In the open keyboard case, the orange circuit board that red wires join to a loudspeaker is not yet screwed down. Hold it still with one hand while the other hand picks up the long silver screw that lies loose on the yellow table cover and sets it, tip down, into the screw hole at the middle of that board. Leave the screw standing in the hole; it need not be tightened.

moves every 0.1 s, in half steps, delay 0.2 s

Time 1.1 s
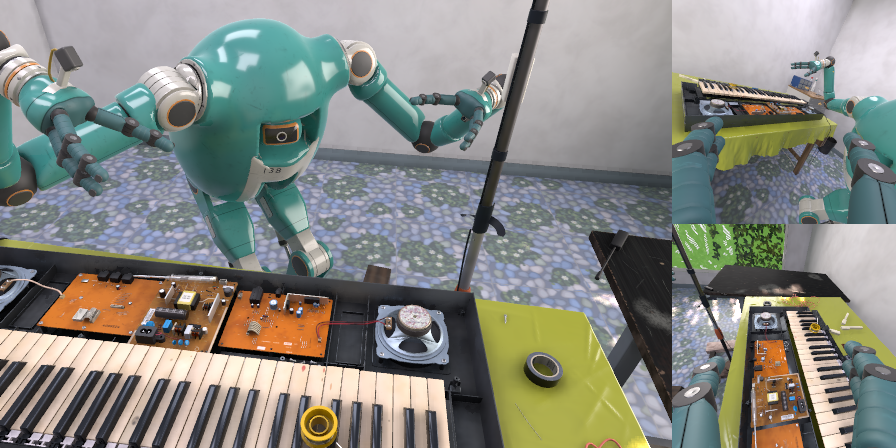C536 R435570382582549472477484404126t500425646i512574647m488574647e357606422 L557594475426506434435471570126t500575645i512426647m488426647e570642558

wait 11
R500498500 L500498500
Re501500496 Le507504498
Re503504492 Le509508497
Re503504491 Le510510495
Re503504491 Le513510494
Re503504491 Le515512494
R500498500e504504489 Le517512493
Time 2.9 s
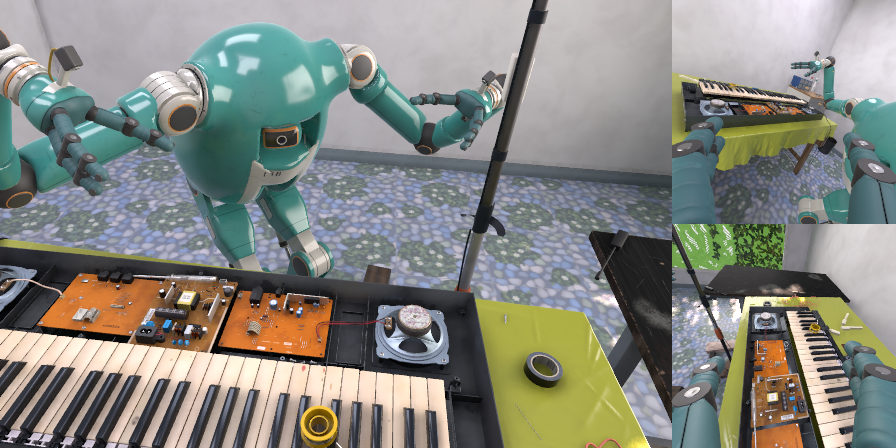C536 R435570382582549472477484404126t500425646i512574647m488574647e357607421 L557594475426506433435471570126t500575645i512426647m488426647e572643558

Re506504487 L498498499e520514492
Re507506485 Le520514490
Re507506485 Le520516490
Re509508486 L499498502e522514490
R500498500e509508484 Le522514490
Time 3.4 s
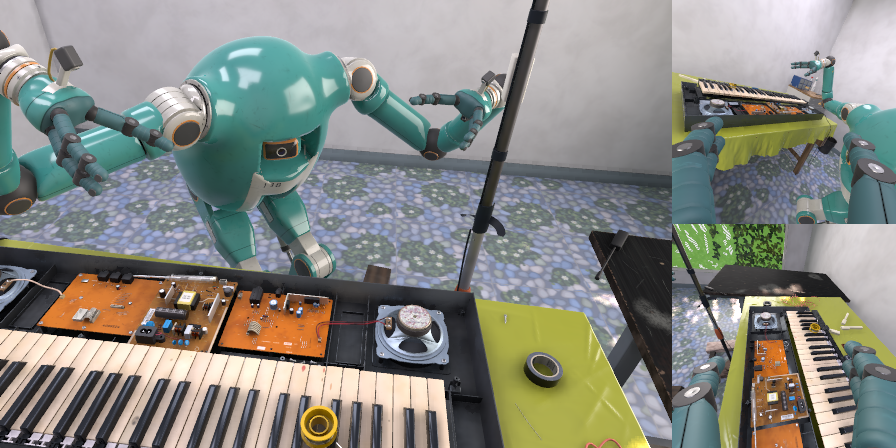C536 R435570382582550472477484404126t500425646i512574647m488574647e359608418 L557594475426506433435471570126t500575645i512426647m488426647e577647556

Re511506485 L500498500e523514489
Re511508485 Le523514487
Re513508485 Le523514489
Re513508485 Le523514489
Re516508484 L498500499e523514489
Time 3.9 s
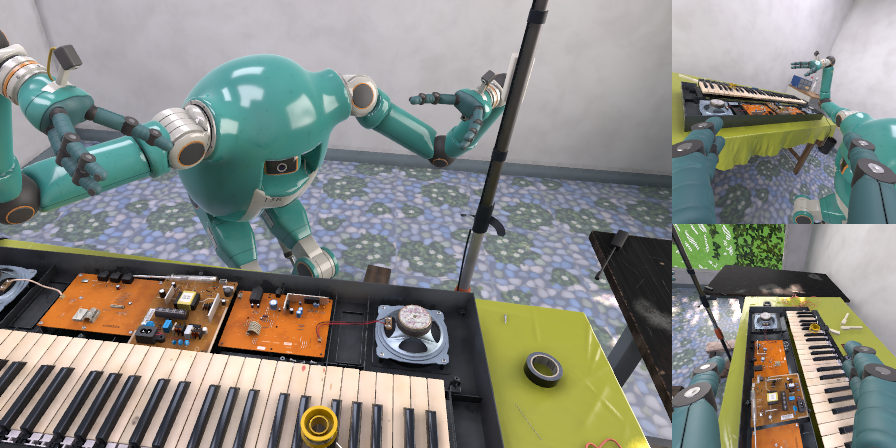C536 R434570382582549472477484404126t500425646i512574647m488574647e361610414 L557594475426506434435471570126t500575645i512426647m488426647e583651553

Re518508485 Le523512489
Re518508485 Le523512489
Re520508484 Le523512489
Re522508484 Le523510489
Re521508486 L500500500e523510489
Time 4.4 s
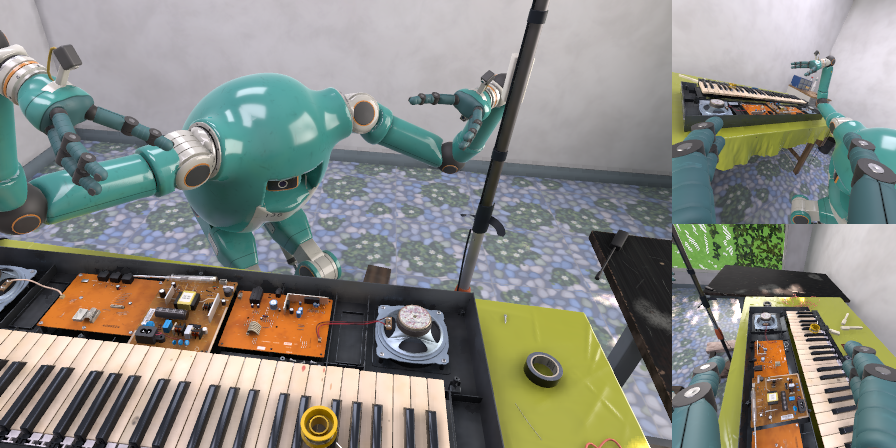C536 R434570382582550472477484404126t500425646i512574647m488574647e366612410 L557594475426507433435471570126t500575645i512426647m488426647e589654550

Re521508486 Le520510490
Re518506489 Le515508492
R500500500e513504492 Le511506493
R501502498e510506495 L500502500e508506494
R503504499e508504496 Le507506498
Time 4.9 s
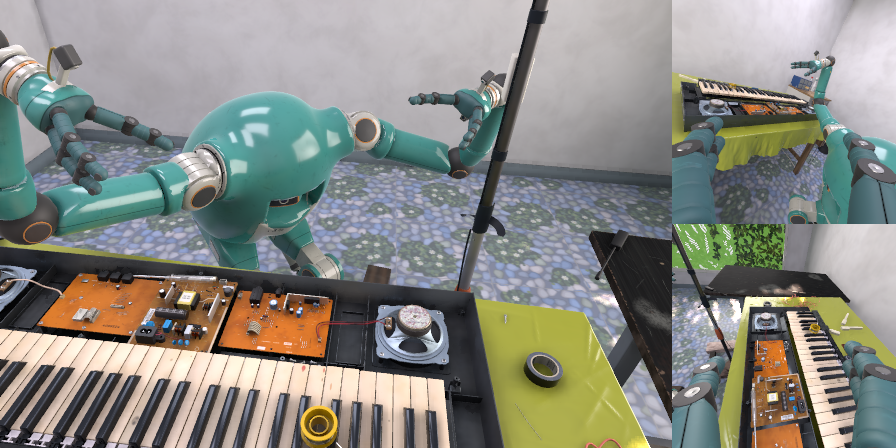C536 R434570382582549472477484404126t500425646i512574647m488574647e372614406 L557594475426506434435471570126t500575645i512426647m488426647e595656547

Re505504497
hold
hold
hold
hold
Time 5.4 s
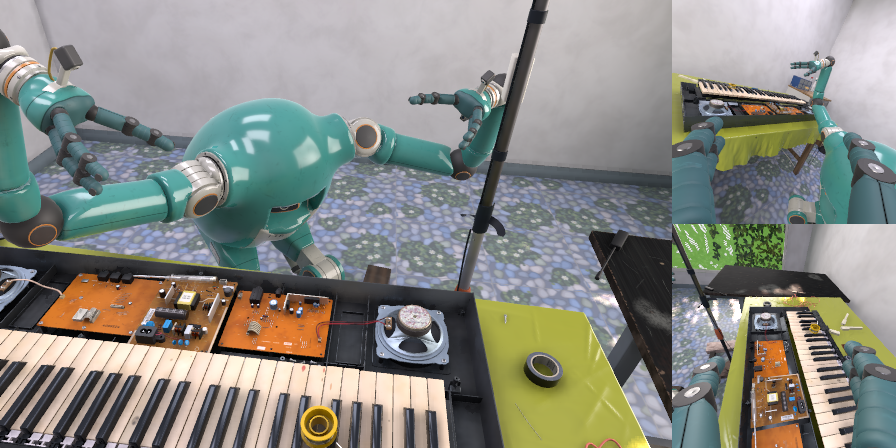C536 R435570382582549472477484404126t500425646i512574647m488574647e374615405 L557594475426506434435471570126t500575645i512426647m488426647e597657546

hold
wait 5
L482502473505494504500t500492500i500509500m500509500
L462502443510486508500t500488500i500512500m500512500
L451502431513480511500t500489500i500511500m500511500
L451502427515476513500t500491500i500511500m500511500
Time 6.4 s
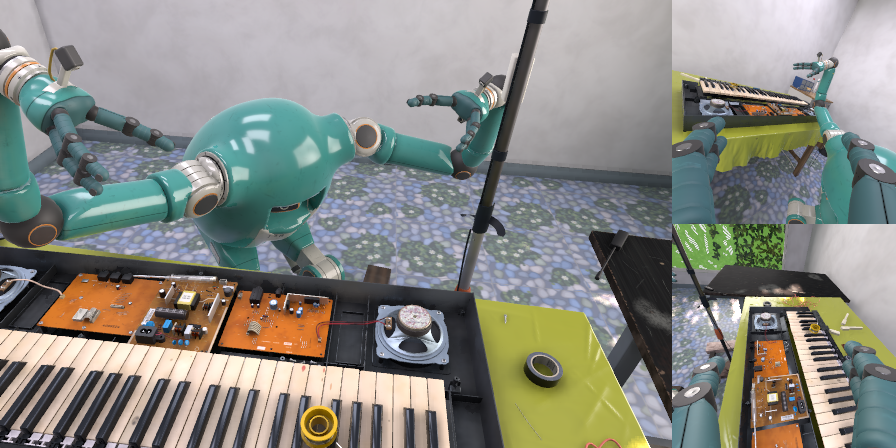C536 R435570382582549472477484404126t500425646i512574647m488574647e374615405 L554594471428507431433468567123t500571646i512431647m488431647e597656546

R500500500 L448500422516474514500t500493500i500511500m500511500
L447502417518474515500t500494500i500511500m500511500e511408506
L449502418516474516500t500494500i500511500m500511500e508410484
L451502420516474516500t500494499i500511497m500511497e508434446
L449500420516474516500t500493499i500511493m500511493e505450409
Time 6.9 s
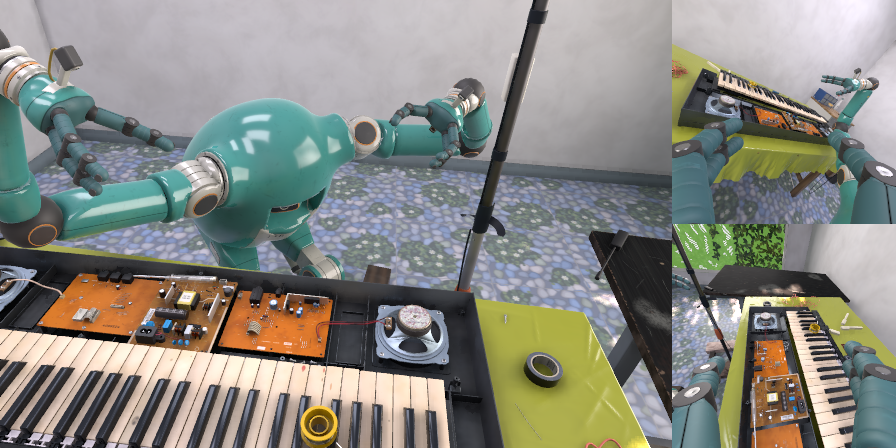C536 R435570382582549472477484404126t500425646i512574647m488574647e374615405 L540595449443511419426450545092t500557646i512448647m488448647e599639548

L448498415516474516500t500492499i500512487m500512487e497454387
L452500415516474514500t500491498i500512487m500512487e488464376
L459500415516472514500t500491494i500511490m500511490e478468375
L466504417518472516500t500491491i500511495m500511495
L476506418518472516500t500489488i500510499m500510499
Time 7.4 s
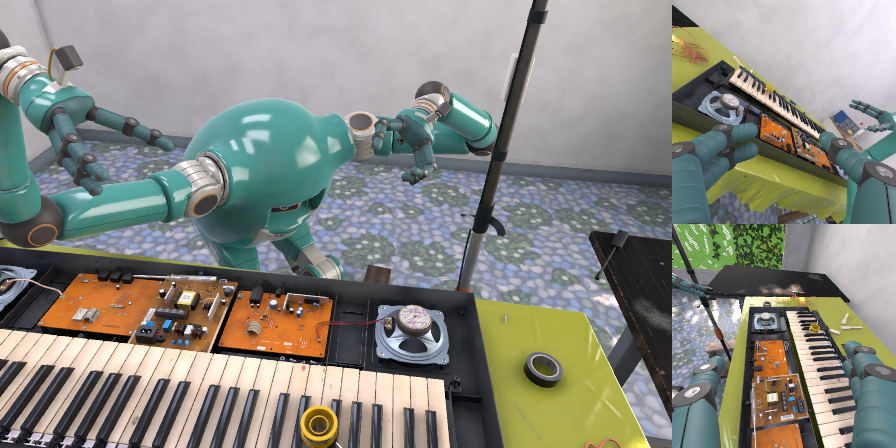C536 R435570382582549472477484404126t500425646i512574647m488574647e374615405 L526595426461519410426436519061t500546644i512468633m488468633e599625523

L484510421518472516500t500489490i500512500m500512500
L490512421520472517500t500491493i500510500m500510500
L494512422520472515500t500493497i500505500m500505500
L496512423518472515500t500494499i500504500m500504500
L498512423518472516500t500495500i500502500m500502500
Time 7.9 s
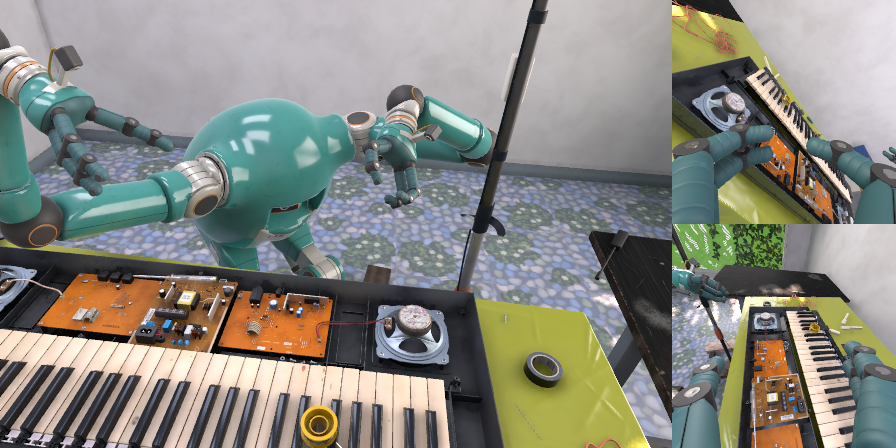C536 R435570382582549472477484404126t500425646i512574647m488574647e374615405 L521598404481531407436424487030t500530630i512483631m488483631e589618496

L499514426520472517500t500493500
L502514431520472515500t500494500
L506514439518472515500t500494500
L514516450520474515500t500495500
L524518459522476516500t500498499i500502499m500502499
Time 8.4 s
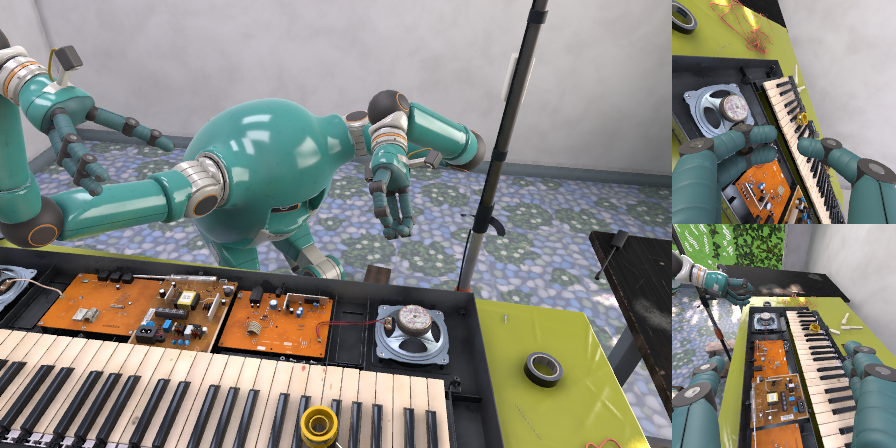C536 R435570382582549472477484404126t500425646i512574647m488574647e374615405 L521603384500548412454422457018t500521630i512485631m488485631e574612478

L530520472525478515500t500498500i500500499m500500499
L536520480525478515500t500498500i500499500m500499500
L540520488525478515500i500499500m500499500
L543522491525478515500
L544522494525478515500
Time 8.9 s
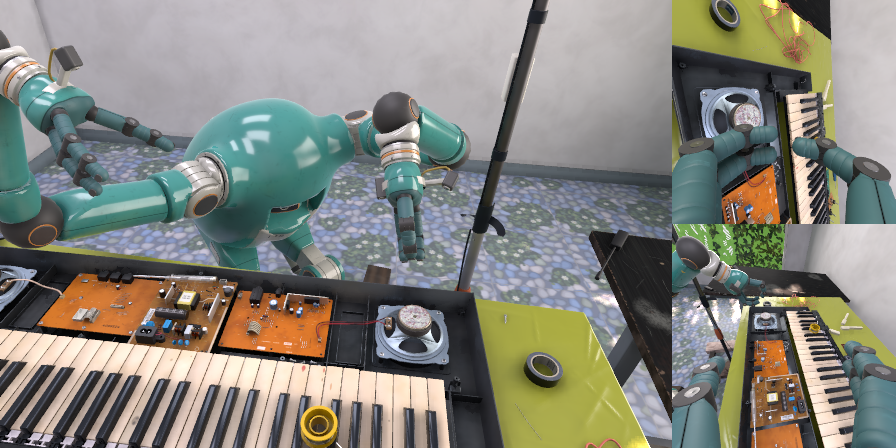C536 R435570382582549472477484404126t500425646i512574647m488574647e374615405 L529608375511567427478430432014t500516629i512486630m488486630e563608471

L546524494525478515500
L547522497527480515500
L551520498525478515500
L556518504519474513500
L558518509513470511500
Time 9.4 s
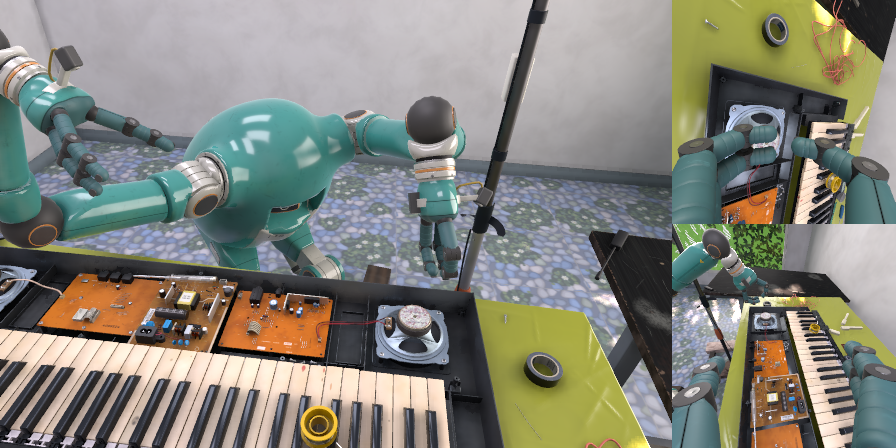C536 R435570382582549472477484404126t500425646i512574647m488574647e374615405 L542615374513585449502448415013t500516630i512485630m488485630e555604468

R500500500 L561516514510466509500
L563516519508464507500
L564520523506464506500
L563526525506464506500
L562536529508466507500
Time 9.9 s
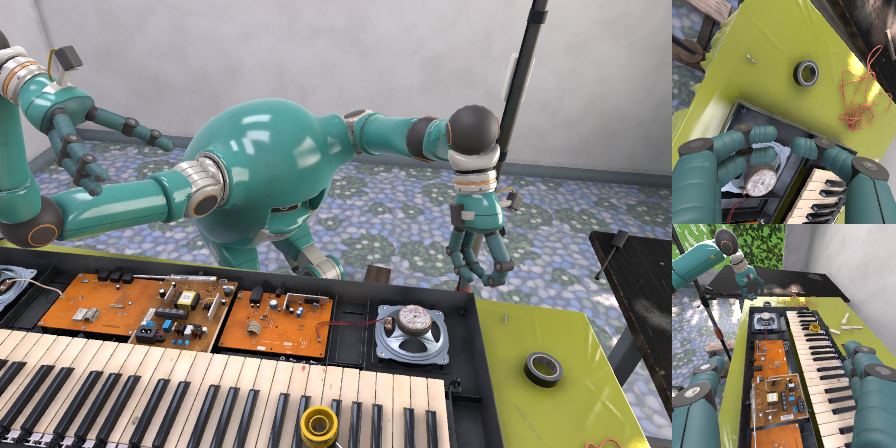C536 R435570382582549472477484404126t500425646i512574647m488574647e374615405 L559620378518591463533459415013t500516630i512485630m488485630e550601466

L558542530512466508500
L548548526515474511500
L540552526516484514500
L533554521515492513500
L528550518510496509500
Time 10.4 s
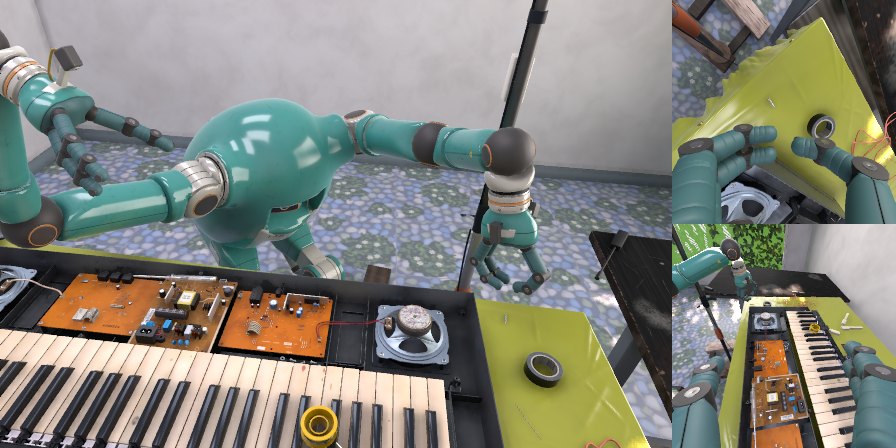C536 R434570382582549472477484404126t500425646i512574647m488574647e374615405 L575631386519596479560472425013t500516630i512485630m488485630e554604467

L516532509505500504500
hold
L498500499500500500500
hold
L500500500
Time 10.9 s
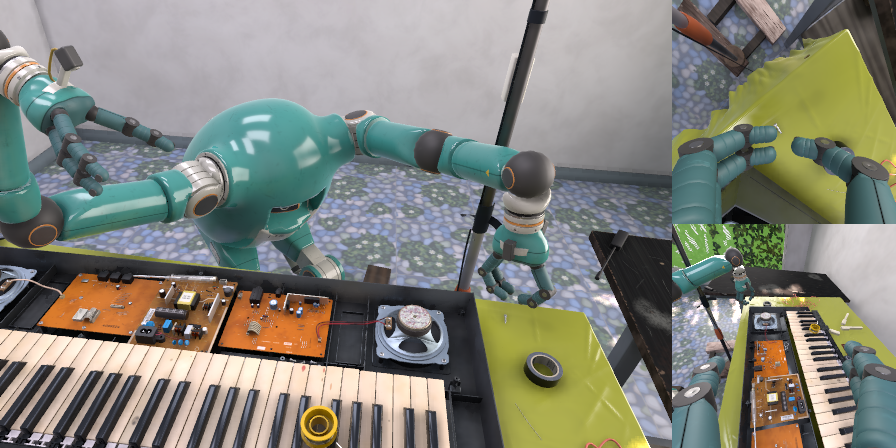C536 R435570382582549472477484404126t500425646i512574647m488574647e374615405 L580640389514598486563480425013t500516630i512485630m488485630e555608466

hold
Re500498500 Le497506497
hold
Re500498500 Le496510494
hold
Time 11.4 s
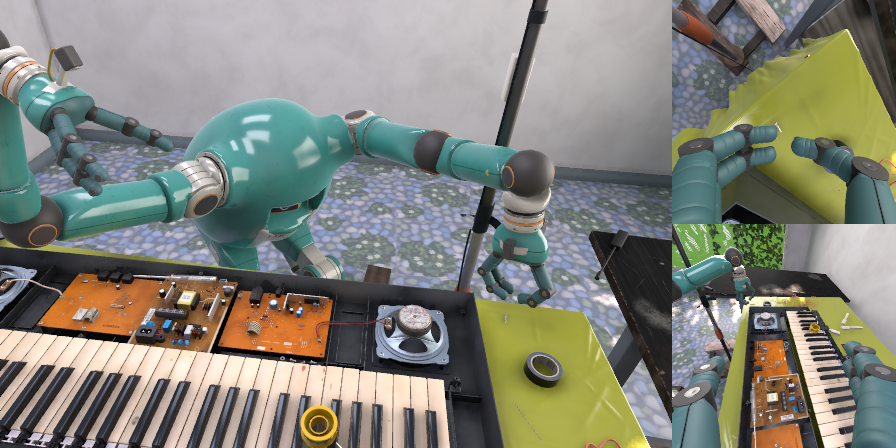C536 R435570382582549472477484404126t500425646i512574647m488574647e374615405 L579639389513598485563480425013t500516630i512485630m488485630e555608466

Le493508496
hold
L500502500e494508494
Le494510494
hold
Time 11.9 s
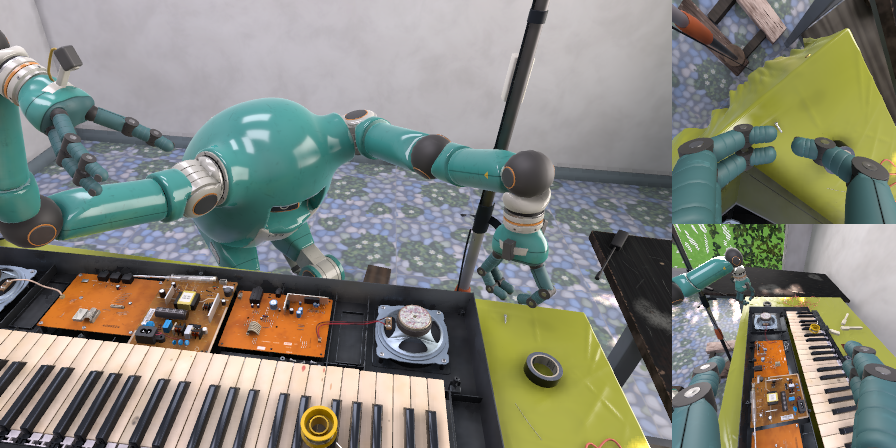C536 R435570382582549472477484404126t500425646i512574647m488574647e373615405 L579639389513598485563480425013t500516630i512485630m488485630e554610465

hold
hold
hold
L501510503502500501500t500498500i500502500m500502500
L503520505503502503500t500498499i500501500m500501500
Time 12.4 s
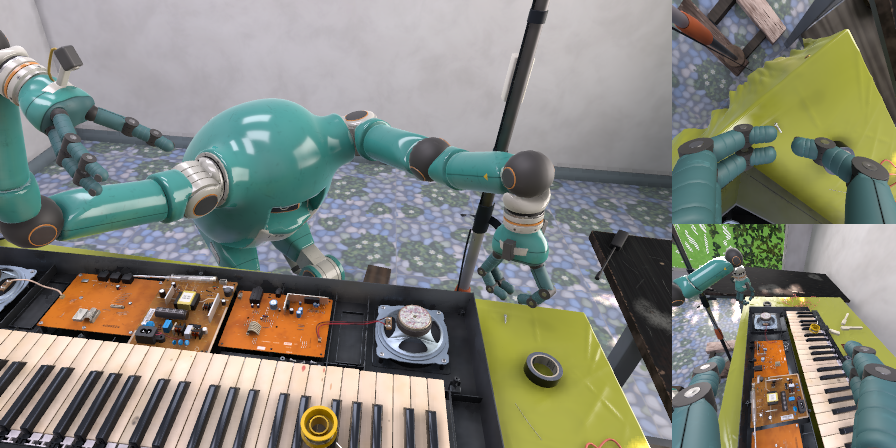C536 R435570382582549472477484404126t500425646i512574647m488574647e374615405 L579640389513598485563480425013t500516630i512485630m488485630e553611464

L504526508505502504500t500493497i500505498m500505498
L504524508507502504500t500498499i500501500m500501500
L504524506506502506500t500494497i500505498m500505498
L503524505504502506500t500500501i500501500m500501500
L503522505503502503500t500496498i500504498m500504498
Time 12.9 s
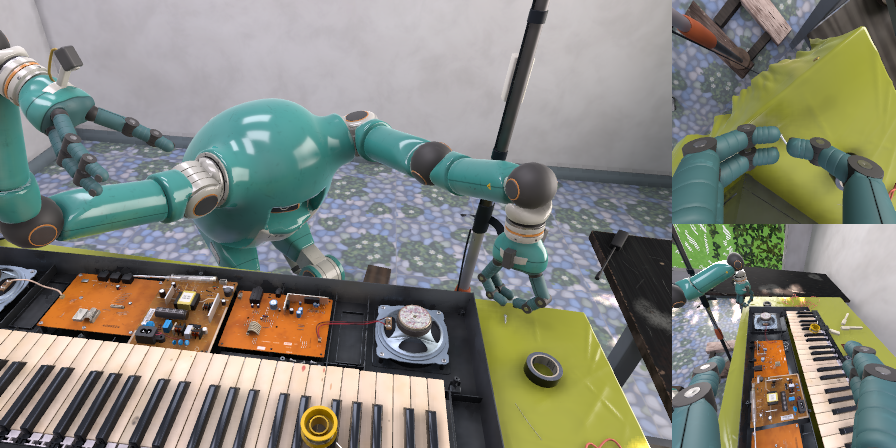C536 R435570382582549472477484404126t500425646i512574647m488574647e374615405 L580645391510599490563486423006t500511628i512488629m488488629e554613464

L504520506504502501500t500503503i500499502m500499502
Lt500503502
Li500498502m500498502
L500500500
hold
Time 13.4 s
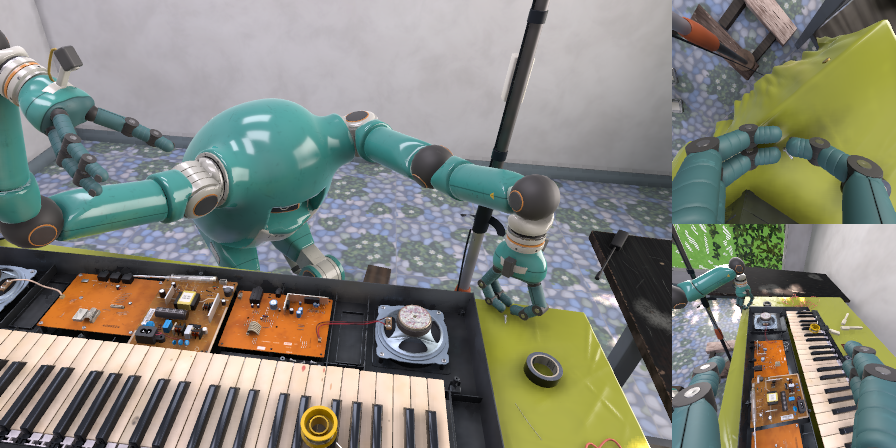C536 R435570382582549472477484404126t500425646i512574647m488574647e374615405 L581650392508599493562489422005t500512629i512489631m488489631e555615464

hold
L499502497
L497504495
L496504494
L496504494
L497504497
L498502499
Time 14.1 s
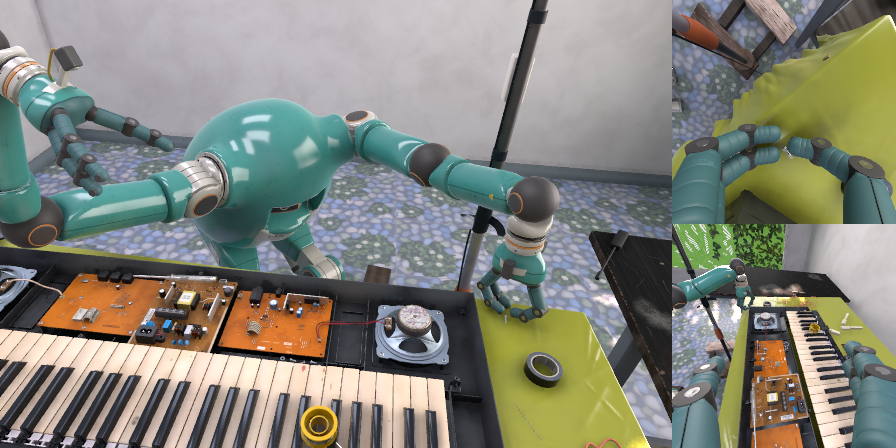C536 R435570382582549472477484404126t500425646i512574647m488574647e374615405 L580650391508599493562489422006t500512629i512489631m488489631e553614464

L502504501
L502504501499500502500
hold
hold
hold
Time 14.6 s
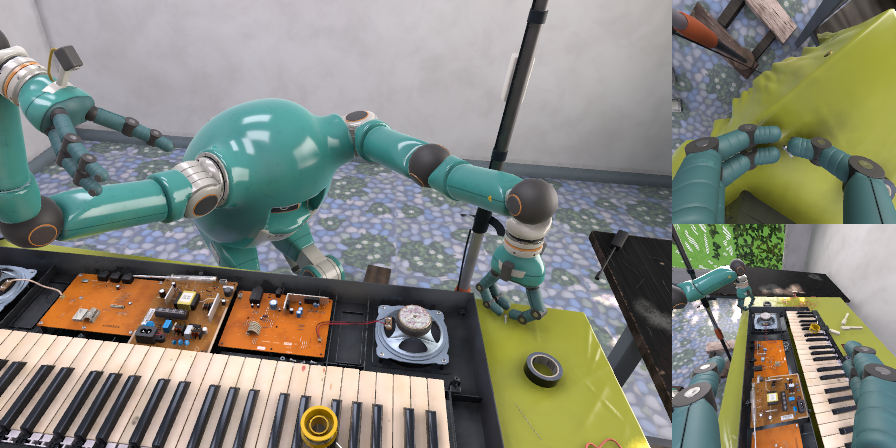C536 R434570382582549472477484404126t500425646i512574647m488574647e374615405 L580651391507599492562489422006t500512629i512489630m488489630e553615464

hold
Li500499501
Lm500499501
hold
Li500498501
Lt500496500i500503501m500503501
Lt500495500i500504500m500505500
Lt500495500i500505500
Lt500496500i500505500m500505500
Lt500500499i500501500m500501500
Lt500498498i500501499m500502499
Li500501499
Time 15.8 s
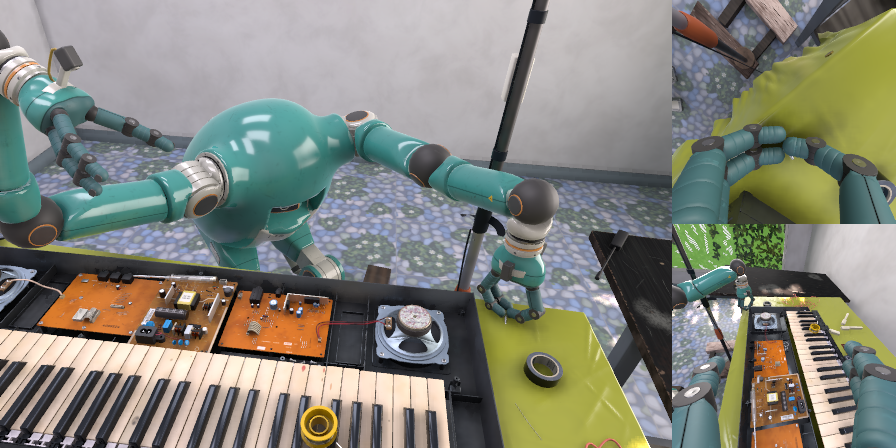C536 R435570382582549472477484404126t500425646i512574647m488574647e374615405 L580651391507599492562490422000t500507629i512494630m488494630e553615464

L498498499i500501500
L498494499m500501500
L497488501t500499500
L494482504
L488472504
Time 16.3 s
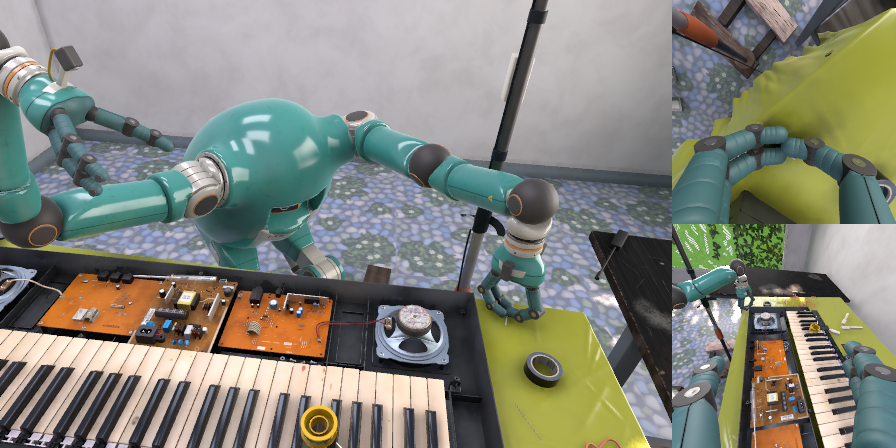C536 R435570382582549472477484404126t500425646i512574647m488574647e374615405 L580651391507599492562490422000t500506628i512495630m488496630e553614464

L484468503
L489476503
hold
hold
hold
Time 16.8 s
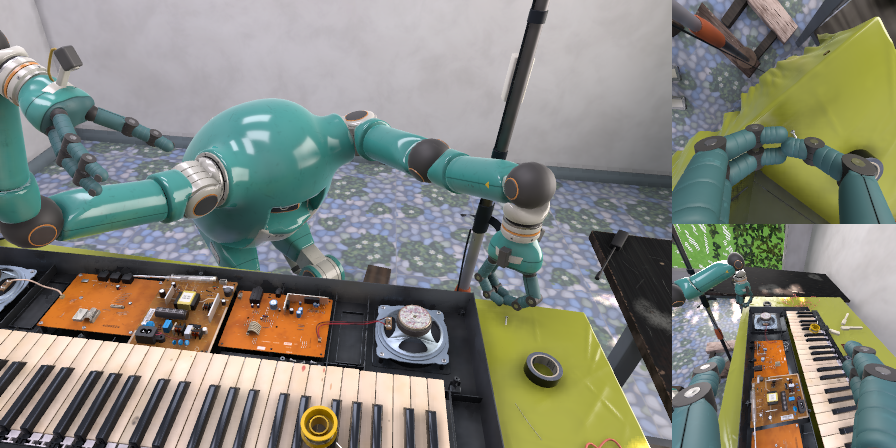C536 R434570382582549472477484404126t500425646i512574647m488574647e374615405 L577644392507599492562489422000t500506628i512495630m488496630e552611464

L501496498501524496500
L501492498502550494500t500501500i500499500m500499500
L501490498503572492500t500504501i500496501m500496501
L503490497501586490500t500506501i500494501m500494501
L503490497502592488500
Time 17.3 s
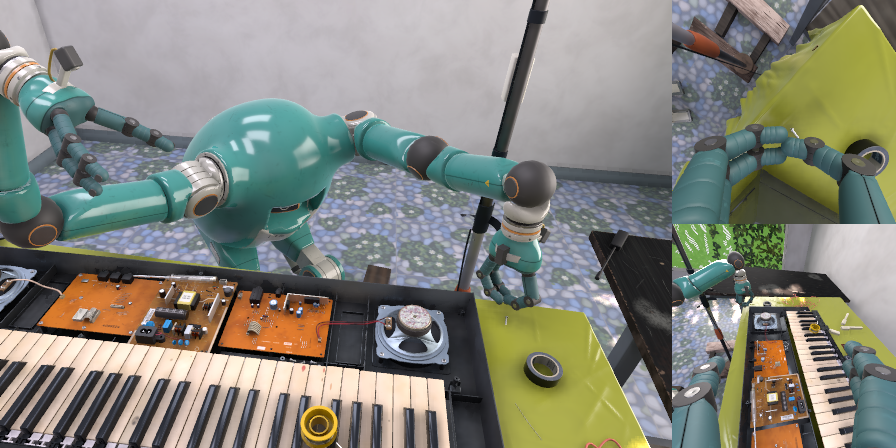C536 R435570382582549472477484404126t500425646i512574647m488574647e374615405 L577643392508599492546489412000t500506628i512495630m488496630e552610464

L503490499504594489500
L503490499504594489500m500498500
L501490496502594488500
L503494497504594489500
L501494496504594489500
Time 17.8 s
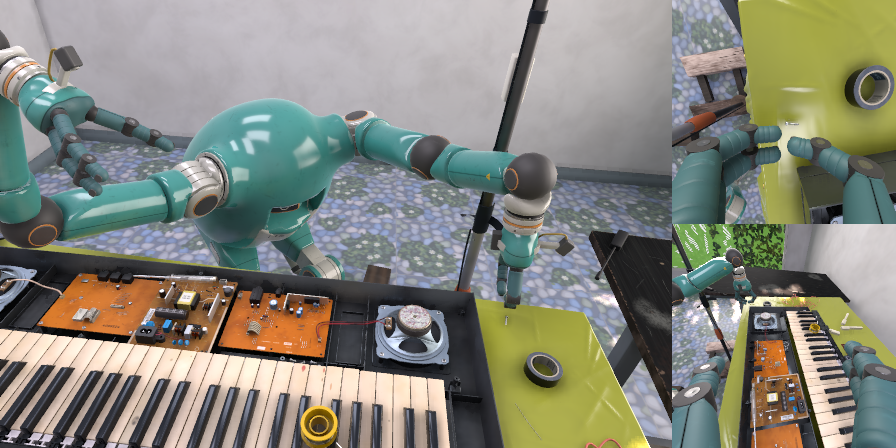C536 R434570382582549472477484404126t500425646i512574647m488574647e374615405 L578641391509599488462492408005t500512630i512489631m488490631e554610465

L499496497504594487500
L501500498504594487500
L501502496504594487500
L501502496504592487500
L499504496504592487500
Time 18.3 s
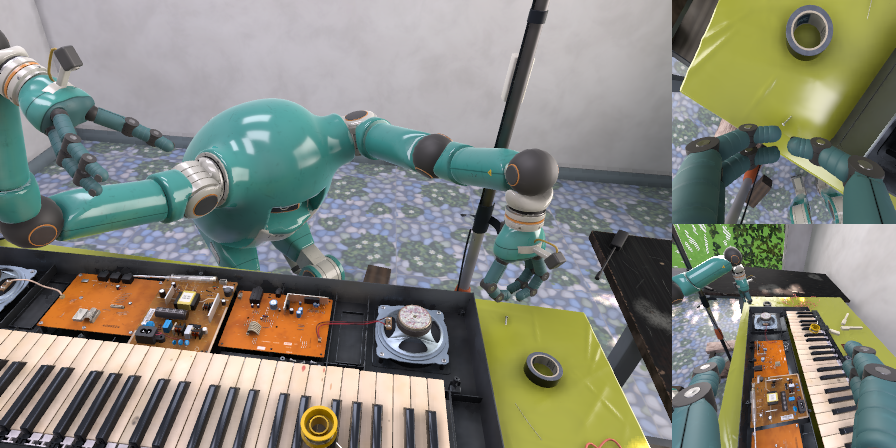C536 R435570382582549472477484404126t500425646i512574647m488574647e374615405 L578640390508599486404504472006t500512629i512489631m488489631e555610466

L499506496504590487500
L499510496503574491500
L499514496502552494500
L498518493501528498500
L498520493499512502500
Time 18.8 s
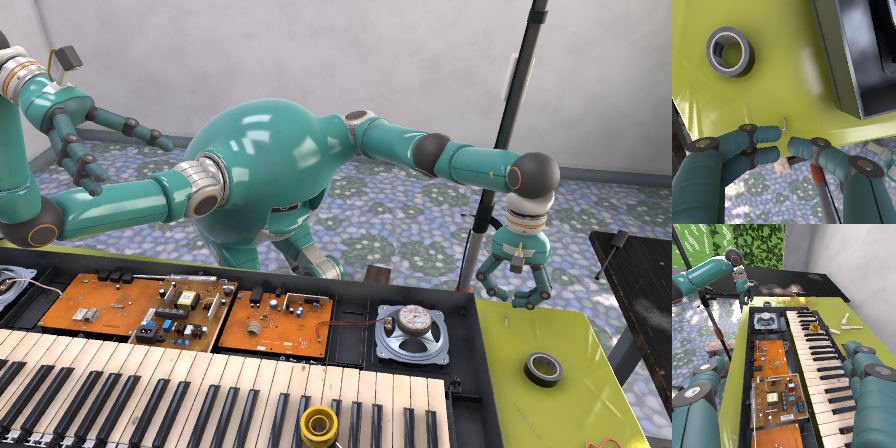C536 R435570382582549472477484404126t500425646i512574647m488574647e374615405 L578641389507599484415514551006t500512629i512489631m488489631e555609466

L498520493499506502500
L500520494499506502500
L497518495499504502500
L497516495499502502500
L499510497499502502500
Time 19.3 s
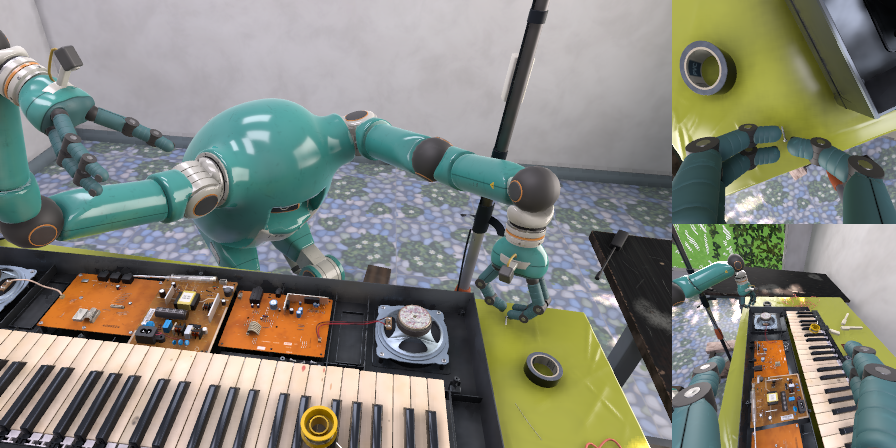C536 R435570382582549472477484404126t500425646i512574647m488574647e374615405 L578646387504599484424513564006t500512629i512489631m488489631e555612465

hold
hold
hold
L504502501502500501500
L505506504
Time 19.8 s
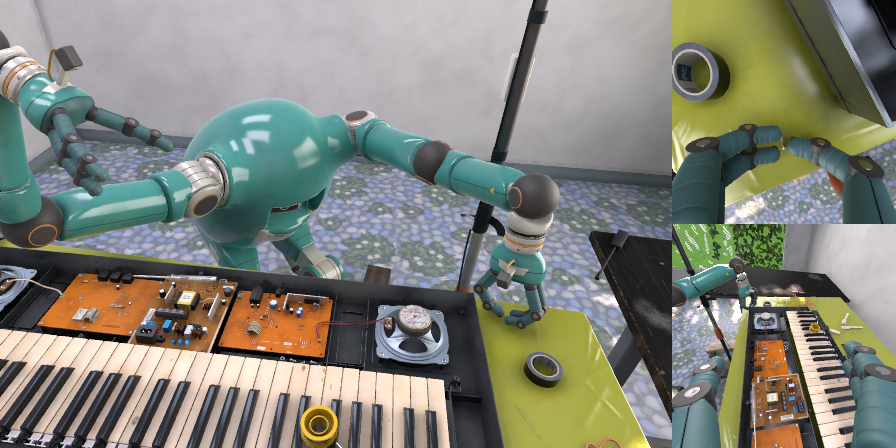C536 R435570382582549472477484404126t500425646i512574647m488574647e374615405 L577649387502599483425513565006t500512629i512489631m488489631e555613465

L503508505503500499500
L504512506
L501508503
L500506500
L498504499502500501500
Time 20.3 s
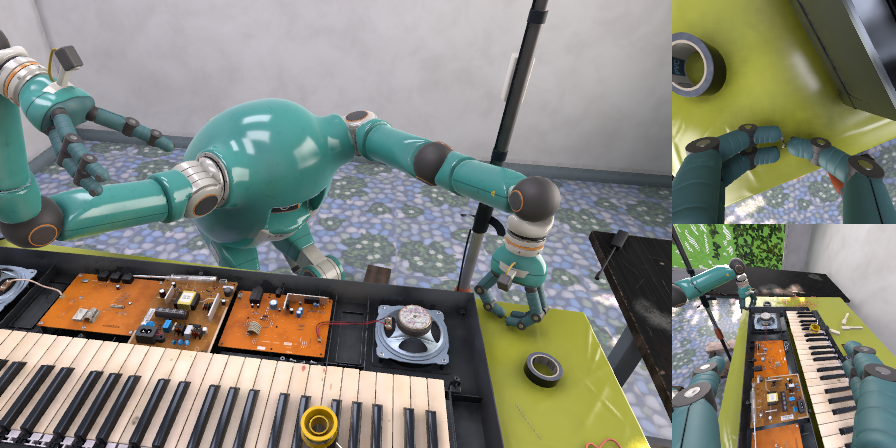C536 R435570382582549472477484404126t500425646i512574647m488574647e374615405 L578650387502599485425512565006t500512629i512489631m488489631e556615465

hold
L500502500
hold
hold
hold
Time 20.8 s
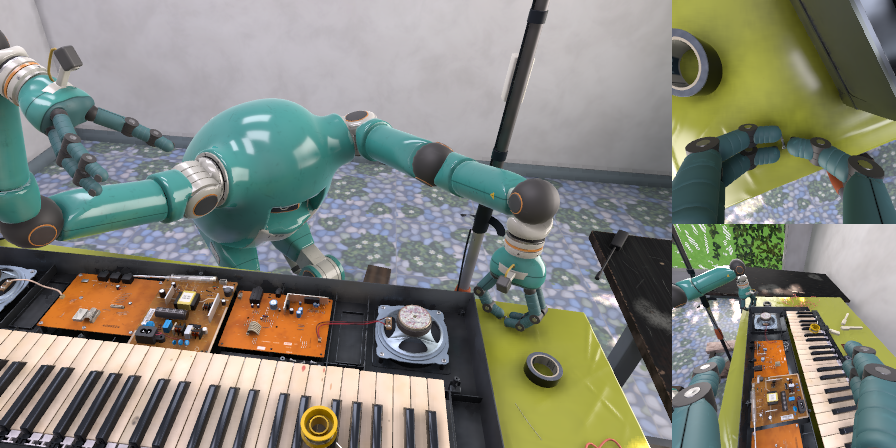C536 R435570382582549472477484404126t500425646i512574647m488574647e374615405 L578651388502599486425511566006t500512629i512489631m488489631e555614465

hold
Lt500495501i500505500m500505500
hold
L501502498i500505500m500505500
Lt500500499i500501499m500501499
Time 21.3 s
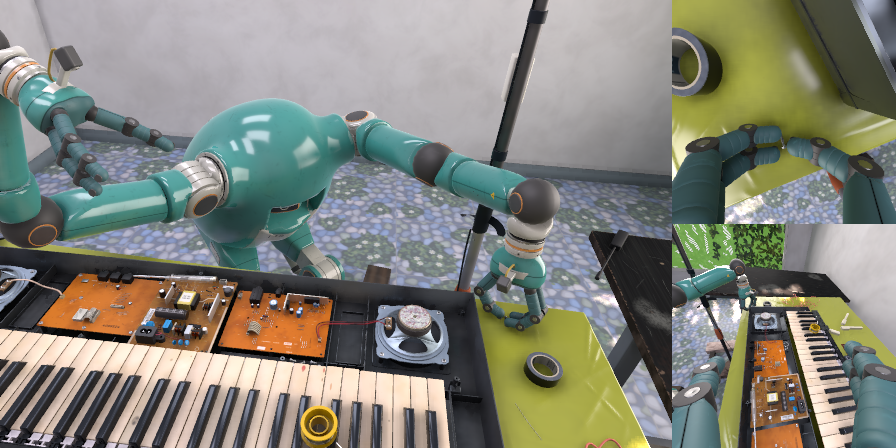C536 R435570382582549472477484404126t500425646i512574647m488574647e374615405 L578651388502599486425511565004t500511629i512490631m488490631e556614465

Lt500499498i500502498m500502499
hold
Lt500498499
hold
L500500500
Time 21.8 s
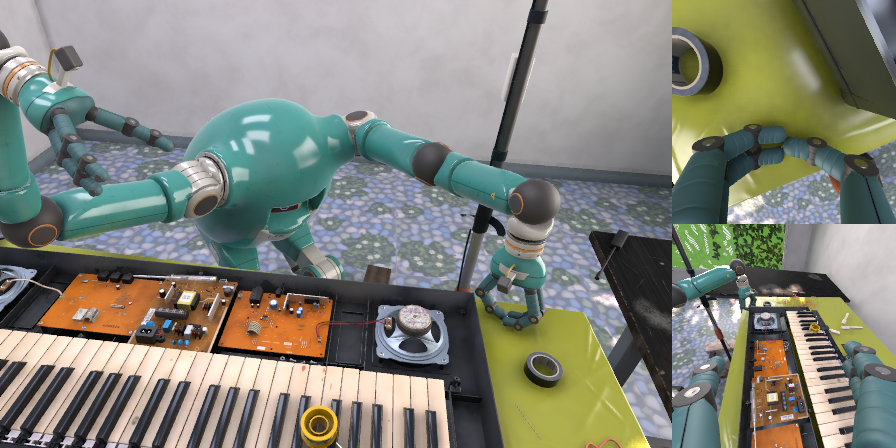C536 R435570382582549472477484404126t500425646i512574647m488574647e374615405 L578651388502599486425511565000t500508629i512494630m488493630e555614465

L500496500
L500494500
L496490501
L496492501
hold
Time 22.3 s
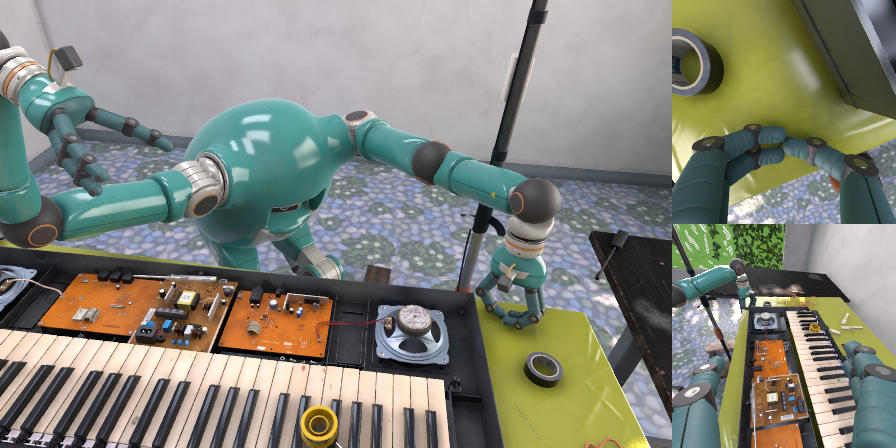C536 R435570382582549472477484404126t500425646i512574647m488574647e374615405 L578651388502599486425511565000t500508629i512494630m488493630e554613464

hold
hold
L491500503503500499500
L480500508506500500500
L475500511510500501500
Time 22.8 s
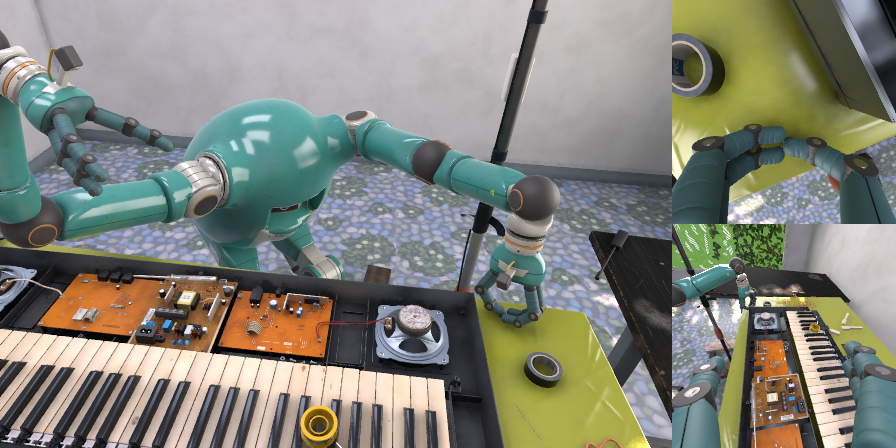C536 R435570382582549472477484404126t500425646i512574647m488574647e374615405 L577649388502599486425511565000t500508629i512494630m488493630e555613465

L472500510511502499500
L473498510510502501500
L475500511509500503500
L478500510508500503500
L482502509506500502500
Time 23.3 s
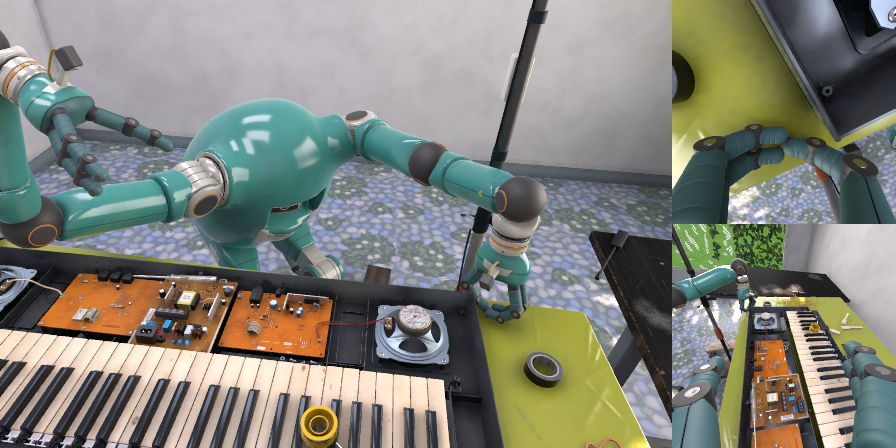C536 R435570382582549472477484404126t500425646i512574647m488574647e374615405 L570649391502600495426505567000t500508629i512495629m488493631e553614464

L489504507
L497508503
L502508501
L500506500
Lt500499500m500501500
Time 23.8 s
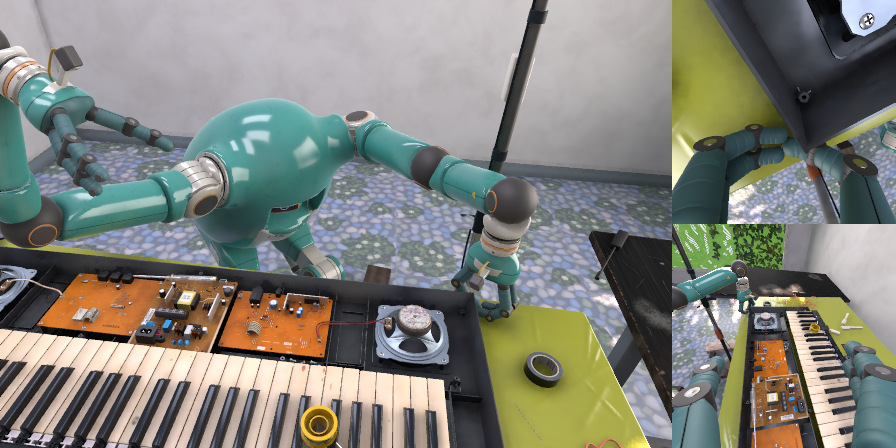C536 R435570382582549472477484404126t500425646i512574647m488574647e374615405 L567651392501600498425502567000t500508629i512495629m488493631e554616464

Lt500501500i500499500m500499500
Lt500503500i500497500m500498500
Lt500504500i500496500m500496500
Lt500504500i500495501m500496500
Li500496501
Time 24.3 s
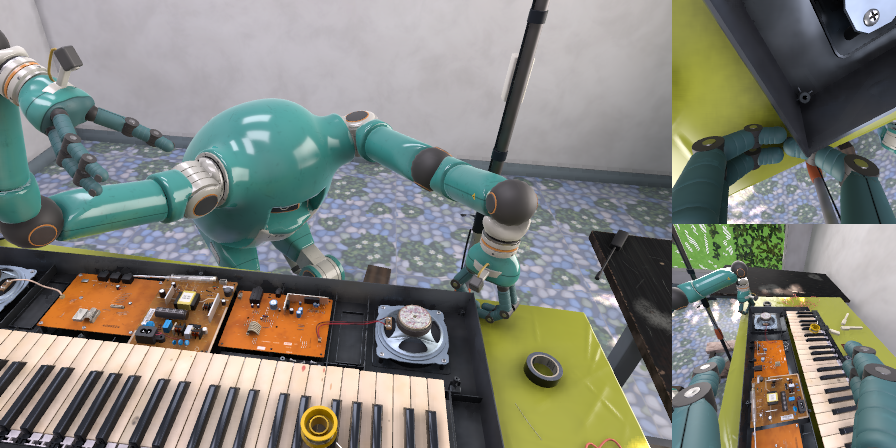C536 R435570382582549472477484404126t500425646i512574647m488574647e374615405 L567651393501600498425502567000t500509629i512494629m488492631e555617464

Li500497501m500498500
hold
L500496500t500501501
L500492500
L497486501
L499480504500498500500
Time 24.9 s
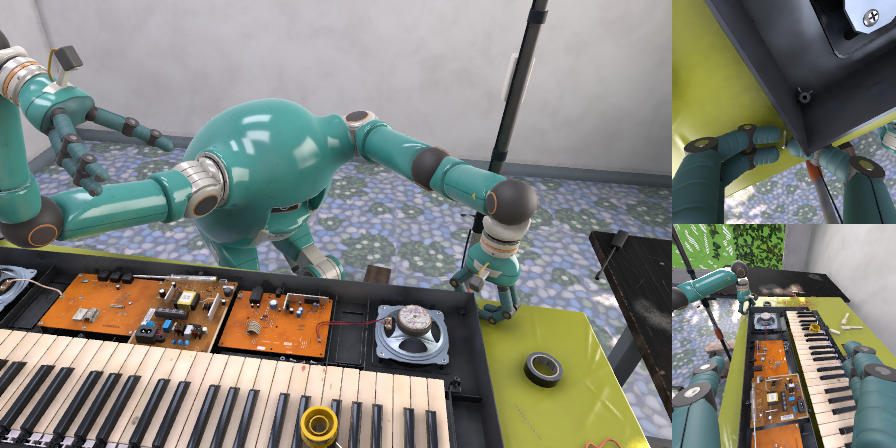C536 R435570382582549472477484404126t500425646i512574647m488574647e374615405 L567651393501600498425502567007t500512629i512489630m488488631e555616464

L505472504498490499500t500499500
L512466502496480499500
L514466503494470498500
L514468503494460498500
L514472503494448500500
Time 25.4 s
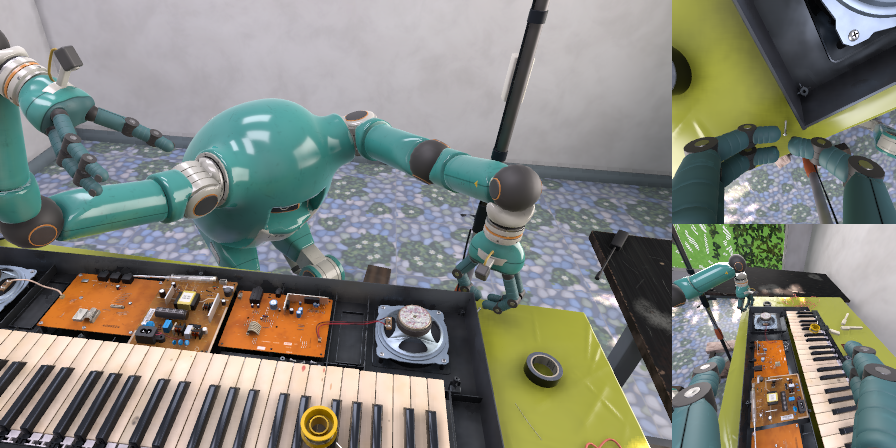C536 R435570382582549472477484404126t500425646i512574647m488574647e374615405 L568644393501600496421503561007t500512630i512489630m488488631e553612464

L514474503493436502500
L514480503494420504500
Re500498500 L510486501496408507500e491494497
L506492500496404507500
L506498502496402507500
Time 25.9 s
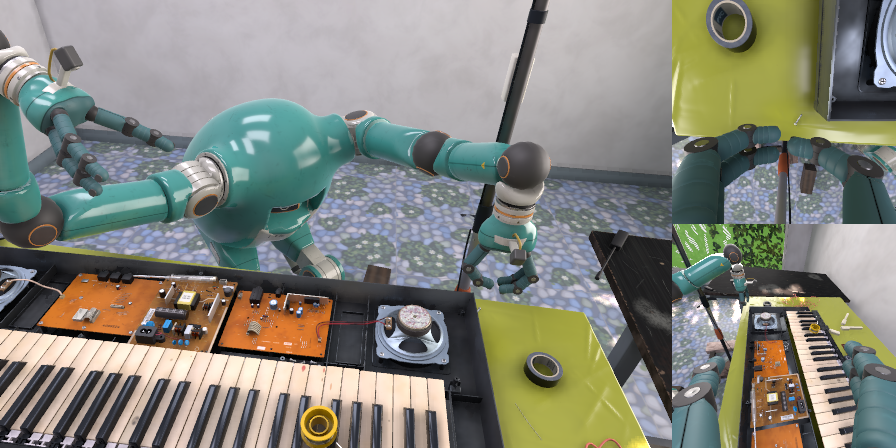C536 R435570382582549472477484404126t500425646i512574647m488574647e374615405 L572637394504600492402506518006t500512630i512489630m488488631e554608466

L504502501497402508500
L502508501499402508500
L499510502499402508500
L499516504501404511500
L499522504501408511500
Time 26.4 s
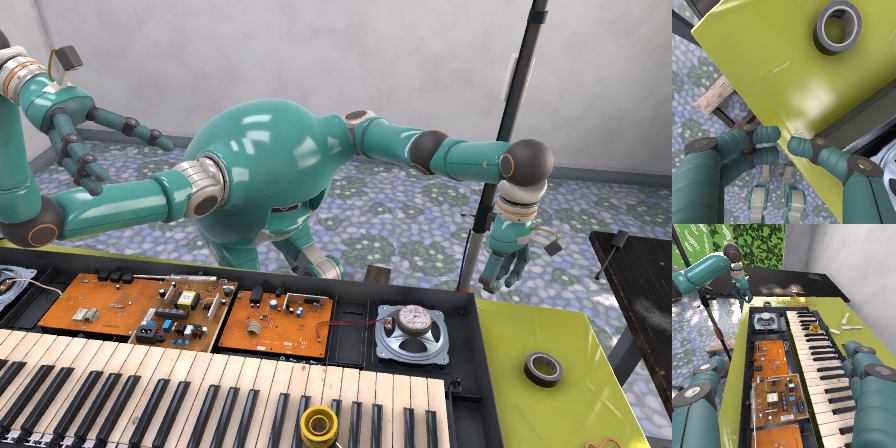C536 R435570382582549472477484404126t500425646i512574647m488574647e374615405 L573636394506600492433498426006t500512630i512489630m488488631e552607465

L495524503503416509500
L497530503506434508500
L495532503506452506500
L497532503507468504500
L499528502505480504500
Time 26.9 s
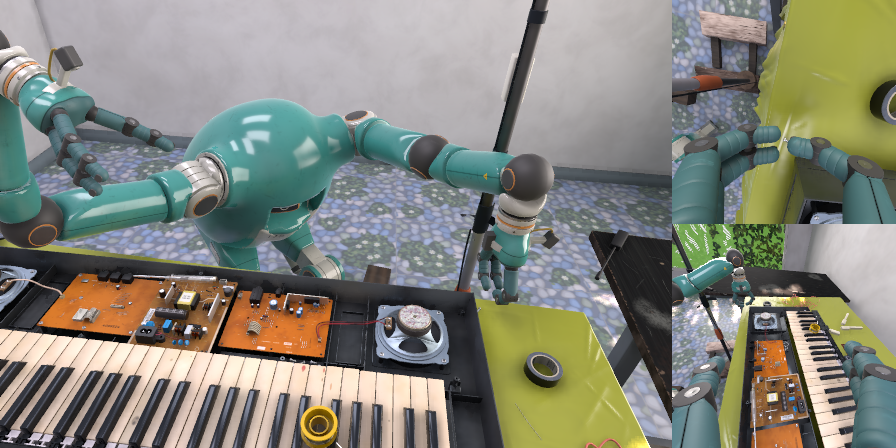C536 R435570382582549472477484404126t500425646i512574647m488574647e374615405 L573642395502600497507497400006t500512630i512489630m488488631e552610464

L497516501502490501500
hold
hold
hold
hold
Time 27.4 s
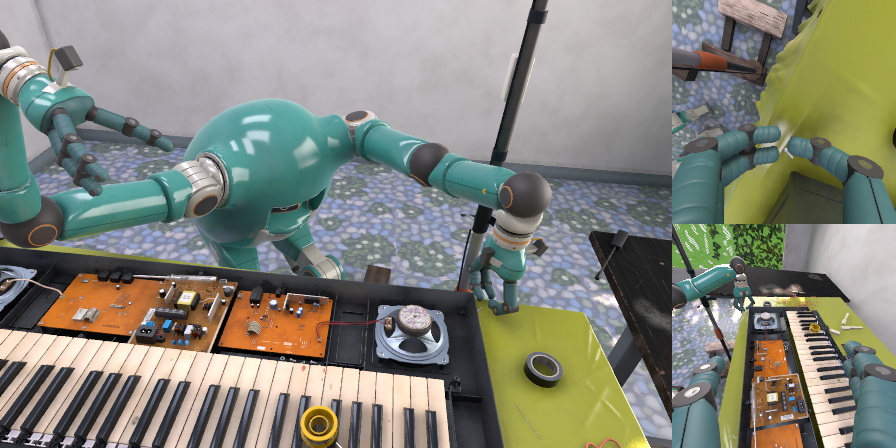C536 R435570382582549472477484404126t500425646i512574647m488574647e374615405 L572648395500600500525500403006t500512630i512489630m488488631e553614464

hold
L497504497
L491510495500498500500
L487512494502496501500
L491512497
L494506498
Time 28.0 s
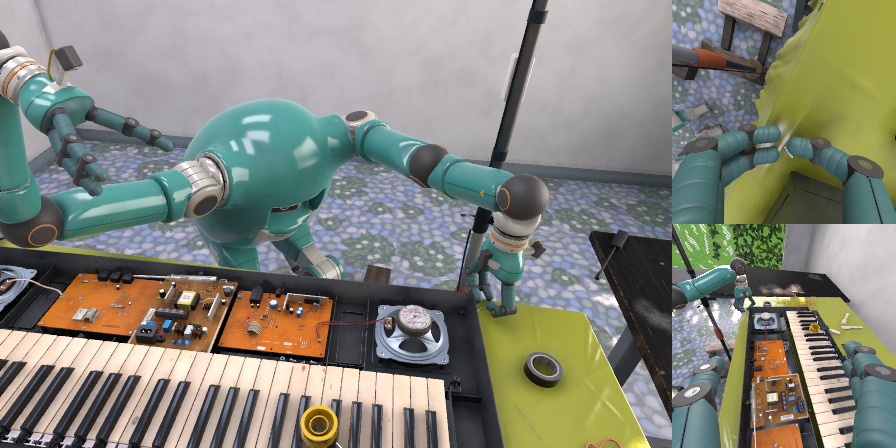C536 R435570382582549472477484404126t500425646i512574647m488574647e374615405 L571650395500600501526501403006t500512630i512489630m488488631e553615463

L500506500
L498504499
L500504500
hold
Lt500501500
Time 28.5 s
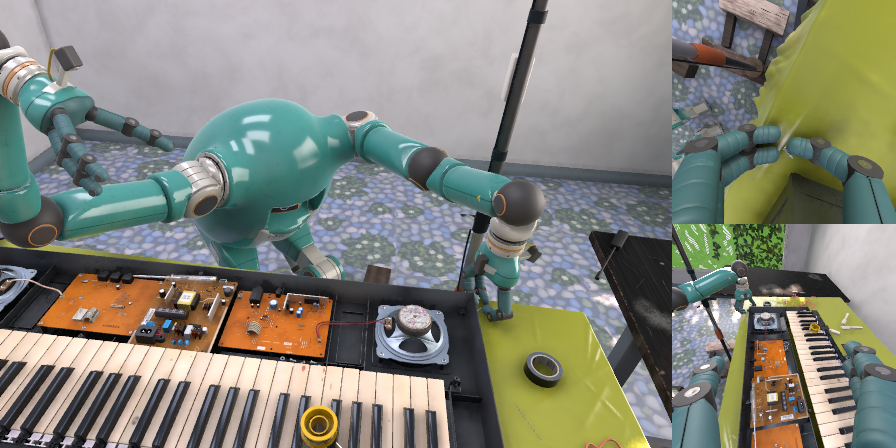C536 R435570382582549472477484404126t500425646i512574647m488574647e374615405 L570651394500600501526501404006t500512630i512489630m488488631e553616463

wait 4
L500502500t500497500i500504500m500504500
Lt500496500m500505500
Lt500496500i500505500m500505500
Lt500496500i500504500m500505500
Lt500496500i500504500
Lt500500499i500499500m500501500
Lt500500499i500500499m500501499
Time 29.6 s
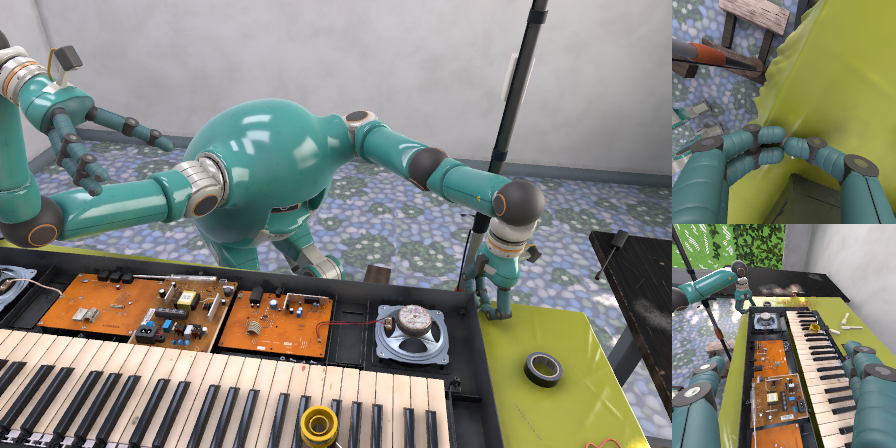C536 R435570382582549472477484404126t500425646i512574647m488574647e374615405 L570651395500600501527501404000t500508629i512494630m488493630e553616463

hold
Lt500499500i500501500m500502500
L501498498
L501494498
L500488500498500499500
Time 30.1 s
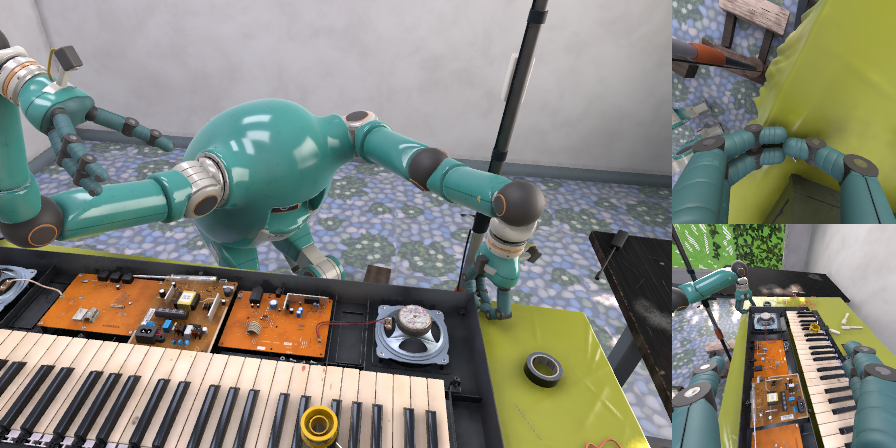C536 R435570382582549472477484404126t500425646i512574647m488574647e374615405 L570651395500600501527501404000t500507628i512495629m488495630e553617463

L501482503496500499500t500499500i500501500m500501499
L505476504494500498500
L505470504494500498500t500498499
L503480503496500499500
L500492500i500501499
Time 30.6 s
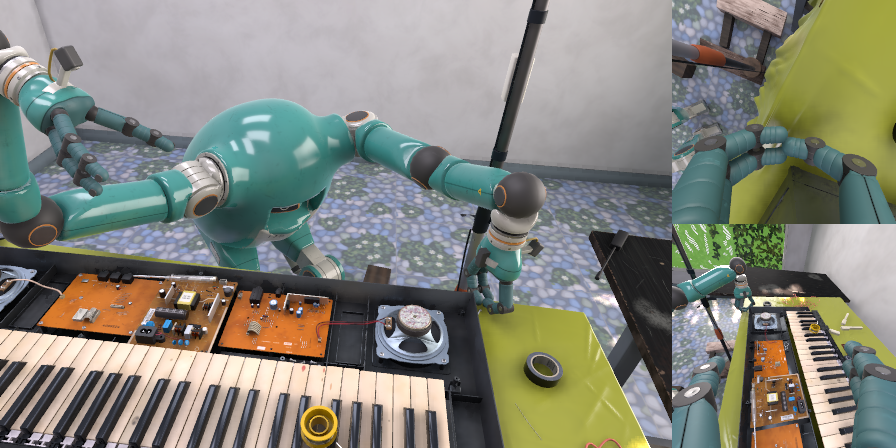C536 R435570382582549472477484404126t500425646i512574647m488574647e374615405 L570648395501600499526499404000t500507629i512495630m488496630e555616464

hold
Lt500499500i500501500
L500502500
L501508498500496500500t500501500i500499500m500499500
L501512498502494501500t500504500i500496500m500495500
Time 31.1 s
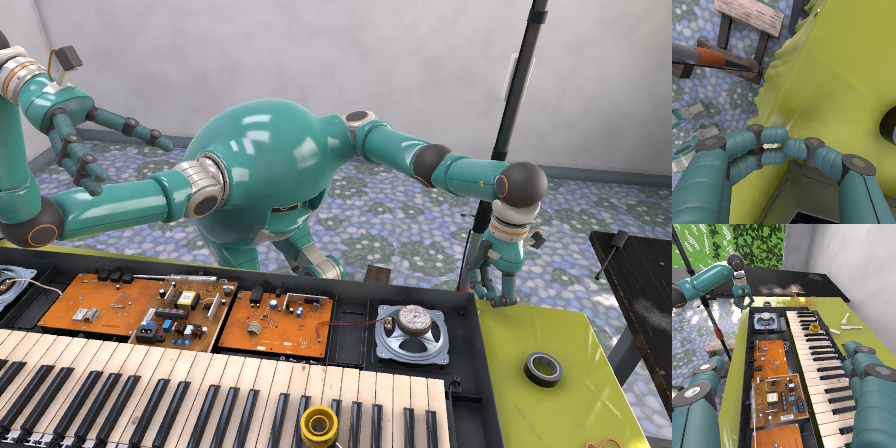C536 R435570382582549472477484404126t500425646i512574647m488574647e374615405 L571645395501600497526497404000t500506628i512496630m488496630e555615465

L499514497504492501500t500506501i500494501m500493501
L499514497504490501500i500494501
L499514497502492501500
L501512496502494501500
L501508498
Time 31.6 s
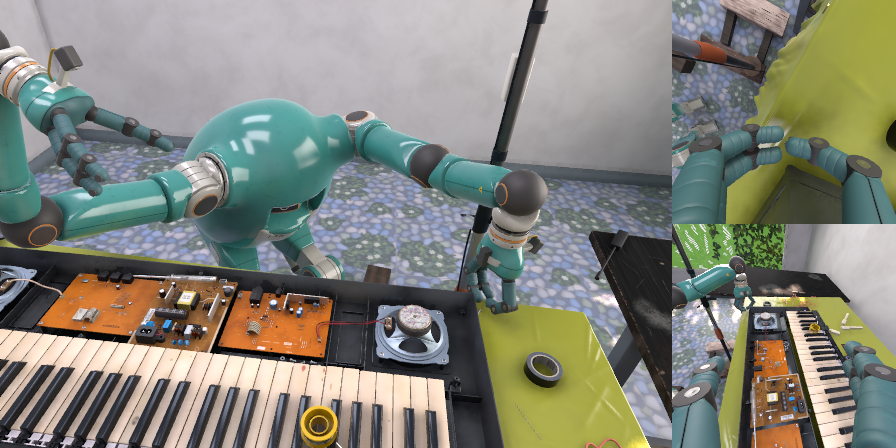C536 R434570382582549472477484404126t500425646i512574647m488574647e374615405 L570648394501600499532499405003t500511629i512491631m488490631e553615464

L498502499
hold
hold
hold
L499504497
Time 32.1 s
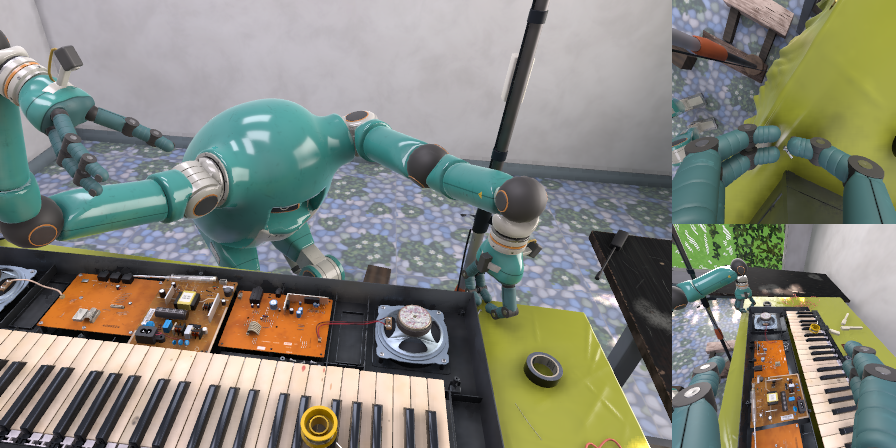C536 R435570382582549472477484404126t500425646i512574647m488574647e374615405 L570650394500600500535500406006t500512630i512489631m488489631e552614463

L495506496
L495506496
L496506499
L498506499
hold
hold
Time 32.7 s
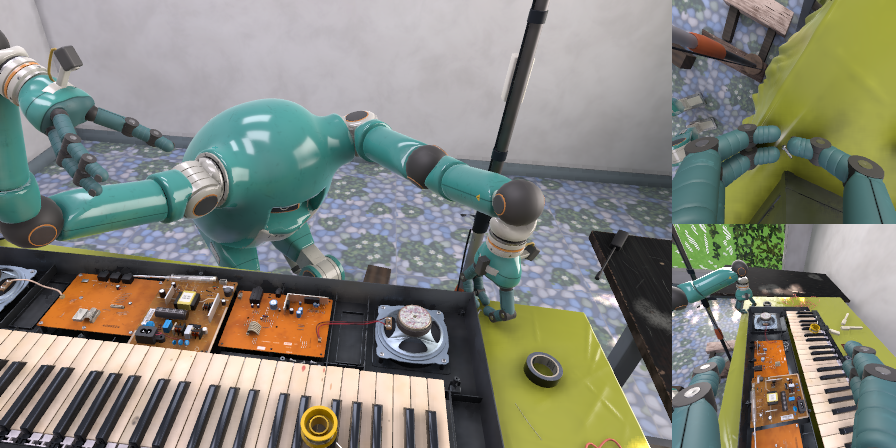C536 R435570382582549472477484404126t500425646i512574647m488574647e374615405 L569651393501600500535500406006t500512630i512489631m488489631e552615463

hold
hold
Lt500501500
hold
hold
Lm500500499
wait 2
L501504498
L501504498502500501500t500496500i500504500m500503501
L500504500t500495500i500505500m500504500
Lm500504500
Lt500496500i500505500m500505500
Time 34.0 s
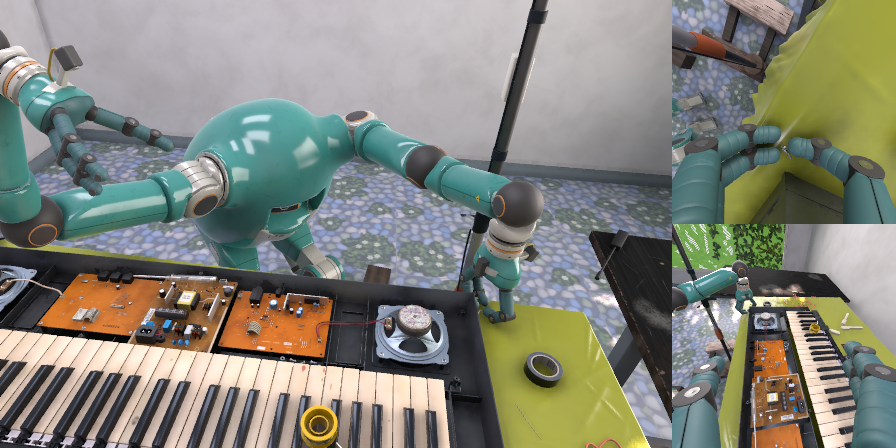C536 R435570382582549472477484404126t500425646i512574647m488574647e374615405 L569651393500600501535500406005t500512629i512489630m488489630e550614462

Lt500501500i500500501m500500501
Lt500500499i500500499m500501499
Lt500499499i500499500
Lt500498499i500501500m500502499
Li500500501
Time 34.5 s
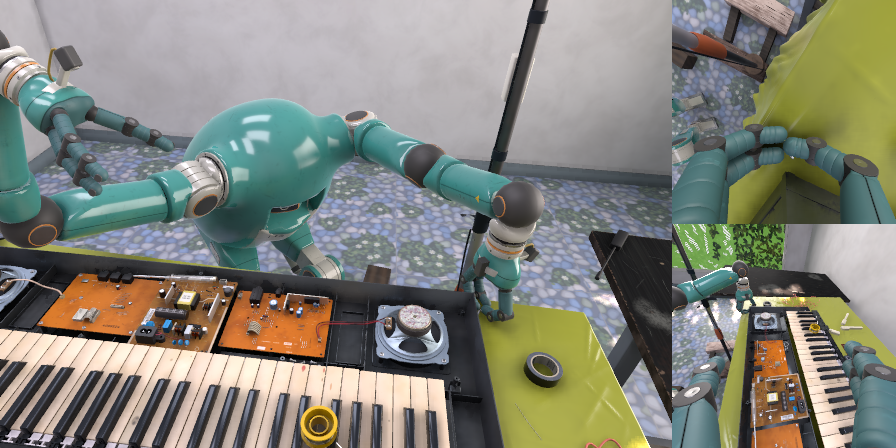C536 R434570382582549472477484404126t500425646i512574647m488574647e374615405 L569651394500600501535501406000t500508629i512495630m488493630e550614462

L501500498
L501496498
L500492500
L501490504498500499500
L501492503
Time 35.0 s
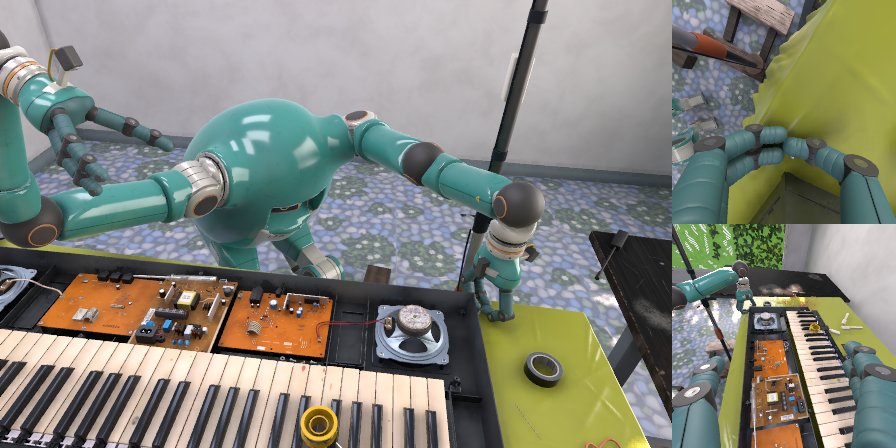C536 R435570382582549472477484404126t500425646i512574647m488574647e374615405 L570651393500600501535501406000t500508629i512495630m488493630e549612462

Li500501499
hold
hold
L501470504496502499500
L499438508494504498500
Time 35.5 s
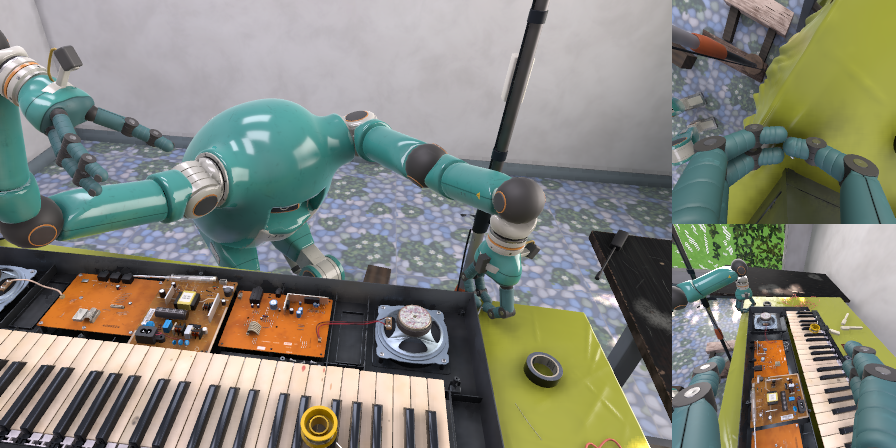C536 R434570382582549472477484404126t500425646i512574647m488574647e374615405 L570650394500600500535500406000t500508629i512495630m488493630e551614463

L497424508493510496500
L494422506490518492500
L486426504489530490500e520478515
L477432499487540487500e515478518
L466440493486544485500e513486513
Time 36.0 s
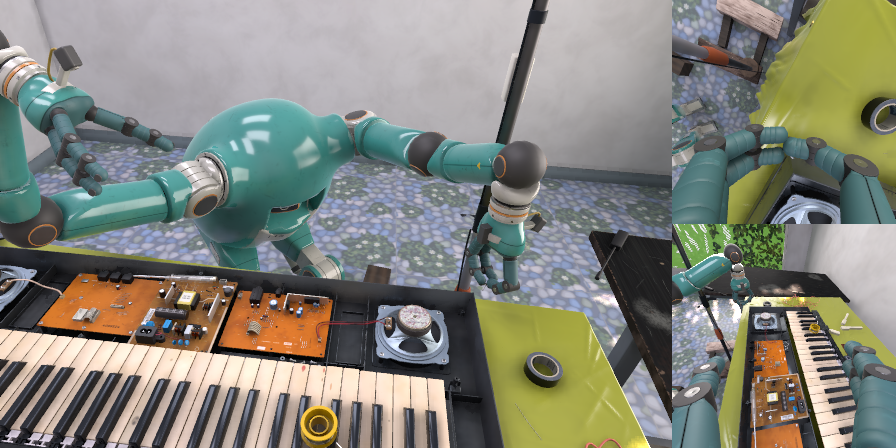C536 R434570382582549472477484404126t500425646i512574647m488574647e374615405 L569634395504600494527493404000t500508629i512495629m488493630e553608465

L460456489487546483500e513496511
L452466486486548479500e519490513
L444476484487550477500e515494511
L441484480486550479500e511502506
L442494477488548479500
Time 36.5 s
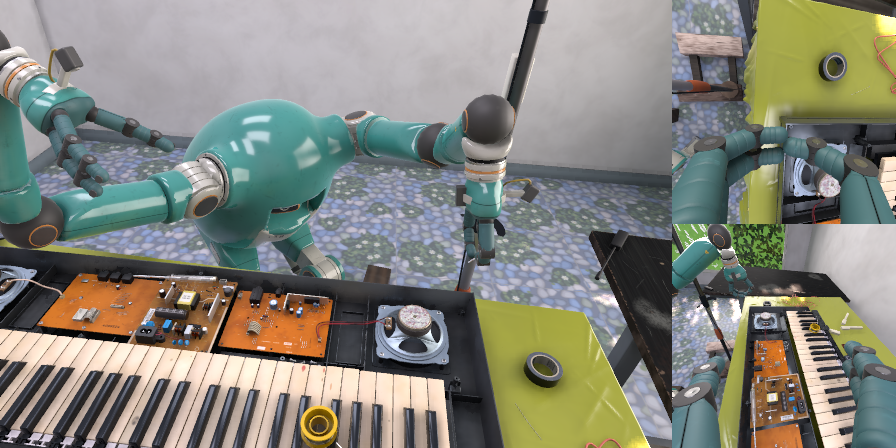C536 R435570382582549472477484404126t500425646i512574647m488574647e374615405 L560620392514597478483480403000t500508629i512495629m488493630e557604469

L440490478486548479500
L439492480486548479500
L440494478486548479500
L437496479486550479500
L435496480486550479500
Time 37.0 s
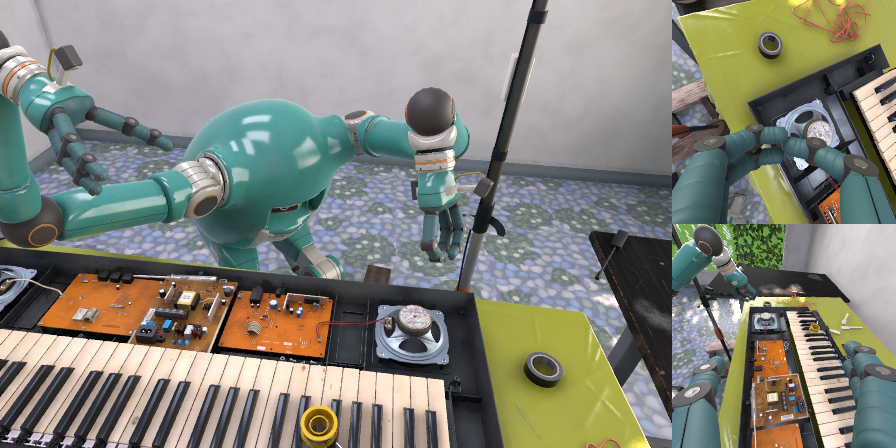C536 R434570382582549472477484404126t500425646i512574647m488574647e374615405 L543617387518589458437478426000t500508629i512495629m488493630e559605469

L433498480486548479500
L431502479484548478500
L429504481484548478500
L429506481486548479500
L427506480486550479500
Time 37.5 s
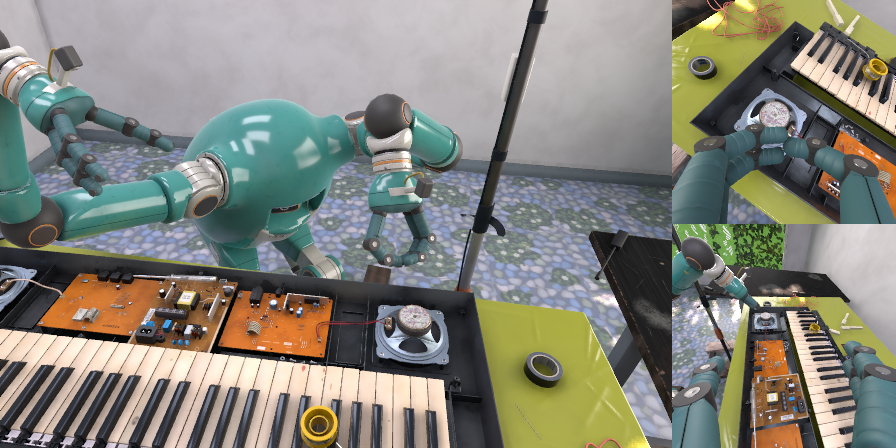C536 R435570382582549472477484404126t500425646i512574647m488574647e374615405 L524616381512578439407487466000t500508629i512495629m488493630e558608468

L429506481486550479500
L429506481486548479500
L429506481486548479500
L429508481486550479500
L431512479486550479500
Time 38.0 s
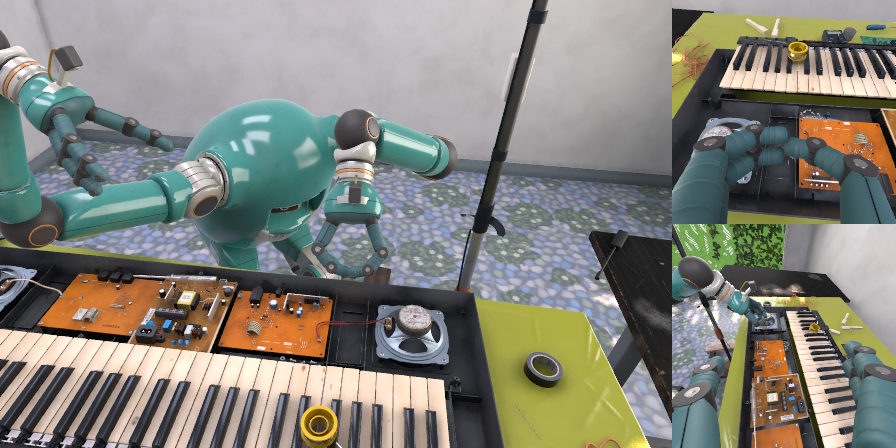C536 R435570382582549472477484404126t500425646i512574647m488574647e374615405 L504617375495569427401507513000t500508629i512495629m488493630e555611465

L437516479486546479500
L443522481489536484500
L449528483491526489500
L457532484496514494500
L466532487
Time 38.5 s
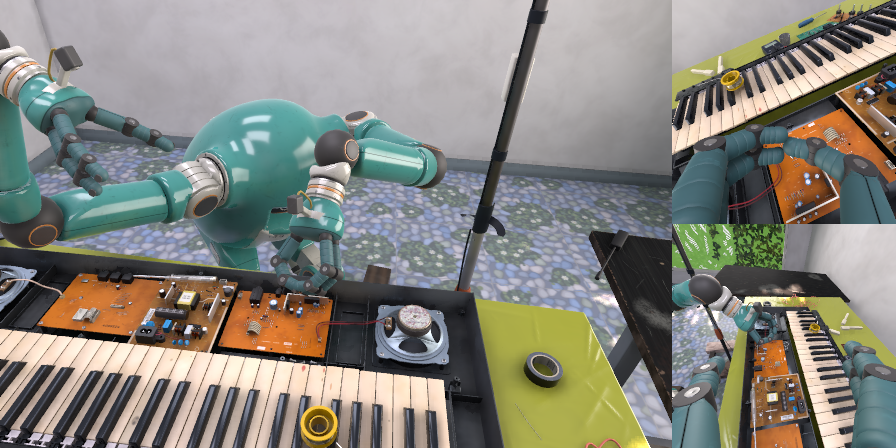C536 R435570382582549472477484404126t500425646i512574647m488574647e374615405 L485621370476563426419529550000t500508629i512495629m488493630e549615462

L481522494
hold
hold
hold
hold
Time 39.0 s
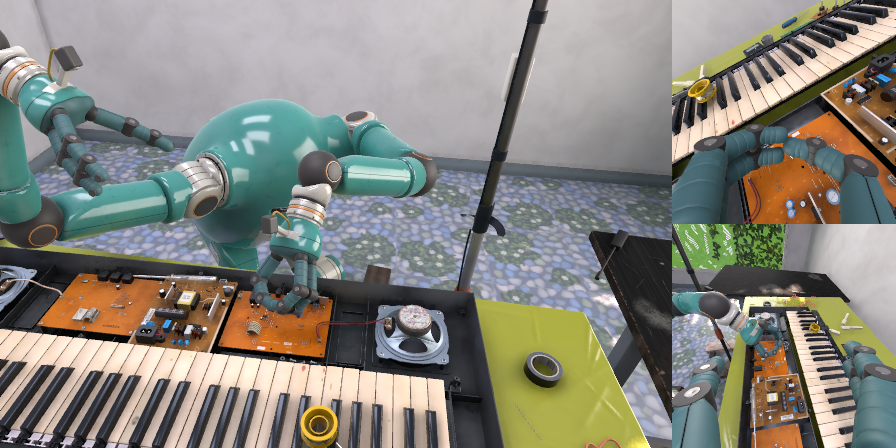C536 R435570382582549472477484404126t500425646i512574647m488574647e374615405 L477627368473562426423532555000t500508629i512495629m488493630e545618459

R500502500 L501500498
Re495500503 Le498502499
Re492498504 L500502500e497500501
Re490498505 Le499496504
Re487498506 Le501492504
R501504498e487498508 Le501492504
Re485496508 Le500490506
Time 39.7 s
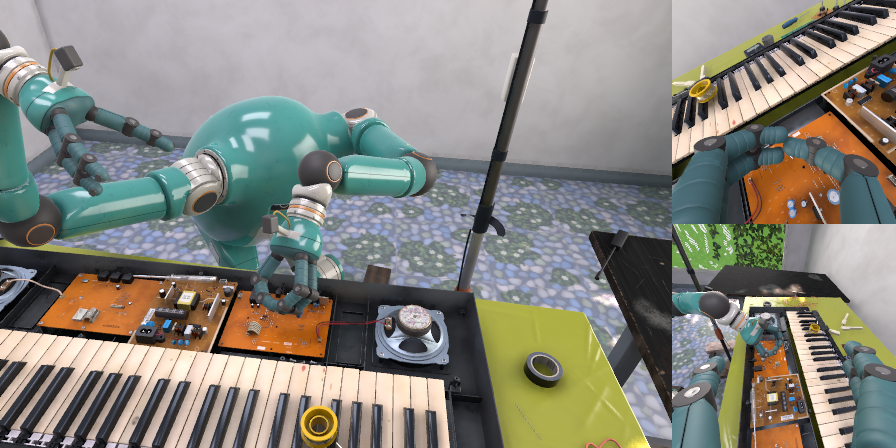C536 R435570382583549472477484404126t500425646i512574647m488574647e372615405 L477627367473562426423532555000t500508629i512495629m488493630e544618460

Re484496510 Le500488506
Re481494513 L500502500e499484508
Re481494513 Le499486508
Re480492515 Le497482508
Re480494515 Le497484508
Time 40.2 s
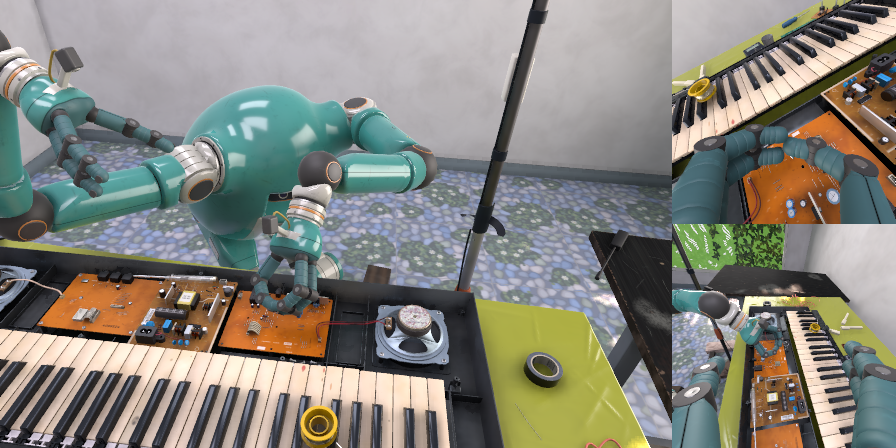C536 R435571382582549472477484404126t500425646i512574647m488574647e368614408 L477628367473562426423532555000t500508629i512495629m488493630e545614462

Re482492515 Le497480509
R500502500e482492517 Le497478509
Re482492517 Le497480509
Re484490518 Le497480509
Re484490518 Le495478509
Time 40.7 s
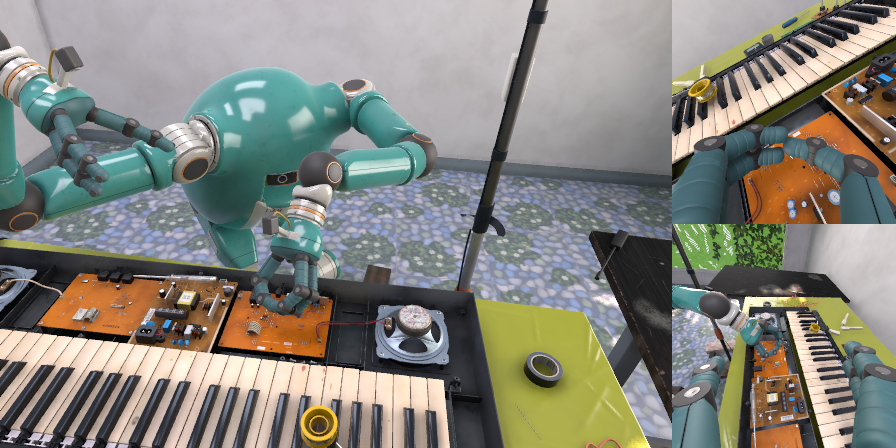C536 R435571382582549472477484404126t500425646i512574647m488574647e363612412 L477627367473562426423532555000t500508629i512495629m488493630e544609464

Re486490516 Le495478509
Re488490517 Le495478509
Re488490517 Le495480509
Re490490518 L502502501e496480507
R497500501e491492516 L500502500e494478506
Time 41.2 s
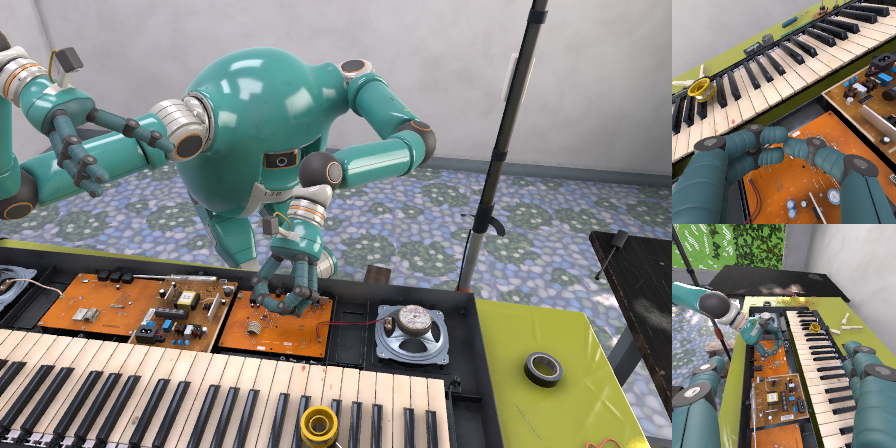C536 R435571382582549472477484404126t500425646i512574647m488574647e359609417 L477627367473562426423532555000t500508629i512495629m488493630e543603467

Re492492516 Le494480506
Re493490515 Le494480506
Re495490515 Le494480506
Re495490515 Le492480506
Re495490515 Le492480506
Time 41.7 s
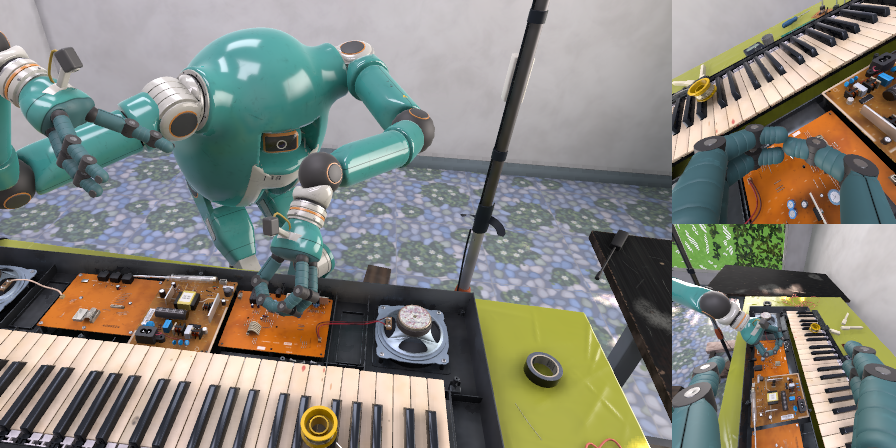C536 R434571382582549472477484404126t500425646i512574647m488574647e356607422 L477628367473562426423532555000t500508629i512495629m488493630e542597469

Re497492516 L500500500501498498500e492482506
Re497492514 Le492482506
Re498492512 L500500500500500500500e494484506
Re499492510 L502500501e496486507
R500498500e499492510 Le494486504
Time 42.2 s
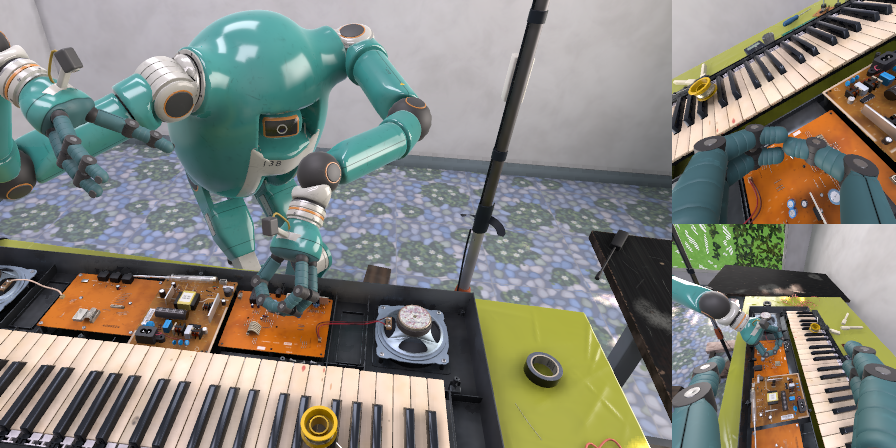C536 R435571382582549472477484404126t500425646i512574647m488574647e355604426 L477628367474562426423532555000t500508629i512495629m488493630e539592471

Re499494508 L500498500e494488504
Le495490503
hold
R499498502 L500498500
Re499496502 Le499496502
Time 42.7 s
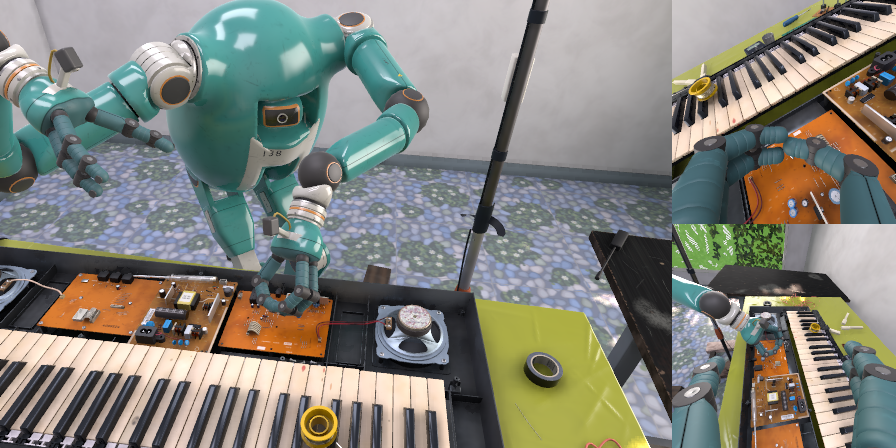C536 R435571382582549472477484404126t500425646i512574647m488574647e355603428 L477628367473562426423532555000t500508629i512495629m488493630e538589472

hold
hold
hold
hold
R506514489497508503500 L498500499
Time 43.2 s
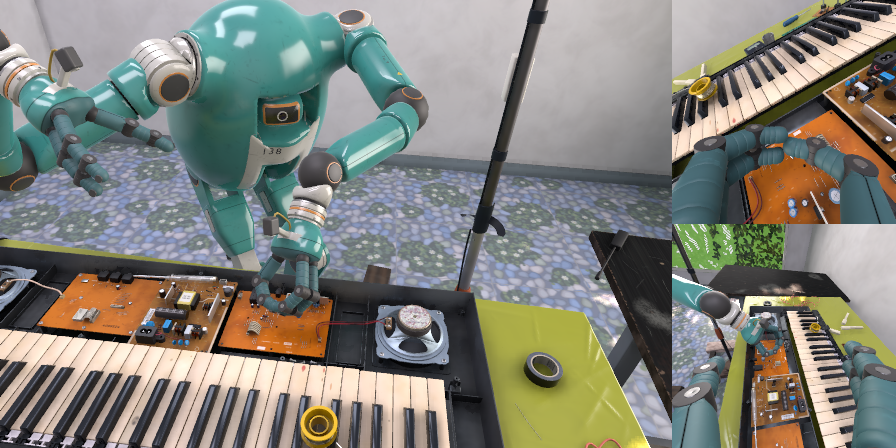C536 R434571382582549472477484404126t500425646i512574647m488574647e355602429 L477628367473562426423532555000t500508629i512495629m488493630e537588472

R511530478495516509500 L497506501
R515540473494522513500 L495510503
R518540472491528514500 L495508503
R516542470491530516500 L495508503
R516546470491530516500 L495508503
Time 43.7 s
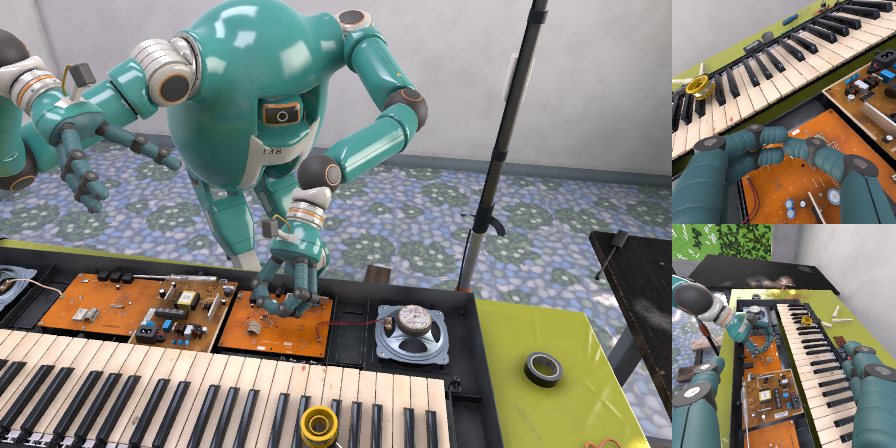C536 R437577378576553462468479407126t500425646i512574647m488574647e354603430 L477629368473562426423532555000t500508629i512495629m488493630e537589472

R517548468491530516500 L495508503
R520548466491528516500 L496508501
R520548466491528516500
R519550468489530515500
R518552470489530515500
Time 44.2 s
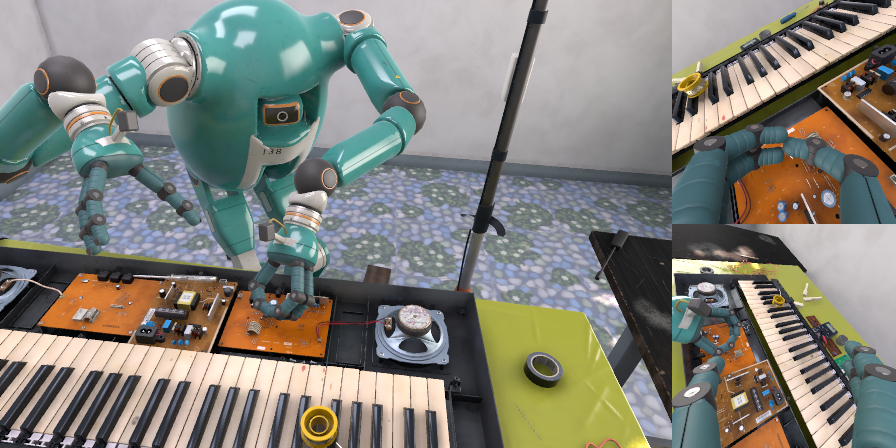C536 R441590368554558439448466422126t500425646i512574647m488574647e353598429 L475631368473562426423532555000t500508629i512495629m488493630e536590472

R520554473491528516500
R518556477492524512500
R517560480493518508500
R517562487
R516562490e517528493
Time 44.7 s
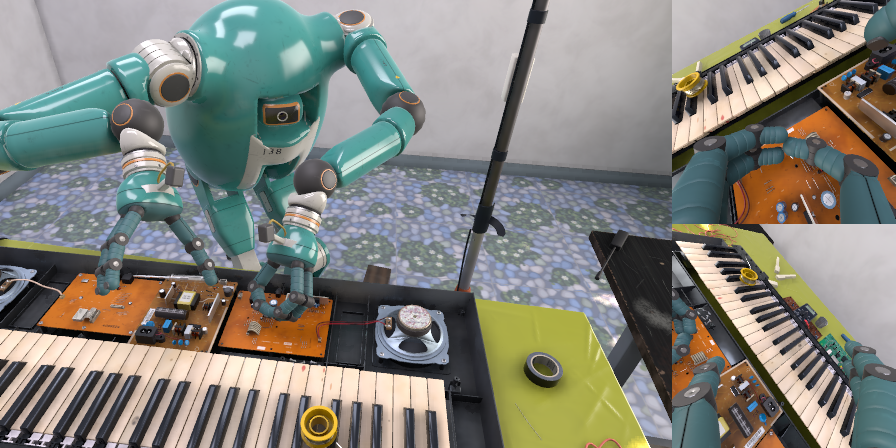C536 R446604360527558423436451441126t500425646i512574647m488574647e359588419 L475631368473562426423532555000t500508629i512495629m488493630e536590472

R514558496502500501500
R513550500
R506530500
hold
R500500500
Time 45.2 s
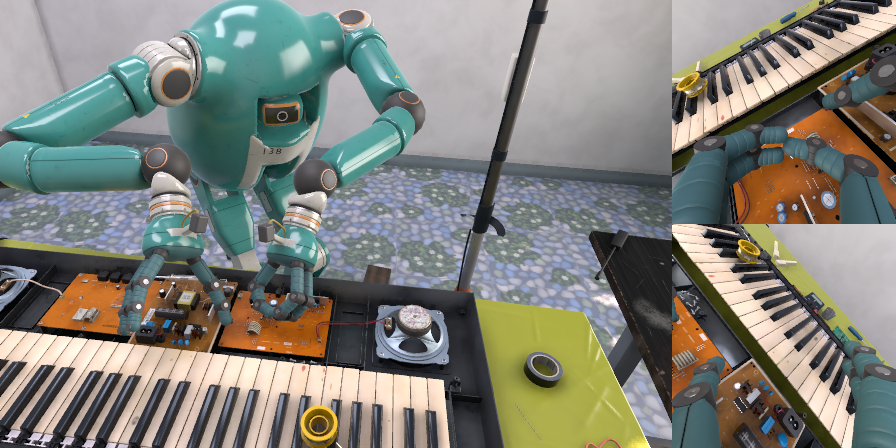C536 R450620357523557421434449444126t500425646i512574647m488574647e363593416 L475631368473562426423532555000t500508629i512495629m488493630e536590472

hold
hold
R502504501
R504508501
R504510501
R504510501
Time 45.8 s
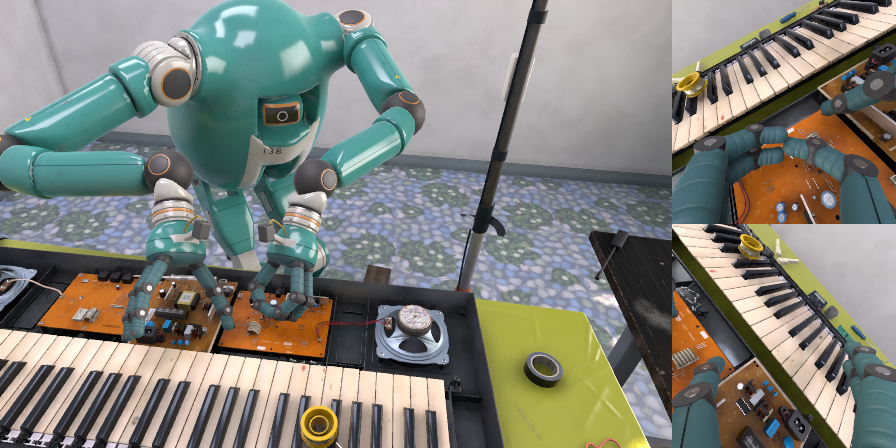C536 R450622357523558421434450444126t500425646i512574647m488574647e364594416 L475631368473562426423532555000t500508629i512495629m488493630e536590472

R504510501
R502508501
R500506500
R500506500
R500508500
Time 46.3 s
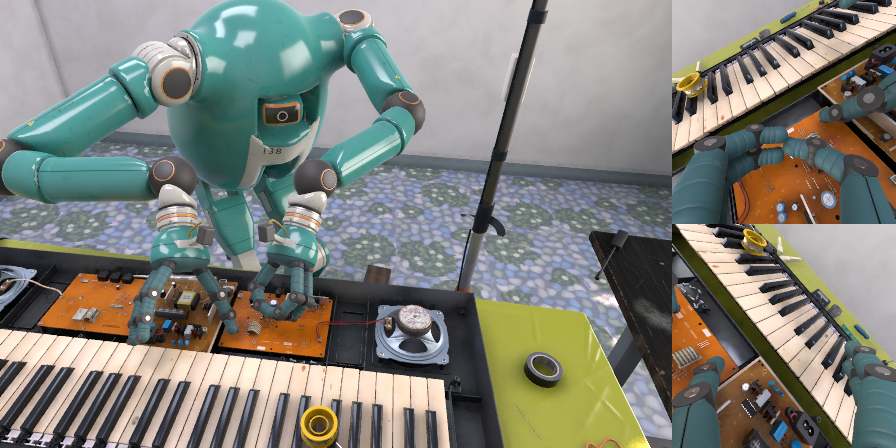C536 R451625358523558421434450444126t500425646i512574647m488574647e364596416 L475631368473562426423532555000t500508629i512495629m488493630e536590472

R500508500
R500506500
R500500500
hold
hold
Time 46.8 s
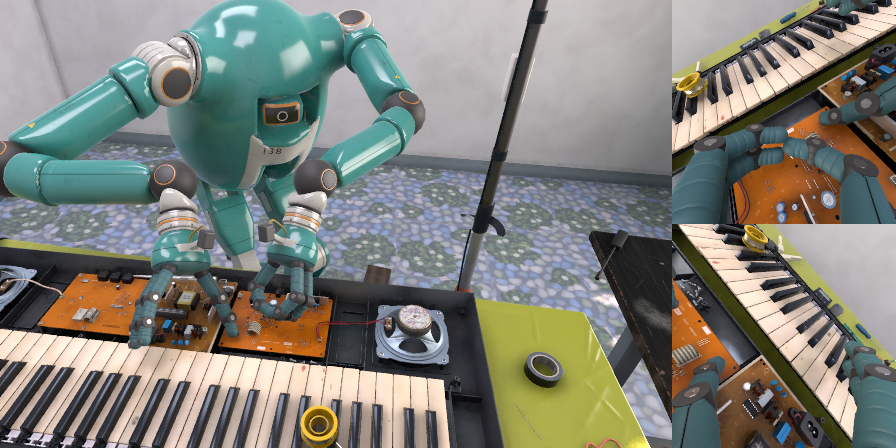C536 R451626358523558422434450444126t500425646i512574647m488574647e364597416 L475631368473562426423532555000t500508629i512495629m488493630e536590472

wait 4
Rt500499500
R500502500
hold
hold
Rt500499499
hold
hold
L500504500
R498502499 L501508503
L501510503
L503510503
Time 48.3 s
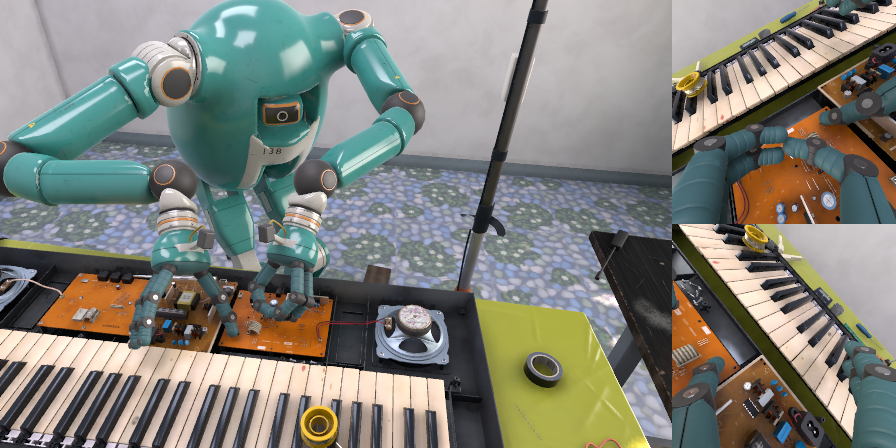C536 R451626358523558422434450444126t500425645i512574647m488574647e364597416 L475632368473562426423532555000t500508629i512495629m488493630e536590472

R500502500 L501510503
L501508503
L501508503
L502508501
hold
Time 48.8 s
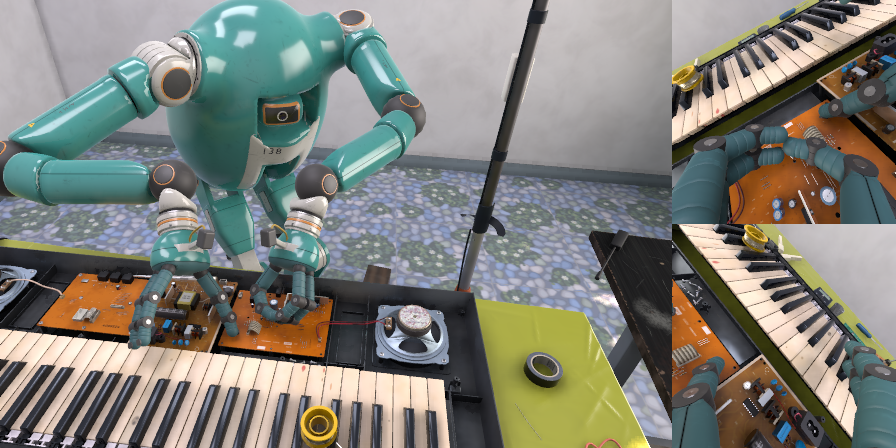C536 R451626358523558422434450444126t500425645i512574647m488574647e364597417 L476634369473562426423532555000t500508629i512495629m488493630e537592473

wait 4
L500500500
hold
R499502497
hold
hold
Rt500500501
hold
hold
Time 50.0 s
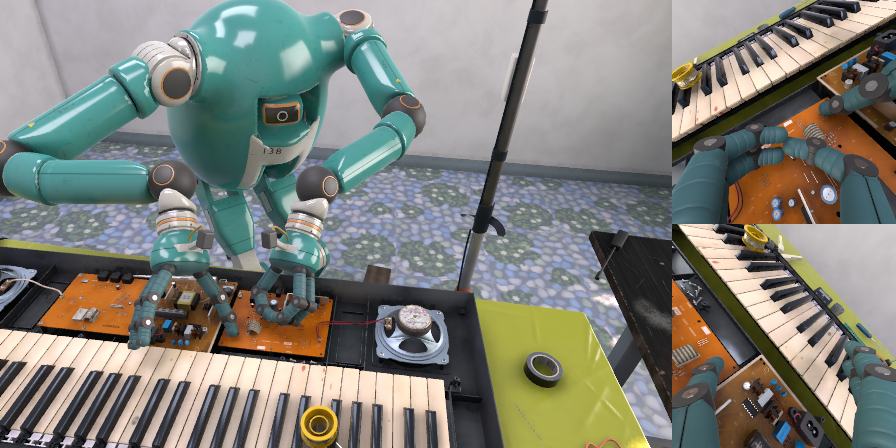C536 R451626358523558422434450444126t500424645i512574647m488574647e364597417 L476635369473562426423532555000t500508629i512495629m488493630e537593473

hold
R501502498
Rt500500499
R501500498
hold
R499500497
hold
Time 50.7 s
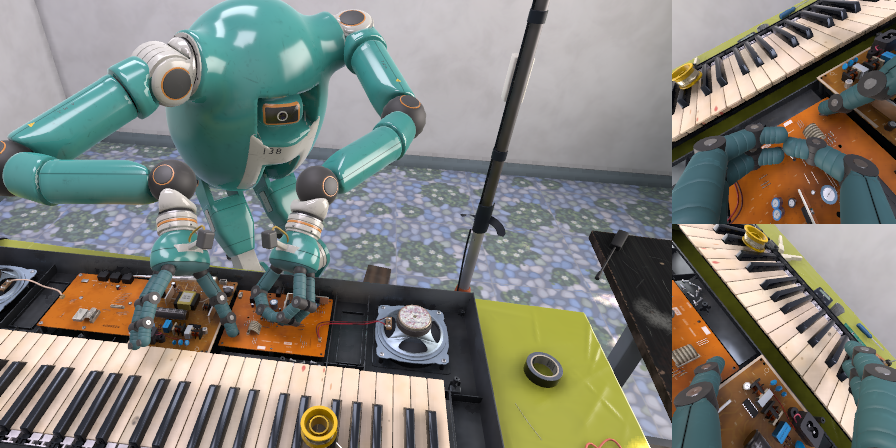C536 R451626358523558422434450444126t500425646i512574647m488574647e364597417 L476635369473562426423532555000t500508629i512495629m488493630e537593473

hold
hold
R500502500
hold
R501502498
hold
R499502497
hold
hold
Rt500501501
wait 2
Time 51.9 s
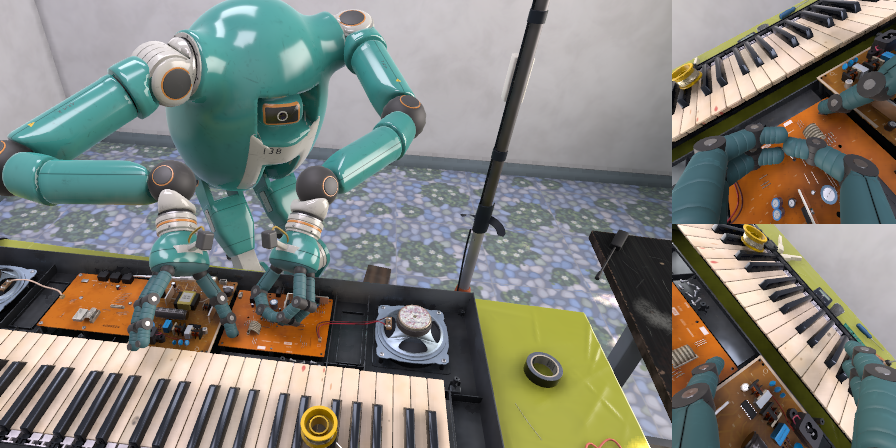C536 R451626357523558422434450444126t500425645i512574647m488574647e364597417 L476635369473562426423532555000t500508629i512495629m488493630e537593473

R501504498
hold
R499506497
hold
hold
Rt500500499
R499506497
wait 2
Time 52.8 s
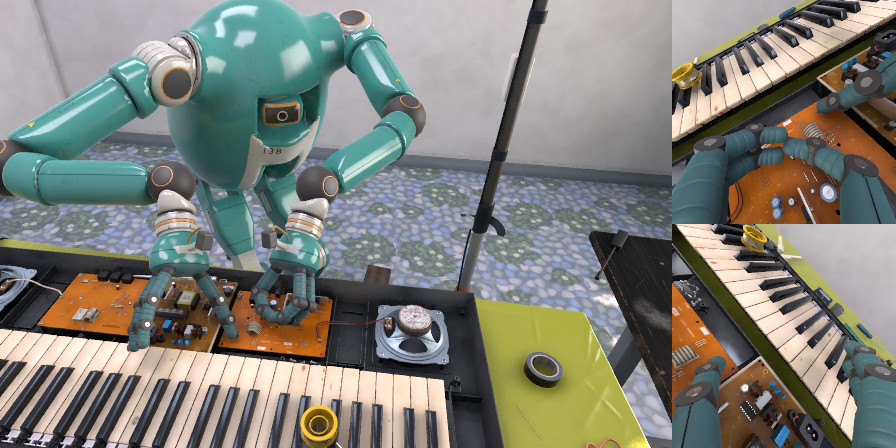C536 R451626357524558422434451444126t500426646i512574647m488574647e364597417 L476635369473562426423532555000t500508629i512495629m488493630e537593473

R498506499
Rt500499500
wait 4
R498504499t500499500
hold
hold
R500504500
hold
hold
hold
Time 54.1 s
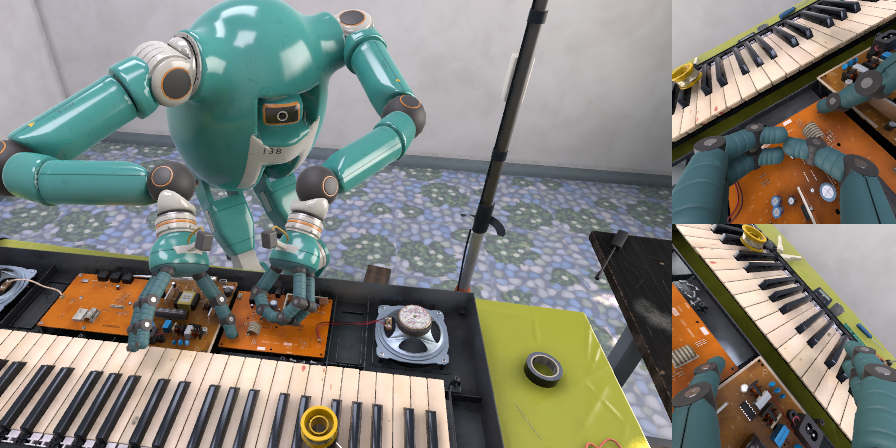C536 R451626357523558422434450444126t500425646i512574647m488574647e364597417 L476635369473562426423532555000t500508629i512495629m488493630e537593473

R499504502
Lt500498499m500501500
R499504502
hold
Rt500498499
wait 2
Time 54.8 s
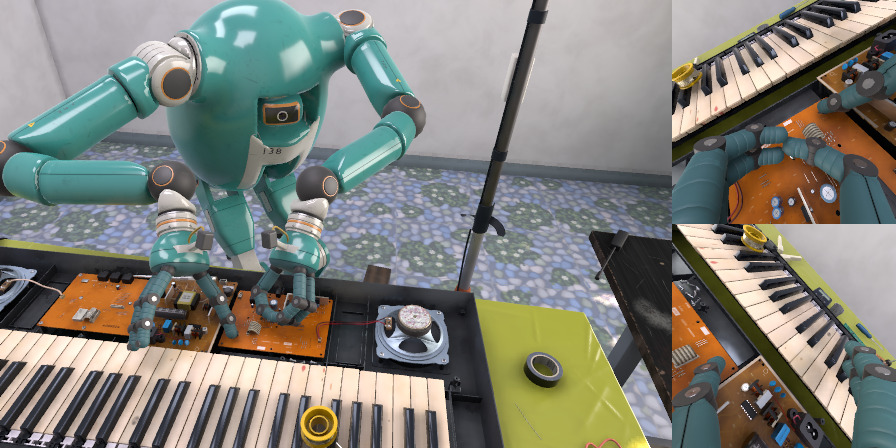C536 R451626357523558422434450444126t500426646i512574647m488574647e364597417 L476635369473562426423532555000t500508629i512495629m488493630e537593473

hold
R500506500
Rt500498499
hold
Rt500497499
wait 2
L500502500
R500504500 L500504500
L500506500
L501504498
L501502498
Rt500496499 L500502500
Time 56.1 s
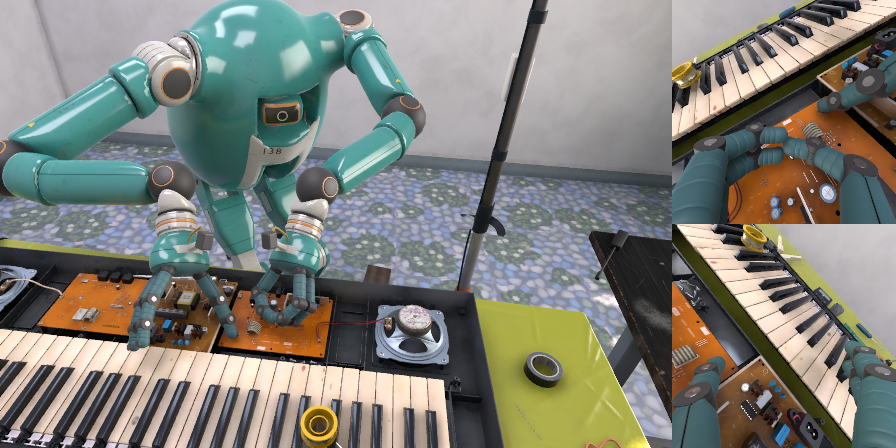C536 R451626357523558422434450444126t500425646i512574647m488574647e364597417 L476635369473562426423532555000t500508629i512495629m488493630e537593473

Rt500496498 L500502500
hold
hold
hold
hold
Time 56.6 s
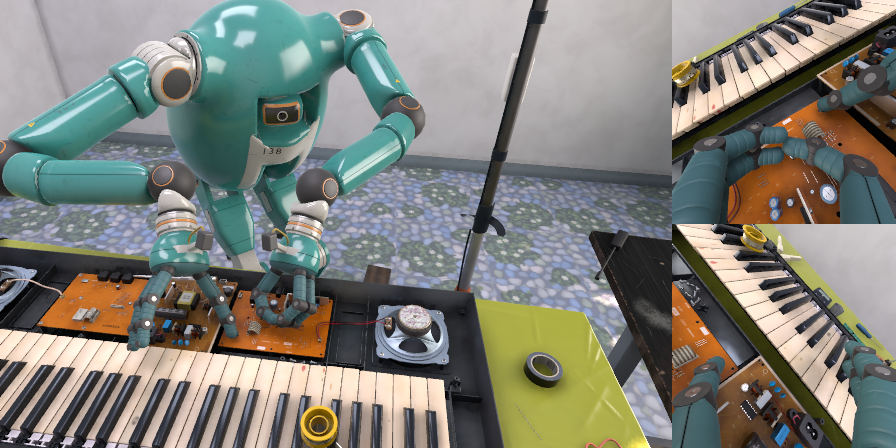C536 R451626357523557422434450444126t500425645i512574647m488574647e364597417 L476636369473562426423532555000t500508629i512495629m488493630e537593473

hold
hold
R500502500
Rt500497499
Rt500498499
hold
hold
Rt500499500
hold
Rt500500501
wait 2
Rt500500499
R500504500
hold
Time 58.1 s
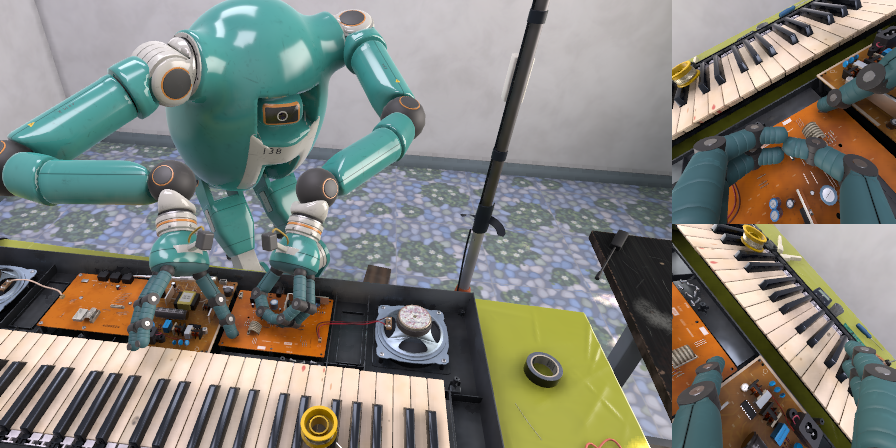C536 R451626357523558422434450444126t500425646i512574647m488574647e364597417 L476636369473562426423532555000t500508629i512495629m488493630e537593473

hold
R498504499
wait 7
L501502498
Rt500501501
L500502500
hold
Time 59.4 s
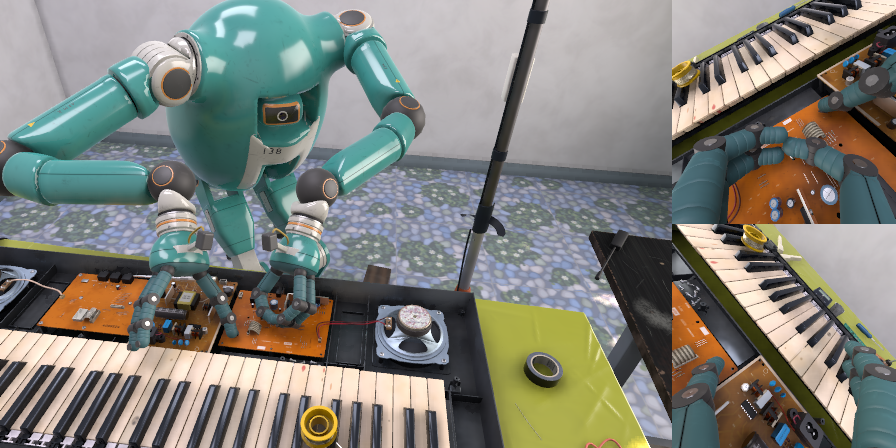C536 R451626357523558422434450444126t500425645i512574647m488574647e364597417 L476636369473562426423532555000t500508629i512495629m488493630e537593473

Rt500501501
hold
Rt500501500
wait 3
R499506497t500500499
Rt500500499
R498504499t500499500
Rt500500501
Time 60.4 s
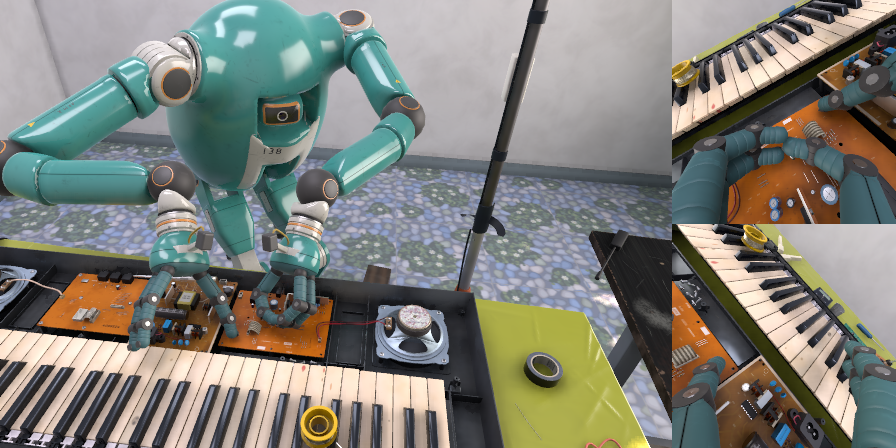C536 R451626357524558422434451444126t500426645i512574647m488574647e364597417 L476636369473562426423532555000t500508629i512495629m488493630e537593473

R498504499
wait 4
Rt500499499
R500504500
hold
R499504502
hold
R500504500
Rt500499500
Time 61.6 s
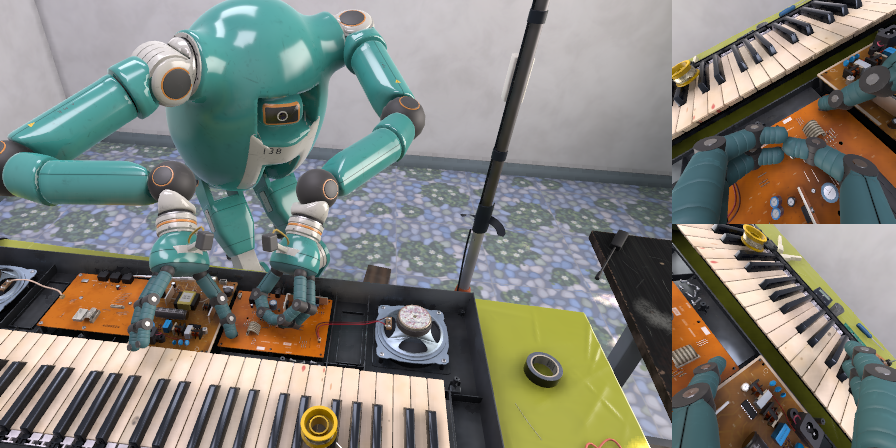C536 R451626357523558422434450444126t500426646i512574647m488574647e364597417 L476636369473562426423532555000t500508629i512495629m488493630e537593473

hold
Rt500499500
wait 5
R499504497
R499502496
hold
hold
Rt500499499
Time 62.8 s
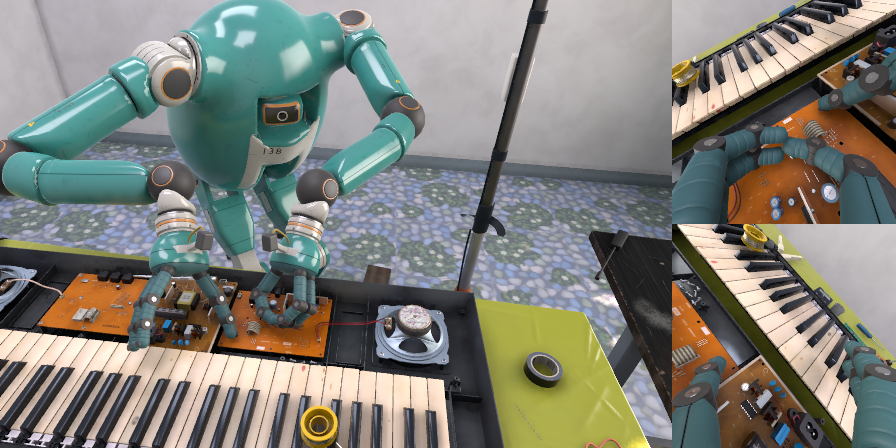C536 R451626357523558422434450444126t500426646i512574647m488574647e364597417 L476636369473562426423532555000t500508629i512495629m488493630e537593473

hold
R500500500
hold
hold
Rt500500501
R501502498t500501501
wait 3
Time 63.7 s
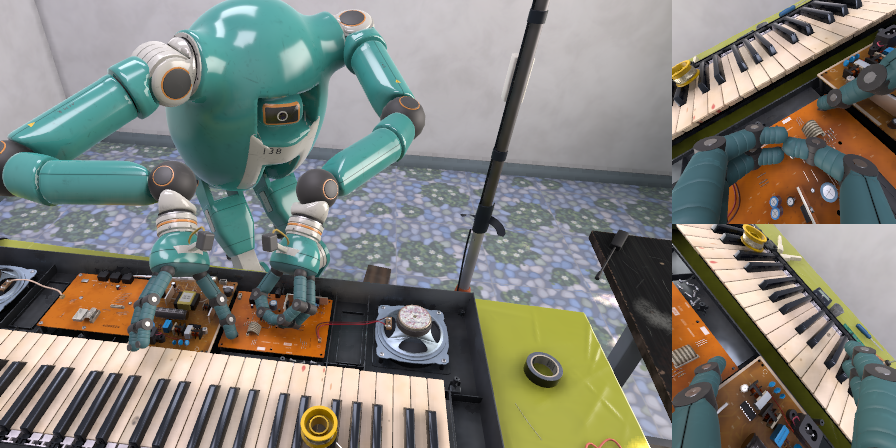C536 R451626357523558422434450444126t500426646i512574647m488574647e364597416 L476636369473562426423532555000t500508629i512495629m488493630e537593473

hold
R499500502
hold
R500502500t500499500
hold
Rt500499499
Rt500498499
hold
Rt500498499
Rt500498499
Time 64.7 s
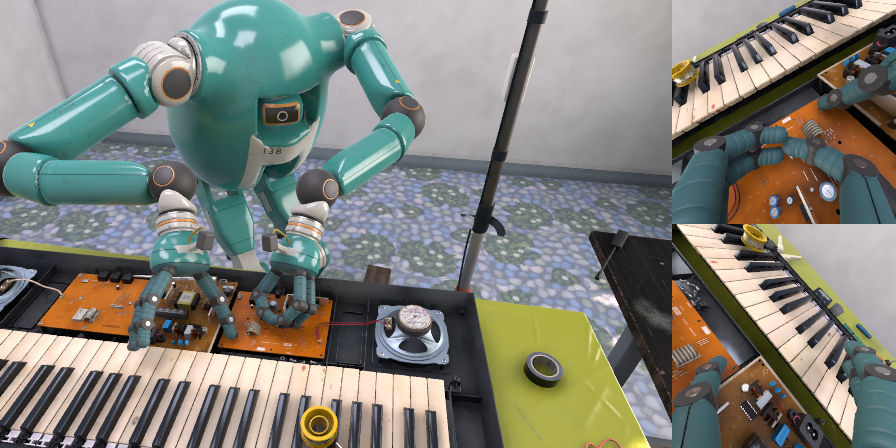C536 R451626357523558422434450444126t500426646i512574647m488574647e364597416 L476636369473562426423532555000t500508629i512495629m488493630e537593473

hold
R500500500t500498499
hold
hold
hold
R499502502
Rt500499500
hold
hold
R499502502t500499500
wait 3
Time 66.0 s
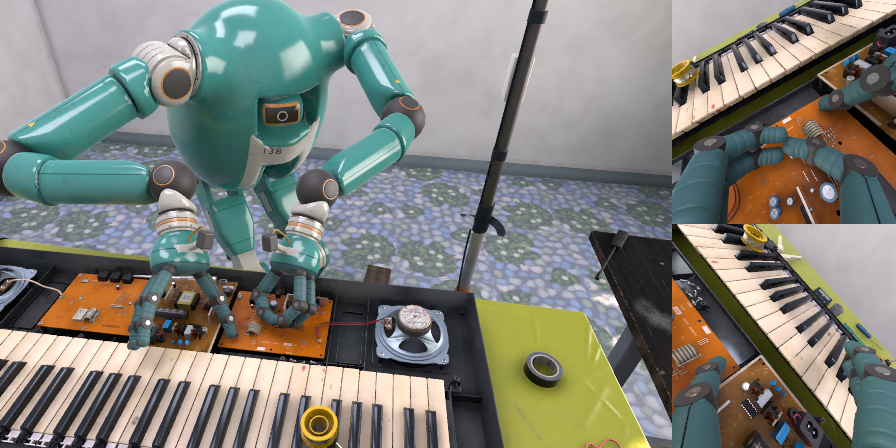C536 R451626357523558421434450444126t500426646i512574647m488574647e364597417 L476636369473562426423532555000t500508629i512495629m488493630e537593473

Rt500498499
hold
Rt500497498
hold
hold
hold
hold
R501502503
Rt500498500
Rt500499500
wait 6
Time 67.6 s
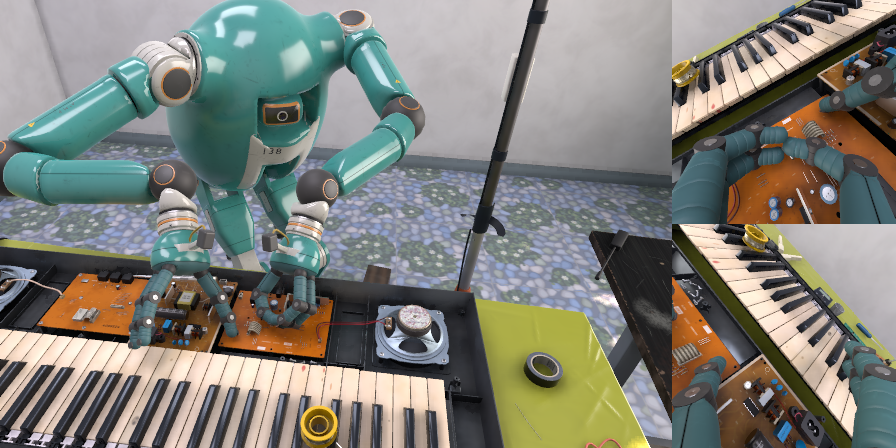C536 R451626358523558422434450444126t500426646i512574647m488574647e364597417 L476636369473562426423532555000t500508629i512495629m488493630e537593473

hold
Rt500498499
R497502501
hold
hold
hold
Rt500499500
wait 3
L500502500
hold
L499502497
L499502497
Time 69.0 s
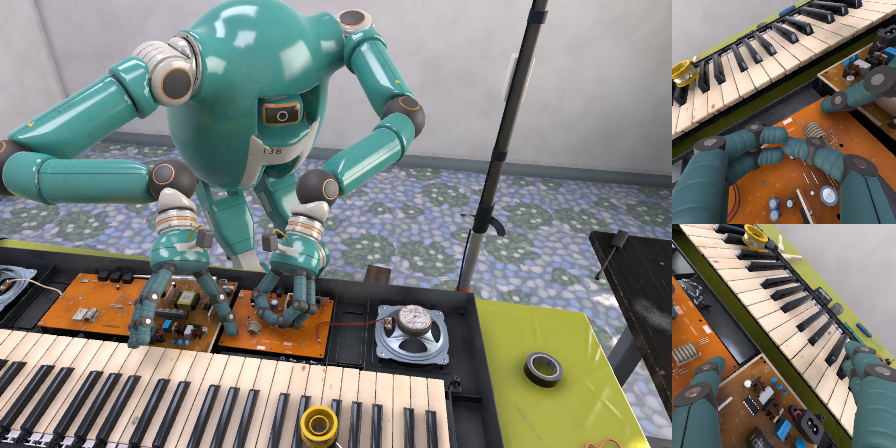C536 R451626358523558422434450444126t500426646i512574647m488574647e364597417 L476636369473562426423532555000t500508629i512495629m488493630e537593473

hold
Rt500499499
hold
hold
L502500501
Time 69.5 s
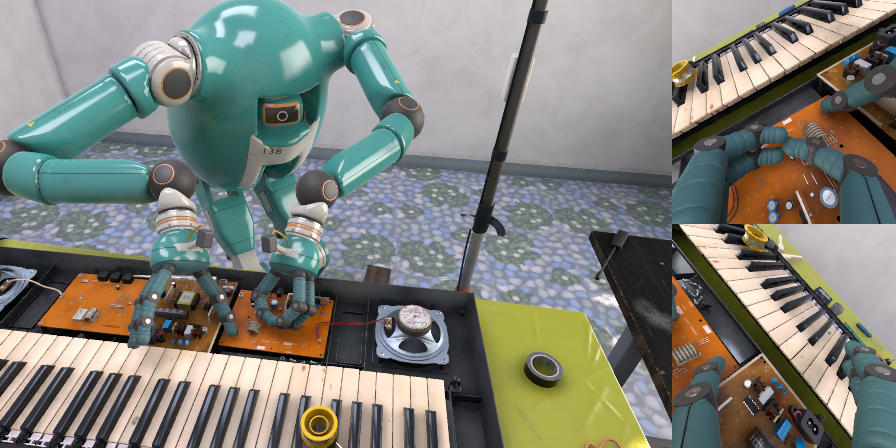C536 R451626358523558422434450444126t500426646i512574647m488574647e364597417 L476637369473562426423532555000t500508629i512495629m488493630e536593473

hold
L502502501
hold
Rt500500501
hold
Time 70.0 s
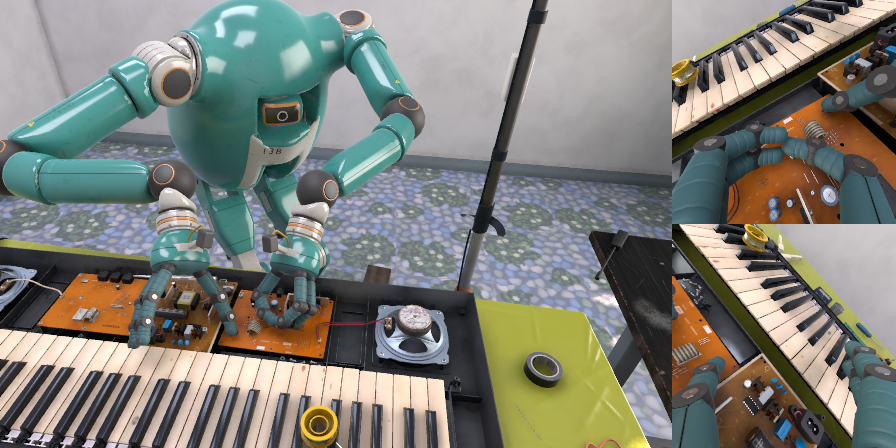C536 R451626358523558422434450444126t500426645i512574647m488574647e364597417 L476637369473562426423532555000t500508629i512495629m488493630e537593473

Rt500501501
hold
Rt500500499
Rt500499499
hold
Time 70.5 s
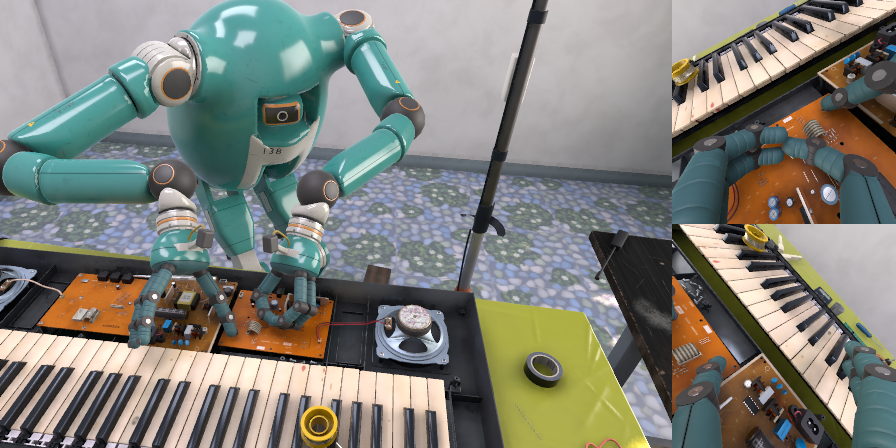C536 R451626358523558422434450444126t500426646i512574647m488574647e364597417 L476637369473562426423532555000t500508629i512495629m488493630e537594473

hold
hold
L499498502
hold
L499498502
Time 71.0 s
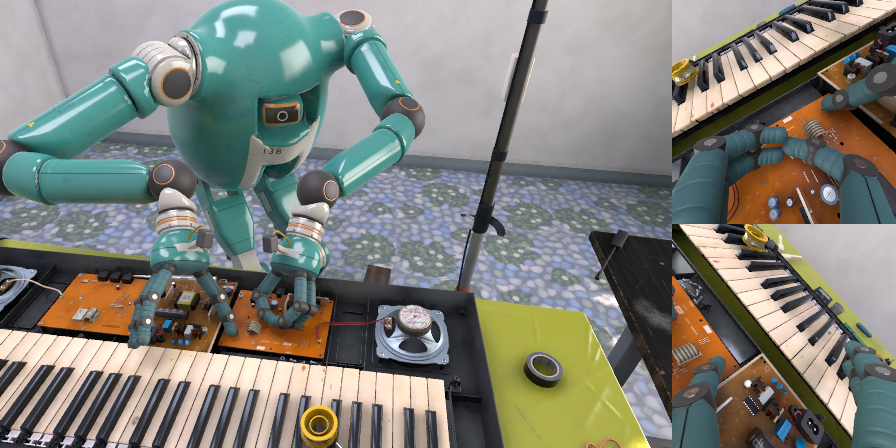C536 R451626358523558422434450444126t500426646i512574647m488574647e364597417 L476637369473562426423532555000t500508629i512495629m488493630e537594473

L499500504
L499500504
L499500502
L499500502m500502499
hold
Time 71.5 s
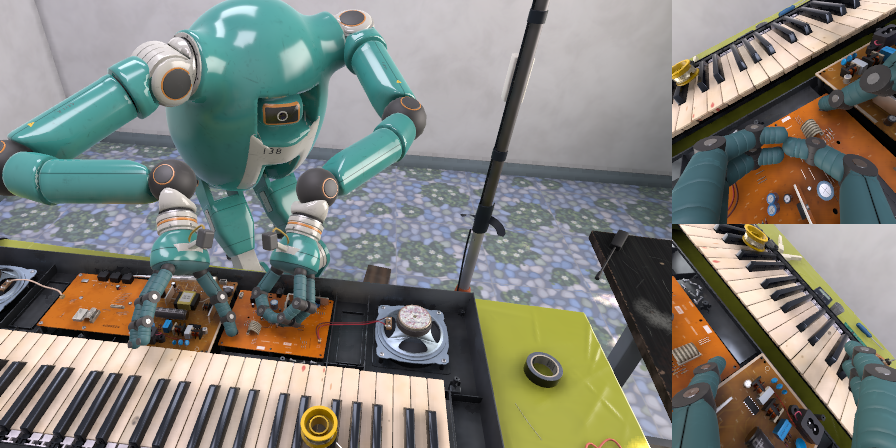C536 R451626358523558422434450444126t500426646i512574647m488574647e364597417 L476636370473562426423532555000t500507629i512495629m488493630e537594474

hold
Rt500500501
hold
hold
Rt500500499 L499500502
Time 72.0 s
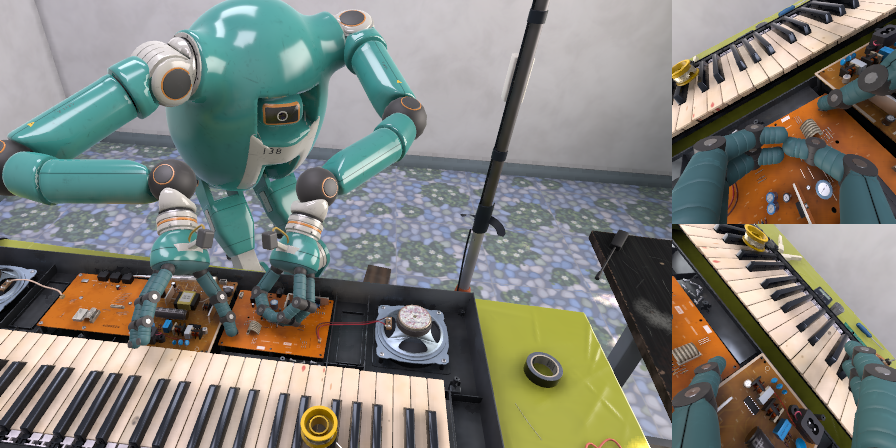C536 R451626358523558422434450444126t500426646i512574647m488574647e364597417 L476636370473562426423532555000t500507629i512495629m488493630e538594474

Rt500499499
L499500502
Rt500498499 L499500504
hold
L501502503
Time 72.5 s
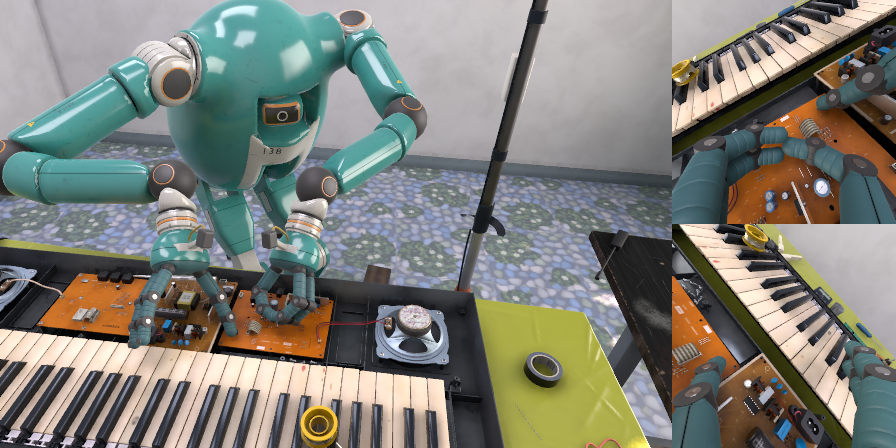C536 R451626358523558422434450444126t500426646i512574647m488574647e364597417 L476636371473562426423532555000t500507629i512495629m488493630e538594474

Rt500498499 L501502503
L499502502
Rt500498499 Lt500499500
hold
hold
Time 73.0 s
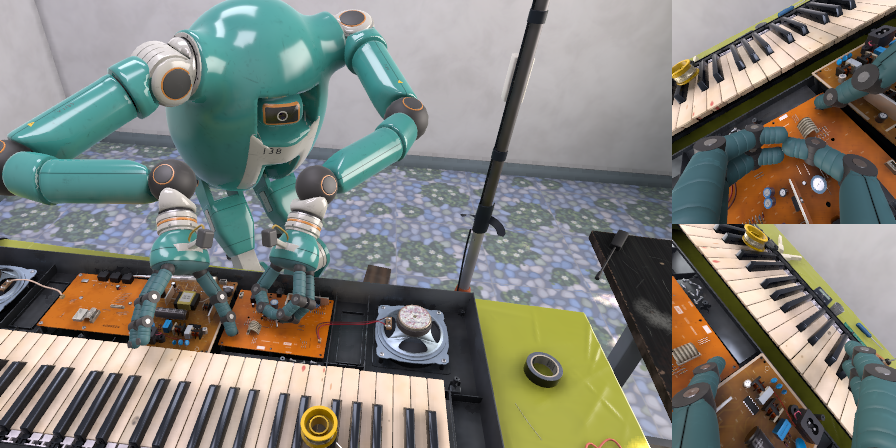C536 R451626358523558422434450444126t500425646i512574647m488574647e364597417 L476636372473562426423532555000t500507629i512495629m488493630e539594474

hold
Rt500499500
Lm500503499
hold
hold
hold
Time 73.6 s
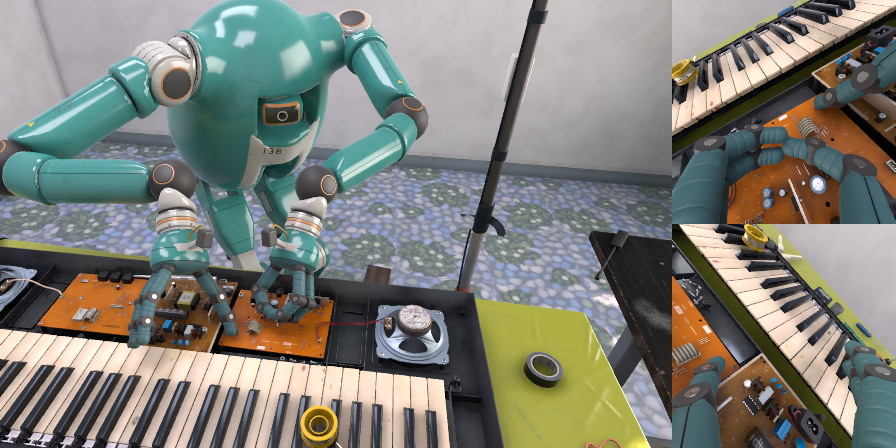C536 R451626358523558422434450444126t500426646i512574647m488574647e364597417 L475636372473562426423532555000t500507629i512495629m488493630e539594474

L500500500
hold
hold
L501500498m500501499
Rt500498499
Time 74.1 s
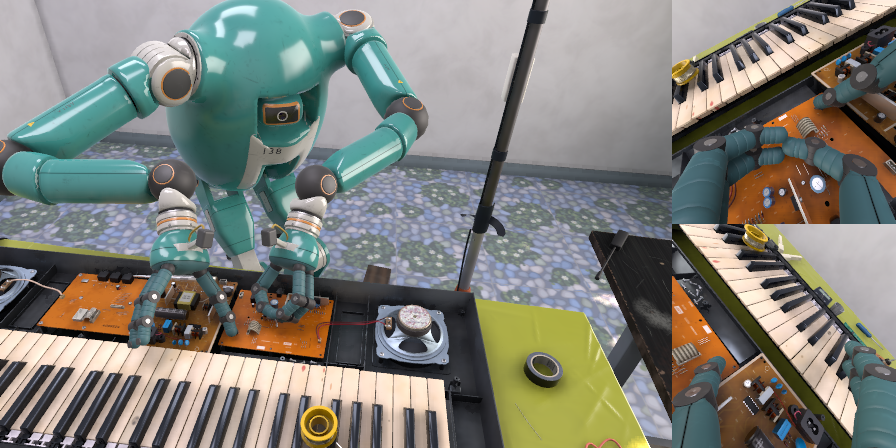C536 R451626358523558422434450444126t500426646i512574647m488574647e364597417 L475636372473562426423532555000t500507629i512495629m488494630e539594474

hold
hold
hold
hold
hold
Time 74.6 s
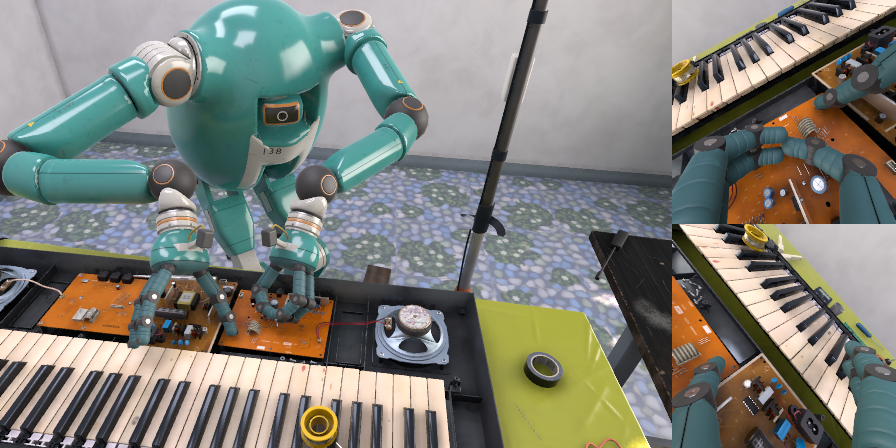C536 R451626358523558422434450444126t500425646i512574647m488574647e364597417 L476636372473562426423532555000t500507629i512495629m488493630e539594474

L498500499
hold
hold
L501500498m500501500
hold
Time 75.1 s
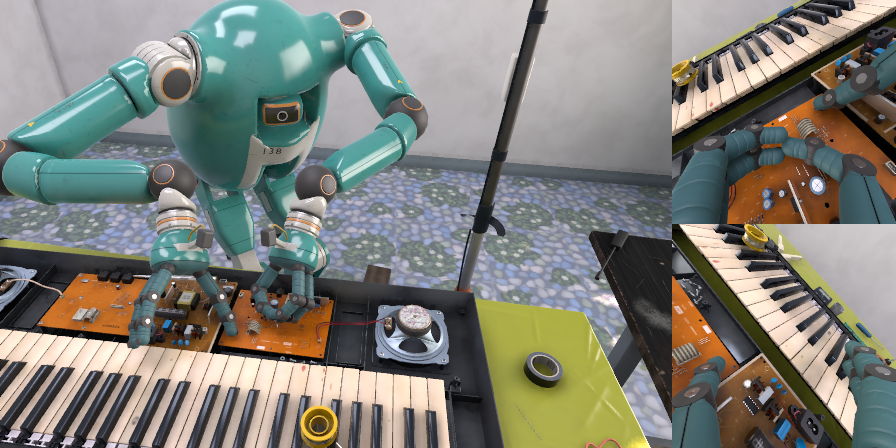C536 R451626358523558422434450444126t500425646i512574647m488574647e364597417 L475636372473562426423532555000t500507629i512495629m488494630e538594474

hold
hold
hold
Lm500501500
hold
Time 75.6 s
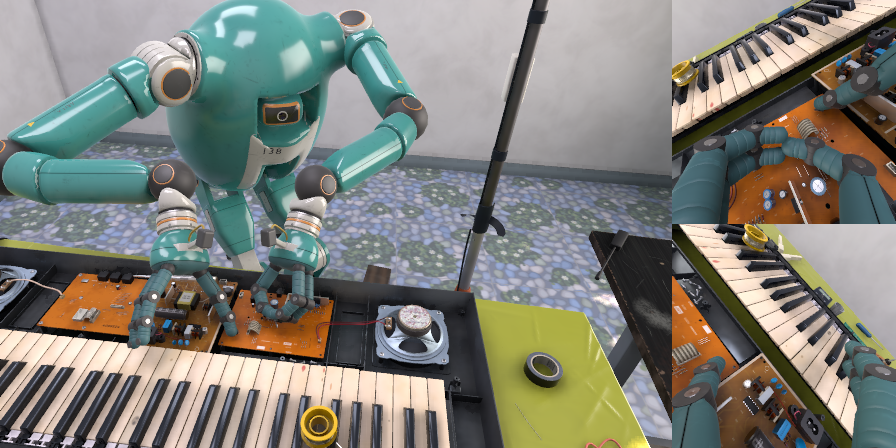C536 R451626358523558422434450444126t500425646i512574647m488574647e364597417 L475636371473562426423532555000t500507629i512495629m488494630e538594474

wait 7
Rt500499499
hold
hold
Rt500499500
hold
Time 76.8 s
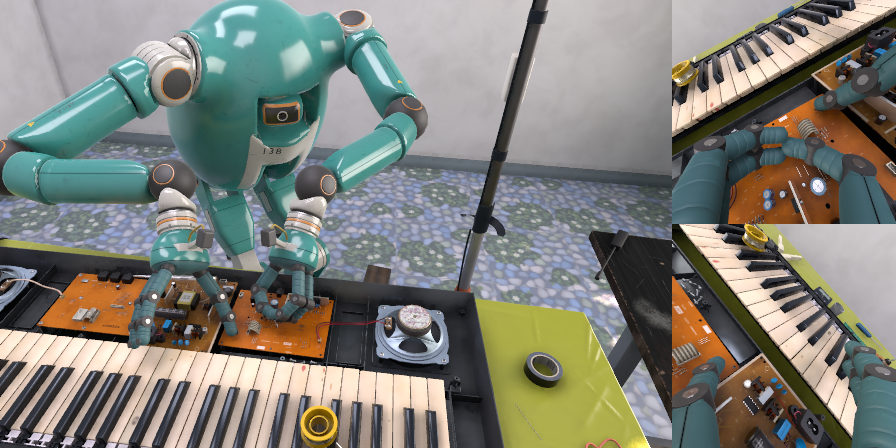C536 R451626358523558422434450444126t500425645i512574647m488574647e364597417 L475636371473562426423532555000t500507629i512495629m488495630e538594474

Rt500500501
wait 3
Rt500499499 L501500498
L503500499
hold
Rt500498499 L503502499
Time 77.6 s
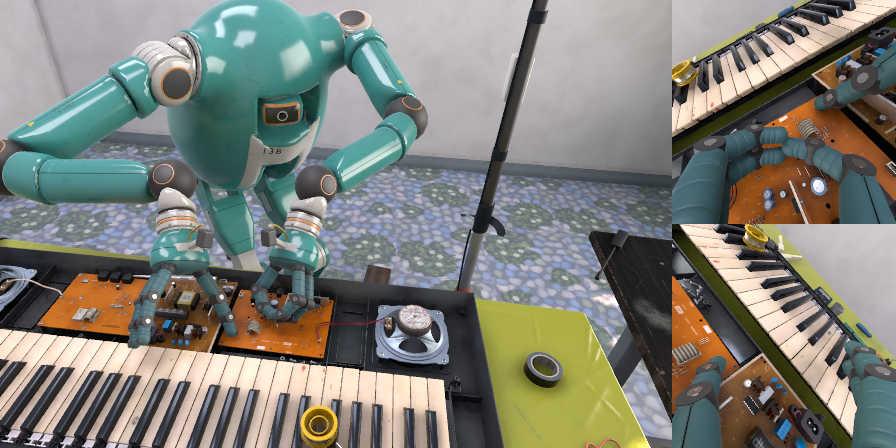C536 R451626358523558422434450444126t500426646i512574647m488574647e364597417 L475636371473562426423532555000t500507629i512495629m488495630e538594474

L503502499
hold
L503502499
hold
hold
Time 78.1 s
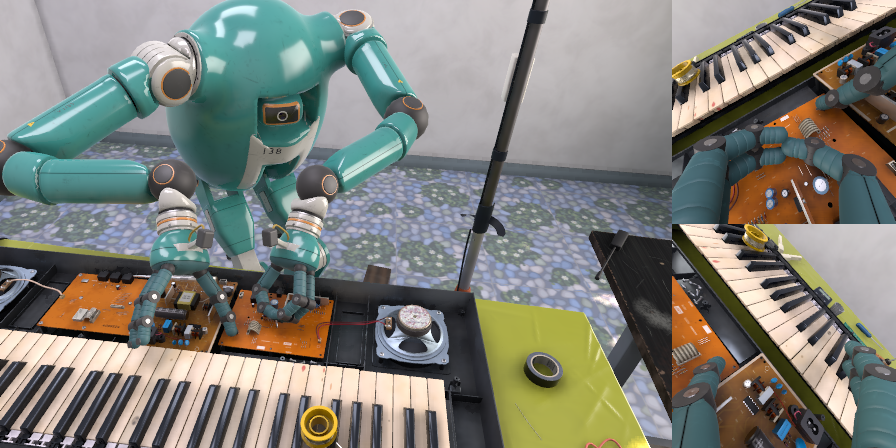C536 R451626358523558422434450444126t500426646i512574647m488574647e364597417 L476635371473562426423532555000t500506629i512495629m488495630e539593474

hold
Rt500499500 Lt500499500
Li500501500
hold
R501502498
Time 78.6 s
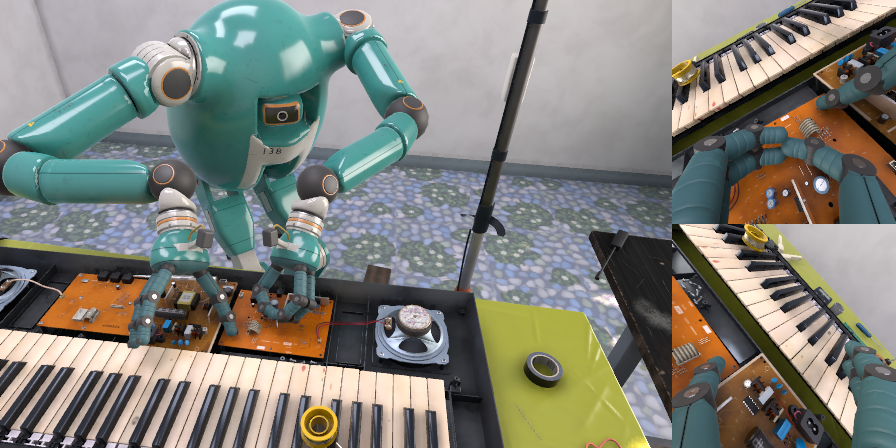C536 R451626358523558422434450444126t500426646i512574647m488574647e364597417 L476635371473562426423532555000t500506628i512495629m488495630e539593474

Rt500499499
hold
hold
Rt500499499 L501502498
L503502497
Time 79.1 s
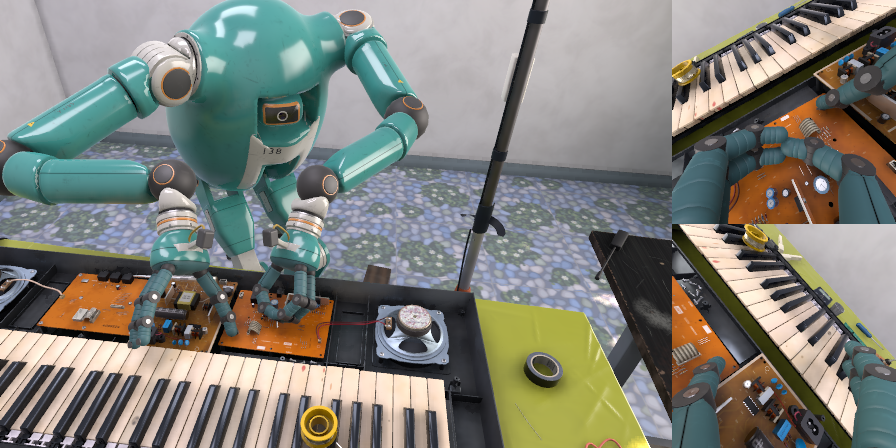C536 R451626358523558422434450444126t500426645i512574647m488574647e364597417 L476635371473562426423532555000t500506628i512495630m488495630e539593474

Rt500499500
hold
Rt500500501 L501502498
Rt500501501
L501502498
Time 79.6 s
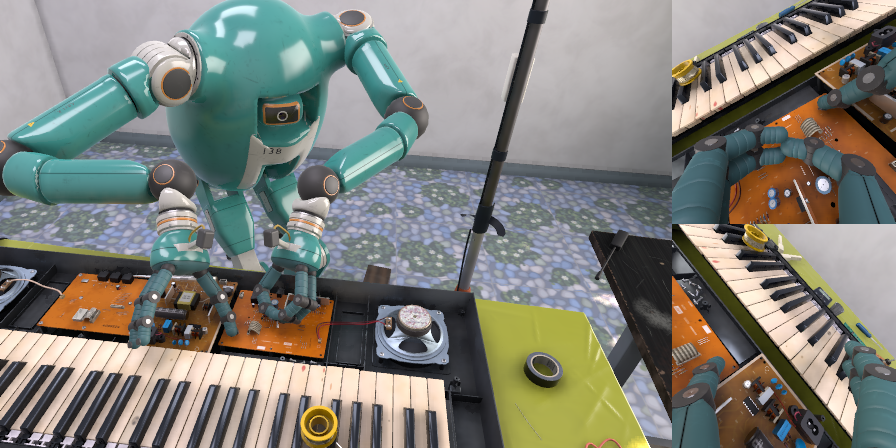C536 R451626358523558422434450444126t500425646i512574647m488574647e364597417 L476635371473562426423532555000t500506628i512495630m488495630e539593474

hold
hold
Rt500500499
Rt500499499
hold
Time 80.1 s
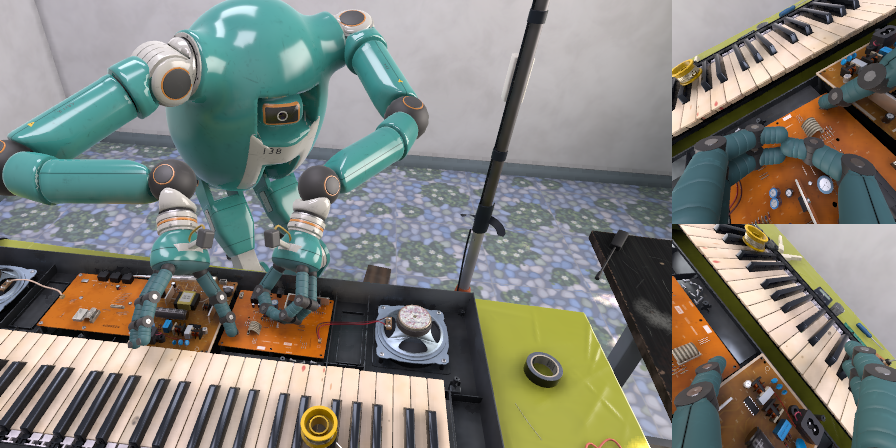C536 R451626358523558422434450444126t500426646i512574647m488574647e364597417 L477635371473562426423532555000t500506628i512495630m488495630e539593474

hold
hold
L498500499
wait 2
L500500500
Rt500500501
hold
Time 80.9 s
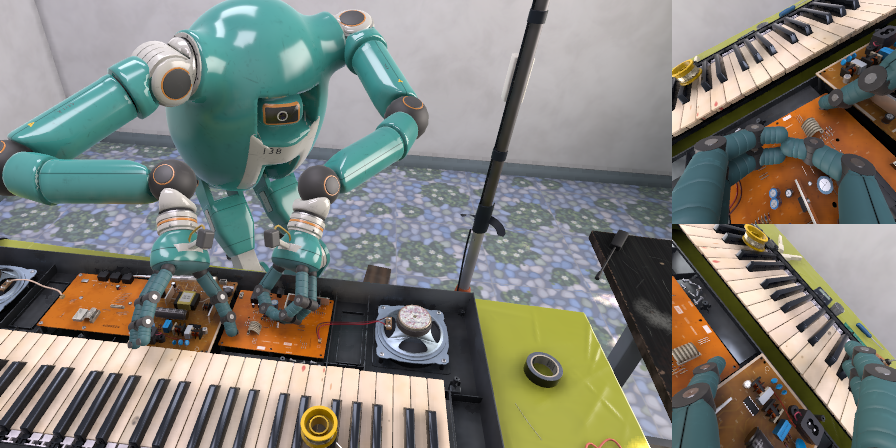C536 R451626358523558422434450444126t500426646i512574647m488574647e364597417 L477635371473562426423532555000t500506628i512495630m488495630e539593474

Rt500501500
hold
hold
Rt500499500
R498500499
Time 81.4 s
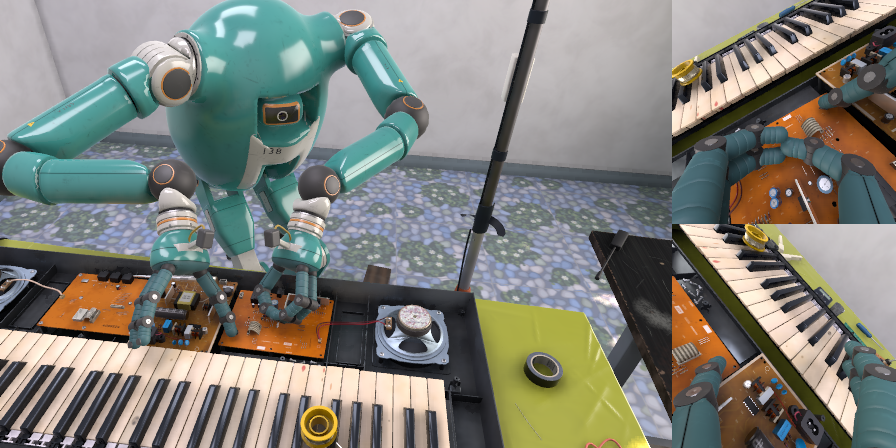C536 R451626358523558422434450444126t500426646i512574647m488574647e364597417 L477635371473562426423532555000t500506629i512495630m488495630e539593474

hold
R498502499
hold
hold
hold
Rt500499499
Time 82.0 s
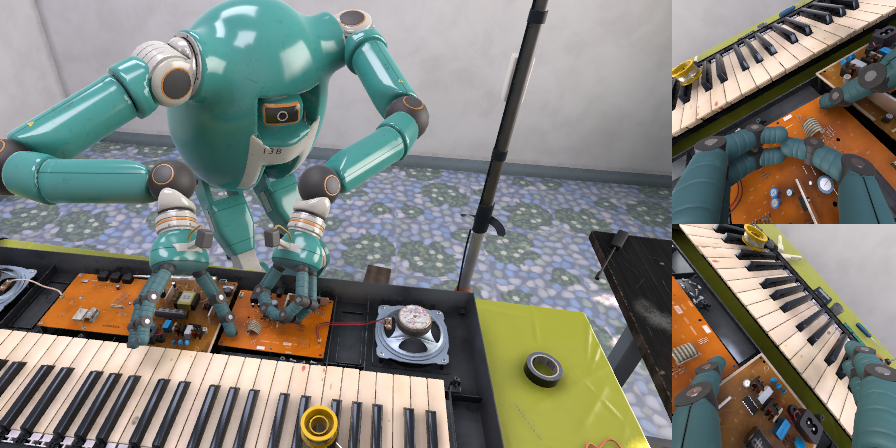C536 R451626358523558422434450444126t500426646i512574647m488574647e364597417 L477635371473562426423532555000t500506629i512495630m488495630e539593474

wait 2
Rt500499499 Li500501500m500501499
Lt500499499
Rt500499500
Lm500501500
Rt500500501
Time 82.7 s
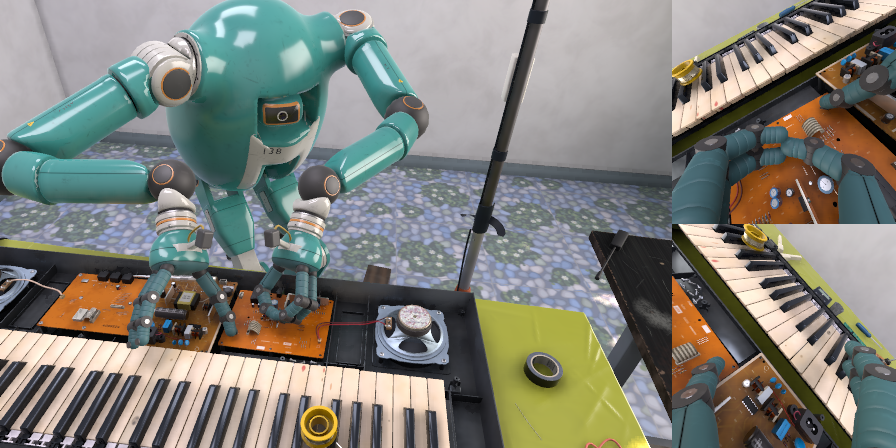C536 R451626358523558422434450444126t500425645i512574647m488574647e364597417 L477635371473562426423532555000t500506629i512496630m488495630e539593474

L498500499
hold
R500502500 L498500499
Rt500500499 L497500501
Rt500499499
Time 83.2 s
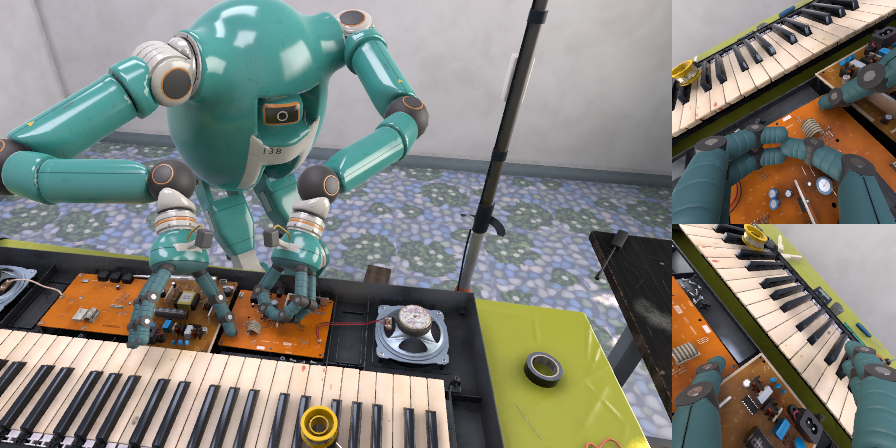C536 R451626358523558422434450444126t500426646i512574647m488574647e364597417 L476635371473562426423532555000t500506628i512496630m488495630e539593474

L498502499
hold
hold
hold
hold
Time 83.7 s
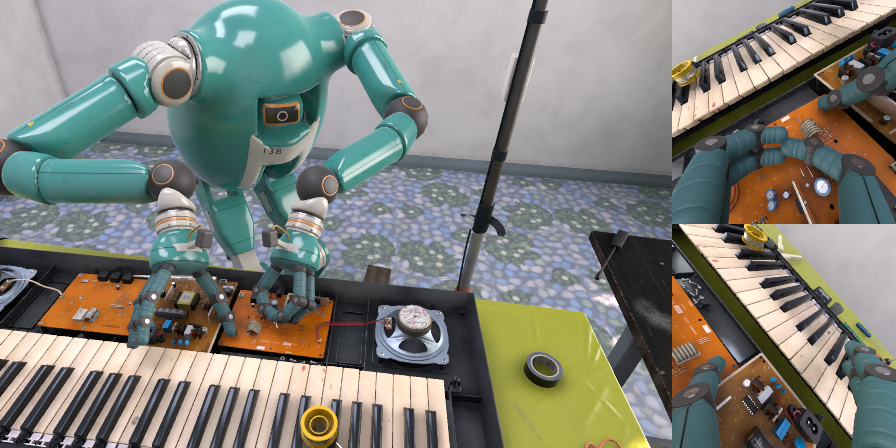C536 R451626358523558422434450444126t500426646i512574647m488574647e364597417 L476635371473562426423532555000t500506628i512496630m488495630e538593474

hold
hold
L498498499
hold
L499500497
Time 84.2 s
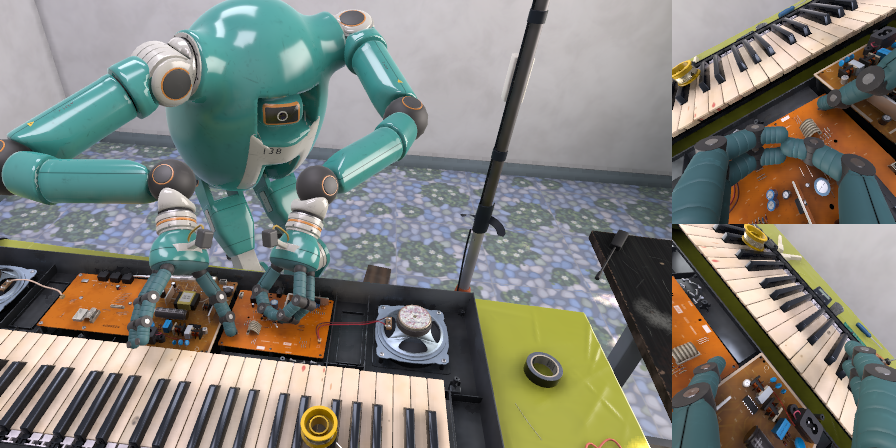C536 R451626358523558422434450444126t500426646i512574647m488574647e364597417 L476635371473562426423532555000t500506628i512496630m488495630e538593474

L499502497
hold
L498500499
Rt500500501
Rt500500501
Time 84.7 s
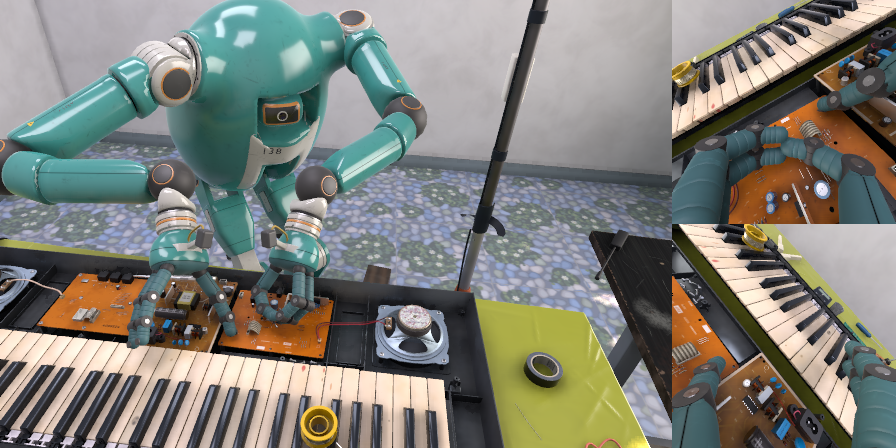C536 R451626358523558422434450444126t500426646i512574647m488574647e364597417 L476635370473562426423532555000t500506628i512496630m488495630e538593474

Rt500501500
Rt500500499
Rt500499499
Rt500498499
hold
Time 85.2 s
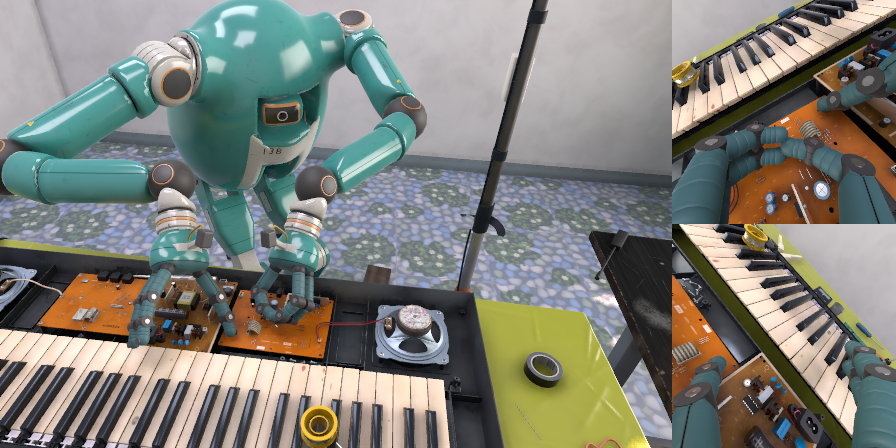C536 R451626358523558422434450444126t500426646i512574647m488574647e364597417 L475635370473562426423532555000t500506628i512496630m488495630e538593473

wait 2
L501500498
L501498496
L502498494
Rt500499500 L504500495
L504502495
L502502494
hold
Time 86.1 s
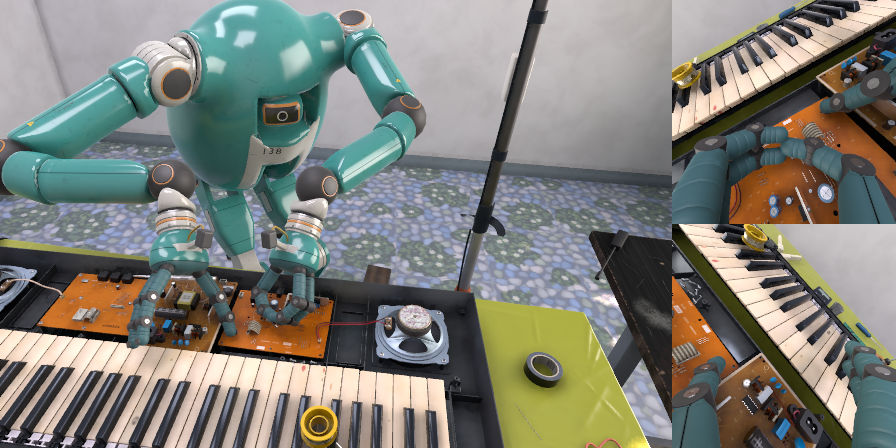C536 R451626358523558422434450444126t500426646i512574647m488574647e364597417 L476635369473562426423532555000t500506628i512496630m488495630e537593473

Rt500499499 L501502498
hold
Rt500498499 L502502501
hold
hold
Rt500499500
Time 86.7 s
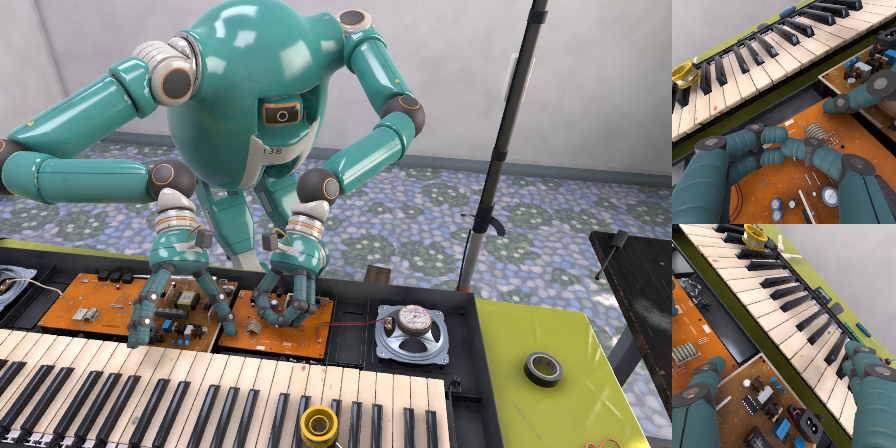C536 R451626358523558422434450444126t500426646i512574647m488574647e364597417 L476636369473562426423532555000t500506628i512496630m488495630e537593473

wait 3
Rt500499499
hold
Rt500498499
hold
hold
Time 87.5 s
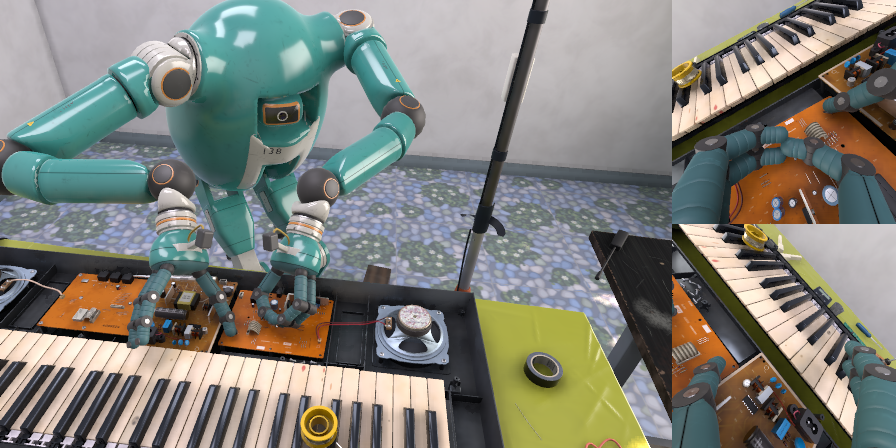C536 R451626358523558422434450444126t500426646i512574647m488574647e364597417 L476636369473562426423532555000t500506628i512496630m488495630e537593473

hold
Rt500499500 L500502500
hold
hold
Rt500499499
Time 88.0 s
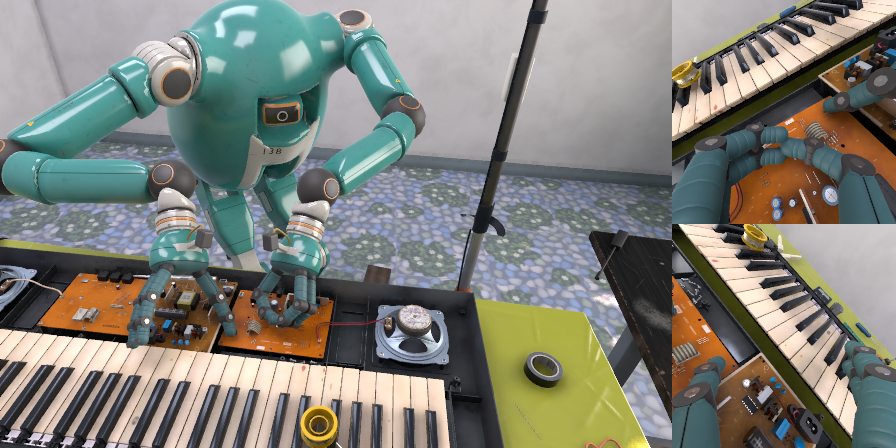C536 R451626358523558422434450444126t500426646i512574647m488574647e364597417 L476636369473562426423532555000t500506628i512496630m488495630e537593473

hold
Rt500498499
hold
hold
Rt500499500
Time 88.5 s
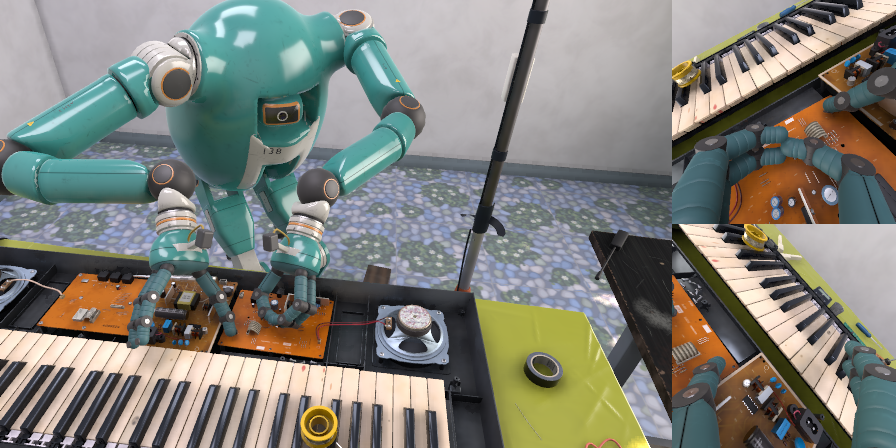C536 R451626358523558422434450444126t500426646i512574647m488574647e364597417 L476636369473562426423532555000t500506628i512496630m488495630e537593473

hold
L499500502
Rt500499499 L501500503
hold
Rt500498499
hold
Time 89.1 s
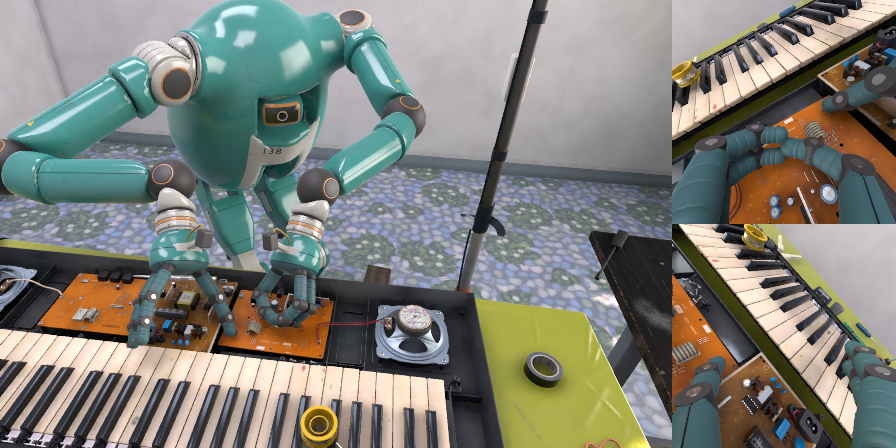C536 R451626358523558422434450444126t500426646i512574647m488574647e364597417 L476636369473562426423532555000t500506628i512496630m488495630e537593473

Rt500499500
hold
hold
hold
L501500503
hold
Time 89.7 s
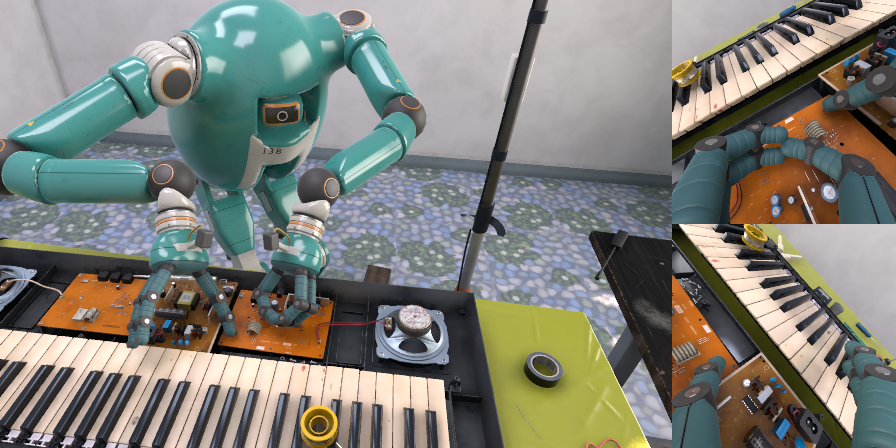C536 R451626358523558422434450444126t500426646i512574647m488574647e364597417 L476636369473562426423532555000t500506628i512496630m488495630e537593473

L501502503
L501502503
hold
L502502501
hold
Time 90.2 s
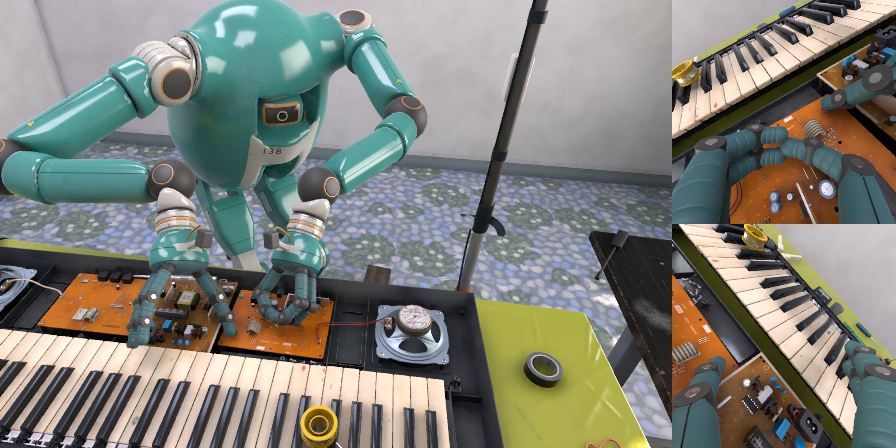C536 R451626358523558422434450444126t500426646i512574647m488574647e364597417 L477636370473562426423532555000t500505628i512496630m488495630e538593474

hold
Rt500498499
hold
hold
L501502503
hold
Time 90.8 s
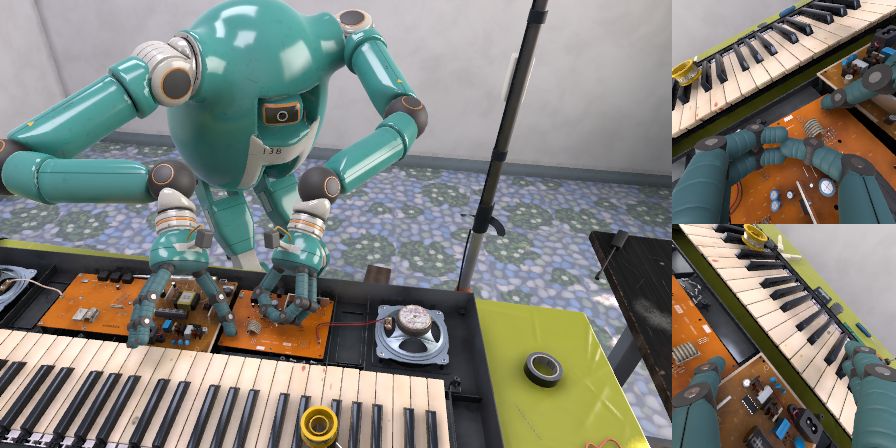C536 R451626358523558422434450444126t500426646i512574647m488574647e364597417 L477636370473562426423532555000t500505628i512496630m488495630e538593474

L501502503
hold
L502502501
L502500501
Rt500499500
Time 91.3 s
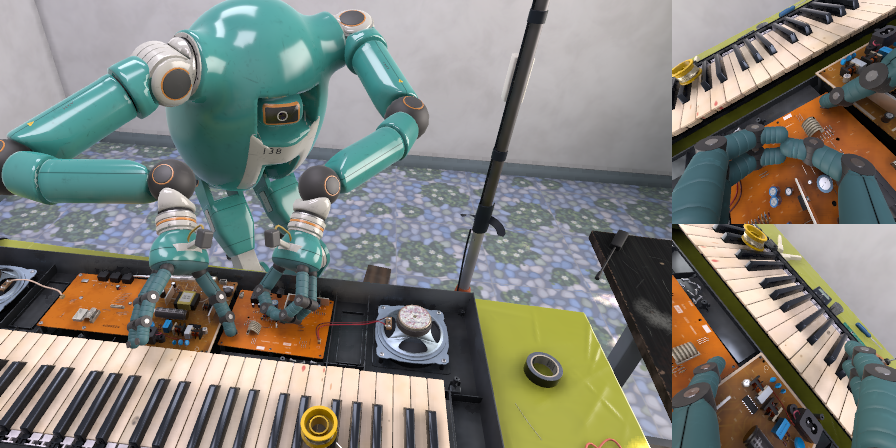C536 R451626358523558422434450444126t500426646i512574647m488574647e364597417 L477635371473562426423532555000t500505628i512496630m488495630e539593474

hold
hold
Rt500499499
L500502500
Rt500498499
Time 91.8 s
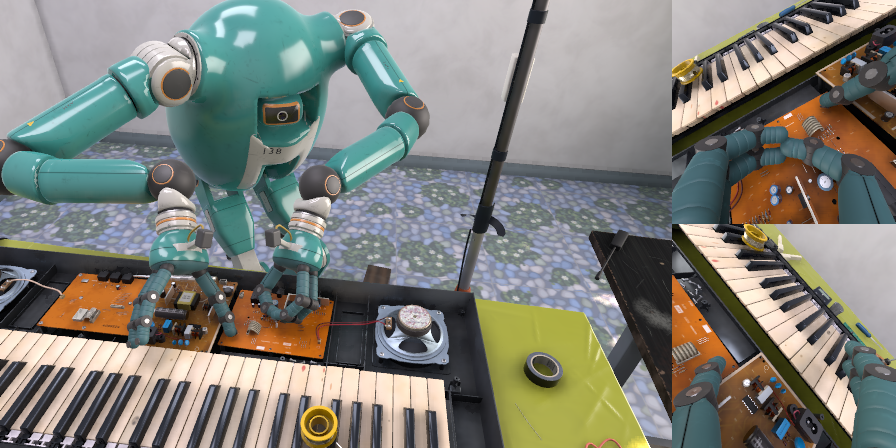C536 R451626358523558422434450444126t500426646i512574647m488574647e364597417 L477635371473562426423532555000t500505628i512496630m488495630e539593474

hold
hold
hold
Rt500499500
hold
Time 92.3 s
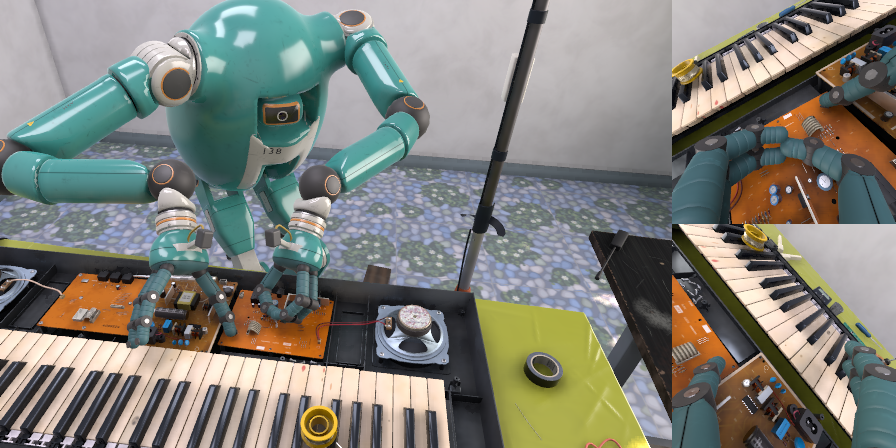C536 R451626358523558422434450444126t500426646i512574647m488574647e364597417 L477635371473562426423532555000t500505628i512496630m488495630e539593474

hold
Rt500499499
hold
Rt500498499
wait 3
L500500500
Rt500499499 L500498500
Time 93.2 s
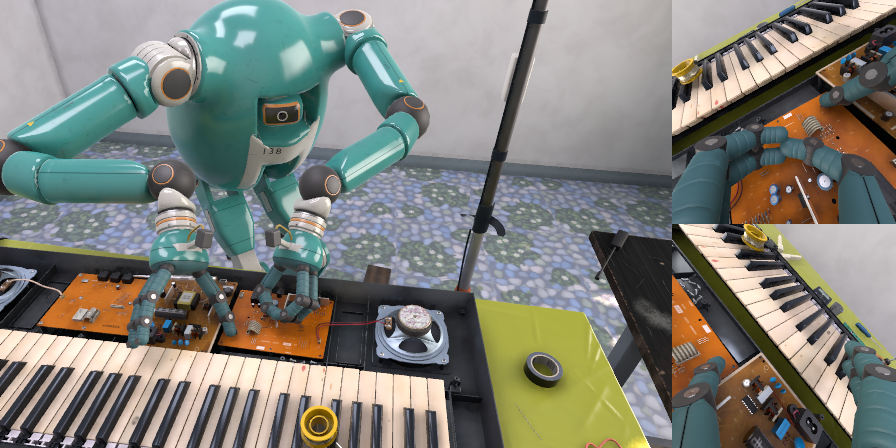C536 R451626358523558422434450444126t500426646i512574647m488574647e364597417 L477635371473562426423532555000t500505628i512496630m488495630e539593474

hold
L499496497
Rt500499500 L498494499
hold
Rt500500501
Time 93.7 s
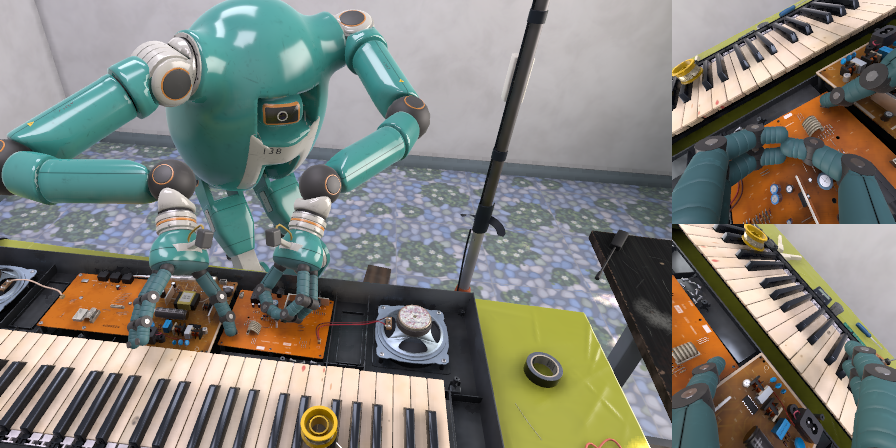C536 R451626358523558422434450444126t500426645i512574647m488574647e364597417 L477635371473562426423532555000t500506628i512496630m488495630e539593474

hold
hold
R500496500 L500488500
R500488500 L500476500
R498474499t500499499 L500468500
R497462503 L501464503t500500501
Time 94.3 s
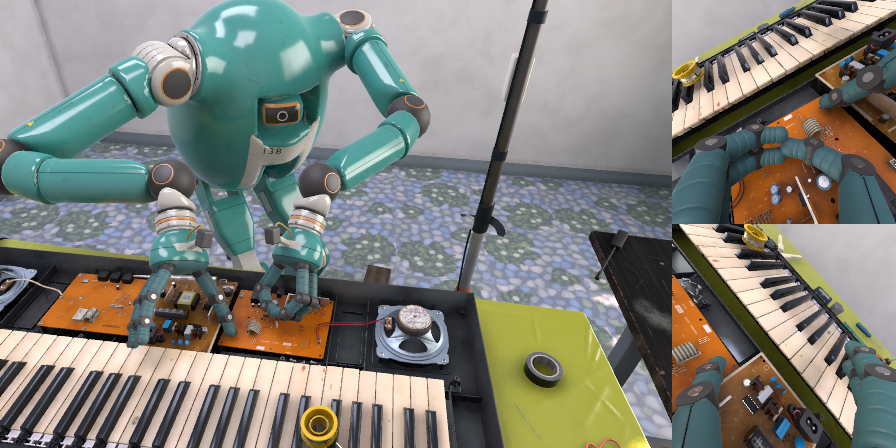C536 R451626358523558422434450444126t500426646i512574647m488574647e364596417 L477634371473562426423532555000t500506628i512496630m488495630e540592474

R494458506 L501460504t500507505i500493505m500493505
R489454507 L500460506t500522511i500479510m500479510
R486454510 L499458508t500531512i500471510m500470510
R485454512 L501456511t500528508i500471508m500471508
R483458513 L502460513i500480504
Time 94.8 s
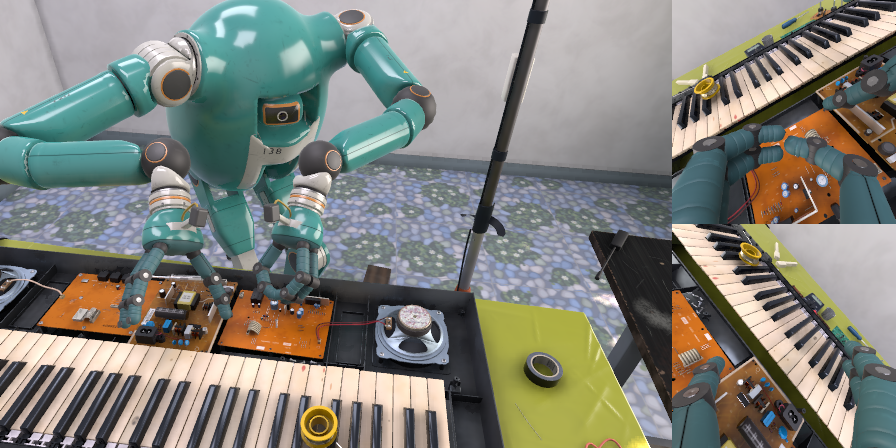C536 R449616359523558422434450444126t500425645i512574647m488574647e362590416 L477624372473562426423532555007t500513634i512489635m488489635e542587473

R483460513 L500462513m500490502
R484464511 L501466511
R486470510 L501472509t500502499m500498500
R492484506 L500484506
hold
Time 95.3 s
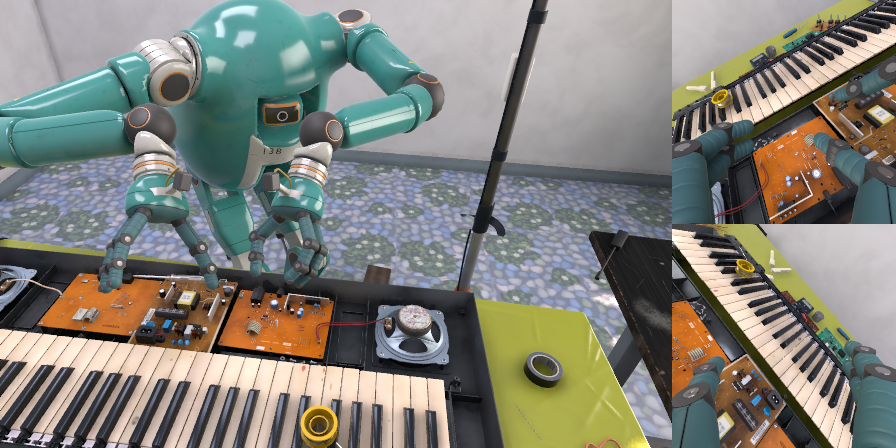C536 R445605363523557421434450444126t500425645i512574647m488574647e358585419 L477613375473562426423532555064t500541642i512460643m488460643e545581474

hold
hold
hold
hold
hold
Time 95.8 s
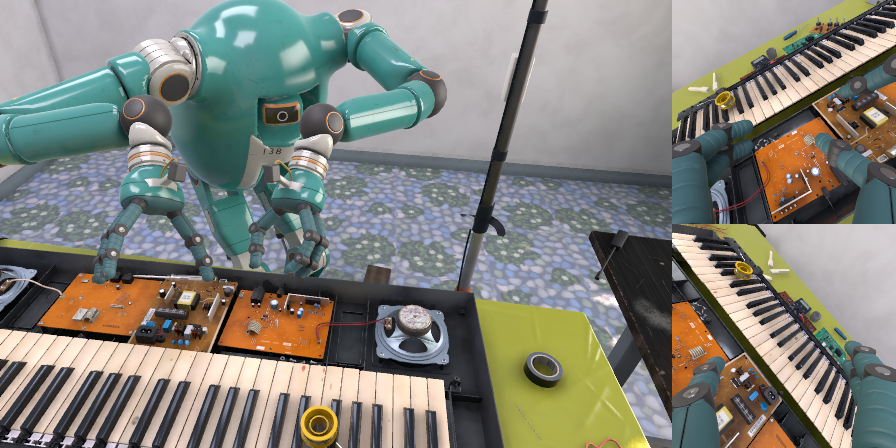C536 R444603364523558421434450444126t500425645i512574647m488574647e358585419 L478611376473562426423532555066t500542641i512459643m488459643e546580474

hold
hold
hold
hold
hold
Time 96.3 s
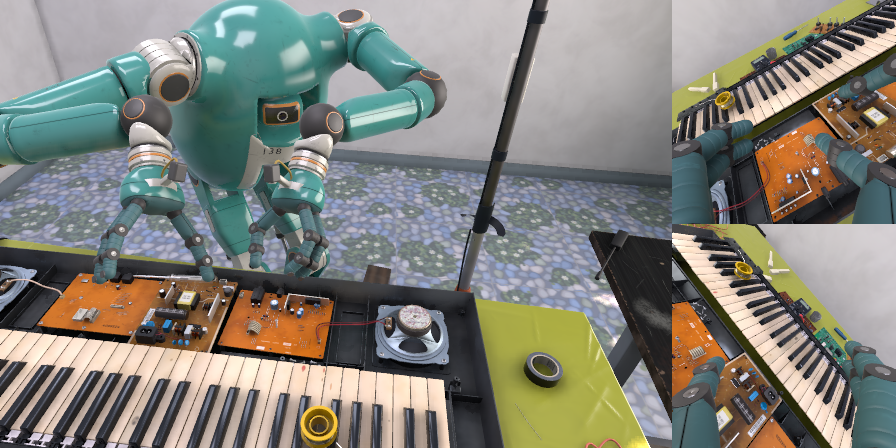C536 R444603364523558421434449444126t500425645i512574647m488574647e358585419 L478611376473562426423532555066t500542641i512459643m488459643e546580474

done
